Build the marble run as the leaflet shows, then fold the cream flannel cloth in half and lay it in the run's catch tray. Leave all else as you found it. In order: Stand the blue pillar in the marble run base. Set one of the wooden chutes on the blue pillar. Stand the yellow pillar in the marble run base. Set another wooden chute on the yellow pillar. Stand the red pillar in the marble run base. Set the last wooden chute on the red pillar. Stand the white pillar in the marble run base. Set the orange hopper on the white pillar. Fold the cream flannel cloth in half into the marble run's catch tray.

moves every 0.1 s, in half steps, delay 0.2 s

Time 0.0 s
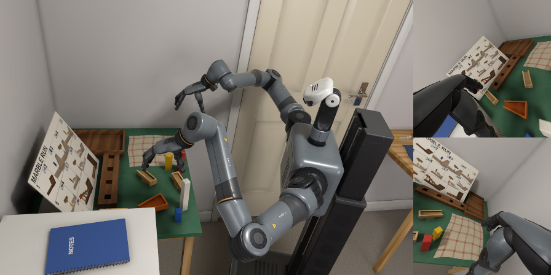C535 R498678561499600500402499519096t517487622i529606624m506607625r482607621e592657611 L481679458500600501598500481096t517513622i529394623m506393625r482393621e544679386

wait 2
Lr501511502
Lr504542495
Lr505563468
Lr504551450
Lr501523457
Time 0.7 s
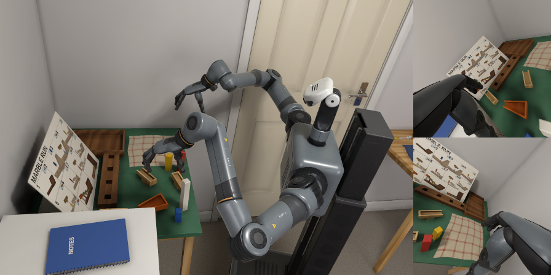C535 R498678561499600500402499519096t517487622i529606624m506607625r482607621e592657611 L481679458500600501598500481096t517513622i529394623m506393625r486438613e544679386

hold
Lr500501493
Lr500499495
hold
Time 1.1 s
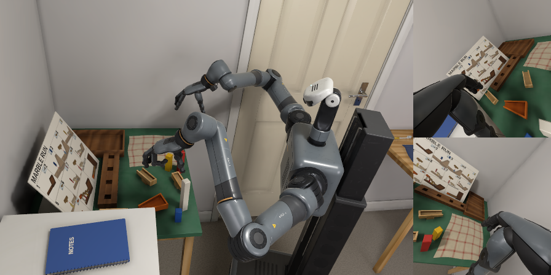C535 R498678561499600500402499519096t517487622i529606624m506607625r482607621e592657611 L481679458500600501598500481096t517513622i529394623m506393625r487461571e544679386

Rr501490501
Rr504458495
Rr505437468
Rr503449449
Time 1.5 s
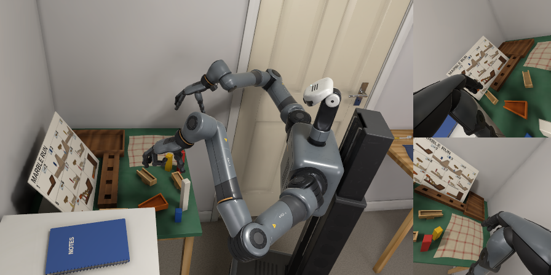C535 R498678561499600500402499519096t517487622i529606624m506607625r484590622e592657611 L481679458500600501598500481096t517513622i529394623m506393625r487460567e544679386

Rr501478455
Rr500497477
Rr500500492
Rr500500497
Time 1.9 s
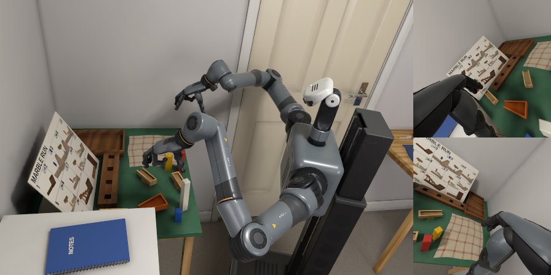C535 R498678561499600500402499519096t517487622i529606624m506607625r487540569e592657611 L481679458500600501598500481096t517513622i529394623m506393625r487460567e544679386

R500498500 L500498500
R500492500e500492500 L500492500e500492500
R500482500e500482500 L500482500e500482500
R502474500e500472500 L502474500e500474500
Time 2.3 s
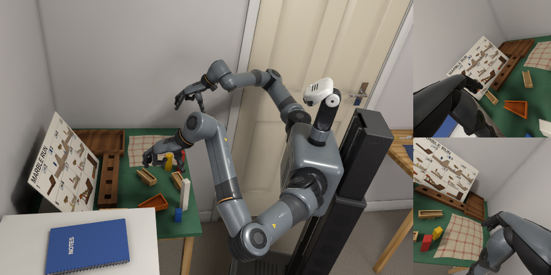C535 R498678561499600500402499519096t517487622i529606624m506607625r487540567e592657610 L481678458500600501598500481096t517513622i529394623m506393625r487460567e544679386

R502466500e500466500 L502466500e500466500
R500460500e500460500 L500460500e500460500
R500452500e498456500 L500454500e498456500
R500446500e498454498 L500446500e498452502
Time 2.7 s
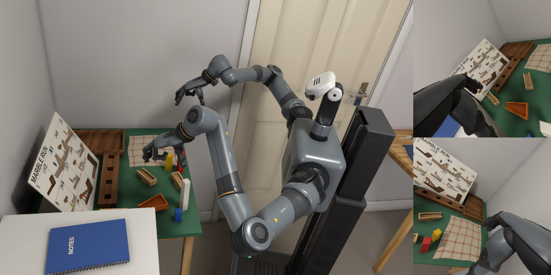C535 R499670561499600500402499519096t517487622i529606624m506607625r487540567e592649610 L481671458500600501598500481096t517513622i529394623m506393625r487460567e544672386

R500452500e498458498 L500450500e498456502
R500460500e500462500 L500458500e498462500
R500462500e500462500 L500462500e500462500
R500462500e500462500 L500464500e500462500
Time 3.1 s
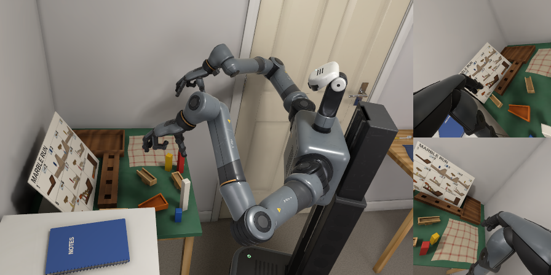C535 R498660561499600500402499519096t517487622i529606624m506607625r487540567e592640610 L481660458500600500598500481096t517513622i529394623m506393625r487460567e544662386

R502464500e500462500 L500464500e502462498
R502462500e500462500 L502462500e500462500
R500460500e500460500 L502460500e500462500
R500460500e500460500 L500462500e500460500
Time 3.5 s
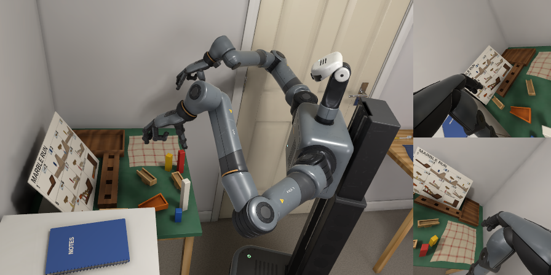C535 R499650561499600500402499519096t517487622i529606624m506607625r487540567e592632610 L481651458500600501598500481096t517513622i529394623m506393625r487460567e544654386

R500462498e500460500 L500462500e500460500
R500460500e500460500 L500458500e500460500
R500458500e500460500 L500458500e500460500
R500460500e500460500 L500460500e500460500
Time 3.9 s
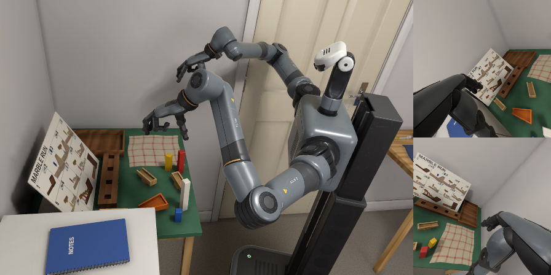C535 R498643561499600500402499519096t517487622i529606624m506607625r487540567e592623610 L481643458500600501598500481096t517513622i529394623m506393625r487460567e544645386

R500462500e500462500 L500464500e500462500
R500462500e500462500 L500462500e500462500
R500464500e500462500 L500462500e500462500
R502460500e500462500 L500460500e500462500
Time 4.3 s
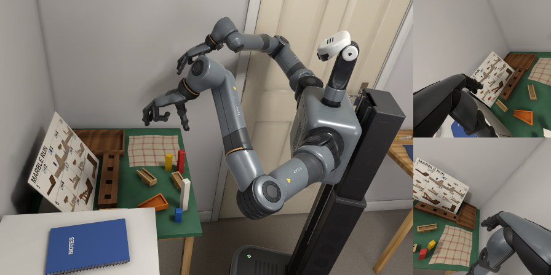C535 R498634561499600500402499519096t517487622i529606624m506607625r487540567e592614610 L481635458500600500598500481096t517513622i529394623m506393625r487460567e544636386

R502460500e500462500 L502462500e500462500
R500464500e500462500 L502464500e502462498
R500464500e500462500 L500462500e500462500
R500462500e500462500 L500462500e500462500
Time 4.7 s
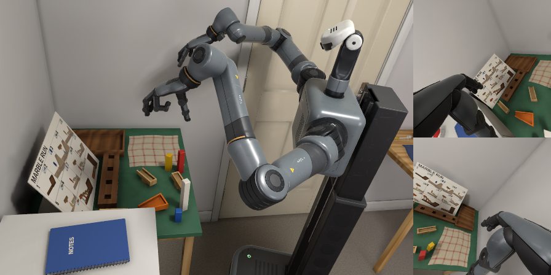C535 R498625561499600500402499519096t517487622i529606624m506607625r487540567e592606610 L481626458500600501598500481096t517513622i529394623m506393625r487460567e544628386

R500462500e500462500 L500462500e500462500
R500462500e500462500 L500462500e500462500
R500460500e500462500 L500460500e500462500
R500464500e500462500 L500464500e500464500
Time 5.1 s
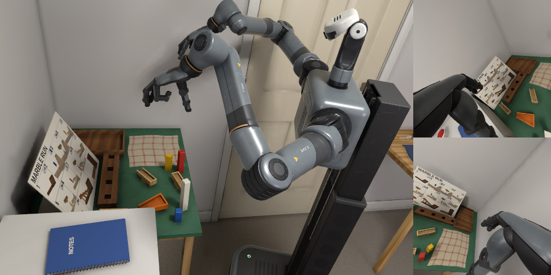C535 R498616561499600500402499519096t517487622i529606624m506607625r487540567e592598610 L481617458500600501598500481096t517513622i529394623m506393625r487460567e544620386

R502462500e500462500 L500462500e500462500
R502462500e500462500 L500462500e500462500
R500466500e500462500 L502466500e502462498
R500474500e502464502 L502474500e504468496
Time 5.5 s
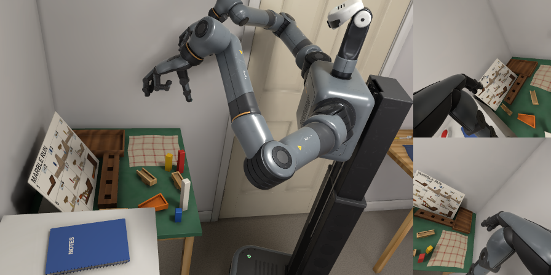C535 R499609561499600500402499519096t517487622i529606624m506607625r487540567e592589610 L481610458500600501598500481096t517513622i529394623m506393625r487460567e544611386

R500484500e502476502 L500482500e502478496
R500492500
R500498500
hold
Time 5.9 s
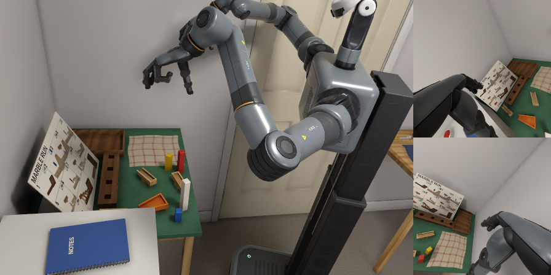C535 R499606561499600500402499519096t517487622i529606623m506607625r487540567e592584611 L481606458500600501598500481096t517513622i529394623m506393625r487460567e544607386

hold
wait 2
R500502500
R498512498502500498500
R498528496504498498500e490516500
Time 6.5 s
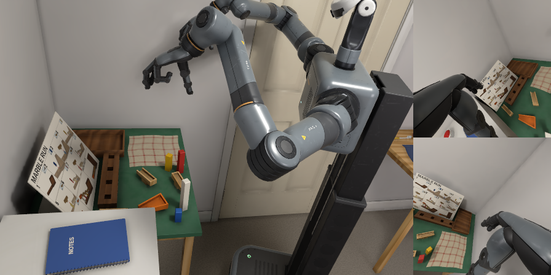C535 R499605561499600500402499519096t517487622i529606623m506607625r487540567e592584611 L481606458500600501598500481096t517513622i529394623m506393625r487460567e544607386

R498544494508498498500e484528500
R498558492510498496500e478540500
R498570486510498496500e476548500
R502582484510498494500e478554500
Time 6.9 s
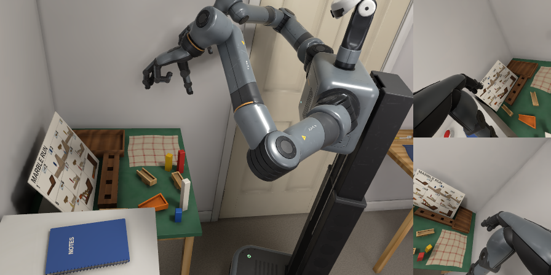C535 R498613560501600505402500518096t517487622i529606623m506607625r487540567e589590611 L481606458500600501598500481096t517513622i529394623m506393625r487460567e544607386

R508588480508496496500e480570498
R514592478508498498500e484582496 Le500496500
R520592476e488590492
R526590476e502600492
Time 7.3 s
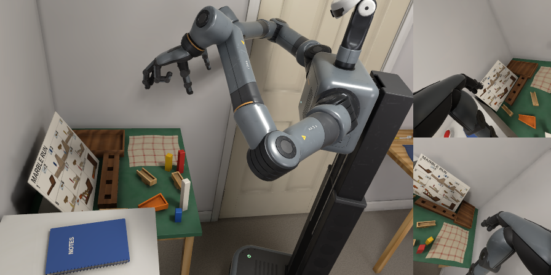C535 R499631556504599511401502516096t517487622i529606623m506607625r487540567e585605610 L481606458500600501598500481096t517513622i529394623m506393625r487460567e544606386

R532584476500502502500e512604488
R538578478498506502500e520602484
R542570482496510502500e530602480
R544560485494512504500e540598476
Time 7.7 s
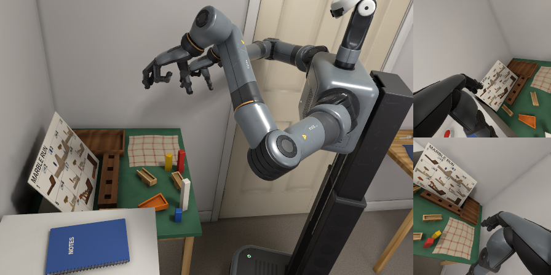C535 R506652551504599512402501518096t517487622i529606623m506607625r487540567e587627608 L481606458500600501598500481096t517513622i529394623m506393625r487460567e545606386

R546550491494516506500e548590473
R546544499492518504500e552582471
R544536505492520504500e554572469
R542528510494520502500e552562469
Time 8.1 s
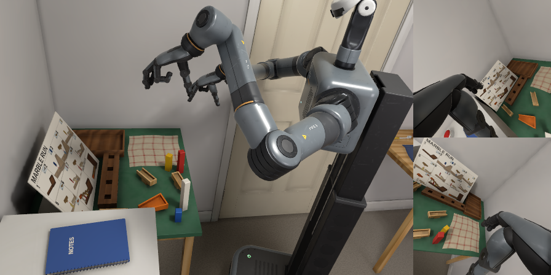C535 R514663549501600507404499528096t517487622i529606623m506607625r487540567e597647602 L481606458500600501598500481096t517513622i529394623m506393625r487460567e545606386

R536522510496518502500e548548471
R532518510496516502500e542538476
R526512510496514502500e532528480
R518508508498510500500e520518486
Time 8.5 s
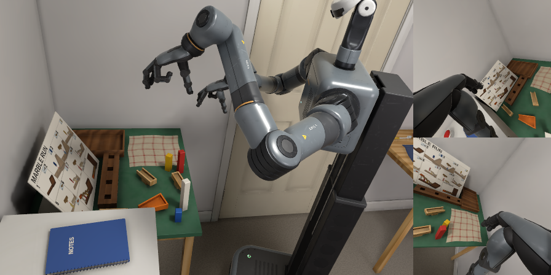C535 R522669551499600502409499541096t517487622i529606623m506607625r487540567e608658596 L481606458500600501598500481096t517513622i529394623m506393625r487460567e544606386

R508504506500506500500e510508492
R502502502
hold
hold
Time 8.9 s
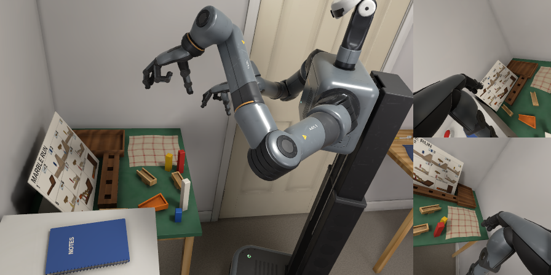C535 R526670552499600500412499547096t517487622i529606623m506607625r487540567e611661594 L481606458500600501598500481096t517513622i529394623m506393625r487460567e544606386

hold
B503500494
B510500481
B518499463
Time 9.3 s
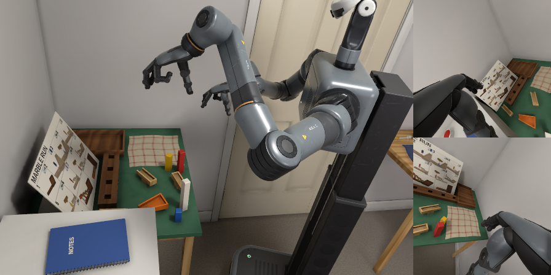C535 R526670553498600500412498548096t517487622i529606623m506607625r487540567e611660594 L481606459500600501598500480096t517513622i529394623m506393625r487460567e544606386

R494504506 B525499447
L490504510 B531498437
R498502508 L494502510 B534498433
B534498433
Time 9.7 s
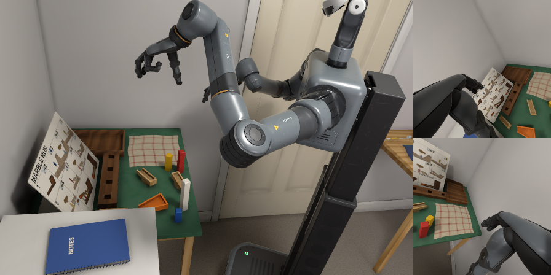C535 R526670569499600501420499560096t517487622i529606623m506607625r487540567e617660598 L469606482500600501594500467096t517513622i529394623m506393625r487460567e521606401

B531498439
B525499449
R504498496 B519499463
R502498494 B511499480
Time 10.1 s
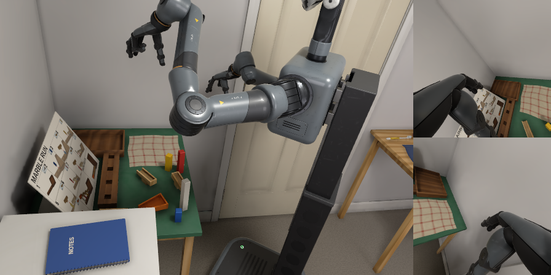C535 R531670593499600500433499575096t517487622i529606623m506607625r487540567e626660602 L456606519501600500586499448096t517513622i529394623m506393625r487460567e493606427

L504498492
L504498490
R502496494
hold
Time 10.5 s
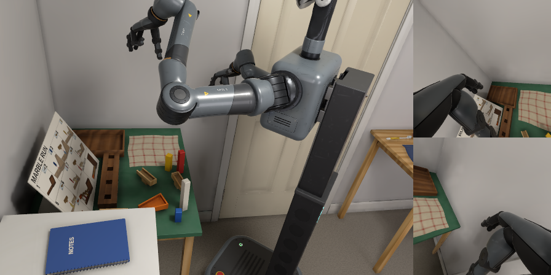C535 R531670594499600501435499576096t517487622i529606623m506607625r487540567e627660603 L456606523501600500584500447096t517513622i529394623m506393625r487460567e489606432

hold
hold
hold
hold
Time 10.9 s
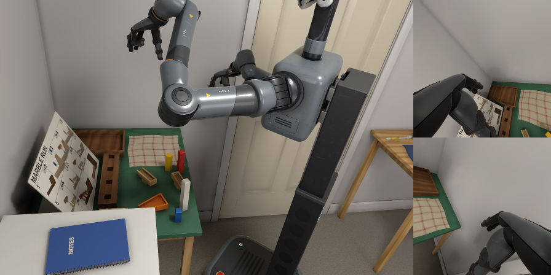C535 R531670594499600501435499576096t517487622i529606623m506607625r487540567e626660603 L456606522500600500585500447096t517513622i529394623m506393625r487460567e489606432

hold
L500508492t500495501i500504501m500505500
L496520484502496500500t500490502i499510501m500511500
L494538468502494498500t500486502i499511501m500512500
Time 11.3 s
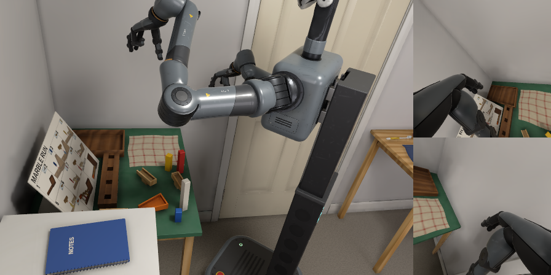C535 R531670594499600501435499576096t517487622i529606623m506607625r487540567e626660603 L456607521500600501585500447096t517511622i529397624m506396625r487460567e489606431

L491552452504492498500t500488501i499512500m500512500
L489566440506488496500t500493500i499511500m500512500
L489574434506488496500i499511500m500512500
L491578432506488498500t500497498i499511500m500512500
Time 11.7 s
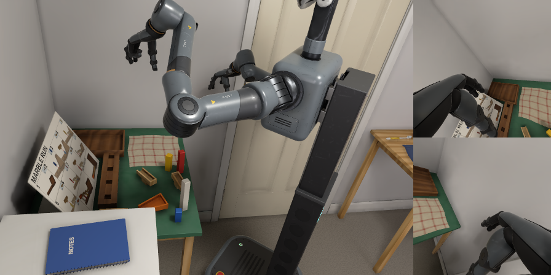C535 R531670594499600501435499576096t517487622i529606623m506607625r487540567e626660603 L454618513502600504588500452070t517497625i527411625m506410625r487460567e496610419

L493580434506486498500t500491499i499510500m500506500
L495584434506486496500t500489500i500505500m500505500
L495586434506486496500t500499500i500501500m500501500
L497588432506486496500t500491500i500506499m500507499r500500499
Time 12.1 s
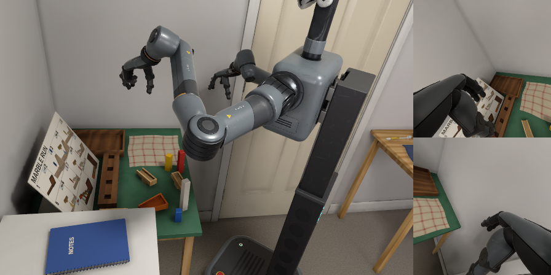C535 R531670594499600501435499576096t517487622i529606623m506607625r487540567e626660603 L453635498504599510592500461051t517489623i526423625m506421625r487460567e510616405

L499588434506486496500t500499500i500501500m500502500r500500499
L501588438506484498500t500495500r500501500
L505588440506484498500t500492499i500502500m500503499r500500499
L509590442508484498500t501480497i499509499m500509498r500500497
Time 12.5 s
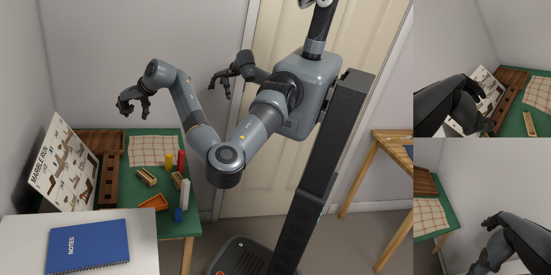C535 R531670594499600501435499576096t517487622i529606623m506607625r487540567e626660603 L452653484504599516596500471044t517485624i526425625m506424624r487460566e525630398

L511592446508484498500t500498500i500501500m500501500r500500501
L515594450508482498500t500506501i500496500m500496501r500500502
L519594456510482498500
L532590462510482498500
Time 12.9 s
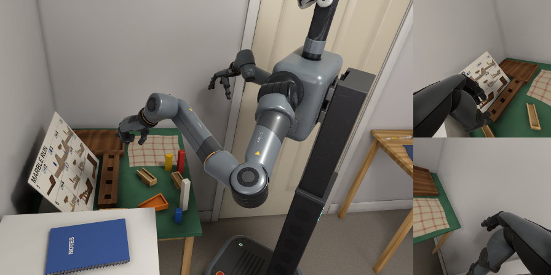C535 R531670594499600501435499576096t517487622i529606623m506607625r487540567e626660603 L455673472504597523599500484034t517478623i526427625m506427624r487460566e542640395

L546584465510482500500
L566574467510482500500
L580560467508484500500e614508509
L588552469506486500500e616494513
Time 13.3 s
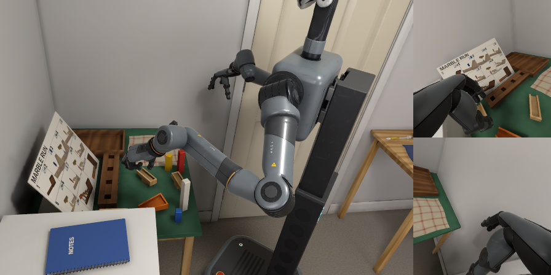C535 R531670594499600501435499576096t517487622i529606623m506607625r487540567e626660603 L467693464500595532600500499041t517482624i526424624m506425624r487460567e563647397

L590552471508486500500
L586556473506488500500
L582562479504492500500
L570574491504496500500
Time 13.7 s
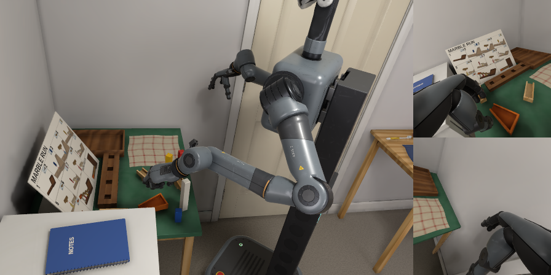C535 R531670594499600501435499576096t517487622i529606623m506607625r487540567e626660603 L483702459497593536600501508041t517482624i526424624m506424624r487460567e588646402

L556580503502498498500
L538574512
L522562516
L508544512500500500500
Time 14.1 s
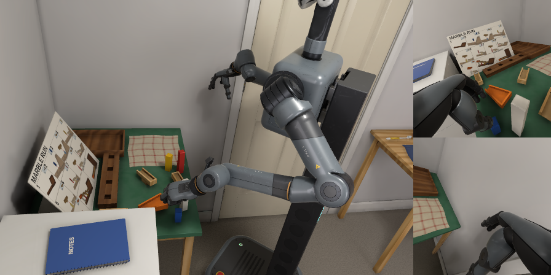C535 R531670594499600501435499576096t517487622i529606623m506607625r487540567e626660603 L496720459496593537599500510042t517482624i526424624m506424624r487460567e601647411

L502526504
L500512500
hold
hold
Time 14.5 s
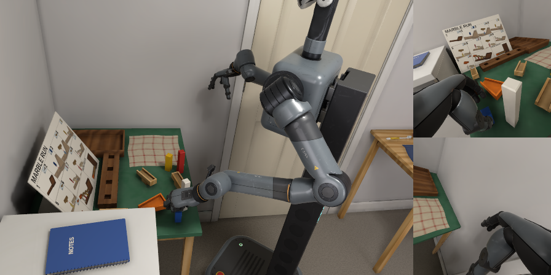C535 R531670594499600501435499576096t517487622i529606623m506607625r487540567e626660603 L497725460496593537599500510042t517482624i526424624m506424624r487460567e601650415

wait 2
L500506500502498500500t500498500i500502500m500502500
L498516500t500494499i500501500r500500499
L498524500t500498500i500501500r500500499
L498530500t500496500i500501500m500501500
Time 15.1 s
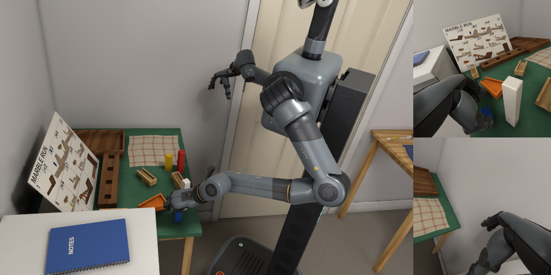C535 R531670594499600501435499576096t517487622i529606623m506607625r487540567e626660603 L496726460496593538599500511038t517480624i526426624m506426624r487460567e601651415

L500530502t500501500r500500501
L500526500500498500500r500500501
L500518500
L500510500
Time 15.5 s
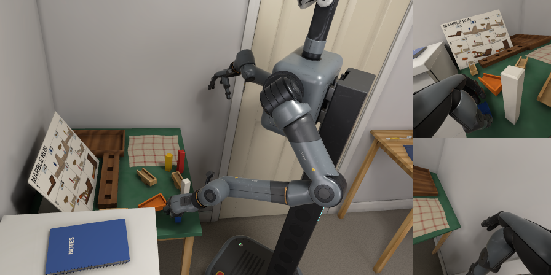C535 R531670594499600501435499576096t517487622i529606623m506607625r487540567e626660603 L496732460496592538599500512036t517479623i526426624m506427624r487460567e600654418

L500506500
hold
hold
hold
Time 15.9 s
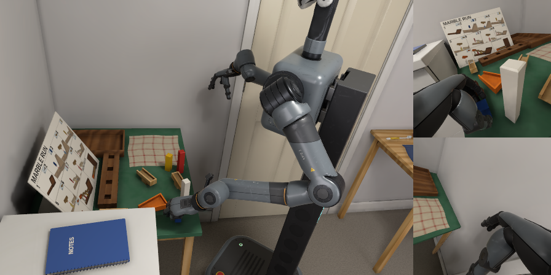C535 R531670594499600501435499576096t517487622i529606623m506607625r487540567e626660603 L496734460495592538599500512037t517480623i526426624m506427624r487460567e600655419

Lt500496500i500504500m500504500
hold
Lt500496500i500504500m500505500
Lt500497500i500504500m500504500
Lt500497500i500504500m500504500
Lt500497500i500504500m500505500
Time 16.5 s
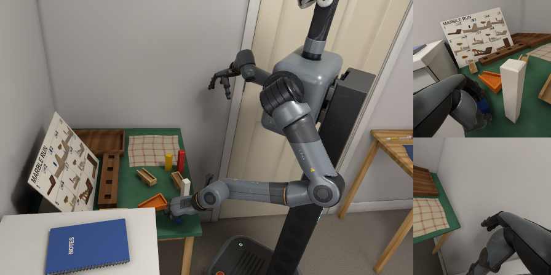C535 R531670594499600501435499576096t517487622i529606623m506607625r487540567e626660603 L496734460495592538599500512028t517476623i526431624m506432624r487460567e600655419

Lt500497500i500504500m500505500
Lt499501500i500504500m500505500
Lt499500500i500499500m500501500
Lt501484496i500506498m500506497r500500498
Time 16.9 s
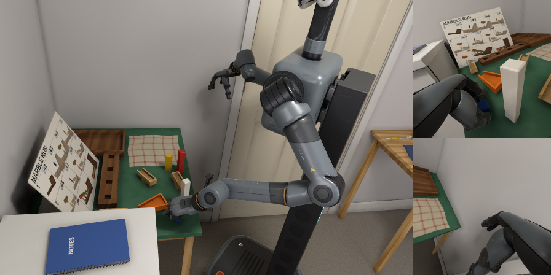C535 R531670594499600501435499576096t517487622i529606623m506607625r487540567e626660603 L496734460495592538599500512022t517474624i525436625m506437625r487460567e600655419

Lt503469489i499513495m500512494r500500497
Lt505462483i499518493m500517491r500500497
L500494500t505464484m500518491r500500497
L500486500t505464484i498519493m500519491r500500497
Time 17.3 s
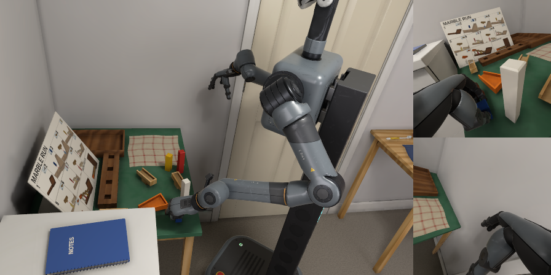C535 R531670594499600501435499576096t517487622i529606623m506607625r487540567e626660603 L496734460495592538599500512018t517471623i525436624m506437624r487460564e600655419

L500472500r500500497
L500456500r500500497
L500444500
L500438500r500499497e506470472
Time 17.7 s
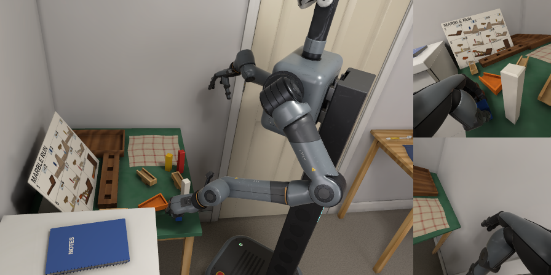C535 R531670594499600501435499576096t517487622i529606623m506607625r487540567e626660603 L496730460495592538599500512018t517471623i525436624m506437624r487460561e601652417

L500434500
L500436502
L492438504r500499499
L478444510
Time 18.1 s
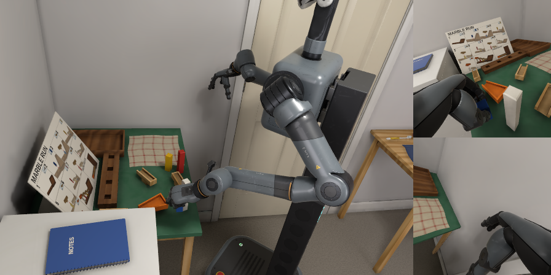C535 R531670594499600501435499576096t517487622i529606623m506607625r487540567e626660603 L496716460495593538599500512018t517471623i525436624m506437624r487459558e603646412

L458458518
L436474527
L418488537500498500500
L409496545
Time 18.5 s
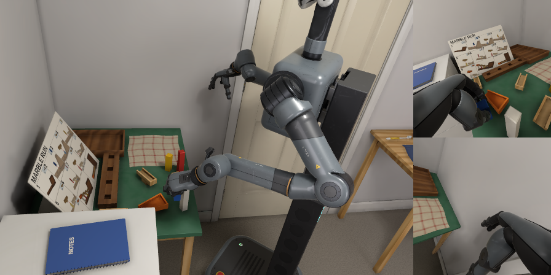C535 R532670594499600501435499576096t517487622i529606623m506607625r487540567e626660603 L488705464495592538599500512018t517471623i525436624m506437624r487458557e594650409

L409498551500498502500e398562519
L411498555500498502500
L415498557
L417496561500498500500
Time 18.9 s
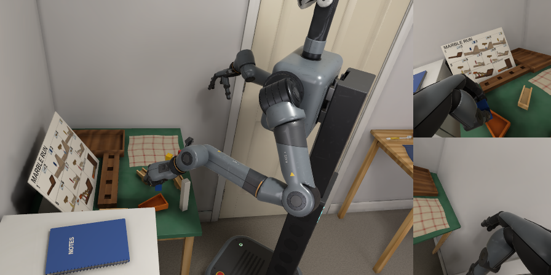C535 R531670594499600501435499576096t517487622i529606623m506607625r487540567e626661603 L471705473495592538599500513018t517471623i525436624m506437624r487458557e573664413

L419498565
L423498567500498502500
L427498569500498502500
L431498571500498500500
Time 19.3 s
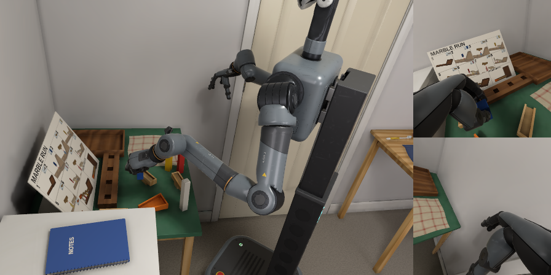C535 R531670594499600501435499576096t517487622i529606623m506607625r487540567e626661603 L452705487495592538599500514018t517471623i525436624m506437624r487458557e552672424

L433498577502498500500e423506563
L435500581e427500565
L439500583500498502500e431496571
L443498583
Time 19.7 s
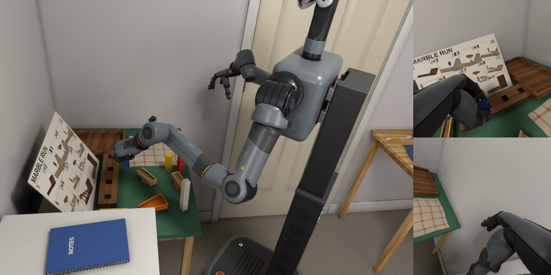C535 R531670594499600501435499576096t517487622i529606623m506607625r487540567e626660603 L437704503494592538599500515018t517471623i525436624m506437624r487458557e535673438

L445504587500498500500
L449516591500496500500
L453532591
L461552584
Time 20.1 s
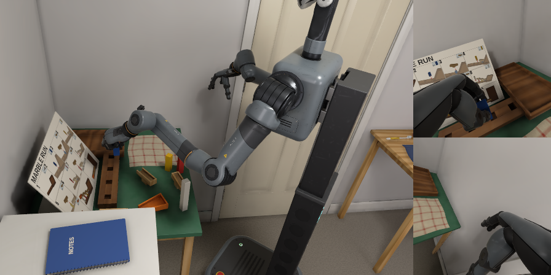C535 R531670594499600501435499576096t517487622i529606623m506607625r487540567e626660603 L423706524494593537599500517018t517471623i525436624m506437624r487458557e521671455

L471566568
L481568546502498502500
L490556526
L498540510t506464484r500499499
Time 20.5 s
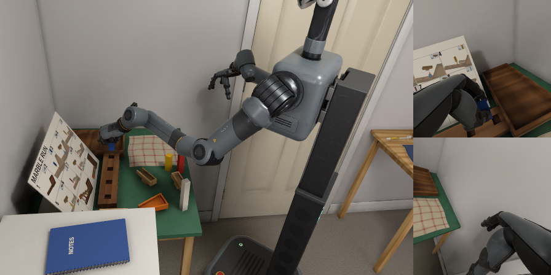C535 R531670594499600501435499576096t517487622i529606623m506607625r487540567e626660603 L416717538494593537599500517018t517471623i525436624m506437624r487458557e515665471

L500522502
hold
hold
L502502498
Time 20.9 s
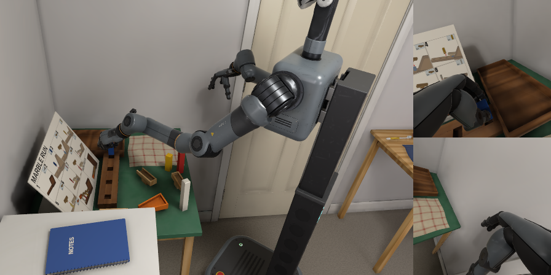C535 R531670594499600501435499576096t517487622i529606623m506607625r487540567e626660603 L415724541493592538598500518018t517471623i525436624m506437624r486457556e514664474

hold
hold
hold
L500504500498502500500
L500508498496506502500
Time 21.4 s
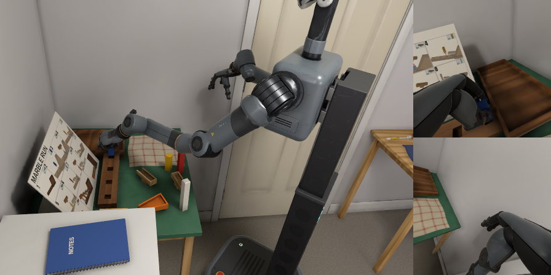C535 R531670594499600501435499576096t517487622i529606623m506607625r487540567e626660603 L415724541493592538598500518018t517471623i525436624m506437624r486457556e514665474

L500510498496506502500
L500512498498504502500
L500510500
L502510500
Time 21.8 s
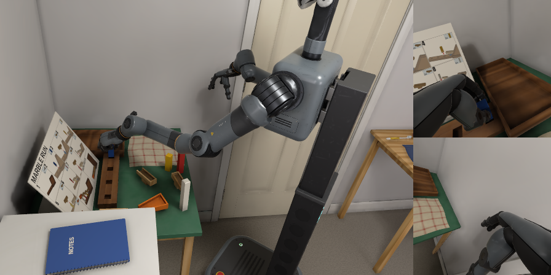C535 R531670594499600501435499576096t517487622i529606623m506607625r487540567e626660603 L415726541493593536599502514018t517471623i525436624m506437624r486457556e514664474

L500510500
L500512500
L500512498
L500510500
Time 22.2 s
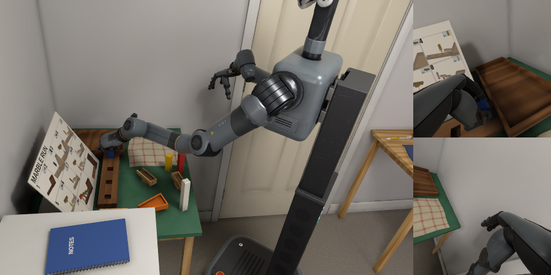C535 R531670594499600501435499576096t517487622i529606623m506607625r487540567e626660603 L415729541493593536599502514018t517471623i525436624m506437624r486457556e514664475

L500512500
L500512500
L500510500
L502508500
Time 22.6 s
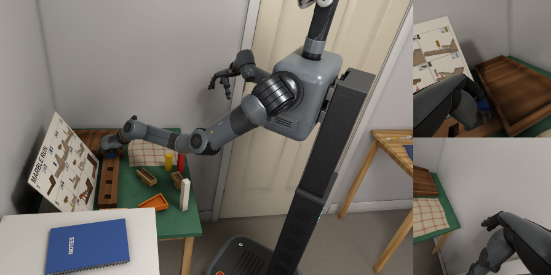C535 R531670594499600501435499576096t517487622i529606623m506607625r487540567e626660603 L415731541493593536599502514018t517471623i525436624m506437624r486457556e514663476

L502506498
hold
hold
Lt505467487i499518494m500517492
L500504498t502484496i499508498m500508497
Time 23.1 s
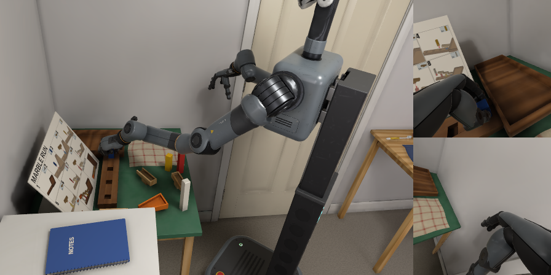C535 R532670594499600501435499576096t517487622i529606623m506607625r487540567e626660603 L415731541493593536599502514019t518472623i525436624m506437625r486457556e514663477

Lt500501500i500500499m500501500
Li500499500m500499500
L502502500t500501500i500498500m500498500
L502500500t500501499i500498500m500498499
L500492500t500503500i500496500m500496500
L500482500t500509500i501491500m500489500r500502504
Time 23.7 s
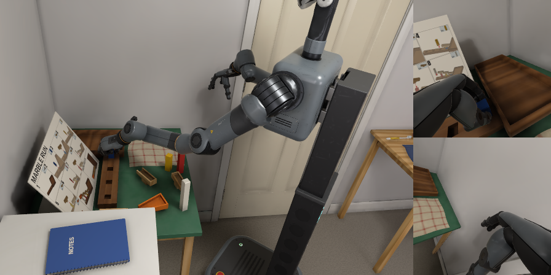C535 R531670594499600501435499576096t517487622i529606623m506607625r487540567e626660603 L415732541493593536599502514023t518474623i525434624m506435624r486457556e514663477

L502466500500502500500t499513500i501486500m500485500r500503506
L504454498500504500500t499511500r500502507e500508470
L508444496498514500500m500494500r500501506
L518442492496526498500r500500504
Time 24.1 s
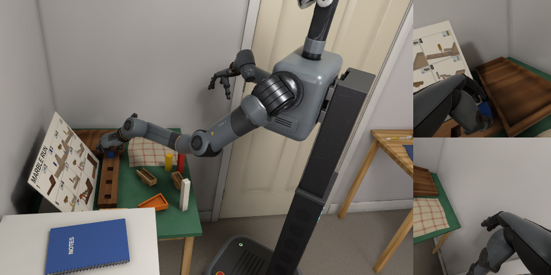C535 R531670594499600501435499576096t517487622i529606623m506607625r487540567e626660603 L416725541493593536599502513048t517485623i527421624m506421624r487460562e514665473

L530444488496540498500r500500503
L542454482494552500500
L552470479492556502500
L556484479492556502500
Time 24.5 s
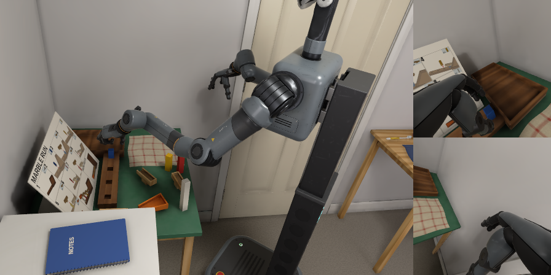C535 R531670594499600501435499576096t517487622i529606623m506607625r487540567e626660603 L424713537504595532598503480053t517488623i527419624m506419625r487460567e514666460

L556492479492558502500e489480428
L556498479494558502500e485474432
L556500479494558502500
L558500479494558502500
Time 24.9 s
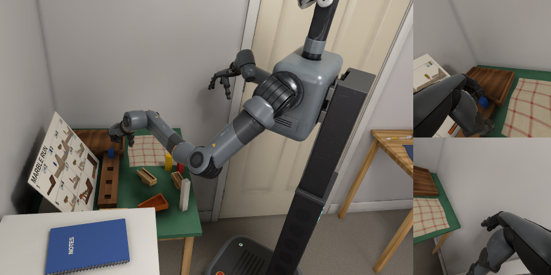C535 R531670594499600501435499576096t517487622i529606623m506607625r487540567e626660603 L437712532513596523581503441053t517488623i527419624m506419625r487460567e513663444

L558498477494558504500
L558500477496556504500
L558500479496556506500
L558500479496556506500
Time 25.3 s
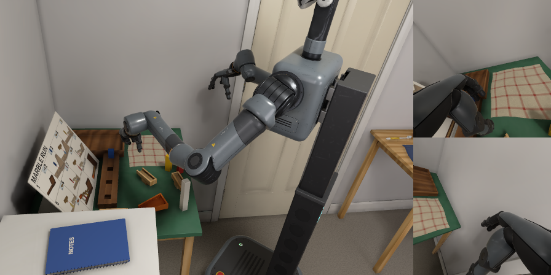C535 R531670594499600501435499576096t517487622i529606623m506607625r487540567e626660603 L450712527517598512549502413053t517488623i527419624m506419625r487460567e511657434

L558500477496556506500
L558500477498556506500
L558500477498558506500
L558500477498558506500
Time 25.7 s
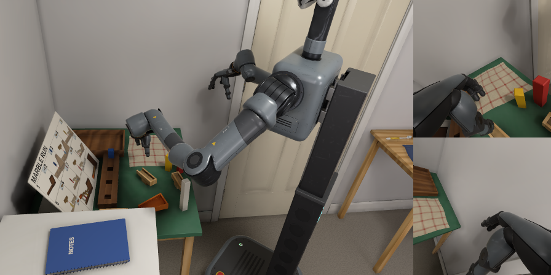C535 R531670594499600501435499576096t517487622i529606623m506607625r487540567e626660603 L461712523514599504515502401053t517488623i527419624m506419625r487460567e510653428

L558500477500556506500
L558500475500556506500
L558500475500556506500
L558502475502556506500
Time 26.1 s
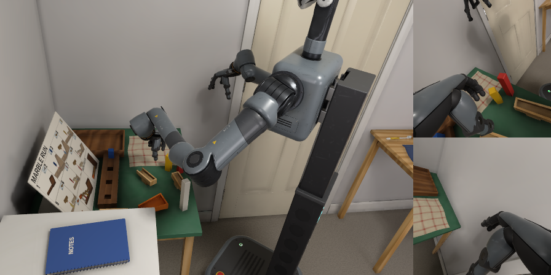C535 R531670594499600501435499576096t517487622i529606623m506607625r487540567e626660603 L474711518509600499472501404053t517488623i527419624m506419625r487460567e510650425

L558502477502556506500
L558502477502556506500
L554508477504556506500
L548518479504554504500
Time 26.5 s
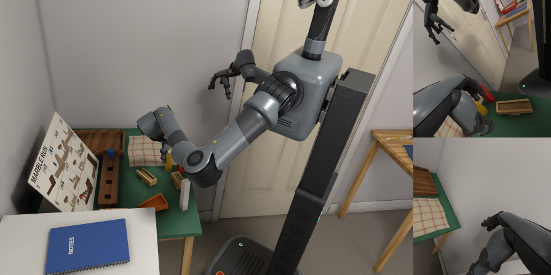C535 R531670594499600501435499576096t517487622i529606623m506607625r487540567e626660603 L488712512502600498431500428053t517488623i527419624m506419625r487460567e510648422

L538536484504544502500
L526550490502532502500
L514560494500518502500
L504558498500508500500
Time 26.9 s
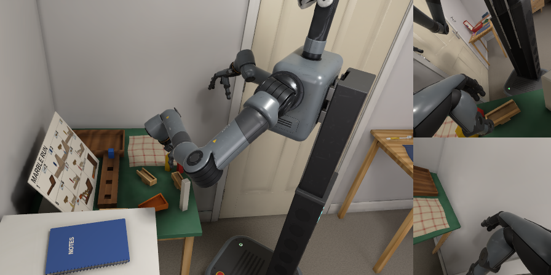C535 R531670594499600501435499576096t517487622i529606623m506607625r487540567e626660603 L495719509500600501413500450053t517488623i527419624m506419625r487460567e510650423

L500544500
L500526500
L502512500
L500504500
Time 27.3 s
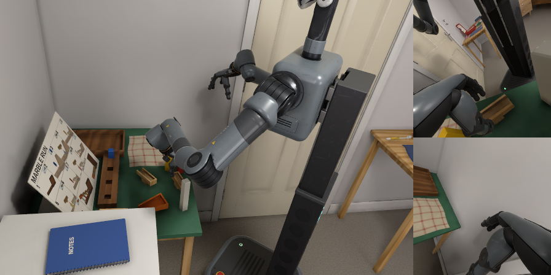C535 R531670594499600501435499576096t517487622i529606623m506607625r487540567e626660603 L495729509500600501412500453053t517488623i527419624m506419625r487460567e511653426

hold
hold
L500506500t500497500i500503500m500502500
L500516500500498500500t501494500r500500499
L500526500t500498500r500499500
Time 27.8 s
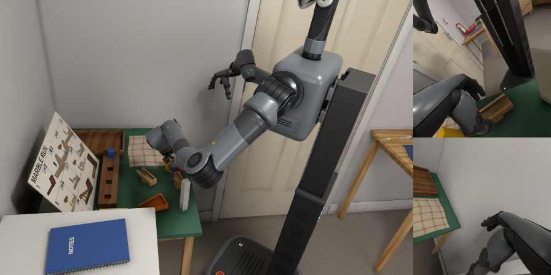C535 R531670594499600501435499576096t517487622i529606623m506607625r487540567e626660603 L495730509499600501412500453052t517487623i527419624m506419625r487460567e512653427

L500532500500498500500t500494500i500503500m500503500r500500499
L500532500t500501500i500500501m500501500r500500501
L500528500
L500520502i500499500
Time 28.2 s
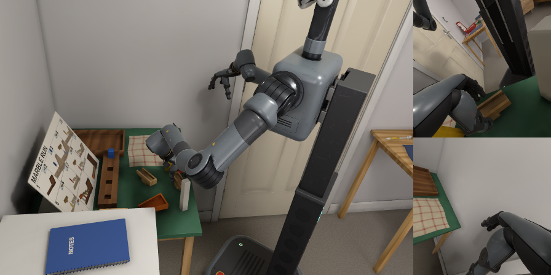C535 R531670594499600501435499576096t517487622i529606623m506607625r487540567e626660603 L495737509500600500412500452045t517483623i526422625m506422625r487460567e512656429

L500512500
hold
hold
hold
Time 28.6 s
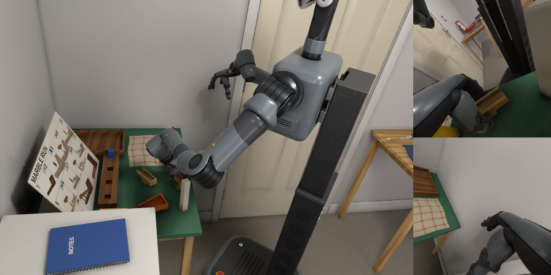C535 R531670594499600501435499576096t517487622i529606623m506607625r487540567e626660603 L495739509499600501412500452047t517485623i526422625m506422625r487460567e513657430

Lt500495500i500505500m500505500
hold
Lt500495500i500505500m500505500
Lt500496500i500505500m500505500
Lt500497500i500505500m500505500
Lt500497500i500505500m500505500
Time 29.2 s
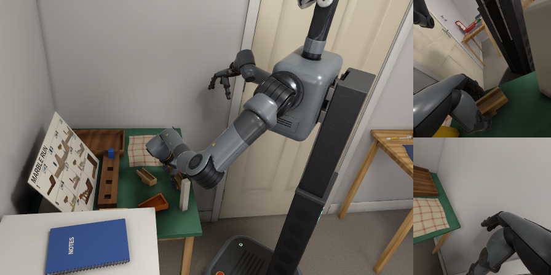C535 R531670594499600501435499576096t517487622i529606623m506607625r487540567e626660603 L495739509499600501412500452037t517480623i526427625m506427625r487460567e513657430

Lt500501500i500505500m500502500
Lt500494499i500503499m500503499r500500499
Lt502478494i499509497m500509496r500500497
Lt504464487i499515495m500516493
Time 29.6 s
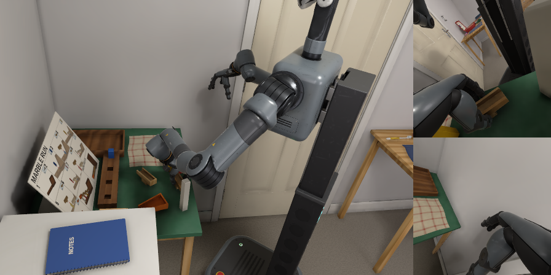C535 R531670594499600501435499576096t517487622i529606623m506607625r487540567e626660603 L495739509499600501412500452032t517480623i525432625m506431625r487460567e513657430

L500496500t504462485i499518494m500517492r500500497
L500488500t504462486i498519494m500519493r500500497
L500474500r500500497
L500456500t505463485m500519492r500500497
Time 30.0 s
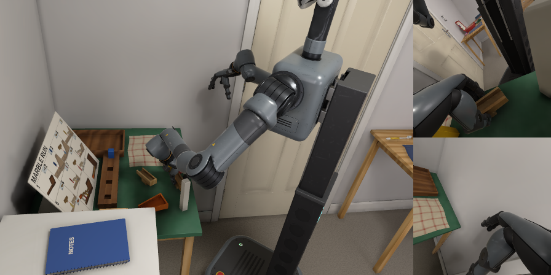C535 R531670594499600501435499576096t517487622i529606623m506607625r487540567e626660603 L495738509499600501412500452028t516476623i525432624m506432624r487460564e513656429

L498444500500498500500r500500497
L498440500500496498500
L492436504500486498500r500499497
L480436508500474500500
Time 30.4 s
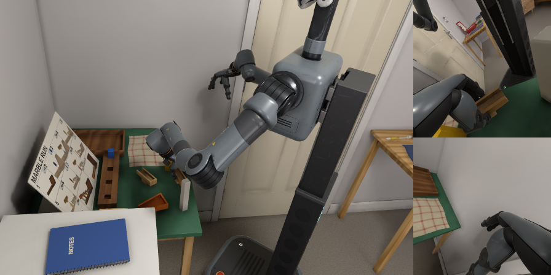C535 R531670594499600501435499576096t517487622i529606623m506607625r487540567e626660603 L495727509500600501413500450028t516476623i525432624m506432624r487460559e512653426

L468436514500460500500
L456438519500450500500i498520494r500499499
L448444521500446500500
L444454523502444500500
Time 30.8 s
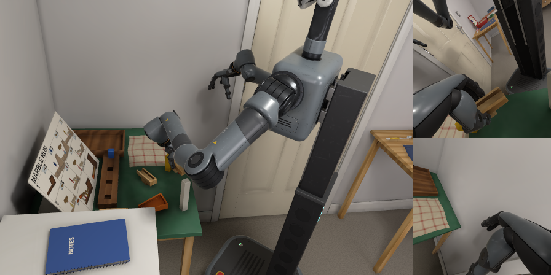C535 R531670594499600501435499576096t517487622i529606623m506607625r487540567e626660603 L490715511500600500427500432028t516476623i525432624m506432625r487459557e511649421

L444470523502444500500
L442486523500444500500
L440494523500444500500
L442498525500444500500
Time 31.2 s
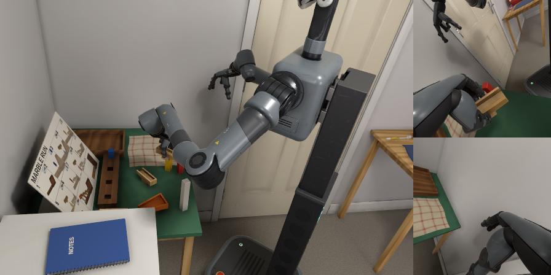C535 R531670594499600501435499576096t517487622i529606623m506607625r487540567e626660603 L476706517500600500466500406028t516476623i525432625m506432624r486458557e512648420

L442500525500444502500
L442500523500442502500
L444500523500442502500
L444502523500444502500
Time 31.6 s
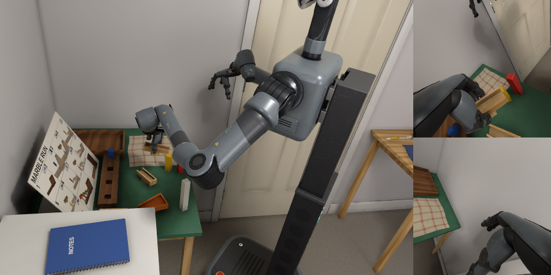C535 R531670594499600501435499576096t517487622i529606623m506607625r487540567e626660603 L464706521500600500503500400028t516476623i525432625m506432625r486458557e512652424

L444502525500444502500
L444502525500444502500
L442500525500444500500
L442502523500444500500
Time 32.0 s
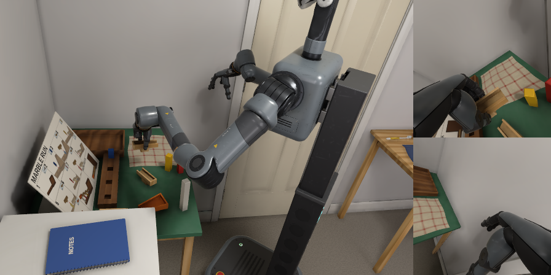C535 R531670594499600501435499576096t517487622i529606623m506607625r487540567e626660603 L452706526500600500544500410028t516476623i525432625m506432624r486458557e513658432

L442500525500442502500
L444502525498442502500
L444502525498444502500
L444502525498444502500
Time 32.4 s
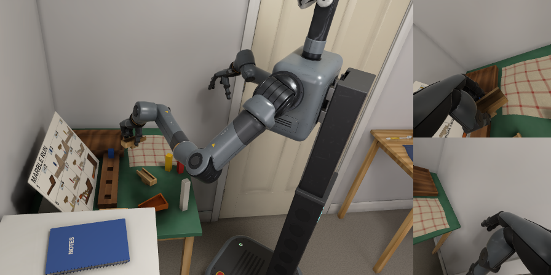C535 R531670594499600501435499576096t517487622i529606623m506607625r487540567e626660603 L439706531501600501577500436028t516476623i525432625m506432625r486458557e512663446

L444502525500444502500t506463485r500499500
L444502525500442500500
L446512523498444500500
L452528521498446500500
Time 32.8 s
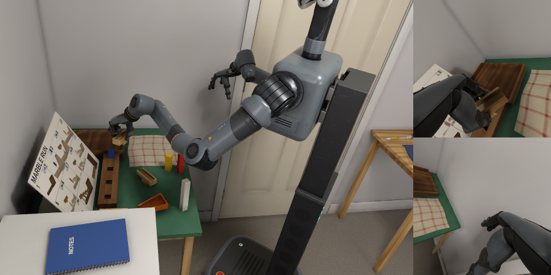C535 R531670594499600501435499576096t517487622i529606623m506607625r487540567e626660603 L427706536500600501597500474028t517476623i525432625m506432624r486457557e509662463

L464544516498452502500
L476552512498466502500
L488548506498480502500
L496532502
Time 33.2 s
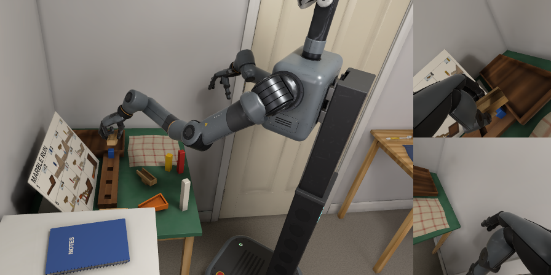C535 R531670594499600501435499576096t517487622i529606623m506607625r487540567e626660603 L416715541501600501599499513028t517476623i525432625m506432624r486457557e506655481

L500518500500498500500
hold
hold
hold
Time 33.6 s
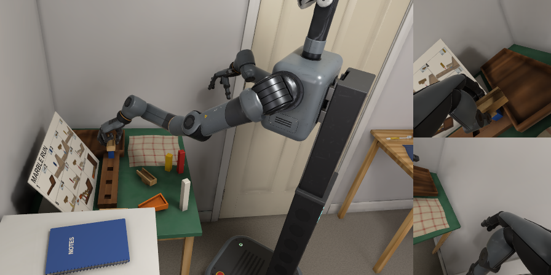C535 R531670594499600501435499576096t517487622i529606623m506607625r487540567e626660603 L416719541500600501598500517028t517476623i525432625m506432624r486457557e506654485

L498502502
L496506502498502502500
L496508504496502502500
L498510502
L500510502
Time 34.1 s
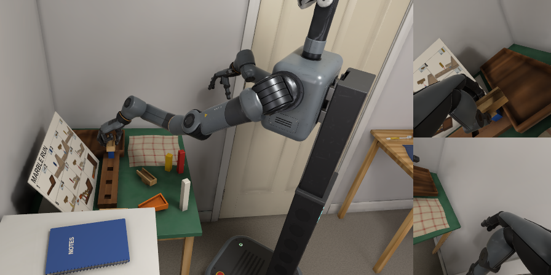C535 R531670594499600501435499576096t517487622i529606623m506607625r487540567e626660603 L415721541499600499599501516028t517476623i525432625m506432624r486457557e506652487

L500510498
L500510498
L500512500
L500512500
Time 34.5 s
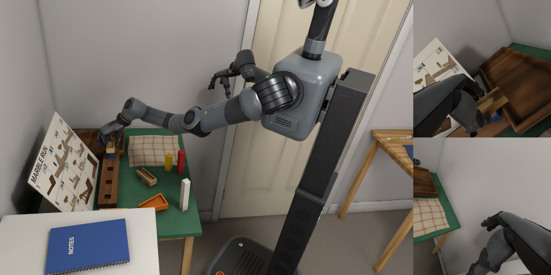C535 R531670594499600501435499576096t517487622i529606623m506607625r487540567e626660603 L415722541499600499599501516028t517476623i525432625m506432624r486457557e506652489

L500510500
L502510500
L502510500
L500508500
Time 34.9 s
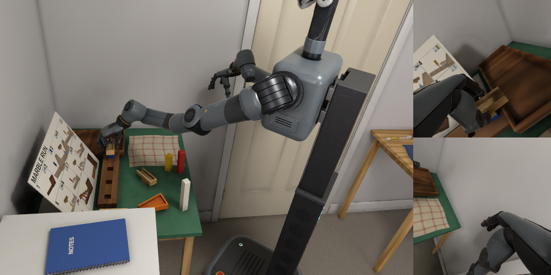C535 R531670594499600501435499576096t517487622i529606623m506607625r487540567e626660603 L415725541499600499599501516028t517476623i525432625m506432624r486457557e507651491

hold
hold
hold
Lt504473492i499514496m500514495
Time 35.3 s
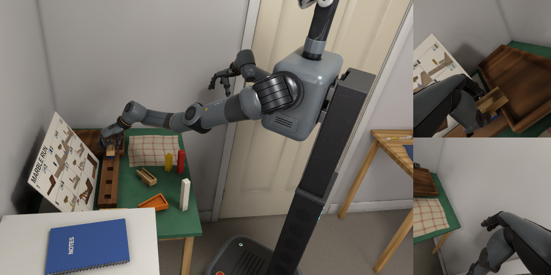C535 R532670594499600501435499576096t517487622i529606623m506607625r487540567e626660603 L415726542499600499599501516028t517476623i525432625m506432624r486457557e507650492

L500502498t501492499i500504499m500504499
Lt500501500i500499500m500499500
Lt500501500i500498500
Lt500501500i500498500m500498500
L502498500t500501500i500498500m500498500
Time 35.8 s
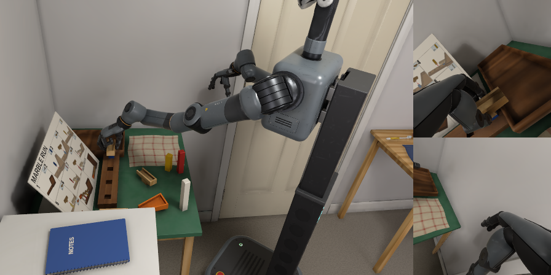C535 R531670594499600501435499576096t517487622i529606623m506607625r487540567e626660603 L415726542499600499599501516032t517478623i526430625m506430625r486457557e507650492

L502492500t500505500i501495500m500494500r500501502
L500484500t500510500i501490500m500489500r500502505
L498470500t500508500m500491500r500503507
L502456500500502500500m500495500r500502506
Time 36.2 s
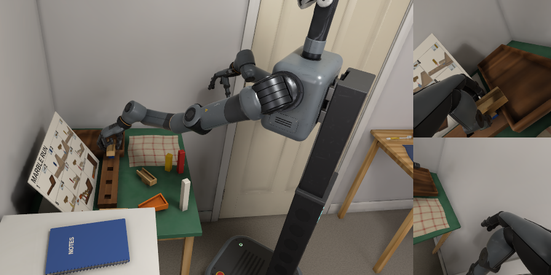C535 R531670594499600501435499576096t517487622i529606623m506607625r487540567e626660603 L415725541499600499599501516039t517481624i526426625m506426625r487458558e507651490

L510448496500504500500r500501505
L518442490500508500500r500500503
L534442482500512500500
L550442475500516500500e515538424
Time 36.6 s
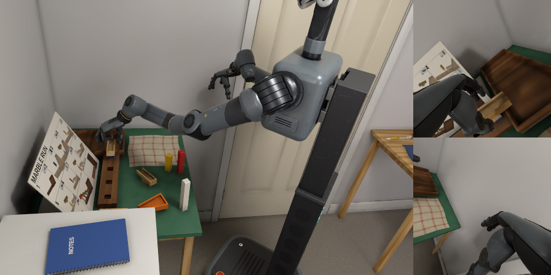C535 R531670594499600501435499576096t517487622i529606623m506607625r487540567e626660603 L417714541499600499599501513053t517488624i527419625m506419625r487460566e507656481

L566442469500520500500
L576444465500522498500
L582442461500522498500
L584442461500522498500
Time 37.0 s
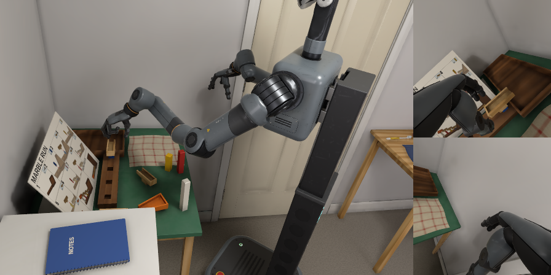C535 R531670594499600501435499576096t517487622i529606623m506607625r487540567e626660603 L428703535498600500600502501053t517488623i527419625m506419625r487460566e512665464

L582444463500522498500
L578446465500522498500e527510440
L566452469500520498500e519504448
L554464475500518498500
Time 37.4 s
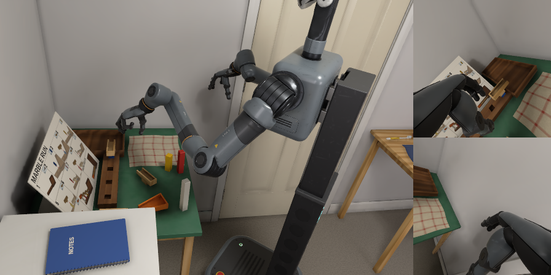C535 R531670594499600501435499576096t517487622i529606623m506607625r487540567e626660603 L448688526498600500599502483053t517488624i527419625m506419625r487460566e520669449

L538478486500514498500
L520490492500508498500
L508496498
L502500500
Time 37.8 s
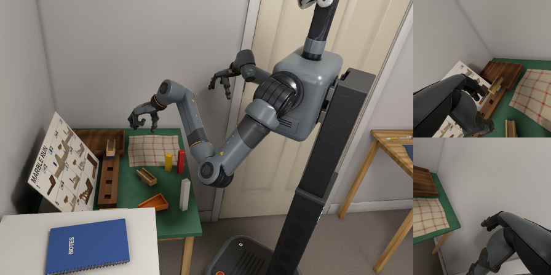C535 R531670594499600501435499576096t517487622i529606623m506607625r487540567e626660603 L457683522499600501596502473053t517488624i527419625m506419625r487460566e523670443

hold
hold
B500500503
B500500509
B499500518
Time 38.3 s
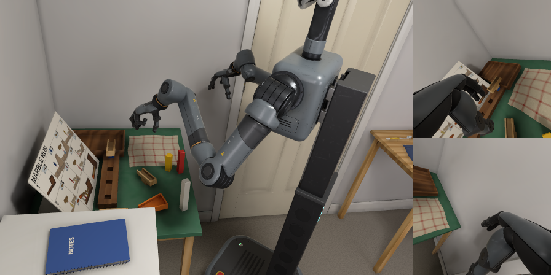C535 R531670594499600501435499576096t517487622i529606623m506607625r487540567e626660603 L457683522499600501596501473053t517488624i527419625m506419625r487460566e523670443

B498500529
R498500496 L500500496 B498500538
B498500545
B497500552
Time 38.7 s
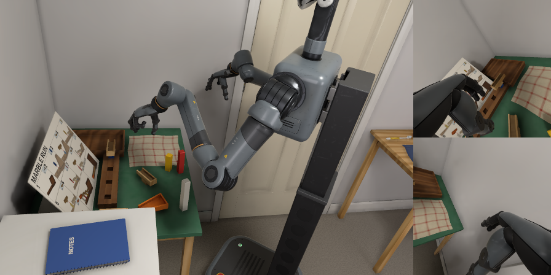C535 R526670589499600501430499571096t517487622i529606623m506607625r487540567e618660604 L456683512499600501598501479053t517488624i527419625m506419625r487460566e529670436

L500500498 B496500559
R500498500 B496500565
B496500570
B496500575
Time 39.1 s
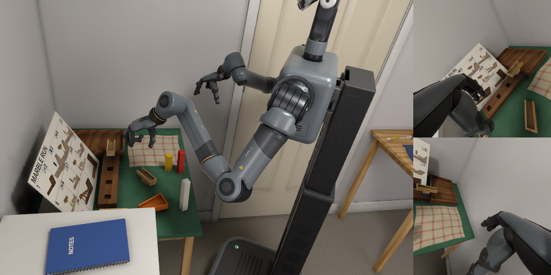C535 R511670571499600500418499557096t517487622i529606623m506607625r487540567e600661604 L458683482499600501600501499053t517488624i527419625m506419625r487460566e542670423

R500500498 L500500498 B496499578
B496499580
B496499580
B496499580
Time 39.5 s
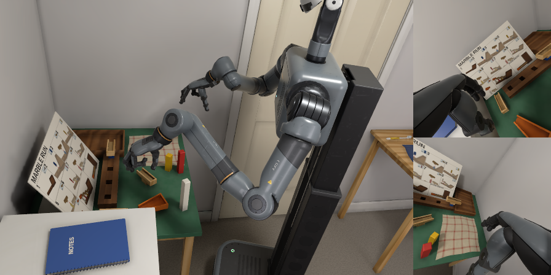C535 R498670546499600500407499536096t517487622i529606623m506607625r487540567e577661599 L467683447499600500598501522053t517488624i527419625m506419625r487460566e563670409

B496499579
B497499576
B497499571
B497499568
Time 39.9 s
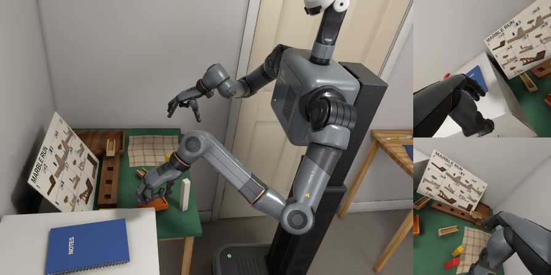C535 R491670519499600500401499513096t517487622i529606623m506607625r487540567e555661589 L485683415499600500589501545053t517488624i527419625m506419625r487460566e587670401

B497499563
L500500502 B497499556
B498499548
R500500502 B499499539
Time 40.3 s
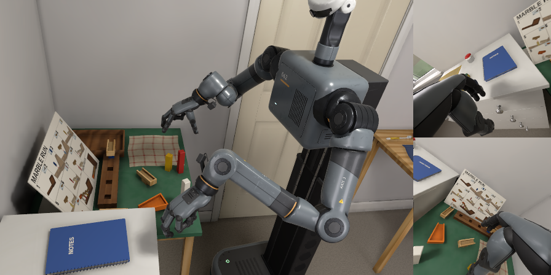C535 R490670498499600500400499495096t517487622i529606623m506607625r487540567e540661577 L502683395499600500580501559053t517488624i527419625m506419625r487460566e607670399

B499499531
L498500502 B499499523
R500500502 L498498502 B500499513
R500500504 L498498502
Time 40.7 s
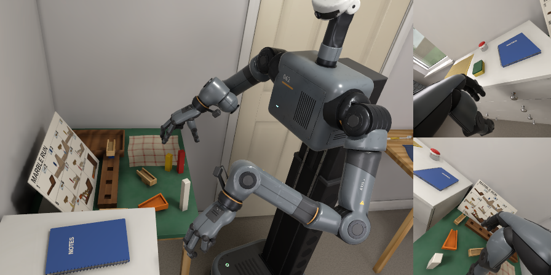C535 R492670485499600500401499484096t517487622i529606623m506607625r487540567e533661570 L515683384499600500573501568053t517488624i527419625m506419625r487460566e618670400

L498500502
hold
hold
hold
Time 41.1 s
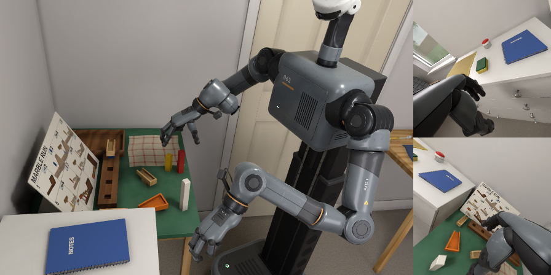C535 R492670484499600499401499483096t517487622i529606623m506607625r487540567e533660570 L516683383499600500572501569053t517488624i527419625m506419625r487460566e618670400

R500500504500496500500t500502501i500499501m500498500 B500500500
R498502512500492500500t500507502i499493501m500493500
R494508524500484500500t500511502i499489501m500488500
R492514534500476500500t500511501i499486501m500488500e547498543
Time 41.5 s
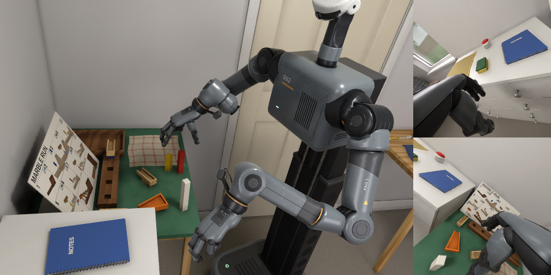C535 R491670485499600500402499481096t517488622i529605624m506606625r487540567e534660572 L516683383499600500572501569053t517488624i527419625m506419625r487460566e618670400

R491524546500470500500t500512500i499488500m500488500e582520537
R489534556500466500500t500510500i499489500m500488500e598520537
R487548566500464500500t500510500i499490500m500488500e595494557
R485556572500464502500t500511500i499490500m500488500
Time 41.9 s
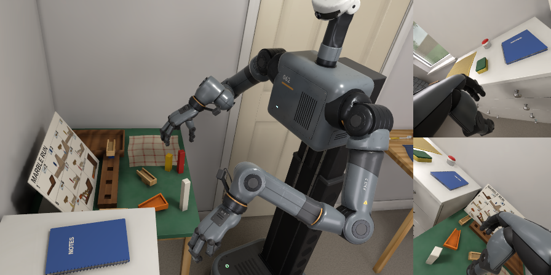C535 R489674493499600500407499462070t517503624i527588625m506590625r487540567e549662581 L516683383499600500572501569053t517488624i527419625m506419625r487460566e618670400

R483564576500462502500t500510500i500495500m500495500
R483568576500462500500t500502500i500496500m500495500
R483568574500464500500t500502500
R483568574500462500500m500499500
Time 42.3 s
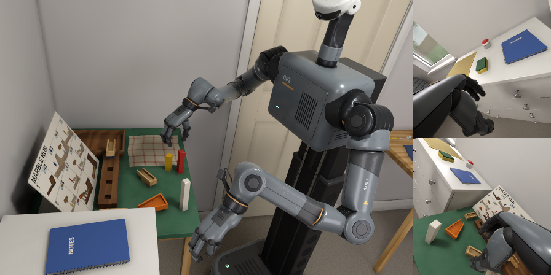C535 R486687509499600500422499438047t517515624i526578625m506578625r487540567e563653594 L516683383499600500572501569053t517488624i527419625m506419625r487460566e618670400

R485566568500462500500t500511498i500494499m500495499r500500498
R485564562500464502500t500501500i500499500m500499500r500500499
R487562552500468502500t499500500i500501500m500501500r500500501
R490556542500472500500t500497500r500500501e480486504
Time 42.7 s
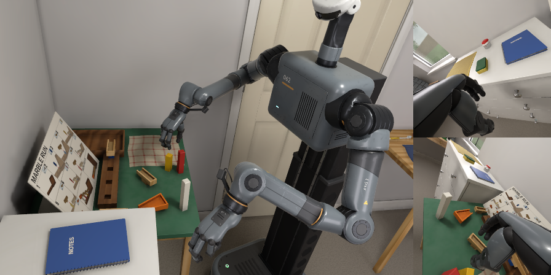C535 R482702524499600499442499418038t517520623i526574624m506574624r487540566e564642601 L516683383499600500572501569053t517488624i527419625m506419625r487460566e618670400

R494546528500480500500t500499500m500501500
R498536518502486500500
R500524508
R500514502500498500500
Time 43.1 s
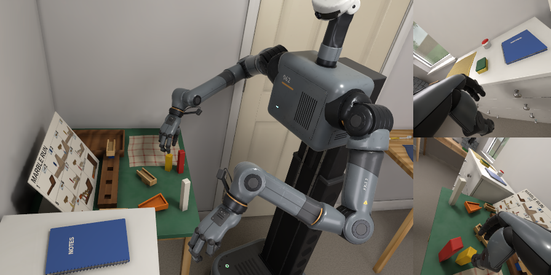C535 R480713532499600499458499409042t517518623i526576625m506576624r487540567e560640602 L516683383499600500572501569053t517488624i527419625m506419625r487460566e618670400

hold
hold
hold
R500508498t500502500i500499500m500499500
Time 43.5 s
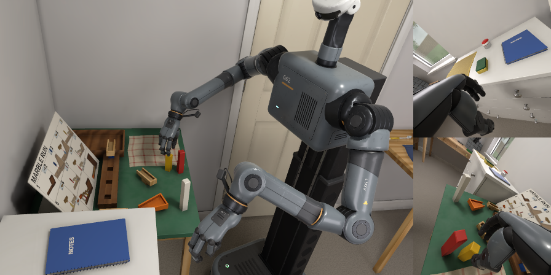C535 R480716533499600500460499408042t517517624i526576625m506576624r487540567e560641601 L516683383499600500572501569053t517488624i527419625m506419625r487460566e618670400

R500518498t501509499i500495499m500496499r500500499
R498528500t500503500i500499500m500499500r500500501
R498536500t500509498i500495499m500496499r500500498
R500536500t500497500i500501500m500500501r500500501
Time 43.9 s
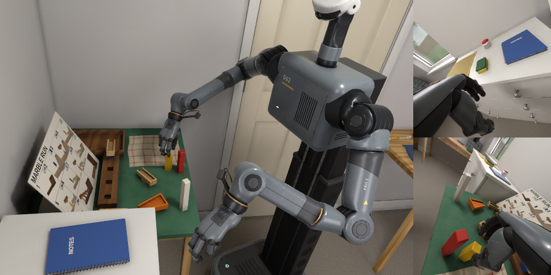C535 R480720533499600500460499408034t517523623i526573624m506574624r487540566e559643600 L516683383499600500572501569053t517488624i527419625m506419625r487460566e618670400

R500530500
R500520500t500495501r500500501
R500512500
hold
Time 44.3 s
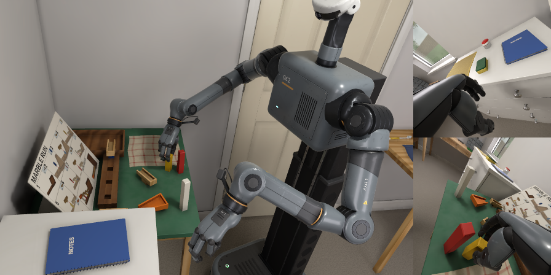C535 R480726532499600499460499408036t517521623i526573624m506573625r487540567e559646598 L516683383499600500572501569053t517488624i527419625m506419625r487460566e618670400

hold
R500500500
hold
Rt500503500i500498500m500496499
Rt500505500i500496500m500494499
Rt500505500m500495500
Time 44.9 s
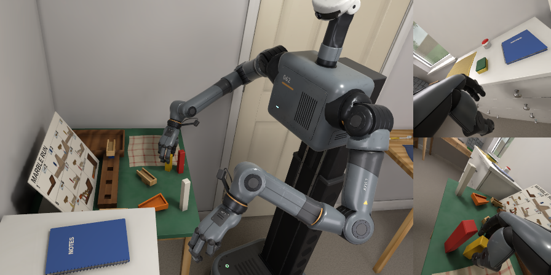C535 R480727532499600500460499408036t517521623i526573624m506573625r487540567e559646598 L516683383499600500572501569053t517488624i527419625m506419625r487460566e618670400

Rt500504500i500496500m500496500
Rt500504500i500497500m500496500
Ri500496500m500495500
Rt500504500i500497500m500496500
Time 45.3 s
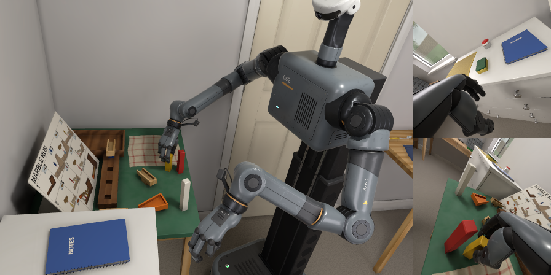C535 R480727532499600500460499408025t517526623i525568624m506566624r487540567e559646598 L516683383499600500572501569053t517488624i527419625m506419625r487460566e618670400

Rt500499500i500497500m500501500
Ri500496501m500501500
Rt500501500i500501501m500499500
Rt501516496i500495498m500492497r500500498
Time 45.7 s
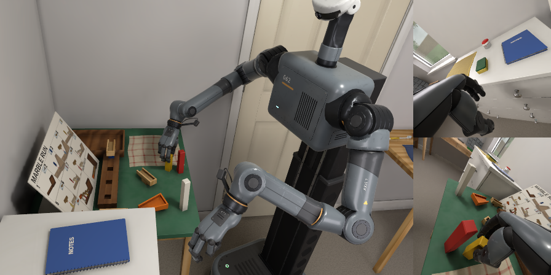C535 R480727532499600500460499408023t517526624i525565625m506566625r487540567e559646598 L516683383499600500572501569053t517488624i527419625m506419625r487460566e618670400

Rt503531489i499488495m500485494r500500497
Rt504538483i499482493m500481491r500500497
R500492500r500500497
R500482500i498481493m500480491r500500497
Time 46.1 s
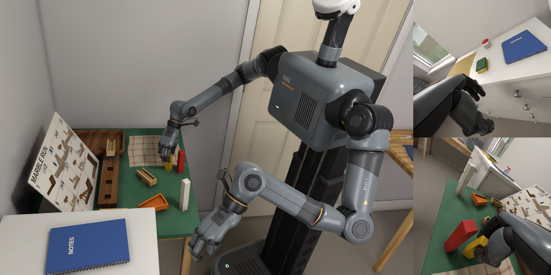C535 R480727532499600500460499408018t517530623i525565624m506564624r487540564e559646598 L516683383499600500572501569053t517488624i527419625m506419625r487460566e618670400

R500466500r500500497
R496454498500502500500r500500497
R478452494500512500500
R460458490500522500500t505536483r500501497
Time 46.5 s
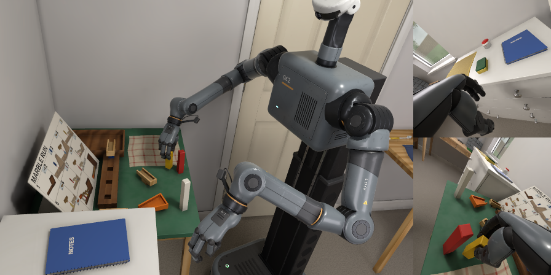C535 R479720532499600500459499409018t517530623i525565624m506564625r487540560e559643600 L516683383499600500572501569053t517488624i527419625m506419625r487460566e618670400

R436470485500532500500
R416486479500540500500
R404496477500542500500r500501499
R398498475500542500500
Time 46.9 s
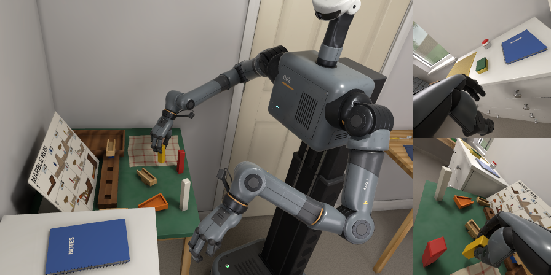C535 R466714529499600500440499420018t517530623i525565624m506564625r487541558e554648596 L516682383499600500572501569053t517488624i527419625m506419625r487460566e618670400

R396500475500544502500
R396500475500544502500
R396502475500544502500
R396500475500544502500
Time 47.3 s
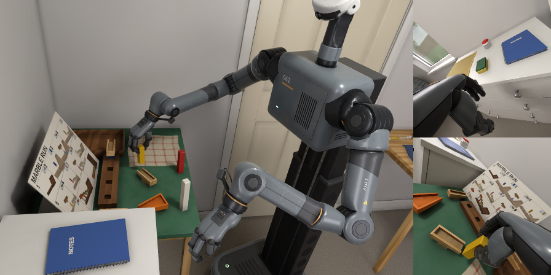C535 R444714524500600499417499444018t517530623i525565624m506564625r487542557e542657582 L516683383499600500572501569053t517488624i527419625m506419625r487460566e618670400

R406502475502542502500
R416502479502540502500
R438506485500532502500
R460508490500522502500
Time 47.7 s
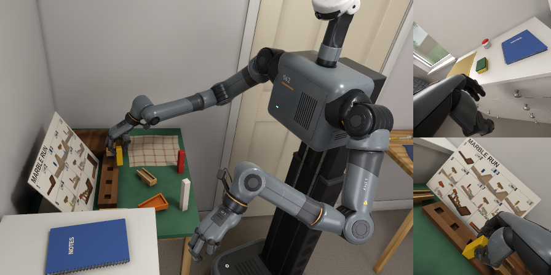C535 R423714519499600499404499472018t517530623i525565624m506564625r487542557e529661564 L516683383499600500572501569053t517488624i527419625m506419625r487460566e618670400

R482516496502512502500
R494518500
R500512500
hold
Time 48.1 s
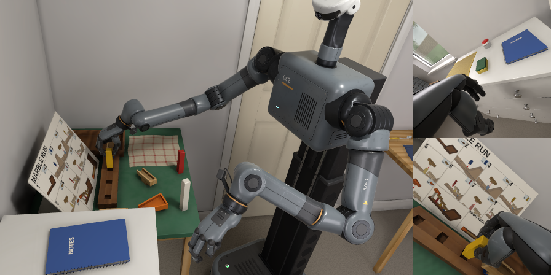C535 R418717518499600500402499483018t517530623i525565624m506564625r487542557e525661557 L516683383499600500572501569053t517488624i527419625m506419625r487460566e618670400

hold
hold
R502502500
R504506500504498504500
R504510498506498504500
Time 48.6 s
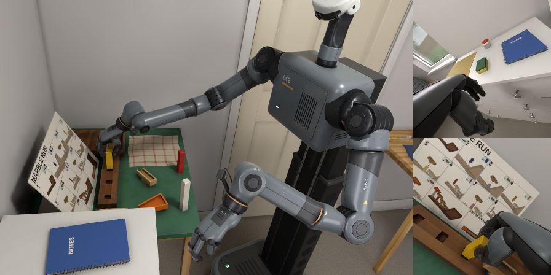C535 R418717518498600500402498482018t517530623i525565624m506564625r487542557e526662557 L516683383499600500572501569053t517488624i527419625m506419625r487460566e618670400

R502510498t506536483m500479489r500501499
R500510500
R500512500
R500512500
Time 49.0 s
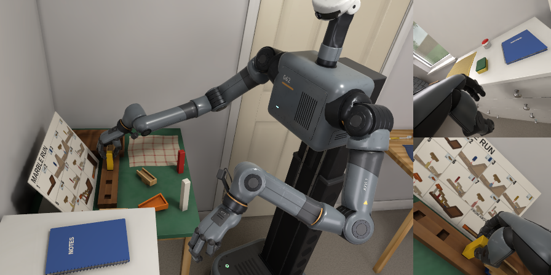C535 R418720518497600503402497482018t517530623i525565624m506564624r486543556e526662556 L516683383499600500572501569053t517488624i527419625m506419625r487460566e618670400

R502510500
R502512500
R502512500
R500512500
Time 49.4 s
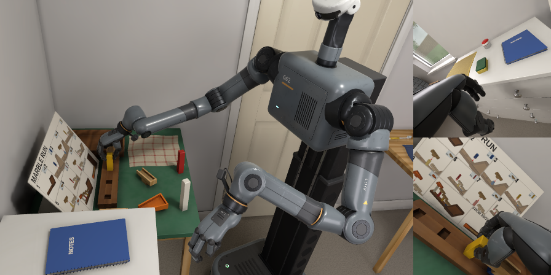C535 R418722518497600503402497482018t517530623i525565624m506564624r486543556e526663556 L516683383499600500572501569053t517488624i527419625m506419625r487460566e618670400

R500512502
hold
R502504500
hold
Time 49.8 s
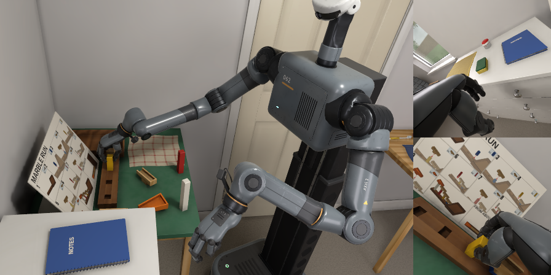C535 R418724518496600503402497481018t517530623i525565624m506564624r486543556e526663555 L516683383499600500572501569053t517488624i527419625m506419625r487460566e618670400

R500504500500500500500
hold
Rt504528489i499486496m500485493
R502502500t501510497i500495499m500494498
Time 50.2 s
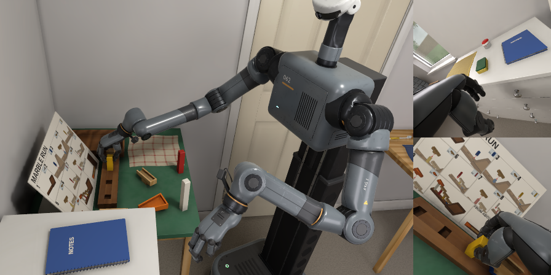C535 R418724518496600503402497481018t517530623i525565624m506564624r486543556e526663555 L516683383499600500572501569053t517488624i527419625m506419625r487460566e618670400

Rt500499500i500501500m500501500
Rt500499500i500501500m500501500
R500500500t500499500i500502500m500502500
Rt500498500i500502500m500502500
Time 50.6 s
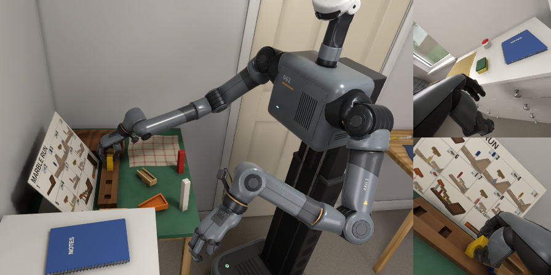C535 R418724518496600503402497481022t517528623i525567625m506566625r486543556e526663555 L516683383499600500572501569053t517488624i527419625m506419625r487460566e618670400

R500496500t500494500i501506500m500505500r500499502
R500490500t500488500i501511500m500510500r500499505
R500482502t500486500i501513500m500513500r500499505
R500470500t500490500i501508500r500499505
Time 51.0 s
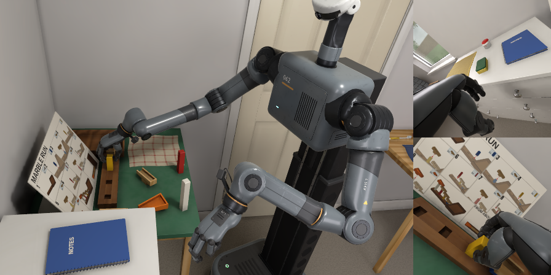C535 R418723517496600503402497481039t517520623i526575625m506574625r487542559e526663555 L516683383499600500572501569053t517488624i527419625m506419625r487460566e618670400

R500460498500498500500r500499505
R504460488502490500500r500499505
R508468476504480500500
R513480456504466500500
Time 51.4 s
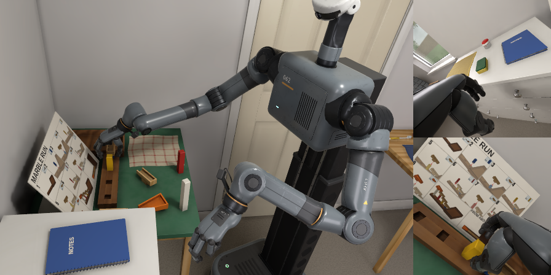C535 R419715516496600504403497476052t517512623i527581625m506581625r487541566e526662558 L516683383499600500572501569053t517488624i527419625m506419625r487460566e618670400

R519490438506454502500
R523496422506446502500
R527500412506444502500
R529500408506444504500
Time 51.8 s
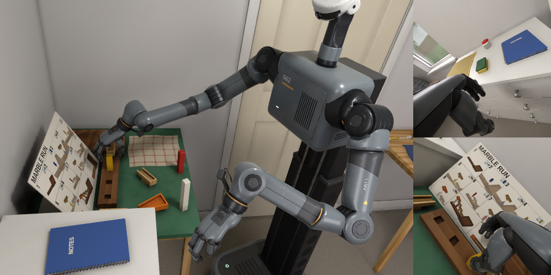C535 R423713502493600506417498444053t517512623i527581625m506581625r487541566e524660558 L516683383499600500572501569053t517488624i527419625m506419625r487460566e618670400

R529500408506446504500
R529498408504444504500
R529500408504444504500
R529504410504444506500
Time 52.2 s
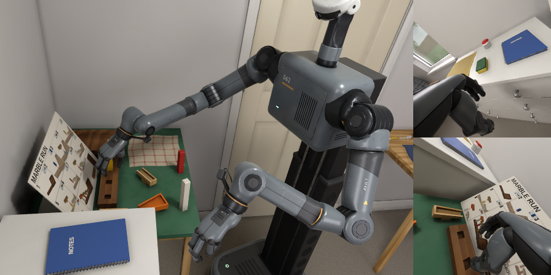C535 R429713484487599507443499418053t517512623i527581625m506581625r487541566e519657554 L516683383499600500572501569053t517488624i527419625m506419625r487460566e618670400

R527510412502444506500
R525526418502446506500
R525542426502448506500
R519552446500456506500
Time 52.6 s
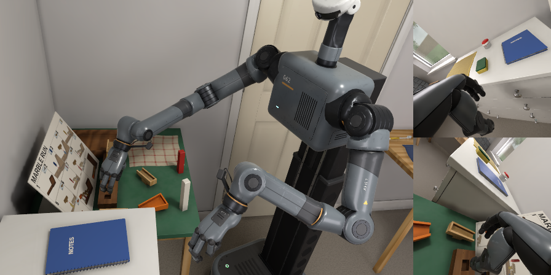C535 R434716465481598503481499402053t517512623i527581625m506581625r487541566e513654543 L516683383499600500572501569053t517488624i527419625m506419625r487460566e618670400

R512554462500468504500
R506544480500482502500
R504526494500492502500
R502512502
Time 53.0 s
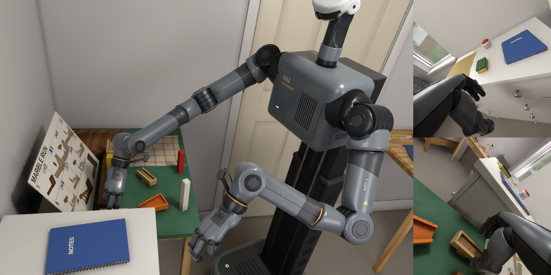C535 R437727455478597498506500400053t517512623i527581625m506581625r487541567e512652530 L516683383499600500572501569053t517488624i527419625m506419625r487460566e618670400

hold
hold
hold
R500506500t500503500i500498500m500497500
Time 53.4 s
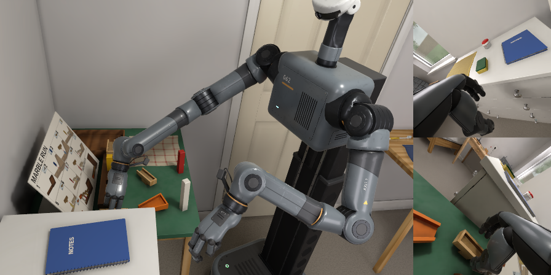C535 R437728455477597498507500400053t517512623i527581625m506581625r487541567e512652529 L516683383499600500572501569053t517488624i527419625m506419625r487460566e618670400

R500516500t500506500i500497500
R500524500t500503500i500498500m500498500
R498530500t500507500i500497500m500497500r500500499
R498530500t500499500i500500501m500499500r500499500
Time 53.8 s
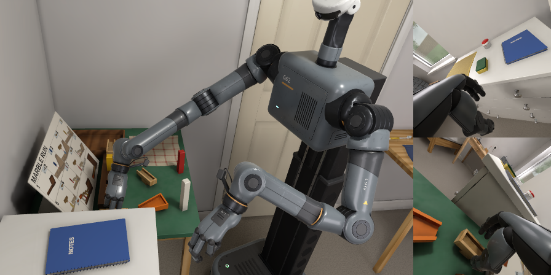C535 R437731455477597498507500400046t517516623i526578625m506579625r487541567e512652527 L516683383499600500572501569053t517488624i527419625m506419625r487460566e618670400

R500526500i500501500m500501500
R500518500i500501500r500500501
R500510502m500501500
R502504500
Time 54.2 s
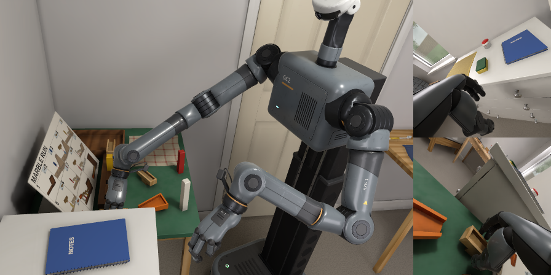C535 R437737455477597498507500400047t517516623i526579625m506579625r487540567e512650520 L516683383499600500572501569053t517488624i527419625m506419625r487460566e618670400

hold
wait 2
Rt500505500i499495500m500495500
hold
Rt500505500i499494500m500495500
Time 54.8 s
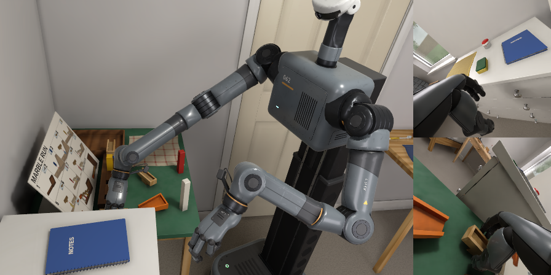C535 R437738455477597498507500400047t517515623i526578625m506579625r487540567e512650519 L516683383499600500572501569053t517488624i527419625m506419625r487460566e618670400

Rt500504500i499494500m500495500
Rt500504500i499494500m500495500
Ri499494500m500495500
Rt500499500i500499500m500495500
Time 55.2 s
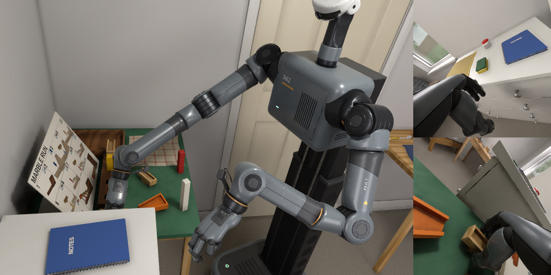C535 R437738455477597498507500400034t517521623i526571625m506572625r487540567e512650519 L516683383499600500572501569053t517488624i527419625m506419625r487460566e618670400

Rt501507499i500495499m500497499r500500499
Rt502523494i499489496m500491496r500500497
Rt504537487i499482494m500485493
R500496500t504539485i498480493m500483493r500500497
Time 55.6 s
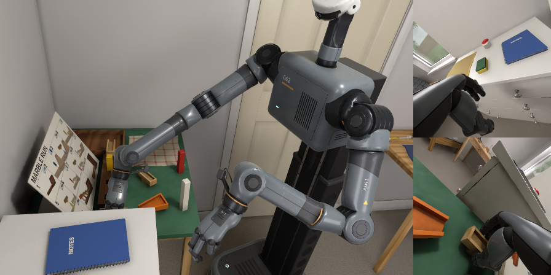C535 R437738455477597498507500400030t517522623i525568625m506568624r487540566e512650519 L516683383499600500572501569053t517488624i527419625m506419625r487460566e618670400

R500488500t505539485i498479493m500482493r500500497
R498476504500502500500r500500497
R496462510500508500500r500500497
R492450524500518500500r500500497
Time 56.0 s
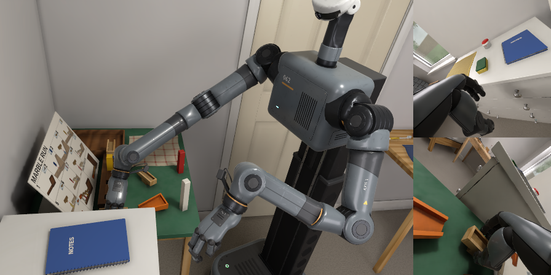C535 R437736455477597498507500400028t516524623i525567625m506568624r487540562e512651523 L516683383499600500572501569053t517488624i527419625m506419625r487460566e618670400

R488444538500532500500
R485440552500542500500r500501497
R481440566498550500500
R475440576498552500500
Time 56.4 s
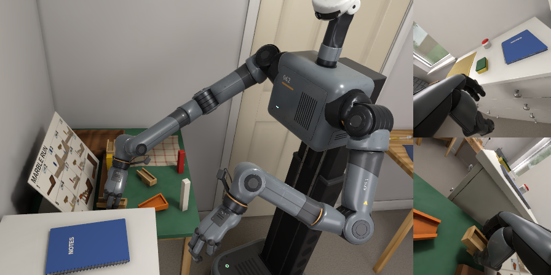C535 R435725462477597503489500401028t516523623i525567625m506568624r487540559e514655540 L516683383499600500572501569053t517488624i527419625m506419625r487460566e618670400

R473442582500552500500r500501499
R471446582500554500500
R473456582500554500500
R473468582500554500500
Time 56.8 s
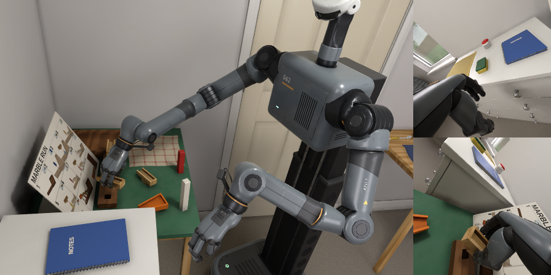C535 R430712479480597511452500412028t516523623i525567625m506568624r487542557e519657554 L516683383499600500572501569053t517488624i527419625m506419625r487460566e618670400

R473482584500554500500
R473492582500552500500
R473500582500552500500
R475502576500552500500e504502502
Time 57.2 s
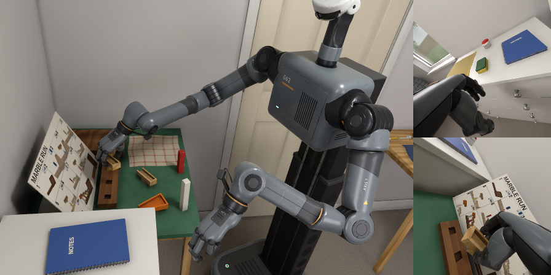C535 R424706498486597517421499438028t516523623i525567625m506568624r487542557e522659558 L516683383499600500572501569053t517488624i527419625m506419625r487460566e618670400

R477502566500550500500
R481502550502542500500
R490510532502528500500
R494514518502516500500
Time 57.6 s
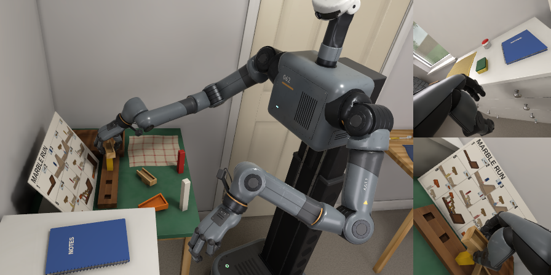C535 R419706514493598520404499472028t516523623i525567625m506568624r487542557e523659557 L516683383499600500572501569053t517488624i527419625m506419625r487460566e618670400

R498516508500508502500
R500512502500502502500
hold
Rt507539484m500482492r500501500
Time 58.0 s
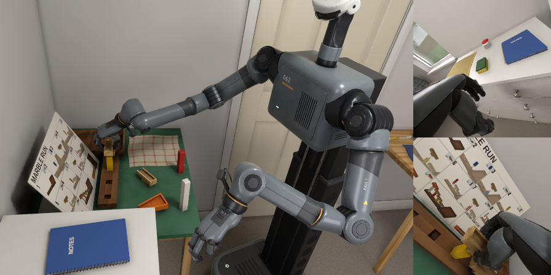C535 R418709517495598521401499483028t516523623i525567625m506568624r487542557e523660556 L516683383499600500572501569053t517488624i527419625m506419625r487460566e618670400

R500500498
hold
R500502500500500498500
R502506500498502496500
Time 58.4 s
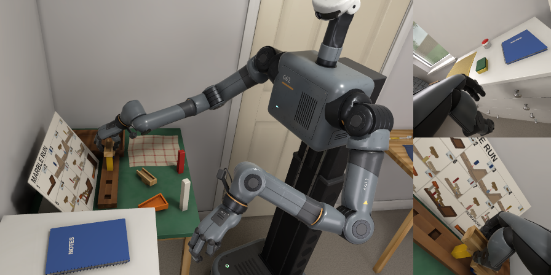C535 R417710517495597522402498483028t517524623i525568625m506568624r486543557e523660555 L516683383499600500572501569053t517488624i527419625m506419625r487460566e618670400

R502510500498504496500
R500512500
R500510500
R500510500
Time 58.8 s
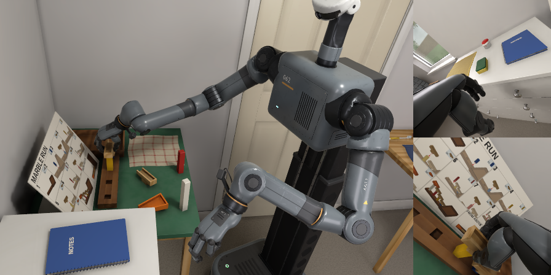C535 R418711517497598521401501484028t517524623i525568625m506568624r486543557e522660554 L516683383499600500572501569053t517488624i527419625m506419625r487460566e618670400

R500512500
R500510500
R502512500
R500512500
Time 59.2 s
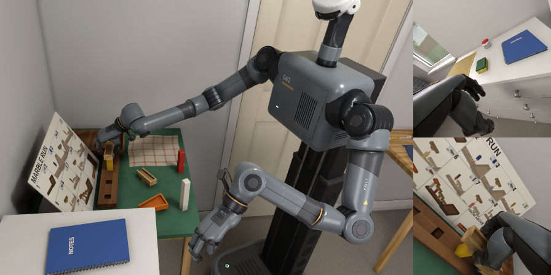C535 R418714517497598521401501484028t517524623i525568625m506568624r486543557e523660554 L516683383499600500572501569053t517488624i527419625m506419625r487460566e618670400

R500512500
R500510500
R502510500
hold
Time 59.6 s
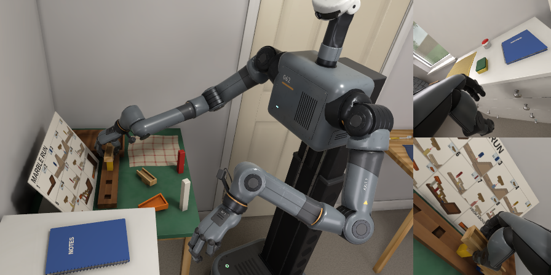C535 R418716517497598521401501484028t517524623i525568625m506568624r486543557e523661553 L516683383499600500572501569053t517488624i527419625m506419625r487460566e618670400

hold
R500506500
hold
Rt504531490i499483495m500486495
R502504500t501513497i499493498m500494498
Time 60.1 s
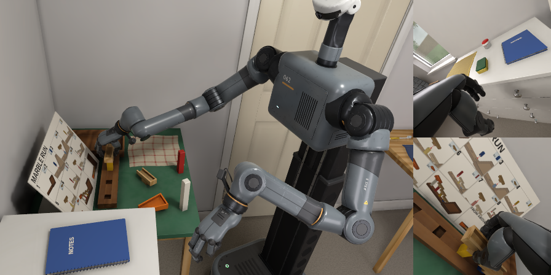C535 R418717517497598521401500484028t517524623i525567625m506568624r486543557e523661553 L516683383499600500572501569053t517488624i527419625m506419625r487460566e618670400

Rt500499500i500501500m500501500
R500502502t500499500i500501500m500501500
Rt500499500i500502500m500502500
Rt500499500i500502500m500502500
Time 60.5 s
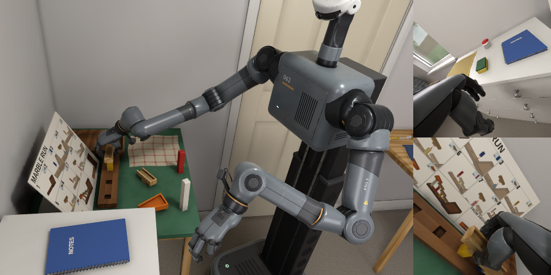C535 R418717517497598521401500484031t517522623i526569625m506569624r486543557e523661553 L516683383499600500572501569053t517488624i527419625m506419625r487460566e618670400

R502498500t501496500i500505500m500505500r500500501
R500492500t501492500i501508500m500508500r500499505
R500482500t500495500m500506500r500497507
R502468498r500498507
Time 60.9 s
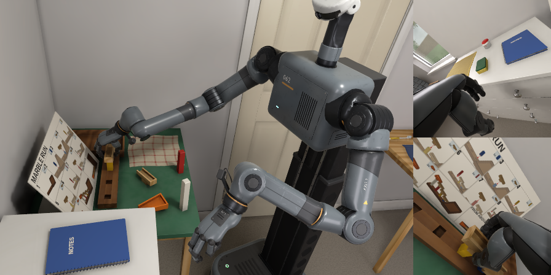C535 R418717517497598521401501484038t517519623i526573625m506573624r486543557e523661553 L516683383499600500572501569053t517488624i527419625m506419625r487460566e618670400

R504456500i500501500r500499505
R518454504498498500500
R536460508496496500500t500501500
R562478511494492498500r500500501
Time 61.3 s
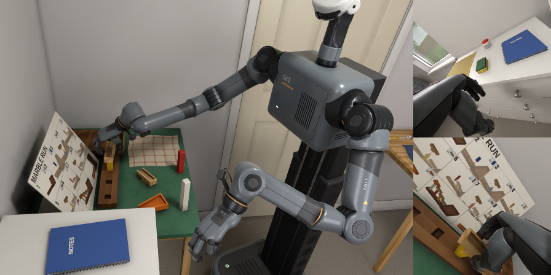C535 R418709517497598521401500484047t517515623i526578625m506578624r487541565e524660556 L516683383499600500572501569053t517488624i527419625m506419625r487460566e618670400

R582488517494490498500
R596496519492490498500e573512569
R602498519492490498500
R604500519492490496500
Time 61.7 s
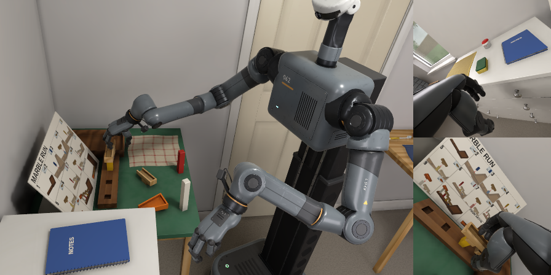C535 R433705520496599516402500478046t517516623i526578625m506578624r487540567e536663569 L516683383499600500572501569053t517488624i527419625m506419625r487460566e618670400

R606502519492490496500
R606502519492490498500
R606500519494488498500
R606500519494488496500
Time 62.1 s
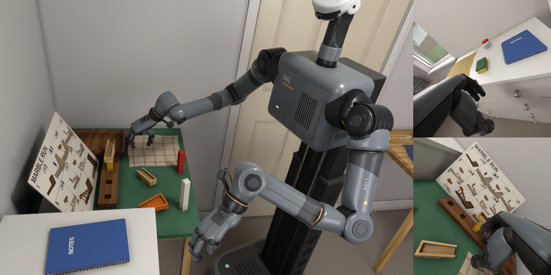C535 R456705524496599510404499471046t517516623i526578625m506578624r487541567e556663582 L516683383499600500572501569053t517488624i527419625m506419625r487460566e618670400

R604500519492490496500
R600502517492490496500
R590502515494490496500
R570504511494492496500
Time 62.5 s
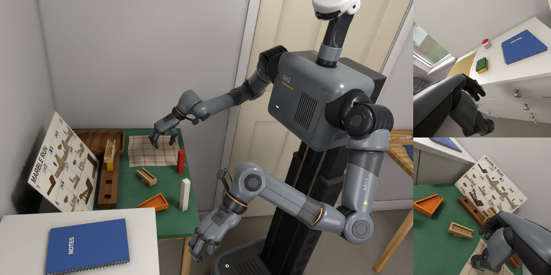C535 R481705528497600504408499462046t517516623i526578625m506578624r487541567e577657591 L516683383499600500572501569053t517488624i527419625m506419625r487460566e618670400

R548506509496494496500
R526512506498496498500
R510518502
R504514500
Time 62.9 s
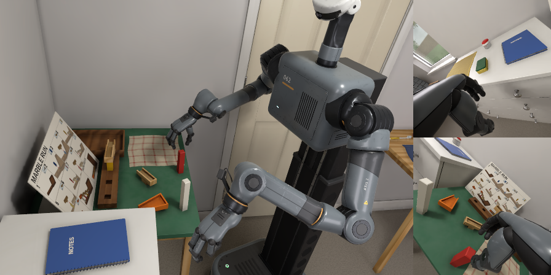C535 R492706530499600500409499458046t517516623i526578625m506578624r487541567e588652594 L516683383499600500572501569053t517488624i527419625m506419625r487460566e618670400

R500504500
hold
hold
R500508500t500502500i500497500m500498500
R500520502t500504500i500498500
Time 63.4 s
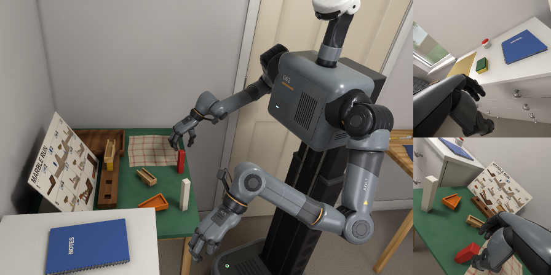C535 R493708530499600500410499457046t517516623i526578625m506578624r487541567e588652594 L516683383499600500572501569053t517488624i527419625m506419625r487460566e618670400

R500530502t501516498i499492499m500493499r500500498
R500536500t500501500i500499500m500499500r500499500
R502534500t501511498i499492499m500493499r500500499
R502530502t499495501i500501500m500501501r500500501
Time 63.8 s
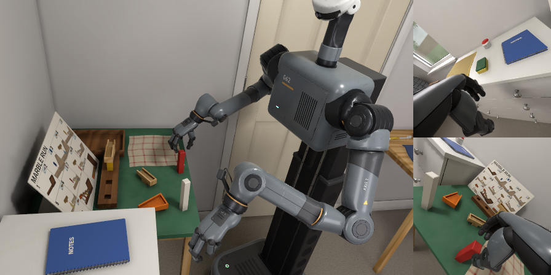C535 R493714530499600500410499457032t517525623i526573624m506573624r487540566e588654592 L516683383499600500572501569053t517488624i527419625m506419625r487460566e618670400

R500522500
R500514500
R500506500m500501500
Rt500499500
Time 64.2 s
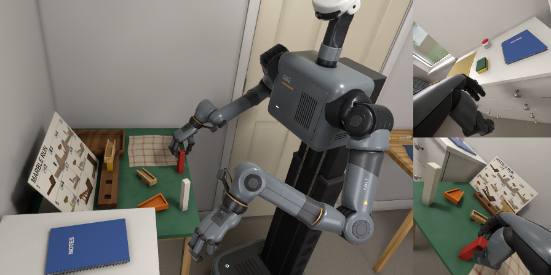C535 R493719530499600500410499457036t517521624i526573624m506574625r487540566e589655591 L516683383499600500572501569053t517488624i527419625m506419625r487460566e618670400

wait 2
Rt500505500i500496500m500495500
hold
Rt500505500i500496500m500495500
Rt500505500i500496500m500495500
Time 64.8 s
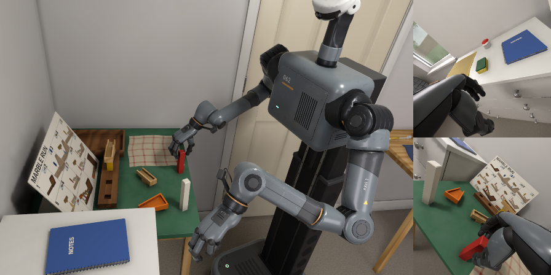C535 R493719530499600500410499457033t517523624i526571624m506571625r487540567e589655590 L516683383499600500572501569053t517488624i527419625m506419625r487460566e618670400

Rt500504500i500496500m500495500
Rt500504500i500496500m500495500
Rt500499500i500496500m500499500
Rt500501499i500501500m500499499
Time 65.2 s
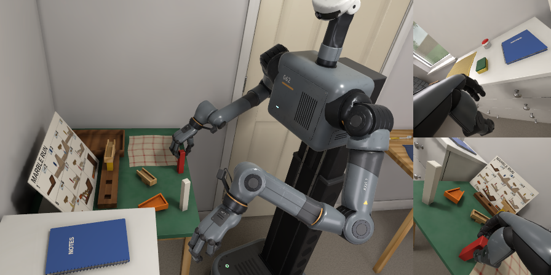C535 R493719530499600500410499457022t517527624i525567624m506566625r487540567e589655590 L516683383499600500572501569053t517488624i527419625m506419625r487460566e618670400

Rt502516495i500494498m500492497r500500499
Rt503531489i499487496m500486494r500500497
Rt505538483i498481493m500481491
Rr500500497
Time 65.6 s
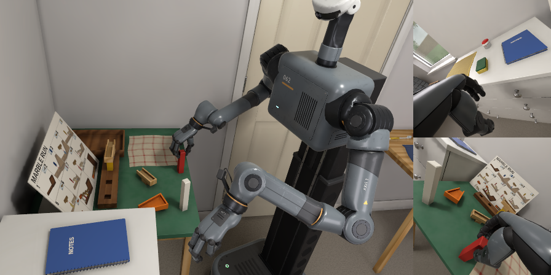C535 R493719530499600500410499457019t517529623i525566624m506564624r487540566e589655591 L516683383499600500572501569053t517488624i527419625m506419625r487460566e618670400

R500494500m500481491r500500497
R500486500r500500497
R496474494i498481493r500500497
R490458484498502500500e482496508
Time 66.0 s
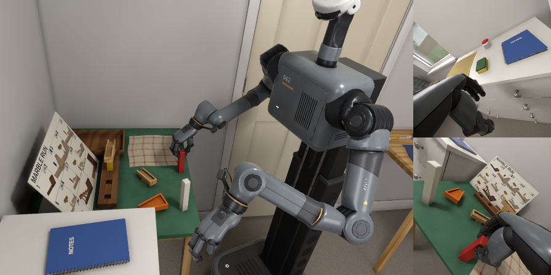C535 R493718530499600500410499457018t517531623i525565624m506564624r487540562e589655591 L516683383499600500572501569053t517488624i527419625m506419625r487460566e618670400

R476446466498504500500r500501497
R459440446500506500500
R445448433502508500500
R433460427502510500500r500501499
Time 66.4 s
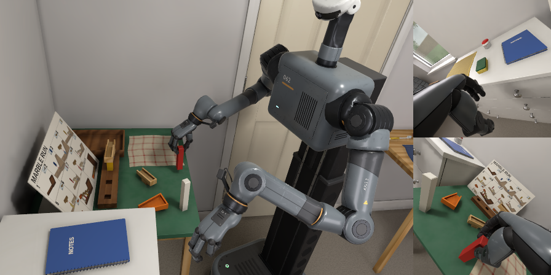C535 R489709525499600499409499459018t517531623i525565624m506564624r487541558e581658590 L516682383499600500572501569053t517488624i527419625m506419625r487460566e618670400

R425474429500510500500
R419486433500508500500
R415496441500508500500
R413500451500510500500
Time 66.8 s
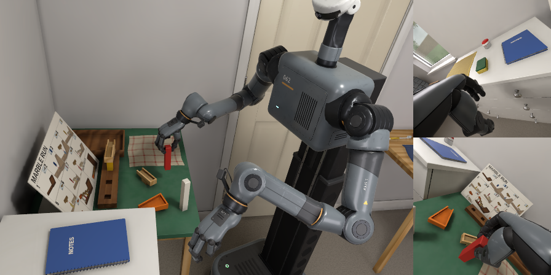C535 R472701508499600501406499466018t517531623i525565624m506564624r487542557e561667578 L516683383499600500572501569053t517488624i527419625m506419625r487460566e618670400

R408500459498510502500
R404500467498508502500
R400500475500508502500
R398500483500510502500
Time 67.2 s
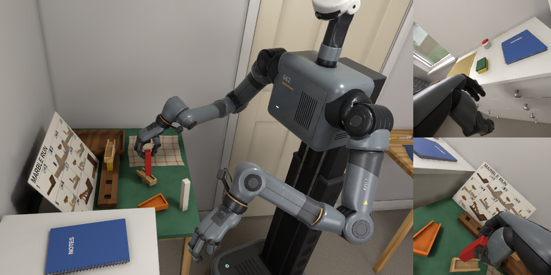C535 R455701499499600500404499472018t517531623i525565624m506564624r487542557e543669565 L516683383499600500572501569053t517488624i527419625m506419625r487460566e618670400

R398502491500510502500
R402504499500508502500
R420516505500508502500
R444534509500506502500
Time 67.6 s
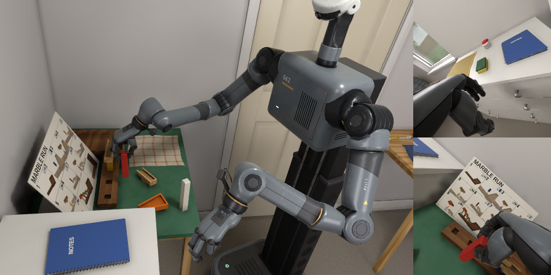C535 R433701496500600501402500479018t517531623i525565624m506564624r487542557e528665553 L516683383499600500572501569053t517488624i527419625m506419625r487460566e618670400

R466540506500504502500
R486532504
R498520504
hold
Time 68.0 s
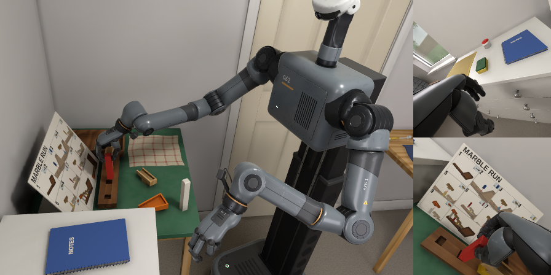C535 R422708496499600501402500483018t517531623i525565624m506564624r487542557e524663548 L516683383499600500572501569053t517488624i527419625m506419625r487460566e618670400

hold
hold
R500502500
R502506500498496502500
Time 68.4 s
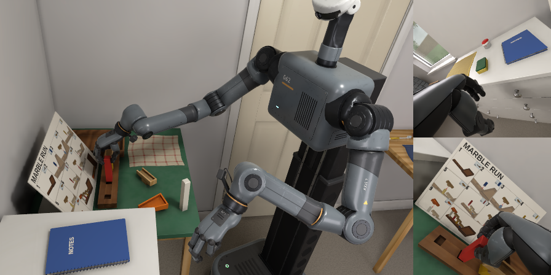C535 R422709497499600501402499483018t517531623i525565624m506564624r487542557e524663548 L516683383499600500572501569053t517488624i527419625m506419625r487460566e618670400

R504508500496492506500
R504510502
R500510500
R500512500
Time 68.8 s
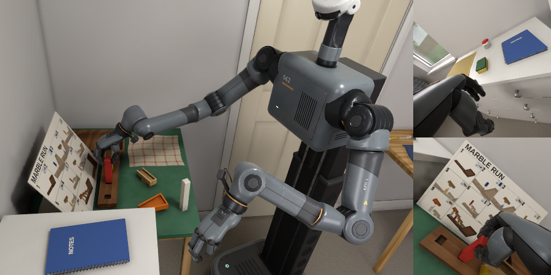C535 R422711497496600499402496479018t517531623i525565624m506564624r487542557e526664549 L516683383499600500572501569053t517488624i527419625m506419625r487460566e618670400

R500510500500498500500
R500512500
R500512500
R502510500
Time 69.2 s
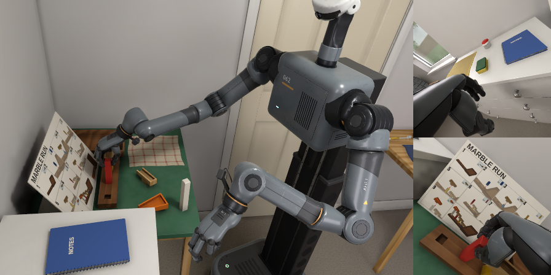C535 R422713497496600499402496478018t517531623i525565624m506564624r487542557e526664549 L516683383499600500572501569053t517488624i527419625m506419625r487460566e618670400

R502510500e498498504
R500512500
R500508500
hold
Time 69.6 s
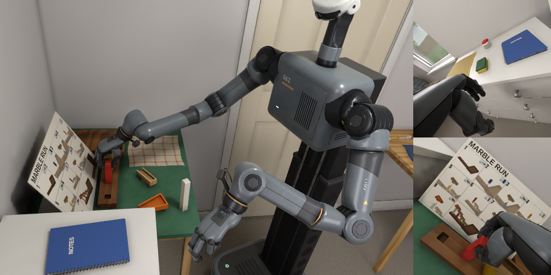C535 R422716497496600499402496478018t517531623i525565624m506564624r487542557e525664549 L516683383499600500572501569053t517488624i527419625m506419625r487460566e618670400

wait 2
Rt503526490i499486495m500486494
R500502502t501508498i500496499m500496499
Rt500499500i500501500m500501500
Rt500499500i500501500m500501500
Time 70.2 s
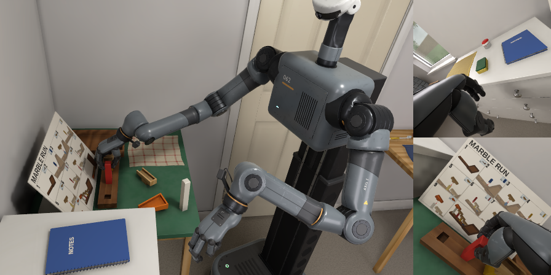C535 R422716497496600499402496478018t517531623i525565624m506565624r487542557e525664549 L516683383499600500572501569053t517488624i527419625m506419625r487460566e618670400

R502502500t500499500i500502500m500502500
R502498500t500498500i500502500m500502500
R500490500t500493500i501506500m500506500r500499502
R500482500t500487500i501511500m500511500r500499505
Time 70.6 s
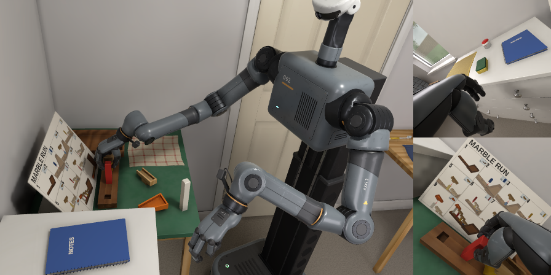C535 R422716497496600499402496478023t516528623i525568624m506567625r487542557e526664549 L516683383499600500572501569053t517488624i527419625m506419625r487460566e618670400

R500466500t500486500i501513500m500512500r500498506
R500450500i501508500r500499506
R504444502500498500500i500503500r500500504
R512448504500496498500r500500503
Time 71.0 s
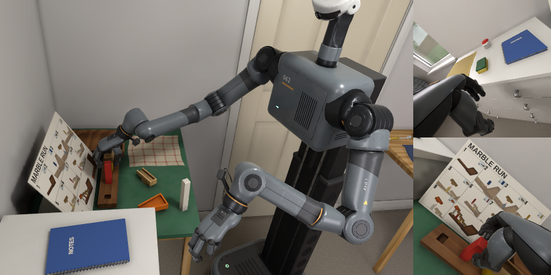C535 R422710497496600499402496478048t516515623i527580625m506579625r487540562e525663550 L516683383499600500572501569053t517488624i527419625m506419625r487460566e618670400

R524460508500490498500
R536478512500482498500
R550498519500478498500
R562514523500474498500
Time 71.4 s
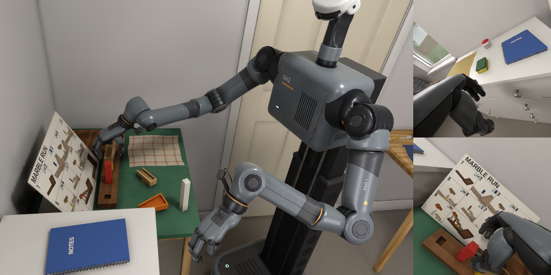C535 R426701498497600499404496473053t516512623i527581625m506581625r487540566e527663557 L516683383499600500572501569053t517488624i527419625m506419625r487460566e618670400

R572530525502472498500
R576542525502472498500
R576556527500472498500
R572566525500474498500
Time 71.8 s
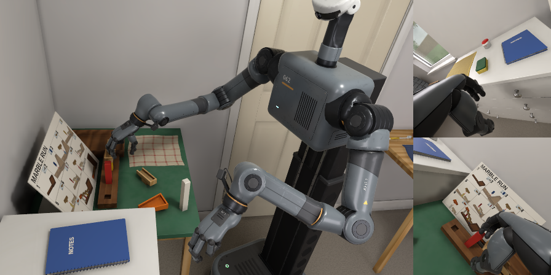C535 R440705503498600500411498454053t516512623i527581625m506581625r487540566e537664569 L516683383499600500572501569053t517488624i527419625m506419625r487460566e618670400

R562570523500476498500
R550566517500478498500
R536556512500482498500
R524544508500488500500
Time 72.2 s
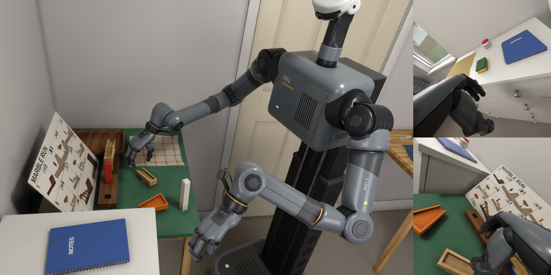C535 R456721509499600500423499437053t516512623i527581625m506581625r487540566e547664577 L516683383499600500572501569053t517488624i527419625m506419625r487460566e618670400

R512530504
R504518502
R500508500
hold
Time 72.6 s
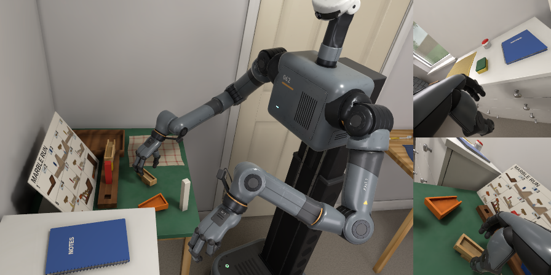C535 R459728510499600500426499432053t516512623i527581625m506581625r487540566e549664578 L516683383499600500572501569053t517488624i527419625m506419625r487460566e618670400

hold
hold
R500506500t501503500i500499500m500499499
R500516500500498500500t501510500i500496500m500495499r500500499
R500526502t501503500i500499500m500499500r500500501
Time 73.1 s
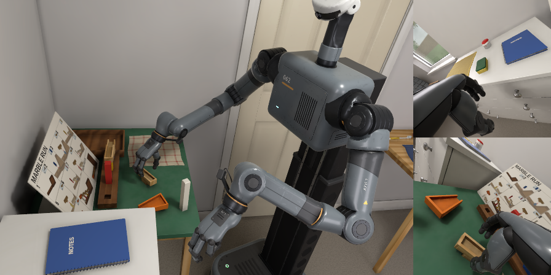C535 R459728510499600500426499433053t516512623i527581625m506581625r487540566e549664577 L516683383499600500572501569053t517488624i527419625m506419625r487460566e618670400

R498532502t500509500i500495500m500495500r500500499
R500532500t500497500i500499500m500501500r500500501
R500526500m500501500
R500518500
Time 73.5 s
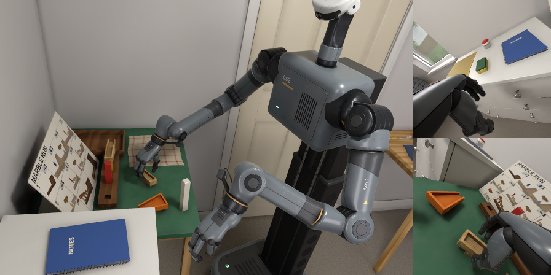C535 R459734510499600500427499432041t517520623i526577625m506577624r487540566e549665576 L516683383499600500572501569053t517488624i527419625m506419625r487460566e618670400

R500512500i500501500
hold
R500502500
hold
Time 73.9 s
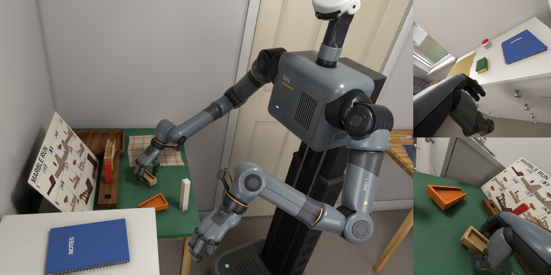C535 R459738510499600499427499432047t517515623i526578625m506578624r487540567e549666574 L516683383499600500572501569053t517488624i527419625m506419625r487460566e618670400

hold
Rt500503500i500497500m500498500
Rt500505500i500495500m500495500
hold
Rt500504500i500495500m500495500
Rt500504500i500495500m500495500
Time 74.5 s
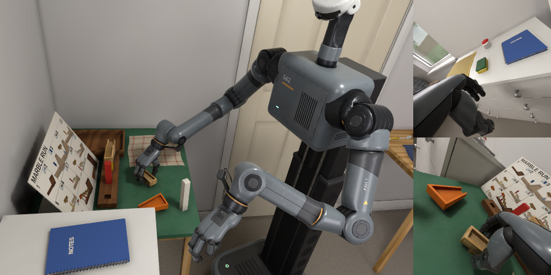C535 R459738510499600500427499432040t517518623i526575625m506575624r487540567e549666574 L516683383499600500572501569053t517488624i527419625m506419625r487460566e618670400

Ri500495500m500495500
Rt500503500i500495500m500495500
Rt499500500i500499500m500501500
Rt501515497i500494498m500495498r500500498
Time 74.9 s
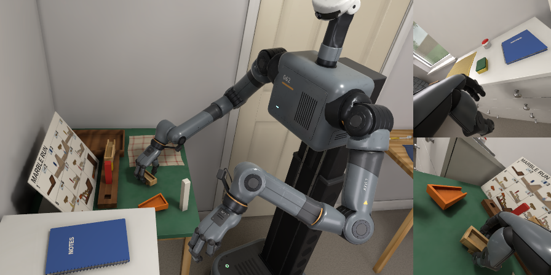C535 R459738510499600499427499432032t517521624i526569625m506569625r487540567e549666574 L516683383499600500572501569053t517488624i527419625m506419625r487460566e618670400

Rt503530491i499487496m500488495r500500497
Rt505539485i499481494m500482493r500500497
R502492500t504536486m500482493r500500497
R500482500t505537485i498479493m500481492r500500497
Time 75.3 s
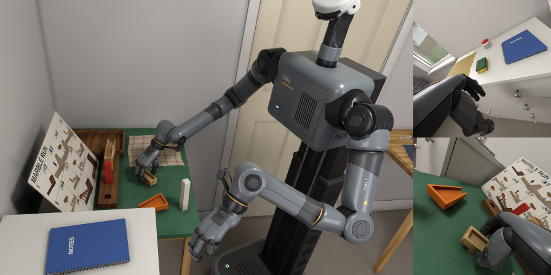C535 R459738510499600500427499432028t517524623i526569624m506569624r487540565e549666574 L516683383499600500572501569053t517488624i527419625m506419625r487460566e618670400

R496466500500502500500r500500497
R494450496500504500500r500500497
R484438494500508500500
R472430490500514498500r500501497
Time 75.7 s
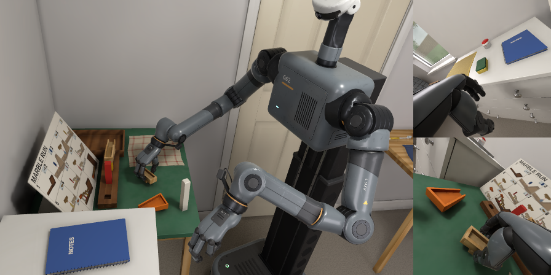C535 R458731510499600499426499433028t516525623i525569624m506569624r487540560e549665576 L516683383499600500572501569053t517488624i527419625m506419625r487460566e618670400

R456426485500520500500
R446426479500524500500
R438426477500526500500r500501499
R434428475500526500500
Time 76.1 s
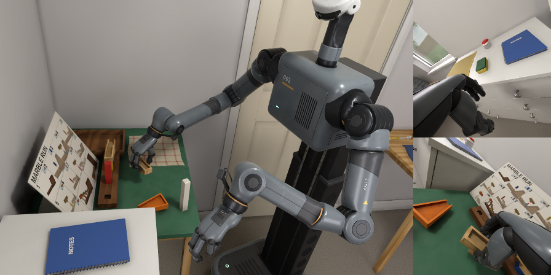C535 R451718507499600499419499442028t516525623i525569624m506569624r487541558e543665573 L516683383499600500572501569053t517488624i527419625m506419625r487460566e618670400

R430428475500526500500
R430432475500526500500
R434444477500528502500
R440460479502526502500
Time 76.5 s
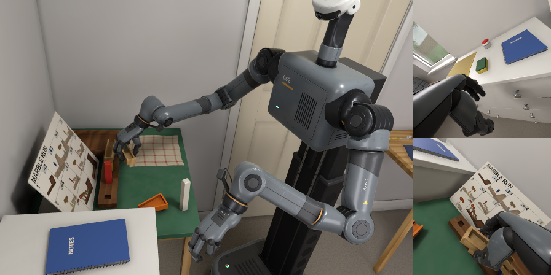C535 R437702502499600499409499459028t516525623i525569624m506569624r487542557e531663563 L516683383499600500572501569053t517488624i527419625m506419625r487460566e618670400

R450486481502522502500
R462510486500520502500
R476528490500514500500
R486532496500508500500
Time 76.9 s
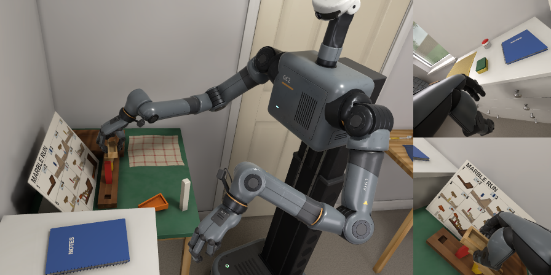C535 R424696497499600500403499477028t516525623i525569624m506569624r487542557e523661552 L516683383499600500572501569053t517488624i527419625m506419625r487460566e618670400

R494526498
R498516500
R500508500500500502500
hold
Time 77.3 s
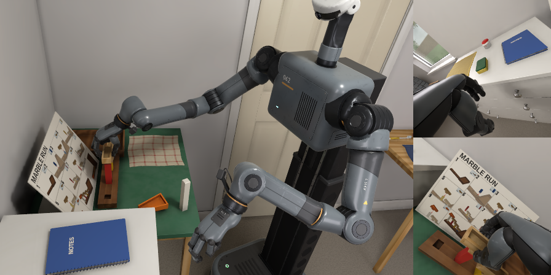C535 R421702496499600500402499482028t516525623i525569624m506569624r487542557e523662549 L516683383499600500572501569053t517488624i527419625m506419625r487460566e618670400

R502500500
hold
hold
R502504500498502498500
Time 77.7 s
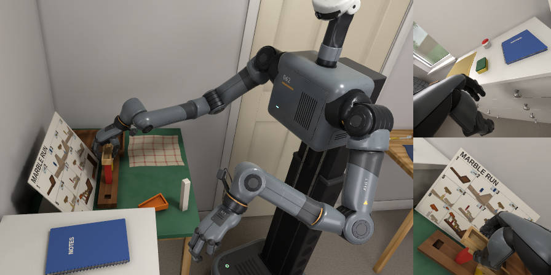C535 R422702496498600500402498482028t516525623i525569624m506569624r487542557e523662549 L516683383499600500572501569053t517488624i527419625m506419625r487460566e618670400

R502508500
R502510500
R502512502500502500500
R502512502
R500512500
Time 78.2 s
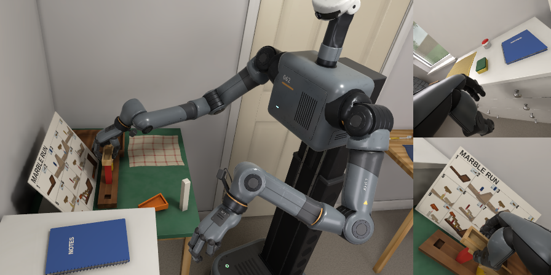C535 R422704496499600499401499483028t516525623i525569624m506569624r487542557e523662549 L516683383499600500572501569053t517488624i527419625m506419625r487460566e618670400

R500510500
R500510500
R500512500
R500512500
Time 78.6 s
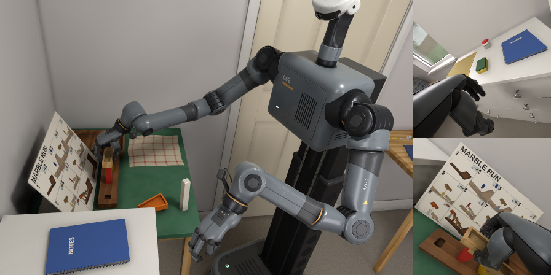C535 R422707497499600499401499484028t516525623i525569624m506569624r487542557e524663548 L516683383499600500572501569053t517488624i527419625m506419625r487460566e618670400

R500510500
R500506500t506537485r500501499
hold
hold
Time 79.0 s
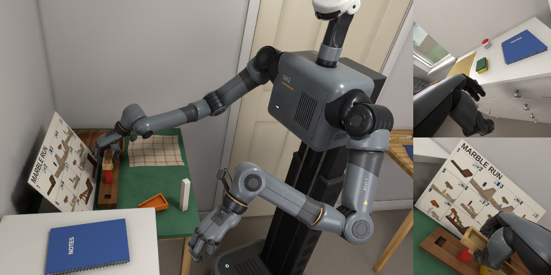C535 R422709496499600499401499484028t517525623i525569624m506569624r486543557e524663548 L516683383499600500572501569053t517488624i527419625m506419625r487460566e618670400

Rt504527491i499485496m500486495
Rt501508498i500496499m500496499
R502500500t500499500i500501500m500501500
Rt500499500i500501500
R500500502t500499500i500502500m500502500
R500498502t500499500i500502500m500502500
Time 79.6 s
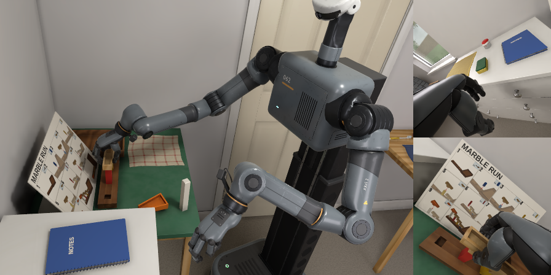C535 R422709496499600499401499484032t517522623i526570624m506571624r486543556e524663548 L516683383499600500572501569053t517488624i527419625m506419625r487460566e618670400

R500492500t500494500i501506500m500506500r500499502
R500482500t500492500i501508500m500508500r500499505
R500466500t500494500i500505500m500505500r500500506e492490510
R504454498500498500500t500498500r500499505
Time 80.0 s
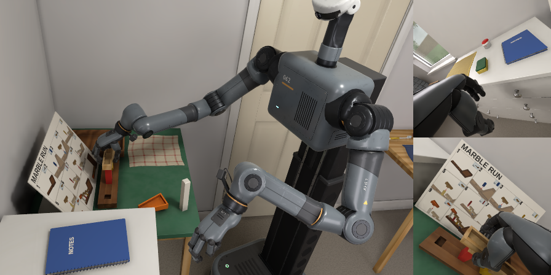C535 R422707496499600499401499484043t517517623i526576625m506576624r487542558e524663548 L516683383499600500572501569053t517488624i527419625m506419625r487460566e618670400

R518448494500496500500r500499505
R534448492500494500500
R554456483500490500500r500499503
R572466477500488498500
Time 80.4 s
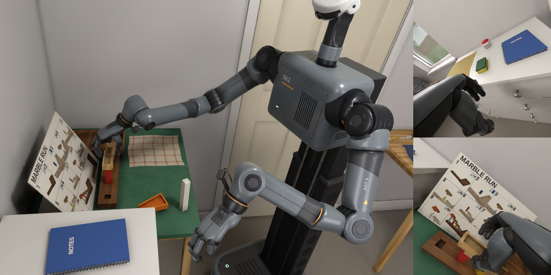C535 R426697496499600499402499481047t516515623i526578625m506578624r487541565e524662552 L516683383499600500572501569053t517488624i527419625m506419625r487460566e618669400

R586480473500486498500
R594492473500486500500
R598500471500486500500
R598500471500486498500
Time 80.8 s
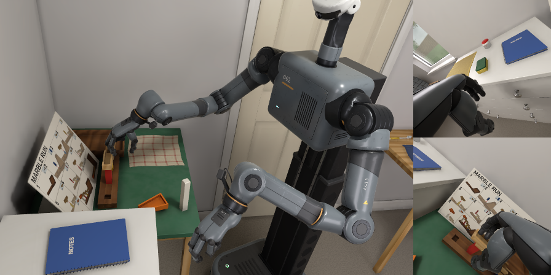C535 R446692490499600499404498471047t516515623i526578625m506578624r487540566e532666558 L516683383499600500572501569053t517488624i527419625m506419625r487460566e618669400

R598500471502486498500
R600502469502486498500
R600502471500486498500e538510520
R596500471500486500500
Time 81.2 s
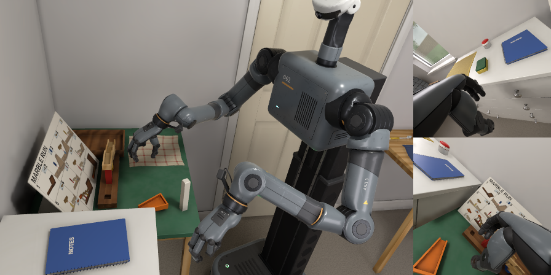C535 R465692484499600500407499462047t516515623i526578625m506578624r487540566e543670562 L516683383499600500572501569053t517488624i527419625m506419625r487460566e618669400

R596500471500486500500
R596500471500486498500
R590504473500486498500
R580510477500486498500
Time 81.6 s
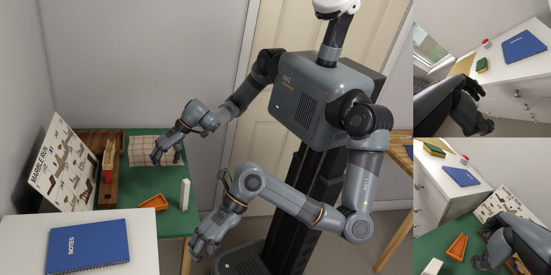C535 R486692478499600500412499453047t516515623i526578625m506578624r487540566e551672565 L516683383499600500572501569053t517488624i527419625m506419625r487460566e618670400

R562524483500488498500
R540536488500492500500
R520534494500496500500
R508524498
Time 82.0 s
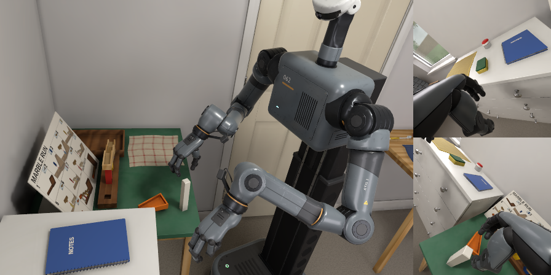C535 R500697474499600500416499445047t516515623i526578625m506578624r487540566e557673567 L516683383499600500572501569053t517488624i527419625m506419625r487460566e618670400

R502512500
hold
hold
R498508500t500503500i500497500m500498500
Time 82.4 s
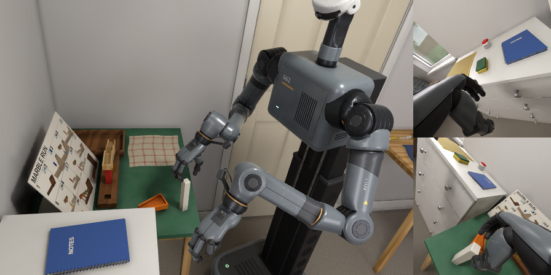C535 R501700474499600500417499445047t516515623i526578625m506578624r487540566e559673568 L516683383499600500572501569053t517488624i527419625m506419625r487460566e618670400

R498518502t500505500i500495500m500496500
R500528502t500501500i500499500m500499500
R500536502t501509499i500496500m500496500r500500499
R500536500t500501500i500499500m500498500r500500501
R500532500t501507499i500496499m500497499r500500499
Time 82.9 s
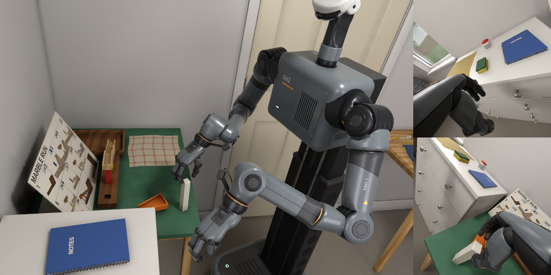C535 R500706474499600500417499445039t517519623i526575625m506576624r487540566e560673568 L516683383499600500572501569053t517488624i527419625m506419625r487460566e618670400

R500522500t500498500i500501500m500500501r500500501
R500512500i500501500
R500504500m500500501
hold
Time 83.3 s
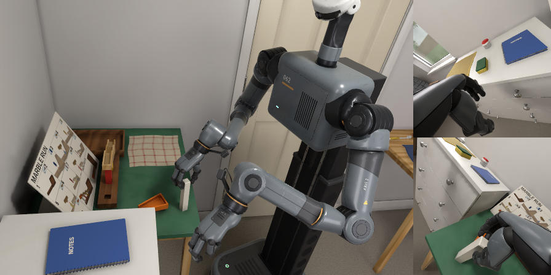C535 R500710474499600500417499445034t517522623i526573624m506574625r487540566e561673568 L516683383499600500572501569053t517488624i527419625m506419625r487460566e618670400

hold
Rt500504500i500496500m500494499
hold
Ri500496501m500494500
Rt500503500i500496500m500495500
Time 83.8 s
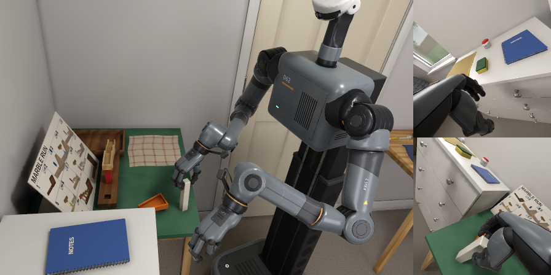C535 R500711474499600500417499445030t517523623i526571624m506569624r487540567e561673568 L516683383499600500572501569053t517488624i527419625m506419625r487460566e618670400

Ri500495500m500495500
Rt500503501i499494500m500495500
Rm500495500
Rt500498500i499495500m500501500
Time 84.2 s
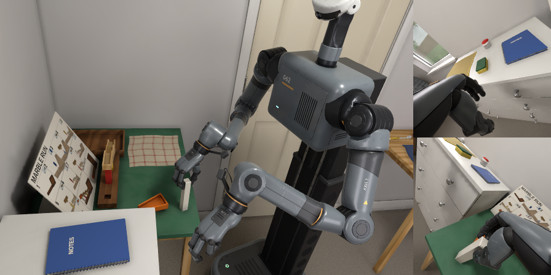C535 R500711474499600500417499445023t517525623i525565625m506564625r487540567e561673568 L516683383499600500572501569053t517488624i527419625m506419625r487460566e618670400

Rt500508498i500496499m500497499r500500499
Rt502524492i499490496m500490495r500500497
Rt504537485i499484493m500483492
Rt505538483i498481492m500481490r500500497
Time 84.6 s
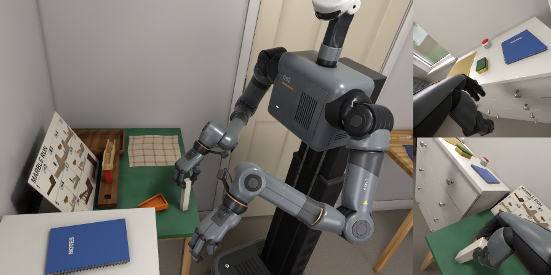C535 R500711474499600500417499445019t517527623i525563625m506562625r487540566e561673568 L516683383499600500572501569053t517488624i527419625m506419625r487460566e618670400

R502496500r500500497
R502488500r500500497
R500474500r500500497
R496458500r500500497e482496502
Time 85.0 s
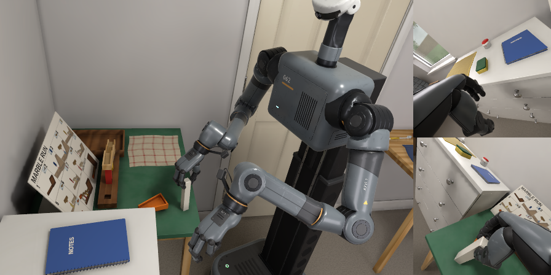C535 R501709474499600500417499445018t516529623i525563624m506562624r487540562e561673568 L516683383499600500572501569053t517488624i527419625m506419625r487460566e618670400

R484446500500502500500
R468440500500506500500r500501497
R446446501500510500500
R424456501500512500500
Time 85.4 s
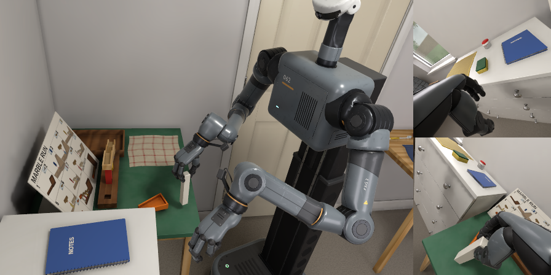C535 R497699474499600500415499447018t516529623i525563624m506562624r487541559e556672567 L516683383499600500572501569053t517488624i527419625m506419625r487460566e618670400

R406470503500514500500r500501499
R398486503500516500500
R394496503500516500500
R394500503500516502500
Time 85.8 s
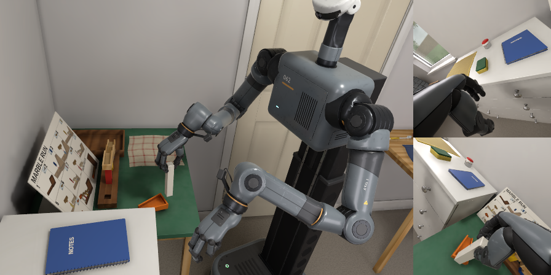C535 R478692475500600500410499456018t516529623i525563624m506562624r487542557e546672560 L516683383499600500572501569053t517488624i527419625m506419625r487460566e618670400

R396500503500516502500
R396500503500516502500
R392500503500516502500
R394500503500516502500e444470465
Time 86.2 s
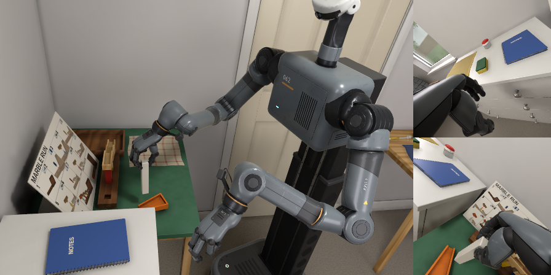C535 R455692475500600500406500467018t516529623i525563624m506562624r487542557e534669551 L516683383499600500572501569053t517488624i527419625m506419625r487460566e618670400

R400502503500516502500
R408506505500514502500
R426518503500512502500
R448532501500510502500
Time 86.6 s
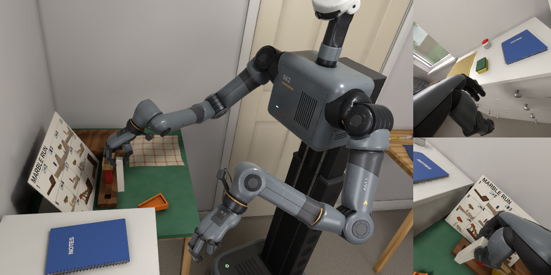C535 R433693476500600500403500478018t516529623i525563624m506562624r487542557e522663542 L516683383499600500572501569053t517488624i527419625m506419625r487460566e618669400

R472538500500506502500
R488532502
R498520502t506536484r500501500
hold
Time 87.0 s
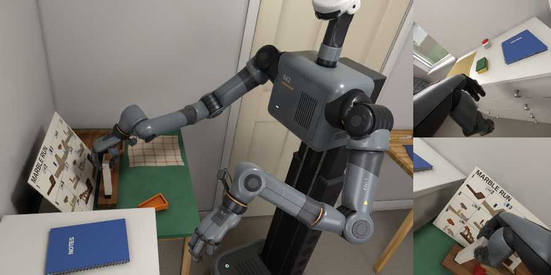C535 R425700476500600500402500483018t516529623i525563624m506562624r487542557e520661538 L516683383499600500572501569053t517488624i527419625m506419625r487460566e618669400

R502502500
hold
hold
R500502500
R500506498502498502500
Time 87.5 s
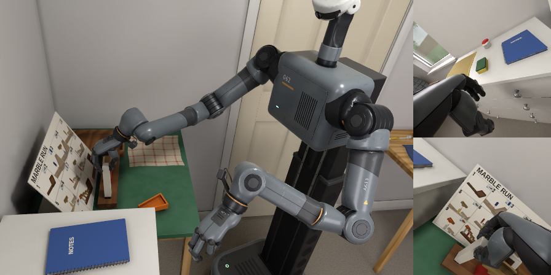C535 R425701476499600500402499482018t517528623i525563624m506562624r486543557e520661538 L516683383499600500572501569053t517488624i527419625m506419625r487460566e618669400

R500508496502496502500
R502510498
R502510498
R500512500
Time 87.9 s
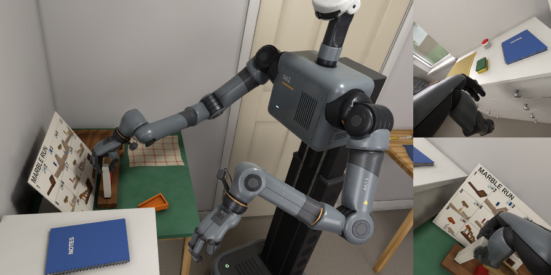C535 R425702475498600501402498481018t517528623i525563624m506562624r486543557e520661538 L516683383499600500572501569053t517488624i527419625m506419625r487460566e618669400

R500510500
R500512500
R500512500
R500510500
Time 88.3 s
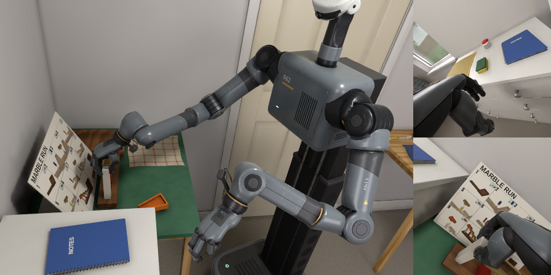C535 R425705475498600501402498481018t517528623i525563624m506562624r486543557e521661537 L516683383499600500572501569053t517488624i527419625m506419625r487460566e618669400

R502510500
R502510502
R500506502
hold
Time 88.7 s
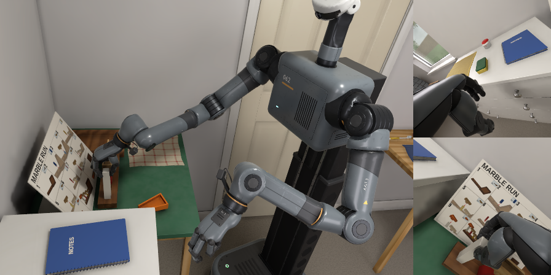C535 R426707475498600501402498481018t517528623i525563624m506562624r486543557e521662537 L516683383499600500572501569053t517488624i527419625m506419625r487460566e618669400

R500504500
hold
Rt505530489i499484494m500484493
Rt502512497i499494498m500494498
R500502500t500499500i500501500m500501500
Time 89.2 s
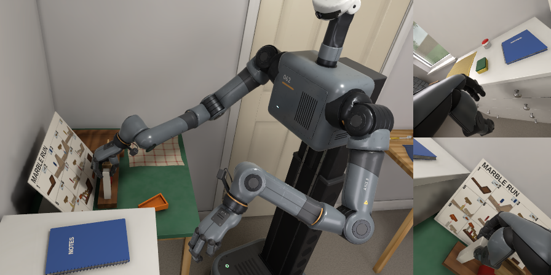C535 R425707475498600501402498481018t517528623i525563624m506562624r486543557e521662537 L516683383499600500572501569053t517488624i527419625m506419625r487460566e618669400

Rt500499500i500501500
R500502500t500499500i500502500m500502500
R500500500t500499500i500502500m500502500
R500498500t500496500i500505500m500505500r500500501
R500490500t500491500i501510500m500511500r500499505
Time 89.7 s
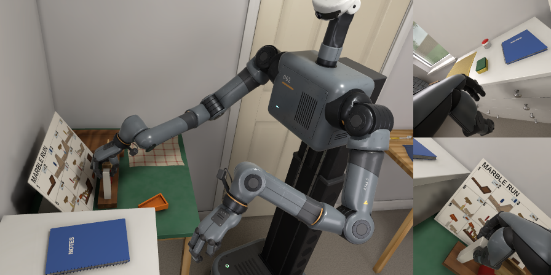C535 R425708475498600501402498481023t517526623i525565625m506565625r486543557e521662537 L516683383499600500572501569053t517488624i527419625m506419625r487460566e618669400

R500482500t500487500i501514500m500515500
R500470500t500484500i502517500m500517500r500499505
R502458500500498500500t500483500i502517500m500517500r500499505
R508448500502488500500i501512500m500512500r500499504
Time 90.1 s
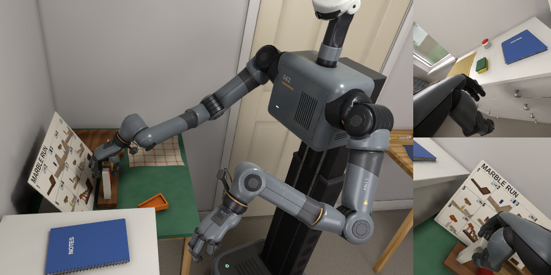C535 R426705475498600501402499481046t517515623i526578625m506578625r487542561e521661537 L516683383499600500572501569053t517488624i527419625m506419625r487460566e618669400

R516448500500476500500m500507500r500499503
R526458498500464500500
R536472498500452500500i500501500
R546484497500446498500
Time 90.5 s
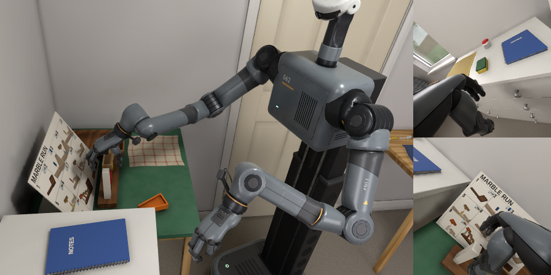C535 R429694475498600501407498465075t517501623i528592625m506593625r487540566e520661542 L516683383499600500572501569053t517488624i527419625m506419625r487460566e618669400

R550494497500444498500e505492552
R552500497500442498500
R552500497500442498500
R552500495498444498500
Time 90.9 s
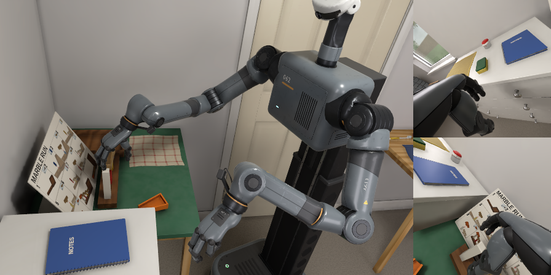C535 R438691475497600501425499434076t517501623i528593625m506593625r487540566e521659553 L516683383499600500572501569053t517488624i527419625m506419625r487460566e618670400

R550502495498444498500
R550506495500444498500
R552514495500444498500
R552532495500444498500
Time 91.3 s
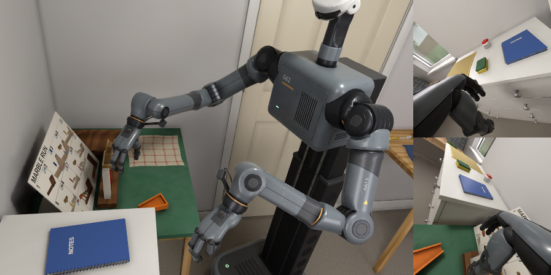C535 R449692474498600500460499408076t517501623i528593625m506593625r487540566e521657559 L516683383499600500572501569053t517488624i527419625m506419625r487460566e618670400

R552550495500442498500
R552568495500442498500
R552582495500444498500
R548590497500444498500
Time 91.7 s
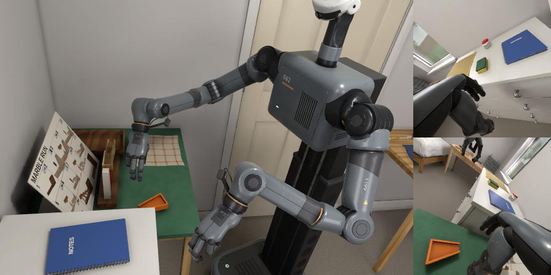C535 R460700473498600499501499400076t517501623i528593625m506593625r487540566e521656560 L516683383499600500572501569053t517488624i527419625m506419625r487460566e618670400

R544590497502446500500
R534578498502456500500
R524566498500466500500
R512546498500480500500
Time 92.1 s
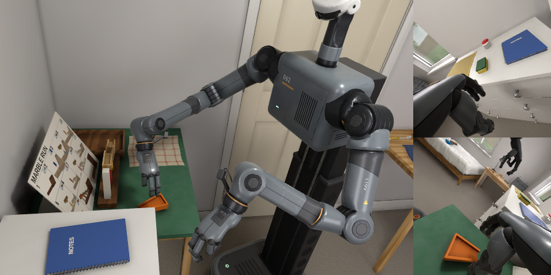C535 R470719472499600500541500409076t517501623i528593625m506593625r487540566e520658553 L516683383499600500572501569053t517488624i527419625m506419625r487460566e618670400

R504526500
R502512502
R502504502500500500500
R500500500
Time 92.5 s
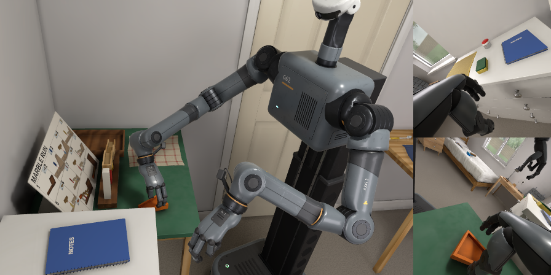C535 R473728472499600500552500415076t517501623i528593625m506593625r487540566e520659550 L516683383499600500572501569053t517488624i527419625m506419625r487460566e618670400

hold
Rt500502500i500498500m500498500
R500506500t500505501i500499500
R500514502t500502500i500499500
R498524502i500499500
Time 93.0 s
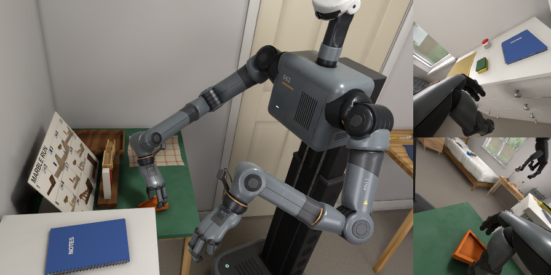C535 R473728472499600500552500415074t517501623i528592625m506592625r487540566e520659549 L516683383499600500572501569053t517488624i527419625m506419625r487460566e618670400

R498530500
R500530500500498502500
R500528500
R500520500
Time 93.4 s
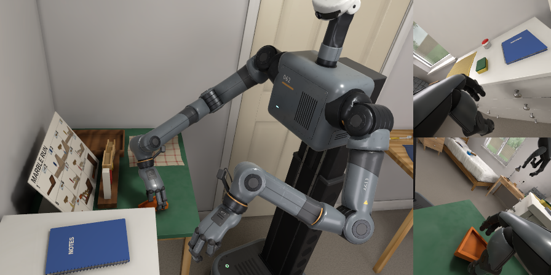C535 R472735472499600500553500415072t517503623i528591625m506591625r487540566e520660547 L516683383499600500572501569053t517488624i527419625m506419625r487460566e618670400

R500512500
hold
hold
hold
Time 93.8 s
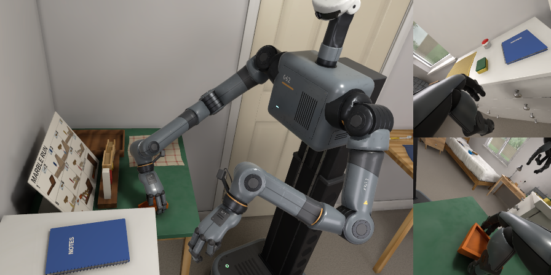C535 R472738472499600500553501415072t517503623i528591625m506591625r487540566e520660545 L516683383499600500572501569053t517488624i527419625m506419625r487460566e618670400

R500500502t500506500i500495500m500495500
hold
Rt500506500i500495500m500495500
Rt500505500i500495500m500495500
Rt500505500i500495500m500495500
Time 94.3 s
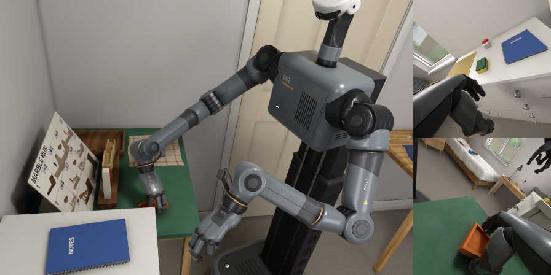C535 R472738472499600500553501415062t517508623i527586625m506586625r487540566e521660545 L516683383499600500572501569053t517488624i527419625m506419625r487460566e618670400

Rt500504500i500495500m500495500
Rt500499500i500501500m500495500
Ri500501500m500495500
Rt500501500i500500499m500499500
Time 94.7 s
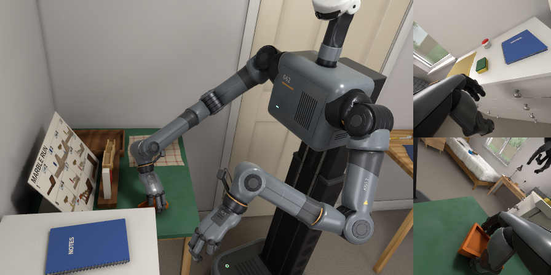C535 R472738472499600500553501415055t516510623i527583625m506580625r487540566e521660545 L516683383499600500572501569053t517488624i527419625m506419625r487460566e618670400

Rt501516499i499493500m500495499r500500499
Rt502531495i499485499m500488497r500500497
Rt504542489i498479497m500481494
R500496500t504540489r500500497
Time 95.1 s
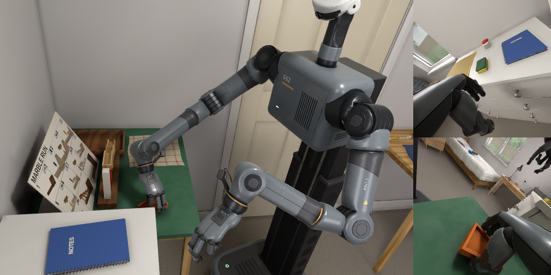C535 R472738472499600500553501415052t516513623i527582625m506579625r487540565e520660545 L516683383499600500572501569053t517488624i527419625m506419625r487460566e618670400

R500488500t505541488i498477496m500478493r500500497
R500474500500502500500
R500456500r500500497
R494444500500508500500
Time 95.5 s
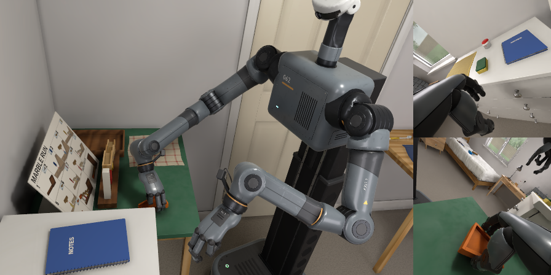C535 R472735472499600500552501415050t516514624i527582625m506579625r487540561e520660547 L516683383499600500572501569053t517488624i527419625m506419625r487460566e618670400

R486436500500520500500r500501497
R476434502500534498500
R466432502498546498500
R458434504498552500500r500501499
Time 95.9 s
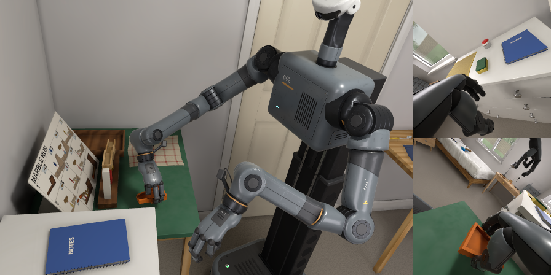C535 R469721472499600500539501408050t516514624i527582625m506579625r487541558e521659553 L516683383499600500572501569053t517488624i527419625m506419625r487460566e618670400

R450432505500556500500
R448434505500558500500
R448434503500558500500
R450434503500558500500
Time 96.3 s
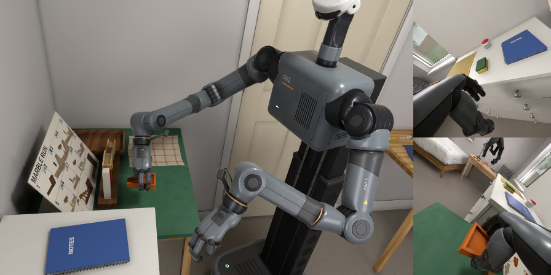C535 R459707473499600500499500400050t516514624i527582625m506579625r487542557e522657559 L516683383499600500572501569053t517488624i527419625m506419625r487460566e618670400

R448434503498558500500
R448444503500556500500
R448460503500556500500
R448476503500558500500
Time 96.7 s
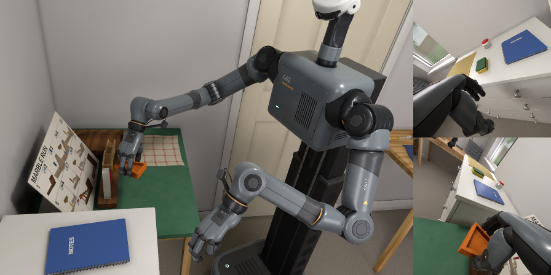C535 R448693474499600500457499410050t516514624i527582625m506579625r487542557e521657558 L516683383499600500572501569053t517488624i527419625m506419625r487460566e618670400

R450490503500558500500
R450498505500556502500
R450504505500556500500
R452502503500556500500
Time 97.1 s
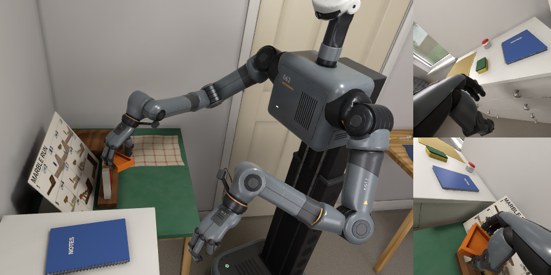C535 R436690475499600499423499436050t516514624i527582625m506579625r487542557e520658552 L516683383499600500572501569053t517488624i527419625m506419625r487460566e618670400

R456502503500556500500
R466504502502548500500
R476510500502536502500
R486516500500522502500
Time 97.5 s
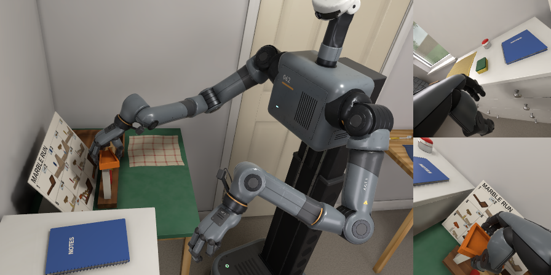C535 R427690475500600499404499472050t516514624i527582625m506579625r487542557e517658542 L516683383499600500572501569053t517488624i527419625m506419625r487460566e618670400

R494518500500510500500
R500516502
hold
hold
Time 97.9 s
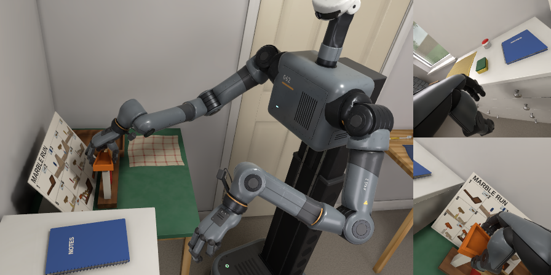C535 R425693475499600499402499482050t516514624i527582625m506579625r487542557e518658539 L516683383499600500572501569053t517488624i527419625m506419625r487460566e618670400

hold
R502502500500502500500
R504506502
R504508502498504498500
R504508502
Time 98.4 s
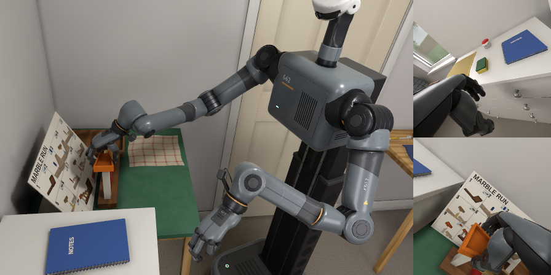C535 R425694476499600500402499483050t516514624i527582625m506579625r487542557e518659539 L516683383499600500572501569053t517488624i527419625m506419625r487460566e618670400

R502510502498502498500
R500510500t506541488m500479494r500501499
R500510500
R500510500
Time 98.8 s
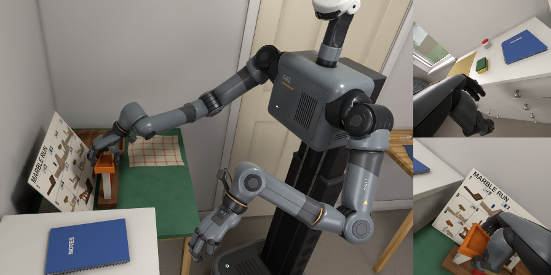C535 R426696476501600498401500485050t516514624i527582625m506579625r487542557e519659539 L516683383499600500572501569053t517488624i527419625m506419625r487460566e618670400

R500512500
R502512500
R502510500
R500510500
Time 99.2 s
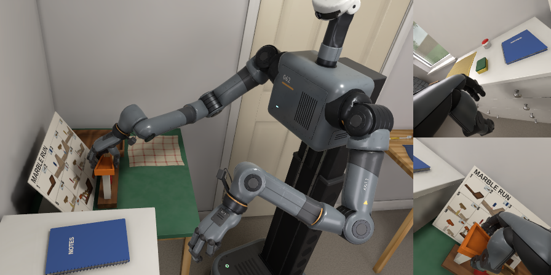C535 R426699476501600498401500484050t517514624i527582625m506579625r486543556e519660539 L516683383499600500572501569053t517488624i527419625m506419625r487460566e618670400

R500510500
hold
hold
hold
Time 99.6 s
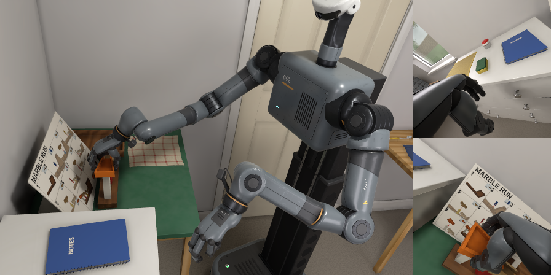C535 R426700476500600498401500484050t516514624i527582625m506579625r486543556e519660538 L516683383499600500572501569053t517488624i527419625m506419625r487460566e618669400

Rt505537491i498480497m500481495 L502500504t500501500i500499500m500499500
R500502502t502517497i499491499m500491498 L506500512t500506500i501494500m500493500
Rt500499500i500501500m500500501 L512500522500498500500t500512500i501488500m500488500
Rm500501500 L516500532
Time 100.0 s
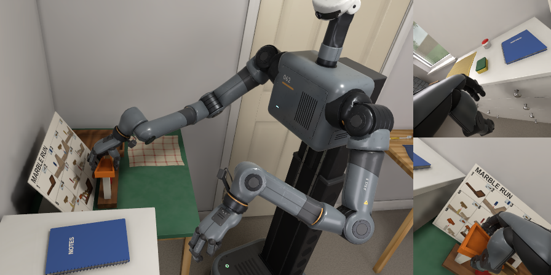C535 R426700476500600498401500484051t517513624i527582625m506579625r486543556e519660539 L517683384499600500572501569056t517489624i527417625m506417625r487460566e618670400

Rt500499500i500502500m500502500 L523506544500496500500
R500498500t500499500i500502500m500502499 L531514554
R500494500t500497500i500504500m500504500 L535526560500496498500
R500488500t500491500i501509500m500509500r500498504 L539536564500496498500
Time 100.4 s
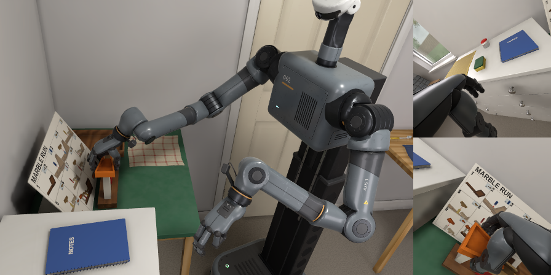C535 R426701476501600498401501484057t516510624i527585625m506582625r486543556e519660539 L522685395499600500570501571077t517500624i528407625m506407625r487460566e622672404

R500478500t500488500i501512500m500512500r500497506 L539548568500496500500
R502468500t500492500i501508500m500509500r500498507 L539558568500496500500
R506462498500498500500i500502500r500499506 L539566566502496498500e548504527
R514460496500496500500i500498500r500500504 L539570566502496500500
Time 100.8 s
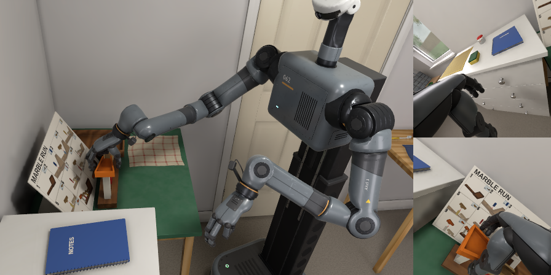C535 R426696476501600498401500484078t516500624i528596625m506593625r487540562e519660539 L530694408499600500568501573077t517500623i528407625m506407625r487460566e632675412

R526464494500492500500t501501500i500497500r500500503 L539570566500496500500
R540472492500486500500 L539570568500496500500
R554482489502482500500 L539570568500496500500
R566490487502482500500 L539570566e530498526
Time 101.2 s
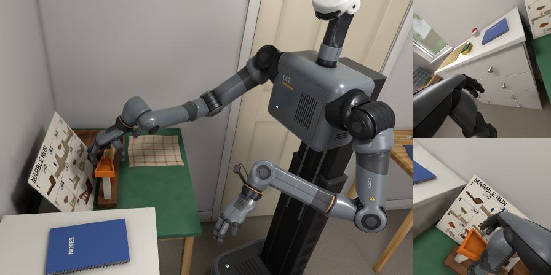C535 R431689475500600498402500478077t517500624i528594625m506594625r487540566e520660542 L538709422499600500566501575077t517500623i528407625m506407625r487460566e642675419

R576498485500482500500 L537566562500496498500e524498524
R578500483500480500500 L533558556e518500524
R580504481502480500500 L527548546502498500500
R580510481502480498500 L520538536502498500500
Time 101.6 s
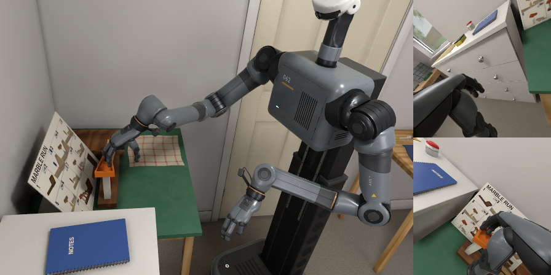C535 R447688472500600499407499464077t517500624i528593625m506594625r487540567e526665548 L546723436500600500564500577077t517500623i528407625m506407625r487460566e647675425

R580520481500480498500 L514524524
R582532483500480500500 L508516514500498500500
R580546483500482500500 L504506506
R580558483500480500500 L502502502
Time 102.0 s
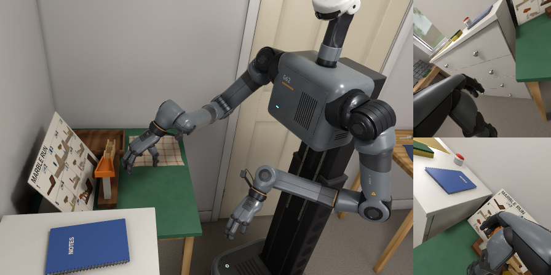C535 R465692468499600500413499451077t517500624i528593625m506594625r487540567e535669553 L549729442500600500563500578077t517500623i528407625m506407625r487460566e649675427

R582566481500480500500e540512526
R580572483500480500500
R580574483500480500500
R580574485500482498500
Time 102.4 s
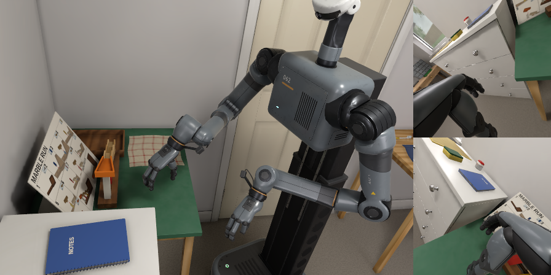C535 R484708464499600500422499437077t517500624i528593625m506594625r487540567e544672558 L549729442500600500562500578077t517500623i528407625m506407625r487460566e649675428

R578570485500482500500
R572564485500480500500
R560554487500482500500
R546542489500486500500
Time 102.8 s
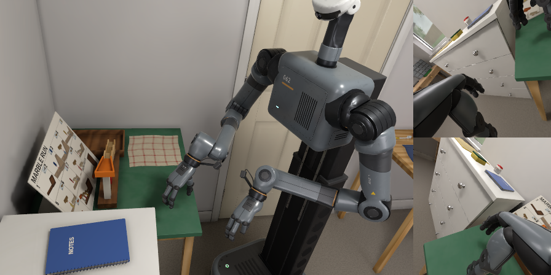C535 R500723460499600500432499426077t517500624i528593625m506594625r487540567e552674561 L550729442500600500562500578077t517500623i528407625m506407625r487460566e649675428

R532530494500490500500
R518516496500494500500
R508508500
hold
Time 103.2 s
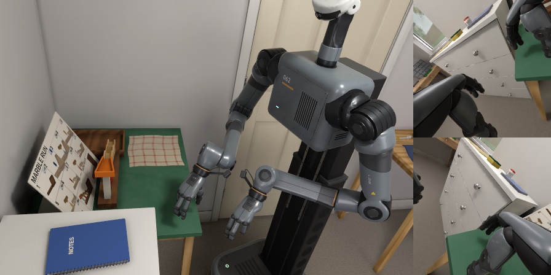C535 R506728459498600500437499422077t517500624i528593625m506594625r487540567e555675562 L549729442500600500562500578077t517500623i528407625m506407625r487460566e649675428

hold
R500500500
hold
B500500495
B501500486
B502500475
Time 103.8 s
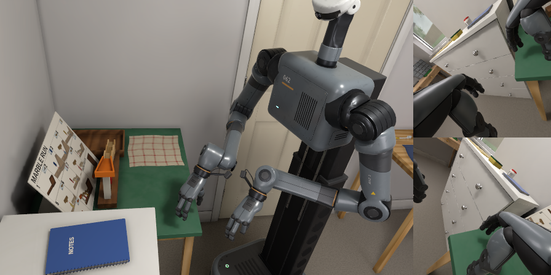C535 R506729459498600501437499422077t517500624i528593625m506594625r487540567e556675562 L549729442500600500563500578077t517500623i528407625m506407625r487460566e649675428

R498500502 B503500464
B503500456
L498500502 B504500448
B504500441
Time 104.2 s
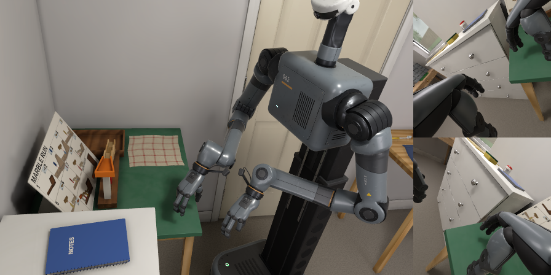C535 R502729470498600501430499429077t517500624i528593625m506594625r487540567e561675567 L543729448500600501570500571077t517500623i528407625m506407625r487460566e641675424

R500500502 B505500434
B505500429
B505500425
B505499422
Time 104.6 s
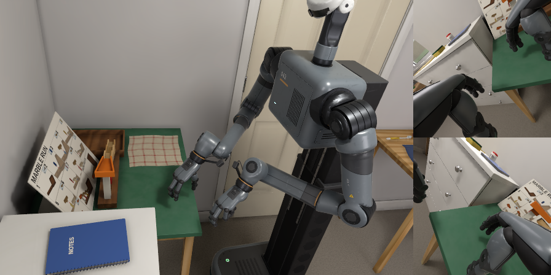C535 R497729491499600501417499444077t517500624i528593625m506594625r487540567e574674575 L534729462500600501582500557077t517500623i528407625m506407625r487460566e625675419

B506499419
B506499419
B506499419
B506499422
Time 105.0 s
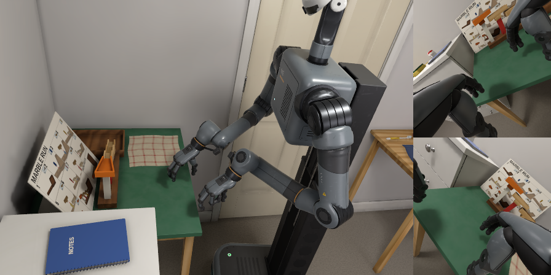C535 R497728514499600501407499462077t517500624i528593625m506594625r487540567e592674580 L526729478500600501592500538077t517500623i528407625m506407625r487460566e604675417

B506499424
B505500430
B504500436
B504500443
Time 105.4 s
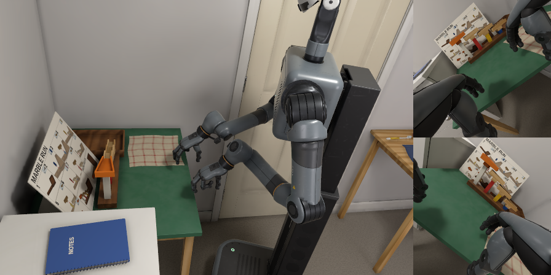C535 R502729540499600501401499485077t517500624i528593625m506594625r487540567e609674582 L522729498500600501599500516077t517500623i528407625m506407625r487460566e584675421

B504500450
B503500458
B502500468
R500500498 B501500478
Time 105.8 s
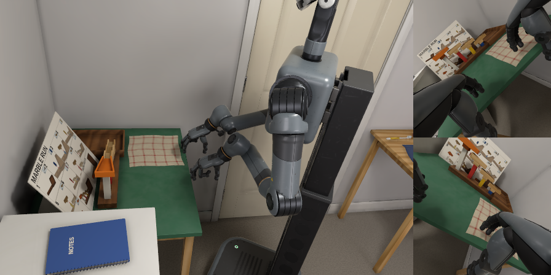C535 R509729557499600502400499502077t517500624i528593625m506594625r487540567e621674581 L522729512500600501600500499077t517500623i528407625m506407625r487460566e571675425

B501500487
R498498496 L500500496 B502500495
R498500498 B510500500
L498500500 B522500501
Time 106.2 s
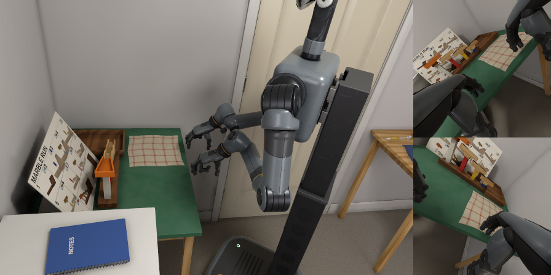C535 R513729562499600502400499508077t517500624i528593625m506594625r487540567e624675580 L523729517500600501600500493077t517500623i528407625m506407625r487460566e567675427

B534500501
B545500501
B554500501
B560500501
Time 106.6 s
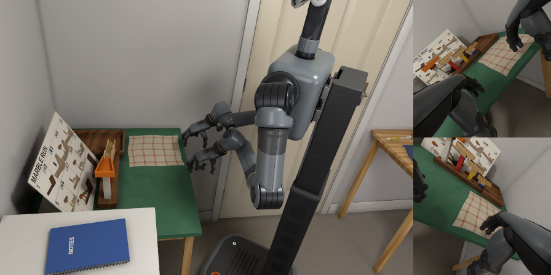C535 R503728567499600502400499508077t517500624i528593625m506594625r487540567e612675586 L513729522500600501600500493077t517500623i528407625m506407625r487460566e555675433

B563500500
B563500500
B560500500
B554500500
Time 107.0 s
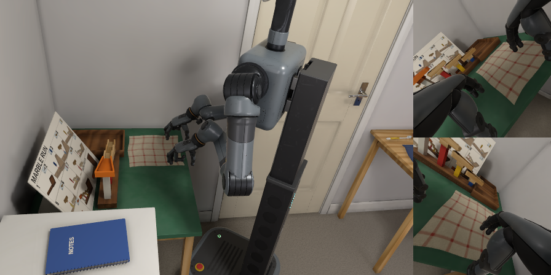C535 R479729579499600502400499507077t517500624i528593625m506594625r487540567e588675599 L490729534500600501600500493077t517500623i528407625m506407625r487460566e532675446

B547500500
B537500500
B525500500
B512500500
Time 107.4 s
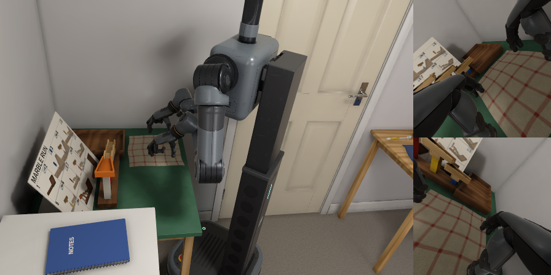C535 R459729590500600501400500507077t517500624i528593625m506594625r487540567e570675609 L469730545500600500600500493077t517500623i528407625m506407625r487460566e513675456

hold
hold
hold
hold
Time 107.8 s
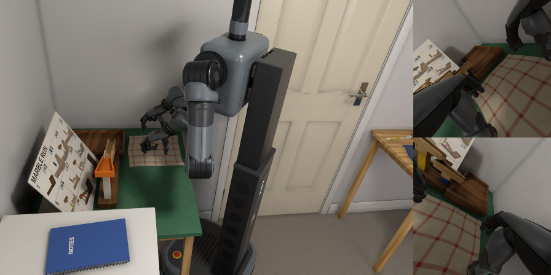C535 R455729592500600502400500507077t517500624i528593625m506594625r487540567e567675610 L465729547500600500600500493077t517500623i528407625m506407625r487460566e511675457

hold
R498524502498498500500 L496518506
R502542502 L496534508502500500500
R502538500 L498534506
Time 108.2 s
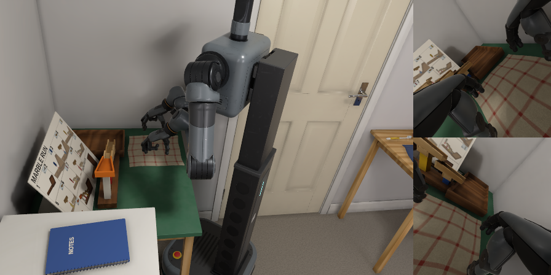C535 R455729592499600501400499507077t517500624i528593625m506594625r487540567e567675610 L465730547500600501600500493077t517500623i528407625m506407625r487460566e510675458

R500522500 L498526502
R500510500 L500514502
R500504500 L500504500
hold
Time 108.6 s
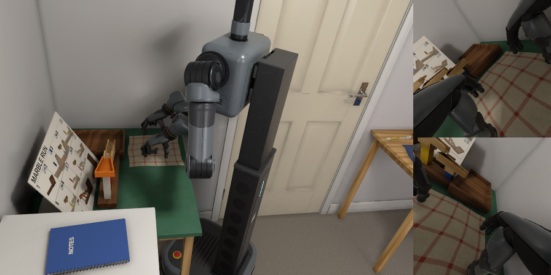C535 R455736593499600501400499506077t517500624i528593625m506594625r487540567e567675609 L465737548500600501600500493077t517500623i528407625m506407625r487460566e510676459

hold
R500502500 L500502500
R502512498 L502512500500502500500
R504522496500502500500 L506520502500504500500
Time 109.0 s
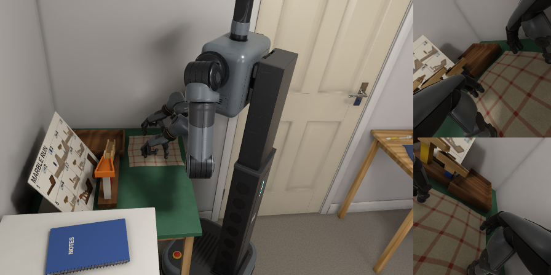C535 R455736593499600501400499507077t517500624i528593625m506594625r487540567e567675609 L465737549500600501600500493077t517500623i528407625m506407625r487460566e510676459

R502522498 L504520502
R502518500 L502516500
R500512500 L500512500
R500510500 L500508500
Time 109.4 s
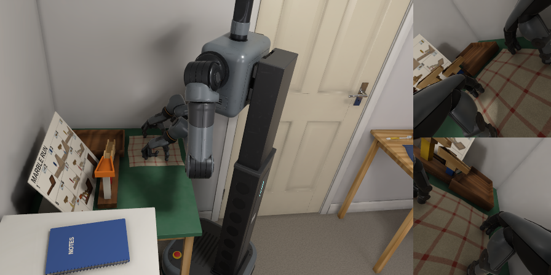C535 R456741592500600501400499507077t517500624i528593625m506594625r487540567e567676607 L466740549500600501600500491077t517500623i528407625m506407625r487460566e510676459

L500504500
hold
L500504500
R500504500
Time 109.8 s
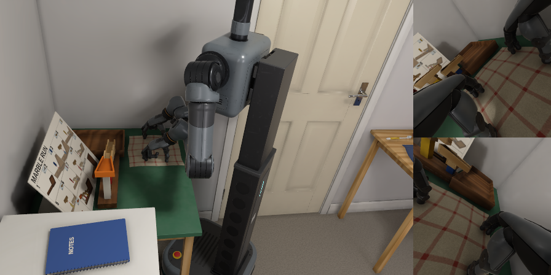C535 R456742592499600501400499507077t517500624i528593625m506593624r487540567e567676607 L466742549500600501600500491077t517500623i528407625m506407624r487460566e510676459

hold
R500502500
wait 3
R500504500500500500500 L500502500500500500500
Lm500499500
R502502500
Rm500501500
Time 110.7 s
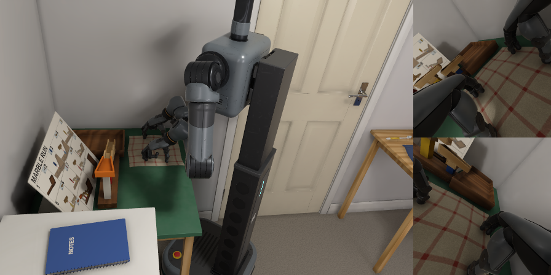C535 R456742592498600501400498508077t517500624i528593625m506593625r487540567e567676607 L466742549499600501600501491077t517500623i528407625m506407625r487460566e510676459

R500502500
hold
Rt499499500
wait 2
R500502500500500502500 L498504500500500502500
Lt501500500
L500502500
R500504500
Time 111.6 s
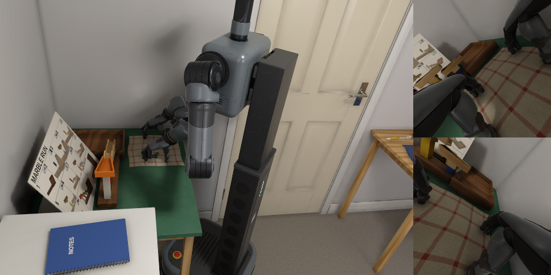C535 R456742592498600501400498508078t516499624i528593625m506594625r487540567e568676606 L466742549499600501600501491078t517501623i528407625m506406624r487460566e510676459

Rt501500500
Rt501501500 Lt501499501
Lm500500501
Rm500499500
Lt501499500m500501500
Lt500498500i500502500m500501499
R500502500 Lt500492501i500504501m500504500r500500498
L500502500t501486501i499507501m500507500r500500497
L500502498500500500500t501489501i500505500m500505500
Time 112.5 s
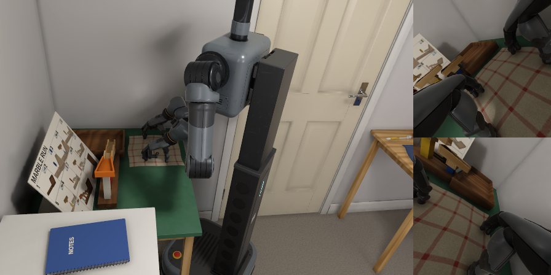C535 R456742592498600501400498508078t516499623i528593625m506594624r487540567e567676606 L466742549499600501600501491075t516500624i528409625m506408625r487460566e510676459

Rt501502500 L498502498t501493501i500502500m500502500r500500497
Lt501496500r500500497
Rt502501500 Lt500497500i500499500r500500497
Lt500499500m500499500r500499498
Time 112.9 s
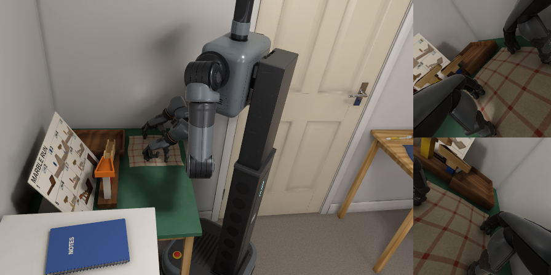C535 R456742592498600501400498508077t516500623i528593625m506594624r487540567e568676606 L466742549500600502600500491067t517496625i527413625m506412625r487460563e510676459

Rt501507500i500495500m500494500 Lt500489500i500504500m500503500
Rt500513500i499489500m500489500 Lt501474498i499511499m500510498
Rt500514500i499489500m500488500 Lt503460493i499518498m500517497r500499499
Rt500514500i499489500m500488500 L496504500t503460490i499519497m500518496r500499498
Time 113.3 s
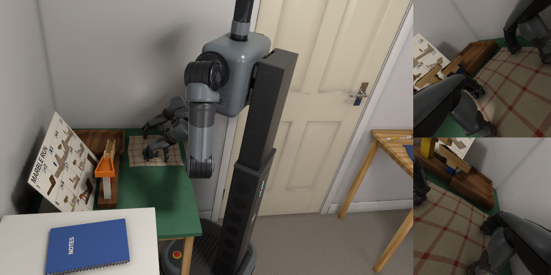C535 R456742592498600501400498508065t517504623i527586625m506586625r487540567e568676606 L466742549500600502600501491049t517485624i527421625m506419624r487459560e510676459

Rt500507501i499488500m500488500 Lt503467487i498521495m500521495r500499498
Rt501499500i499488500m500488500 Lt498514504i500498501m500497503r500502508
Ri499488500m500488500 Lt498518508i500497502m500496504
R500504502i499487500m500488500 Lt498515508i500498503m500500504
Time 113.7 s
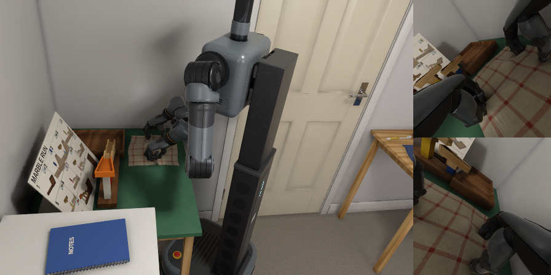C535 R456742592498600501400498508047t516508623i526571625m506572625r487540567e568676606 L466742549499600501600501491010t518460619i525435623m506432623r487460563e510676459

Rt501509500i500496499m500497499 Lt499502502m500510501
Rt502527497i499489496m500491496r500500498 Lt500499501i500503500m500505500
Rt503542491i499482493m500485493r500500497 Li500503500m500503500
Rt504544488i499483494m500484493 Lt501484495i499508498m500506497r500499498
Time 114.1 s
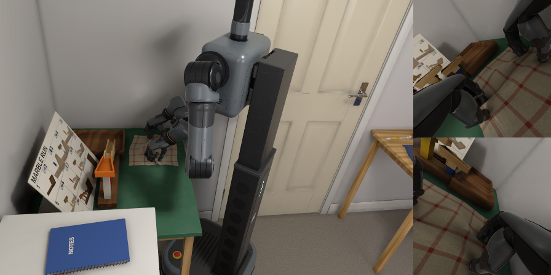C535 R456742592498600501400498508036t517511623i525563624m506564623r487540566e568676607 L466742549499600502600501491015t517468624i525436625m506437625r487460567e510676459

Rt503529489i499486496m500486495r500500497 Lt503474489i499513495m500512494r500500497
Ri499486496m500490497r500500497 Lt503476490i499512496r500500497
Rt503520491i499484495m500490497r500500497 Lt501488495i499507497m500505498r500500497
Ri499484495m500490497r500500497 Lt501491497i499506498m500502500r500500497
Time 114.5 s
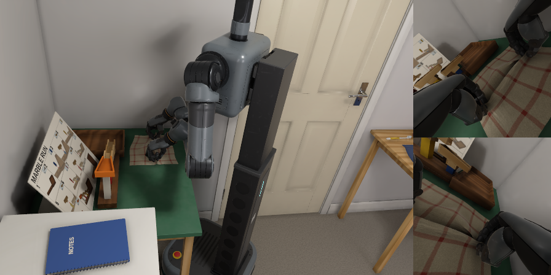C535 R456742592498600501400497508000t518539619i524553622m506550619r487540562e568676606 L466742549499600501600501491000t518456620i525441623m506444621r487460564e510676459

Rt502518493i499485495m500491498 Lt500494498i500506499m500501500r500500497
R500504500t501513496i499488497m500493499r500501497 Lt500497499i500505499r500500497
Rt501508498i499491498m500496500 L500502500t500499500i500503499m500500501r500500497
Rt500506499i499493498m500498500r500501498 Lt500501501i500502500m500499501
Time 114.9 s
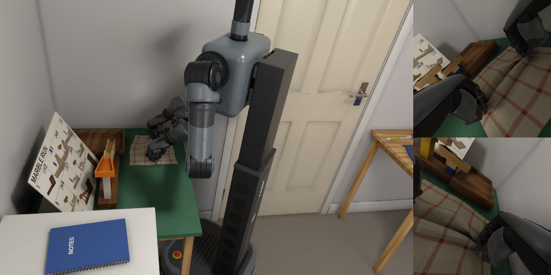C535 R456742592497600501400497508000t517537621i524550624m506547621r487541559e568676606 L466742549499600502600501491000t518457621i525441624m506443622r487460560e510676459

Rt500504499m500499500r500501499 Lt499502501i500501500m500498501r500499498
Rt500503500i500496499m500500501r500501499 Lt499503501r500498500
Rt500501500r500501500 L500504500m500499501r500499501
R500506500t500501500i500497499m500501501r500500502 Lt500502501m500499501r500500503
Rt500501500r500499503 Lt500502501i500500501r500501503
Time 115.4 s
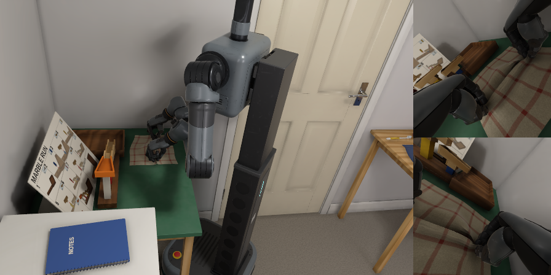C535 R456742592497600501400497508000t517534623i524549624m506547623r486542557e568676606 L466742549499600502600501491001t517459622i525441624m506441623r487458558e510676459

Rr500499504 Lr500501503
R502506500t500501501m500500501r500499503 Lr500501503
Rm500500501r500499503
Rr500499503 Lr500500502
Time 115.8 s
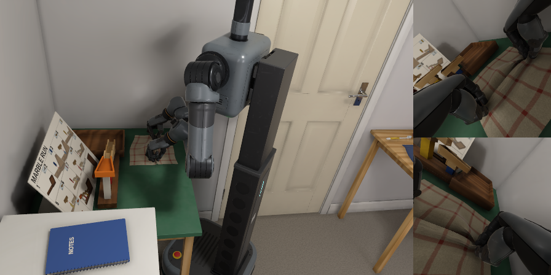C535 R455741592497600501400497508000t516533623i524548624m506548624r487541561e567676606 L466742549499600502600502491002t517460623i524442625m506441624r487460563e510676459

Ri500499500m500499500
Rr500500502 Lr500500501
Rt501504499i500497499m500497499 Lt500498499i500501499m500502499
Rt501509498i500494498m500495498r500500499 Lt501493498i500504499m500504499r500500499
Rt502513496i499492497m500494497r500500497 Lt501489497i500506498m500506498r500500497
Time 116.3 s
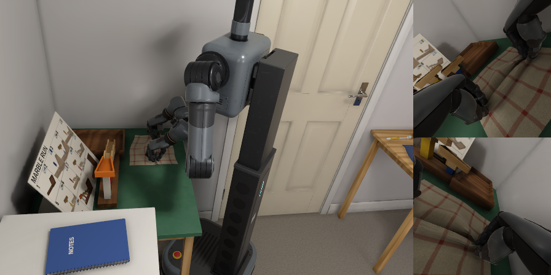C535 R456741592497600501400497508000t516534624i524549624m506547625r487540564e568676606 L466742549499600502600502491002t517460623i524442625m506441624r487460565e510676459

Lt501491497
Rr500500497 Lt501491497r500500497
Rt502513496r500500497 Li499507498r500500497
hold
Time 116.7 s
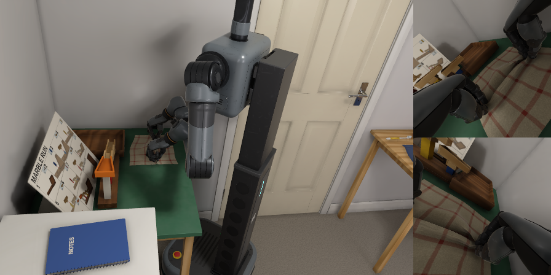C535 R456741592497600501400497508000t517534623i524548624m506547624r487540561e568676606 L466742549498600502600502491000t518457622i524442625m506444623r487460561e510676459

Rr500501497 Lr500499497
Lm500504499
R500504502498500498500 L498500498500500498500
R498496500498500496500r500501499 L494490498500502496500r500499499
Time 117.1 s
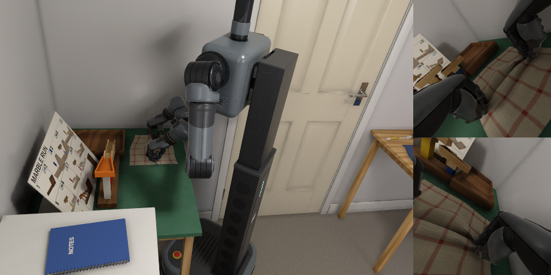C535 R456741592497600501400497507000t517534623i524548624m506547624r487541558e568676606 L466742549498600502600502491000t518457622i524442625m506445623r487459558e510676459

R496482500 L488474498t501490496
R492464498498500498500r500501499 L486458496502504500500r500499499
R492462496m500494497 L490458494502504500500
R494468496 L492466496502504500500
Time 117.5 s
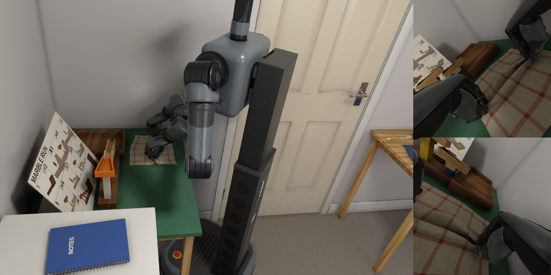C535 R455738592500600500400500507000t517535623i524548624m506546624r486542557e567676608 L464737548500600502599500489000t518458622i524442625m506445624r487458557e509675457

R498480498 L492478498
hold
hold
hold
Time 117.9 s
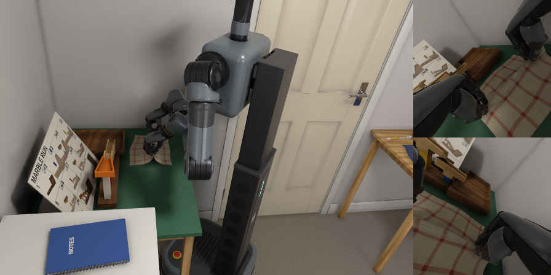C535 R454733591500600500400500507000t517534623i524548624m506546624r486543556e566675609 L462732548500600503599500488000t518458622i524442625m506445624r486457556e509674456

R500500500
Le486500498
L500500502e454496491
Le428492487
L498498500e418488489
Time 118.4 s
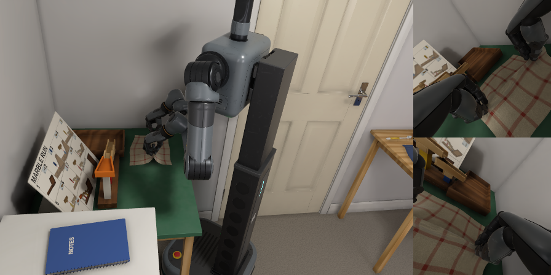C535 R454733591500600500400500507000t517534623i524548624m506546624r486543556e566675609 L463732548500600503599500488000t518458622i524442625m506445624r486457556e505674455

L498498500e416486493
Le416482499
L498500502e420478503
R500498500 L498498500e434480505
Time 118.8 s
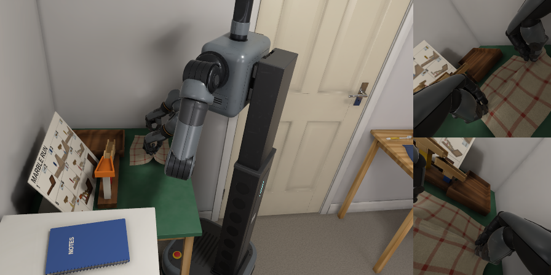C535 R454733591500600500400500507000t517534623i524548624m506546624r486543556e566676609 L462732548500600503599500488000t518458622i524442625m506445624r486457556e487671453

R498494500 L498492498e462486500
R496484498 L496482498502502500500
R496474496 L494470496502504500500
R494462494500502500500 L488458494504504498500
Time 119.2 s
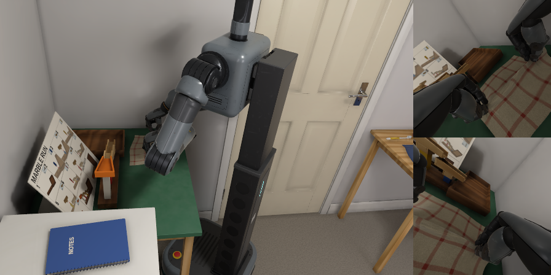C535 R454732591500600500400500508000t517534623i524548624m506546624r486543556e566675609 L462731547500600503599500488000t518458622i524442625m506445624r486457556e477667453

R490450494 L480444492504506498500
R486444492 L474436492504508500500
R486444492498502500500 L470434492502508500500e472470478
R488446492 L466436492502508500500e468468480
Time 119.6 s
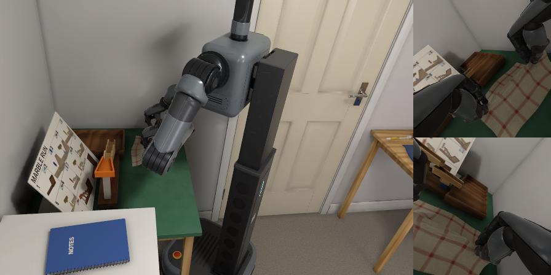C535 R452723590500600499400500508000t517534623i524548624m506546624r486543556e564675610 L459720546501600506599500483000t518458622i524442625m506445624r486457556e475663448

R488448494498504500500 L462438494502510500500e470466480
R488450494498504500500 L458440494500510500500e472466480
R488454492498504500500 L456444497500510500500e470464484
R488458494498506500500 L452446499500512500500
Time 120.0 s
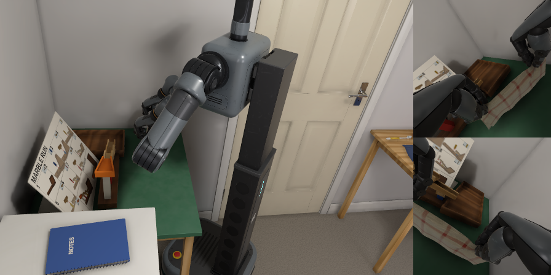C535 R449711588499600498401500511000t517534623i524548624m506546624r486543556e560676610 L451707545502600508597500477000t518458622i524442625m506445624r486457556e468656444

R488462494498508500500 L446448503500514500500
R488468494498510500500 L444452507498514502500
R490470496496512500500 L442456513496514502500
R492474496494516500500 L442460517494514504500
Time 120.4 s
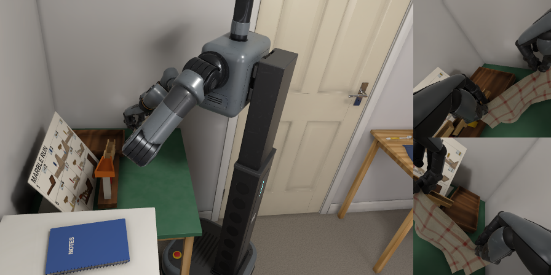C535 R447702587499600496401500516000t517534624i524548624m506546624r486543556e556676608 L440695545502600507595500468000t518458622i524442625m506445624r486457556e461648442

R492480498496518502500 L442464523492514504500e458476524
R492484498496520502500 L442468529490514504500e456478533
R492488498494522502500 L442472533488514506500
R492490496494524502500 L442478535488516506500
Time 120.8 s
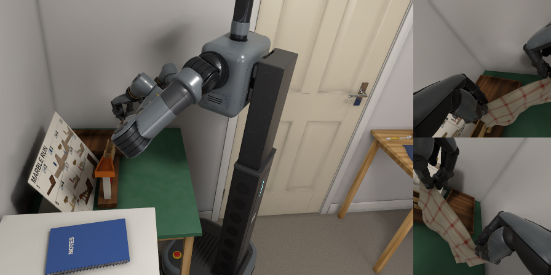C535 R445697586497600493404499528000t517534624i524548624m506546624r486543556e553678604 L427687548500600502591500457000t518458622i524442625m506445624r486457556e452643447

R488494492496524502500 L440488537490516506500
R482496484496522502500e476504484 L438498533492516508500
R474498474494522502500e468500496 L436510523492516508500
R468500464494522504500e458494502 L432518513492514506500
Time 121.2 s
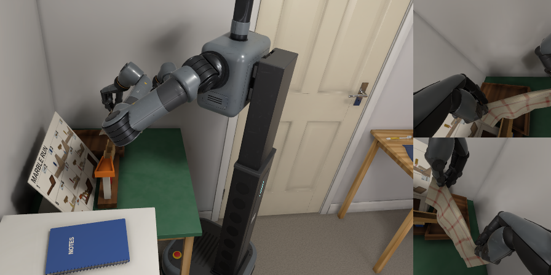C535 R442695584494599489411499546000t517534624i524548624m506546624r486543556e549679599 L412684557494600492584501446000t518458622i524442625m506445624r486457556e445641456

R462500458496522504500e448490511 L432522507492514506500
R457502456496520502500e438484515 L436524501494514506500
R453500453496518502500e432480511 L436522495496512506500
R447502453496518504500e428476507 L434522491496510506500
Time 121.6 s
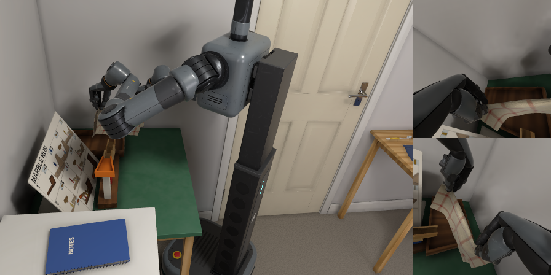C535 R435695577490599487419499559000t517534624i524548624m506546624r486543556e538676601 L399688558489599487578501438000t518457622i524442625m506445624r486457556e442639460

R443506457496516504500e426470507 L434524487496510504500
R444510459496514502500e426466505 L434526483498508502500
R444514461498512502500e434470489 L436526481498506502500
R446516467498510502500e448478473 L442524479498506502500
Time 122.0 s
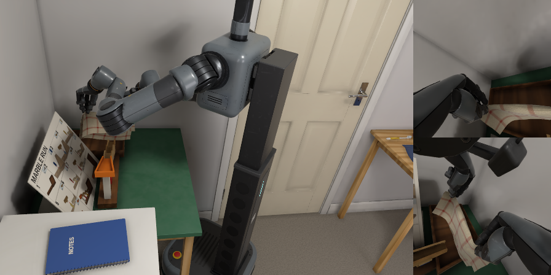C535 R423696567486598486427499569000t517534624i524548624m506546624r486543556e522670602 L385693556485598485573501432000t518457622i524442625m506445624r486457556e441638462

R456514473498506502500e462484470 L454520481500504502500
R468510478 L466514482
R480506488500502502500 L480508490
R488504494 L490504496
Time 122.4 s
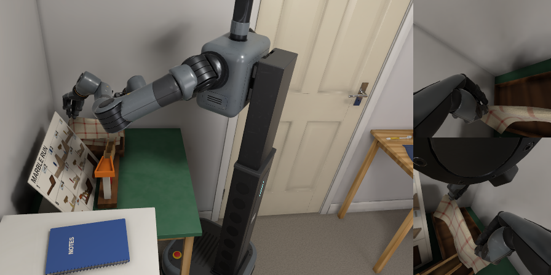C535 R411700559484598486432500573000t517534624i524548624m506546624r486543556e513666596 L372699551484598485571501429000t518457622i524442625m506445624r486457556e440637463

L496502498
hold
hold
hold
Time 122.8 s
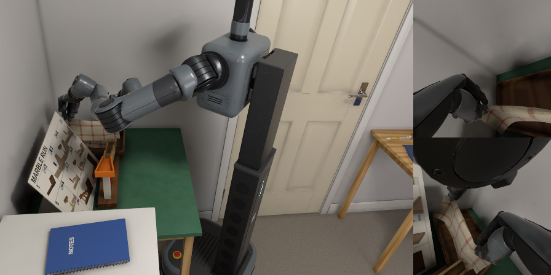C535 R410700558483598486432499574000t517534624i524548624m506546624r486543556e511665595 L370699551484597485571501429000t518457622i524442625m506445624r486457556e440637463

hold
hold
L502500500
hold
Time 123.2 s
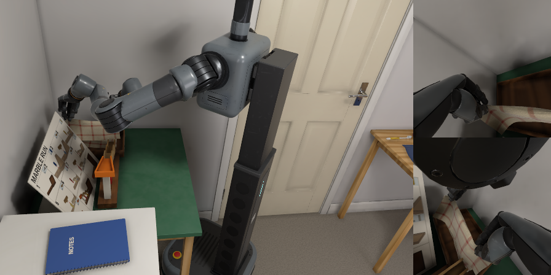C535 R410700558483598486432499574000t517534624i524548624m506546624r486543556e512665595 L370699551483597485571501429000t518457622i524442625m506445624r486457556e440637463

hold
hold
hold
hold
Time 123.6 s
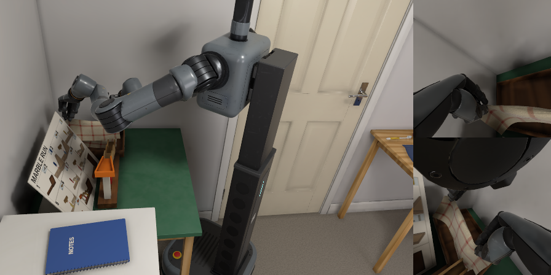C535 R410700558483598486432499574000t517534624i524548624m506546624r486543556e512665595 L371699551483597485571501429000t518457622i524442625m506445624r486457556e440637463

L500498500
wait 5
Le498492498
Le492482498
Le490476498
Le490474498
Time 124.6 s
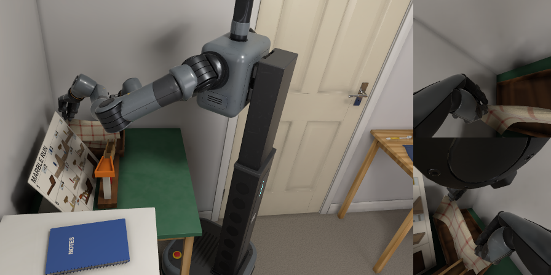C535 R410700558483598486432499574000t517534624i524548624m506546624r486543556e512665595 L371699551483597485571501429000t518457622i524442625m506445624r486457556e439635463

R504504494498500500500 L500512498498502502500
R508510488498502502500 L502528494496500502500
R508528486 L502544492498500502500
R506550490 L500554492
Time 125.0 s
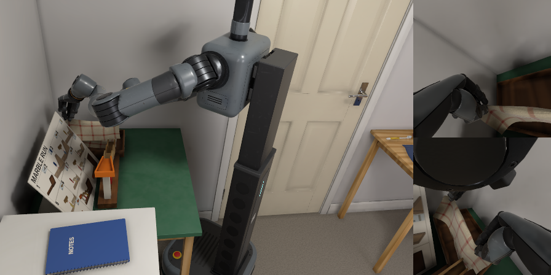C535 R410701557483597485433499574000t517534624i524548624m506546624r486543556e512666594 L371702550483597484570501429000t518457622i524442625m506445624r486457556e438634463

R500554510498504500500 L498554510500504500500
R494546534498508500500 L494544534498508500500
R491542550500512500500 L493540550498512502500e491512552
R493542552500512500500 L493540552500514502500e485498554
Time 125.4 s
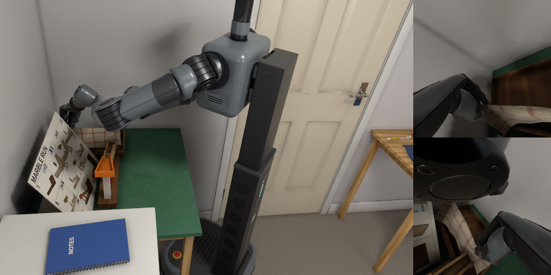C535 R411710557482597485434500576000t517534624i524548624m506546624r486543556e514667593 L370712551482597484569501427000t518457622i524442625m506445624r486457556e439639468

R493542546500512500500 L491542548500516502500e485492556
R494544542500514500500 L493542544500516502500e487492560
R492544540500514500500 L492544542500514502500e491494564
R492546542500512500500 L492546540500512500500e497498570
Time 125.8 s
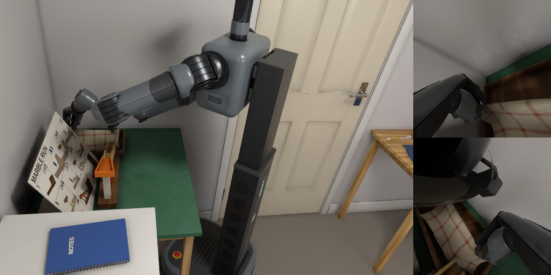C535 R409720568481597487442500581000t517534624i524548624m506546624r486543556e514667594 L368721562479597485560500420000t518457622i524442625m506445624r486457556e436638481

R494542538500510500500 L494542538500510500500e503502568
R496536534500506500500 L494534534500506502500e507506564
R496524524 L496524524500504502500e509508548
R498516516500502500500 L498514514e506506532
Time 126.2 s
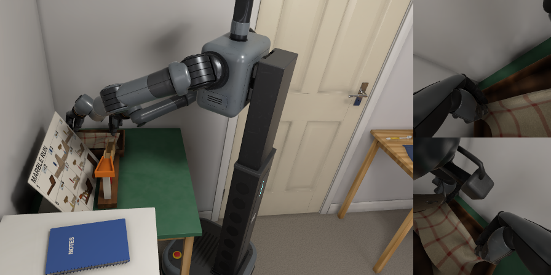C535 R407729577480597488449500586000t517534624i524548624m506546624r486543556e513666594 L367731570478596486553500415000t518457622i524442625m506445624r486457556e436638496

L498506506
L500500502
hold
hold
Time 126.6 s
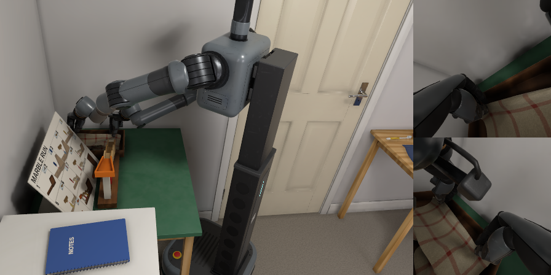C535 R406732580480597488450500586000t517534624i524548624m506546624r486543556e512666594 L366733573477596486552501415000t518457622i524442625m506445624r486457556e437639500

hold
L500500500
Rt501511496i500495498m500497497r500500501 Lt501492498i500506498m500502499
R502500498t500501499i501506501m500509500r500499504 L502500496t500504500i500497499m500494500r500501504
R504498494t500489500i502520502m500521501r500500507 L504498494t499518501i501487500m500484501r500502508
R504498492t500484500i502525501m500524501r500498508 L504498494t499524501i502483500m500481501r500501507
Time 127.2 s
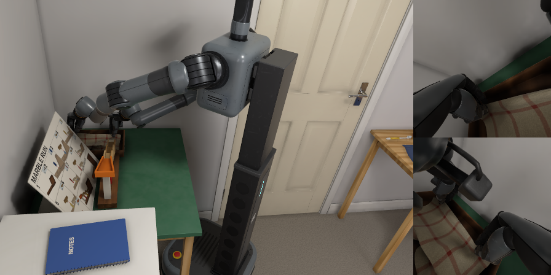C535 R407732580480597488450500586000t517534623i524548624m506548624r487542558e512666594 L366734573477596486552501415000t518457622i525442625m506444624r487458557e437639500

R504496492i502520499m500520500r500498507 L504498494r500500506
R504496494i501512498 L506498492r500500504
R504498496m500505500 L506496494r500501502
R504498496i500502500 L504498494
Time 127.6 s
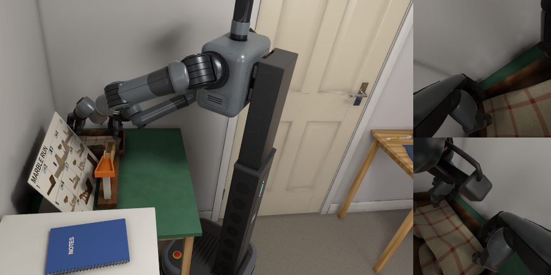C535 R407732578480597488450500586038t517519623i526573625m506573624r487540567e513667593 L367733572477596487552501415038t517480623i526425625m506425625r487459566e436639497

R502492496 L502492496
R502478498 L502480496
R502456496 L502454498
R504426492e504500520 L504424494
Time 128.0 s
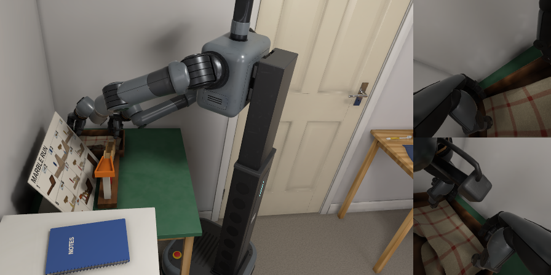C535 R408730577480597488450500586041t517518623i526575625m506575625r487540567e514667594 L368731571477596487552501415040t516481623i526425625m506425625r487460566e435637494

R506404488e500498520 L506402488
R506398484e496496512 L510398482
R506404480e492494504 L510402480
R506414480 L510414480
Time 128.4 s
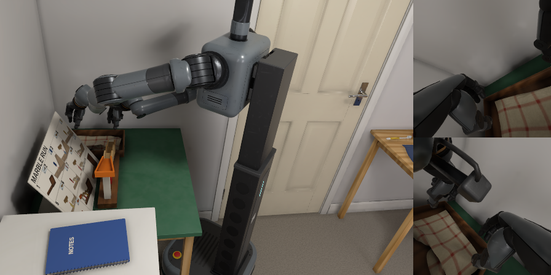C535 R409711575480597488450500587041t517518623i526575625m506575625r487540567e514667597 L369712568476596487552501415040t516481623i526425625m506425625r487460566e430624483

R506432482 L508434482e496446468
R506454486 L506456486
R504476492 L504476492
hold
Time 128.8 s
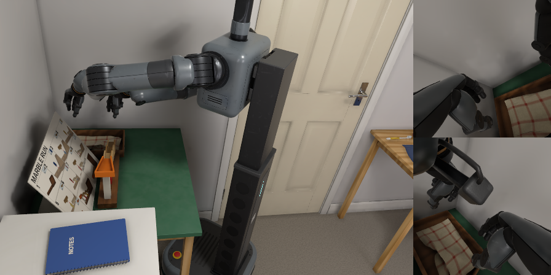C535 R411696571480597488450500586041t517518623i526575625m506575625r487540567e513666597 L371697564477596487553501415040t516481623i526425625m506425625r487460566e429613475

hold
hold
L500500500
hold
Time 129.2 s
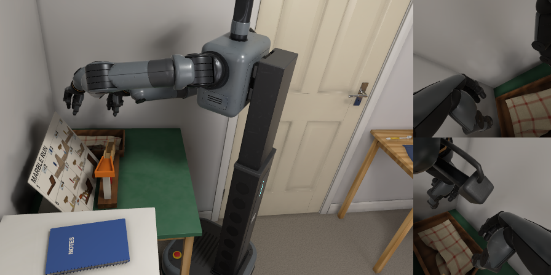C535 R411695571480597488450500587041t517518623i526575625m506575625r487540567e512665596 L371696564477596486553500415040t516481623i526425625m506425625r487460566e429612475

hold
hold
hold
hold
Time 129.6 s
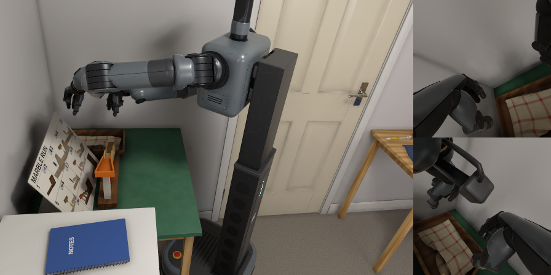C535 R411695570480597488450500587041t517518623i526575625m506575625r487540567e512665596 L371696564477596486553500415040t516481623i526425625m506425625r487460566e429612475

hold
hold
hold
hold
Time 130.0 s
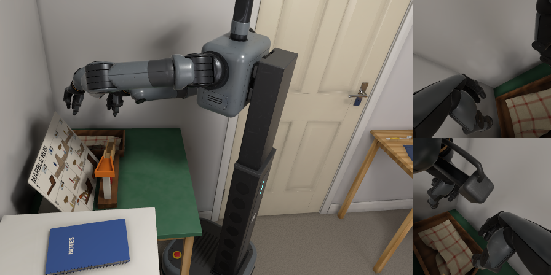C535 R411695570480597488450500587041t517518623i526575625m506575625r487540567e512665596 L371696564477596486553500415040t516481623i526425625m506425625r487460566e429612475

done
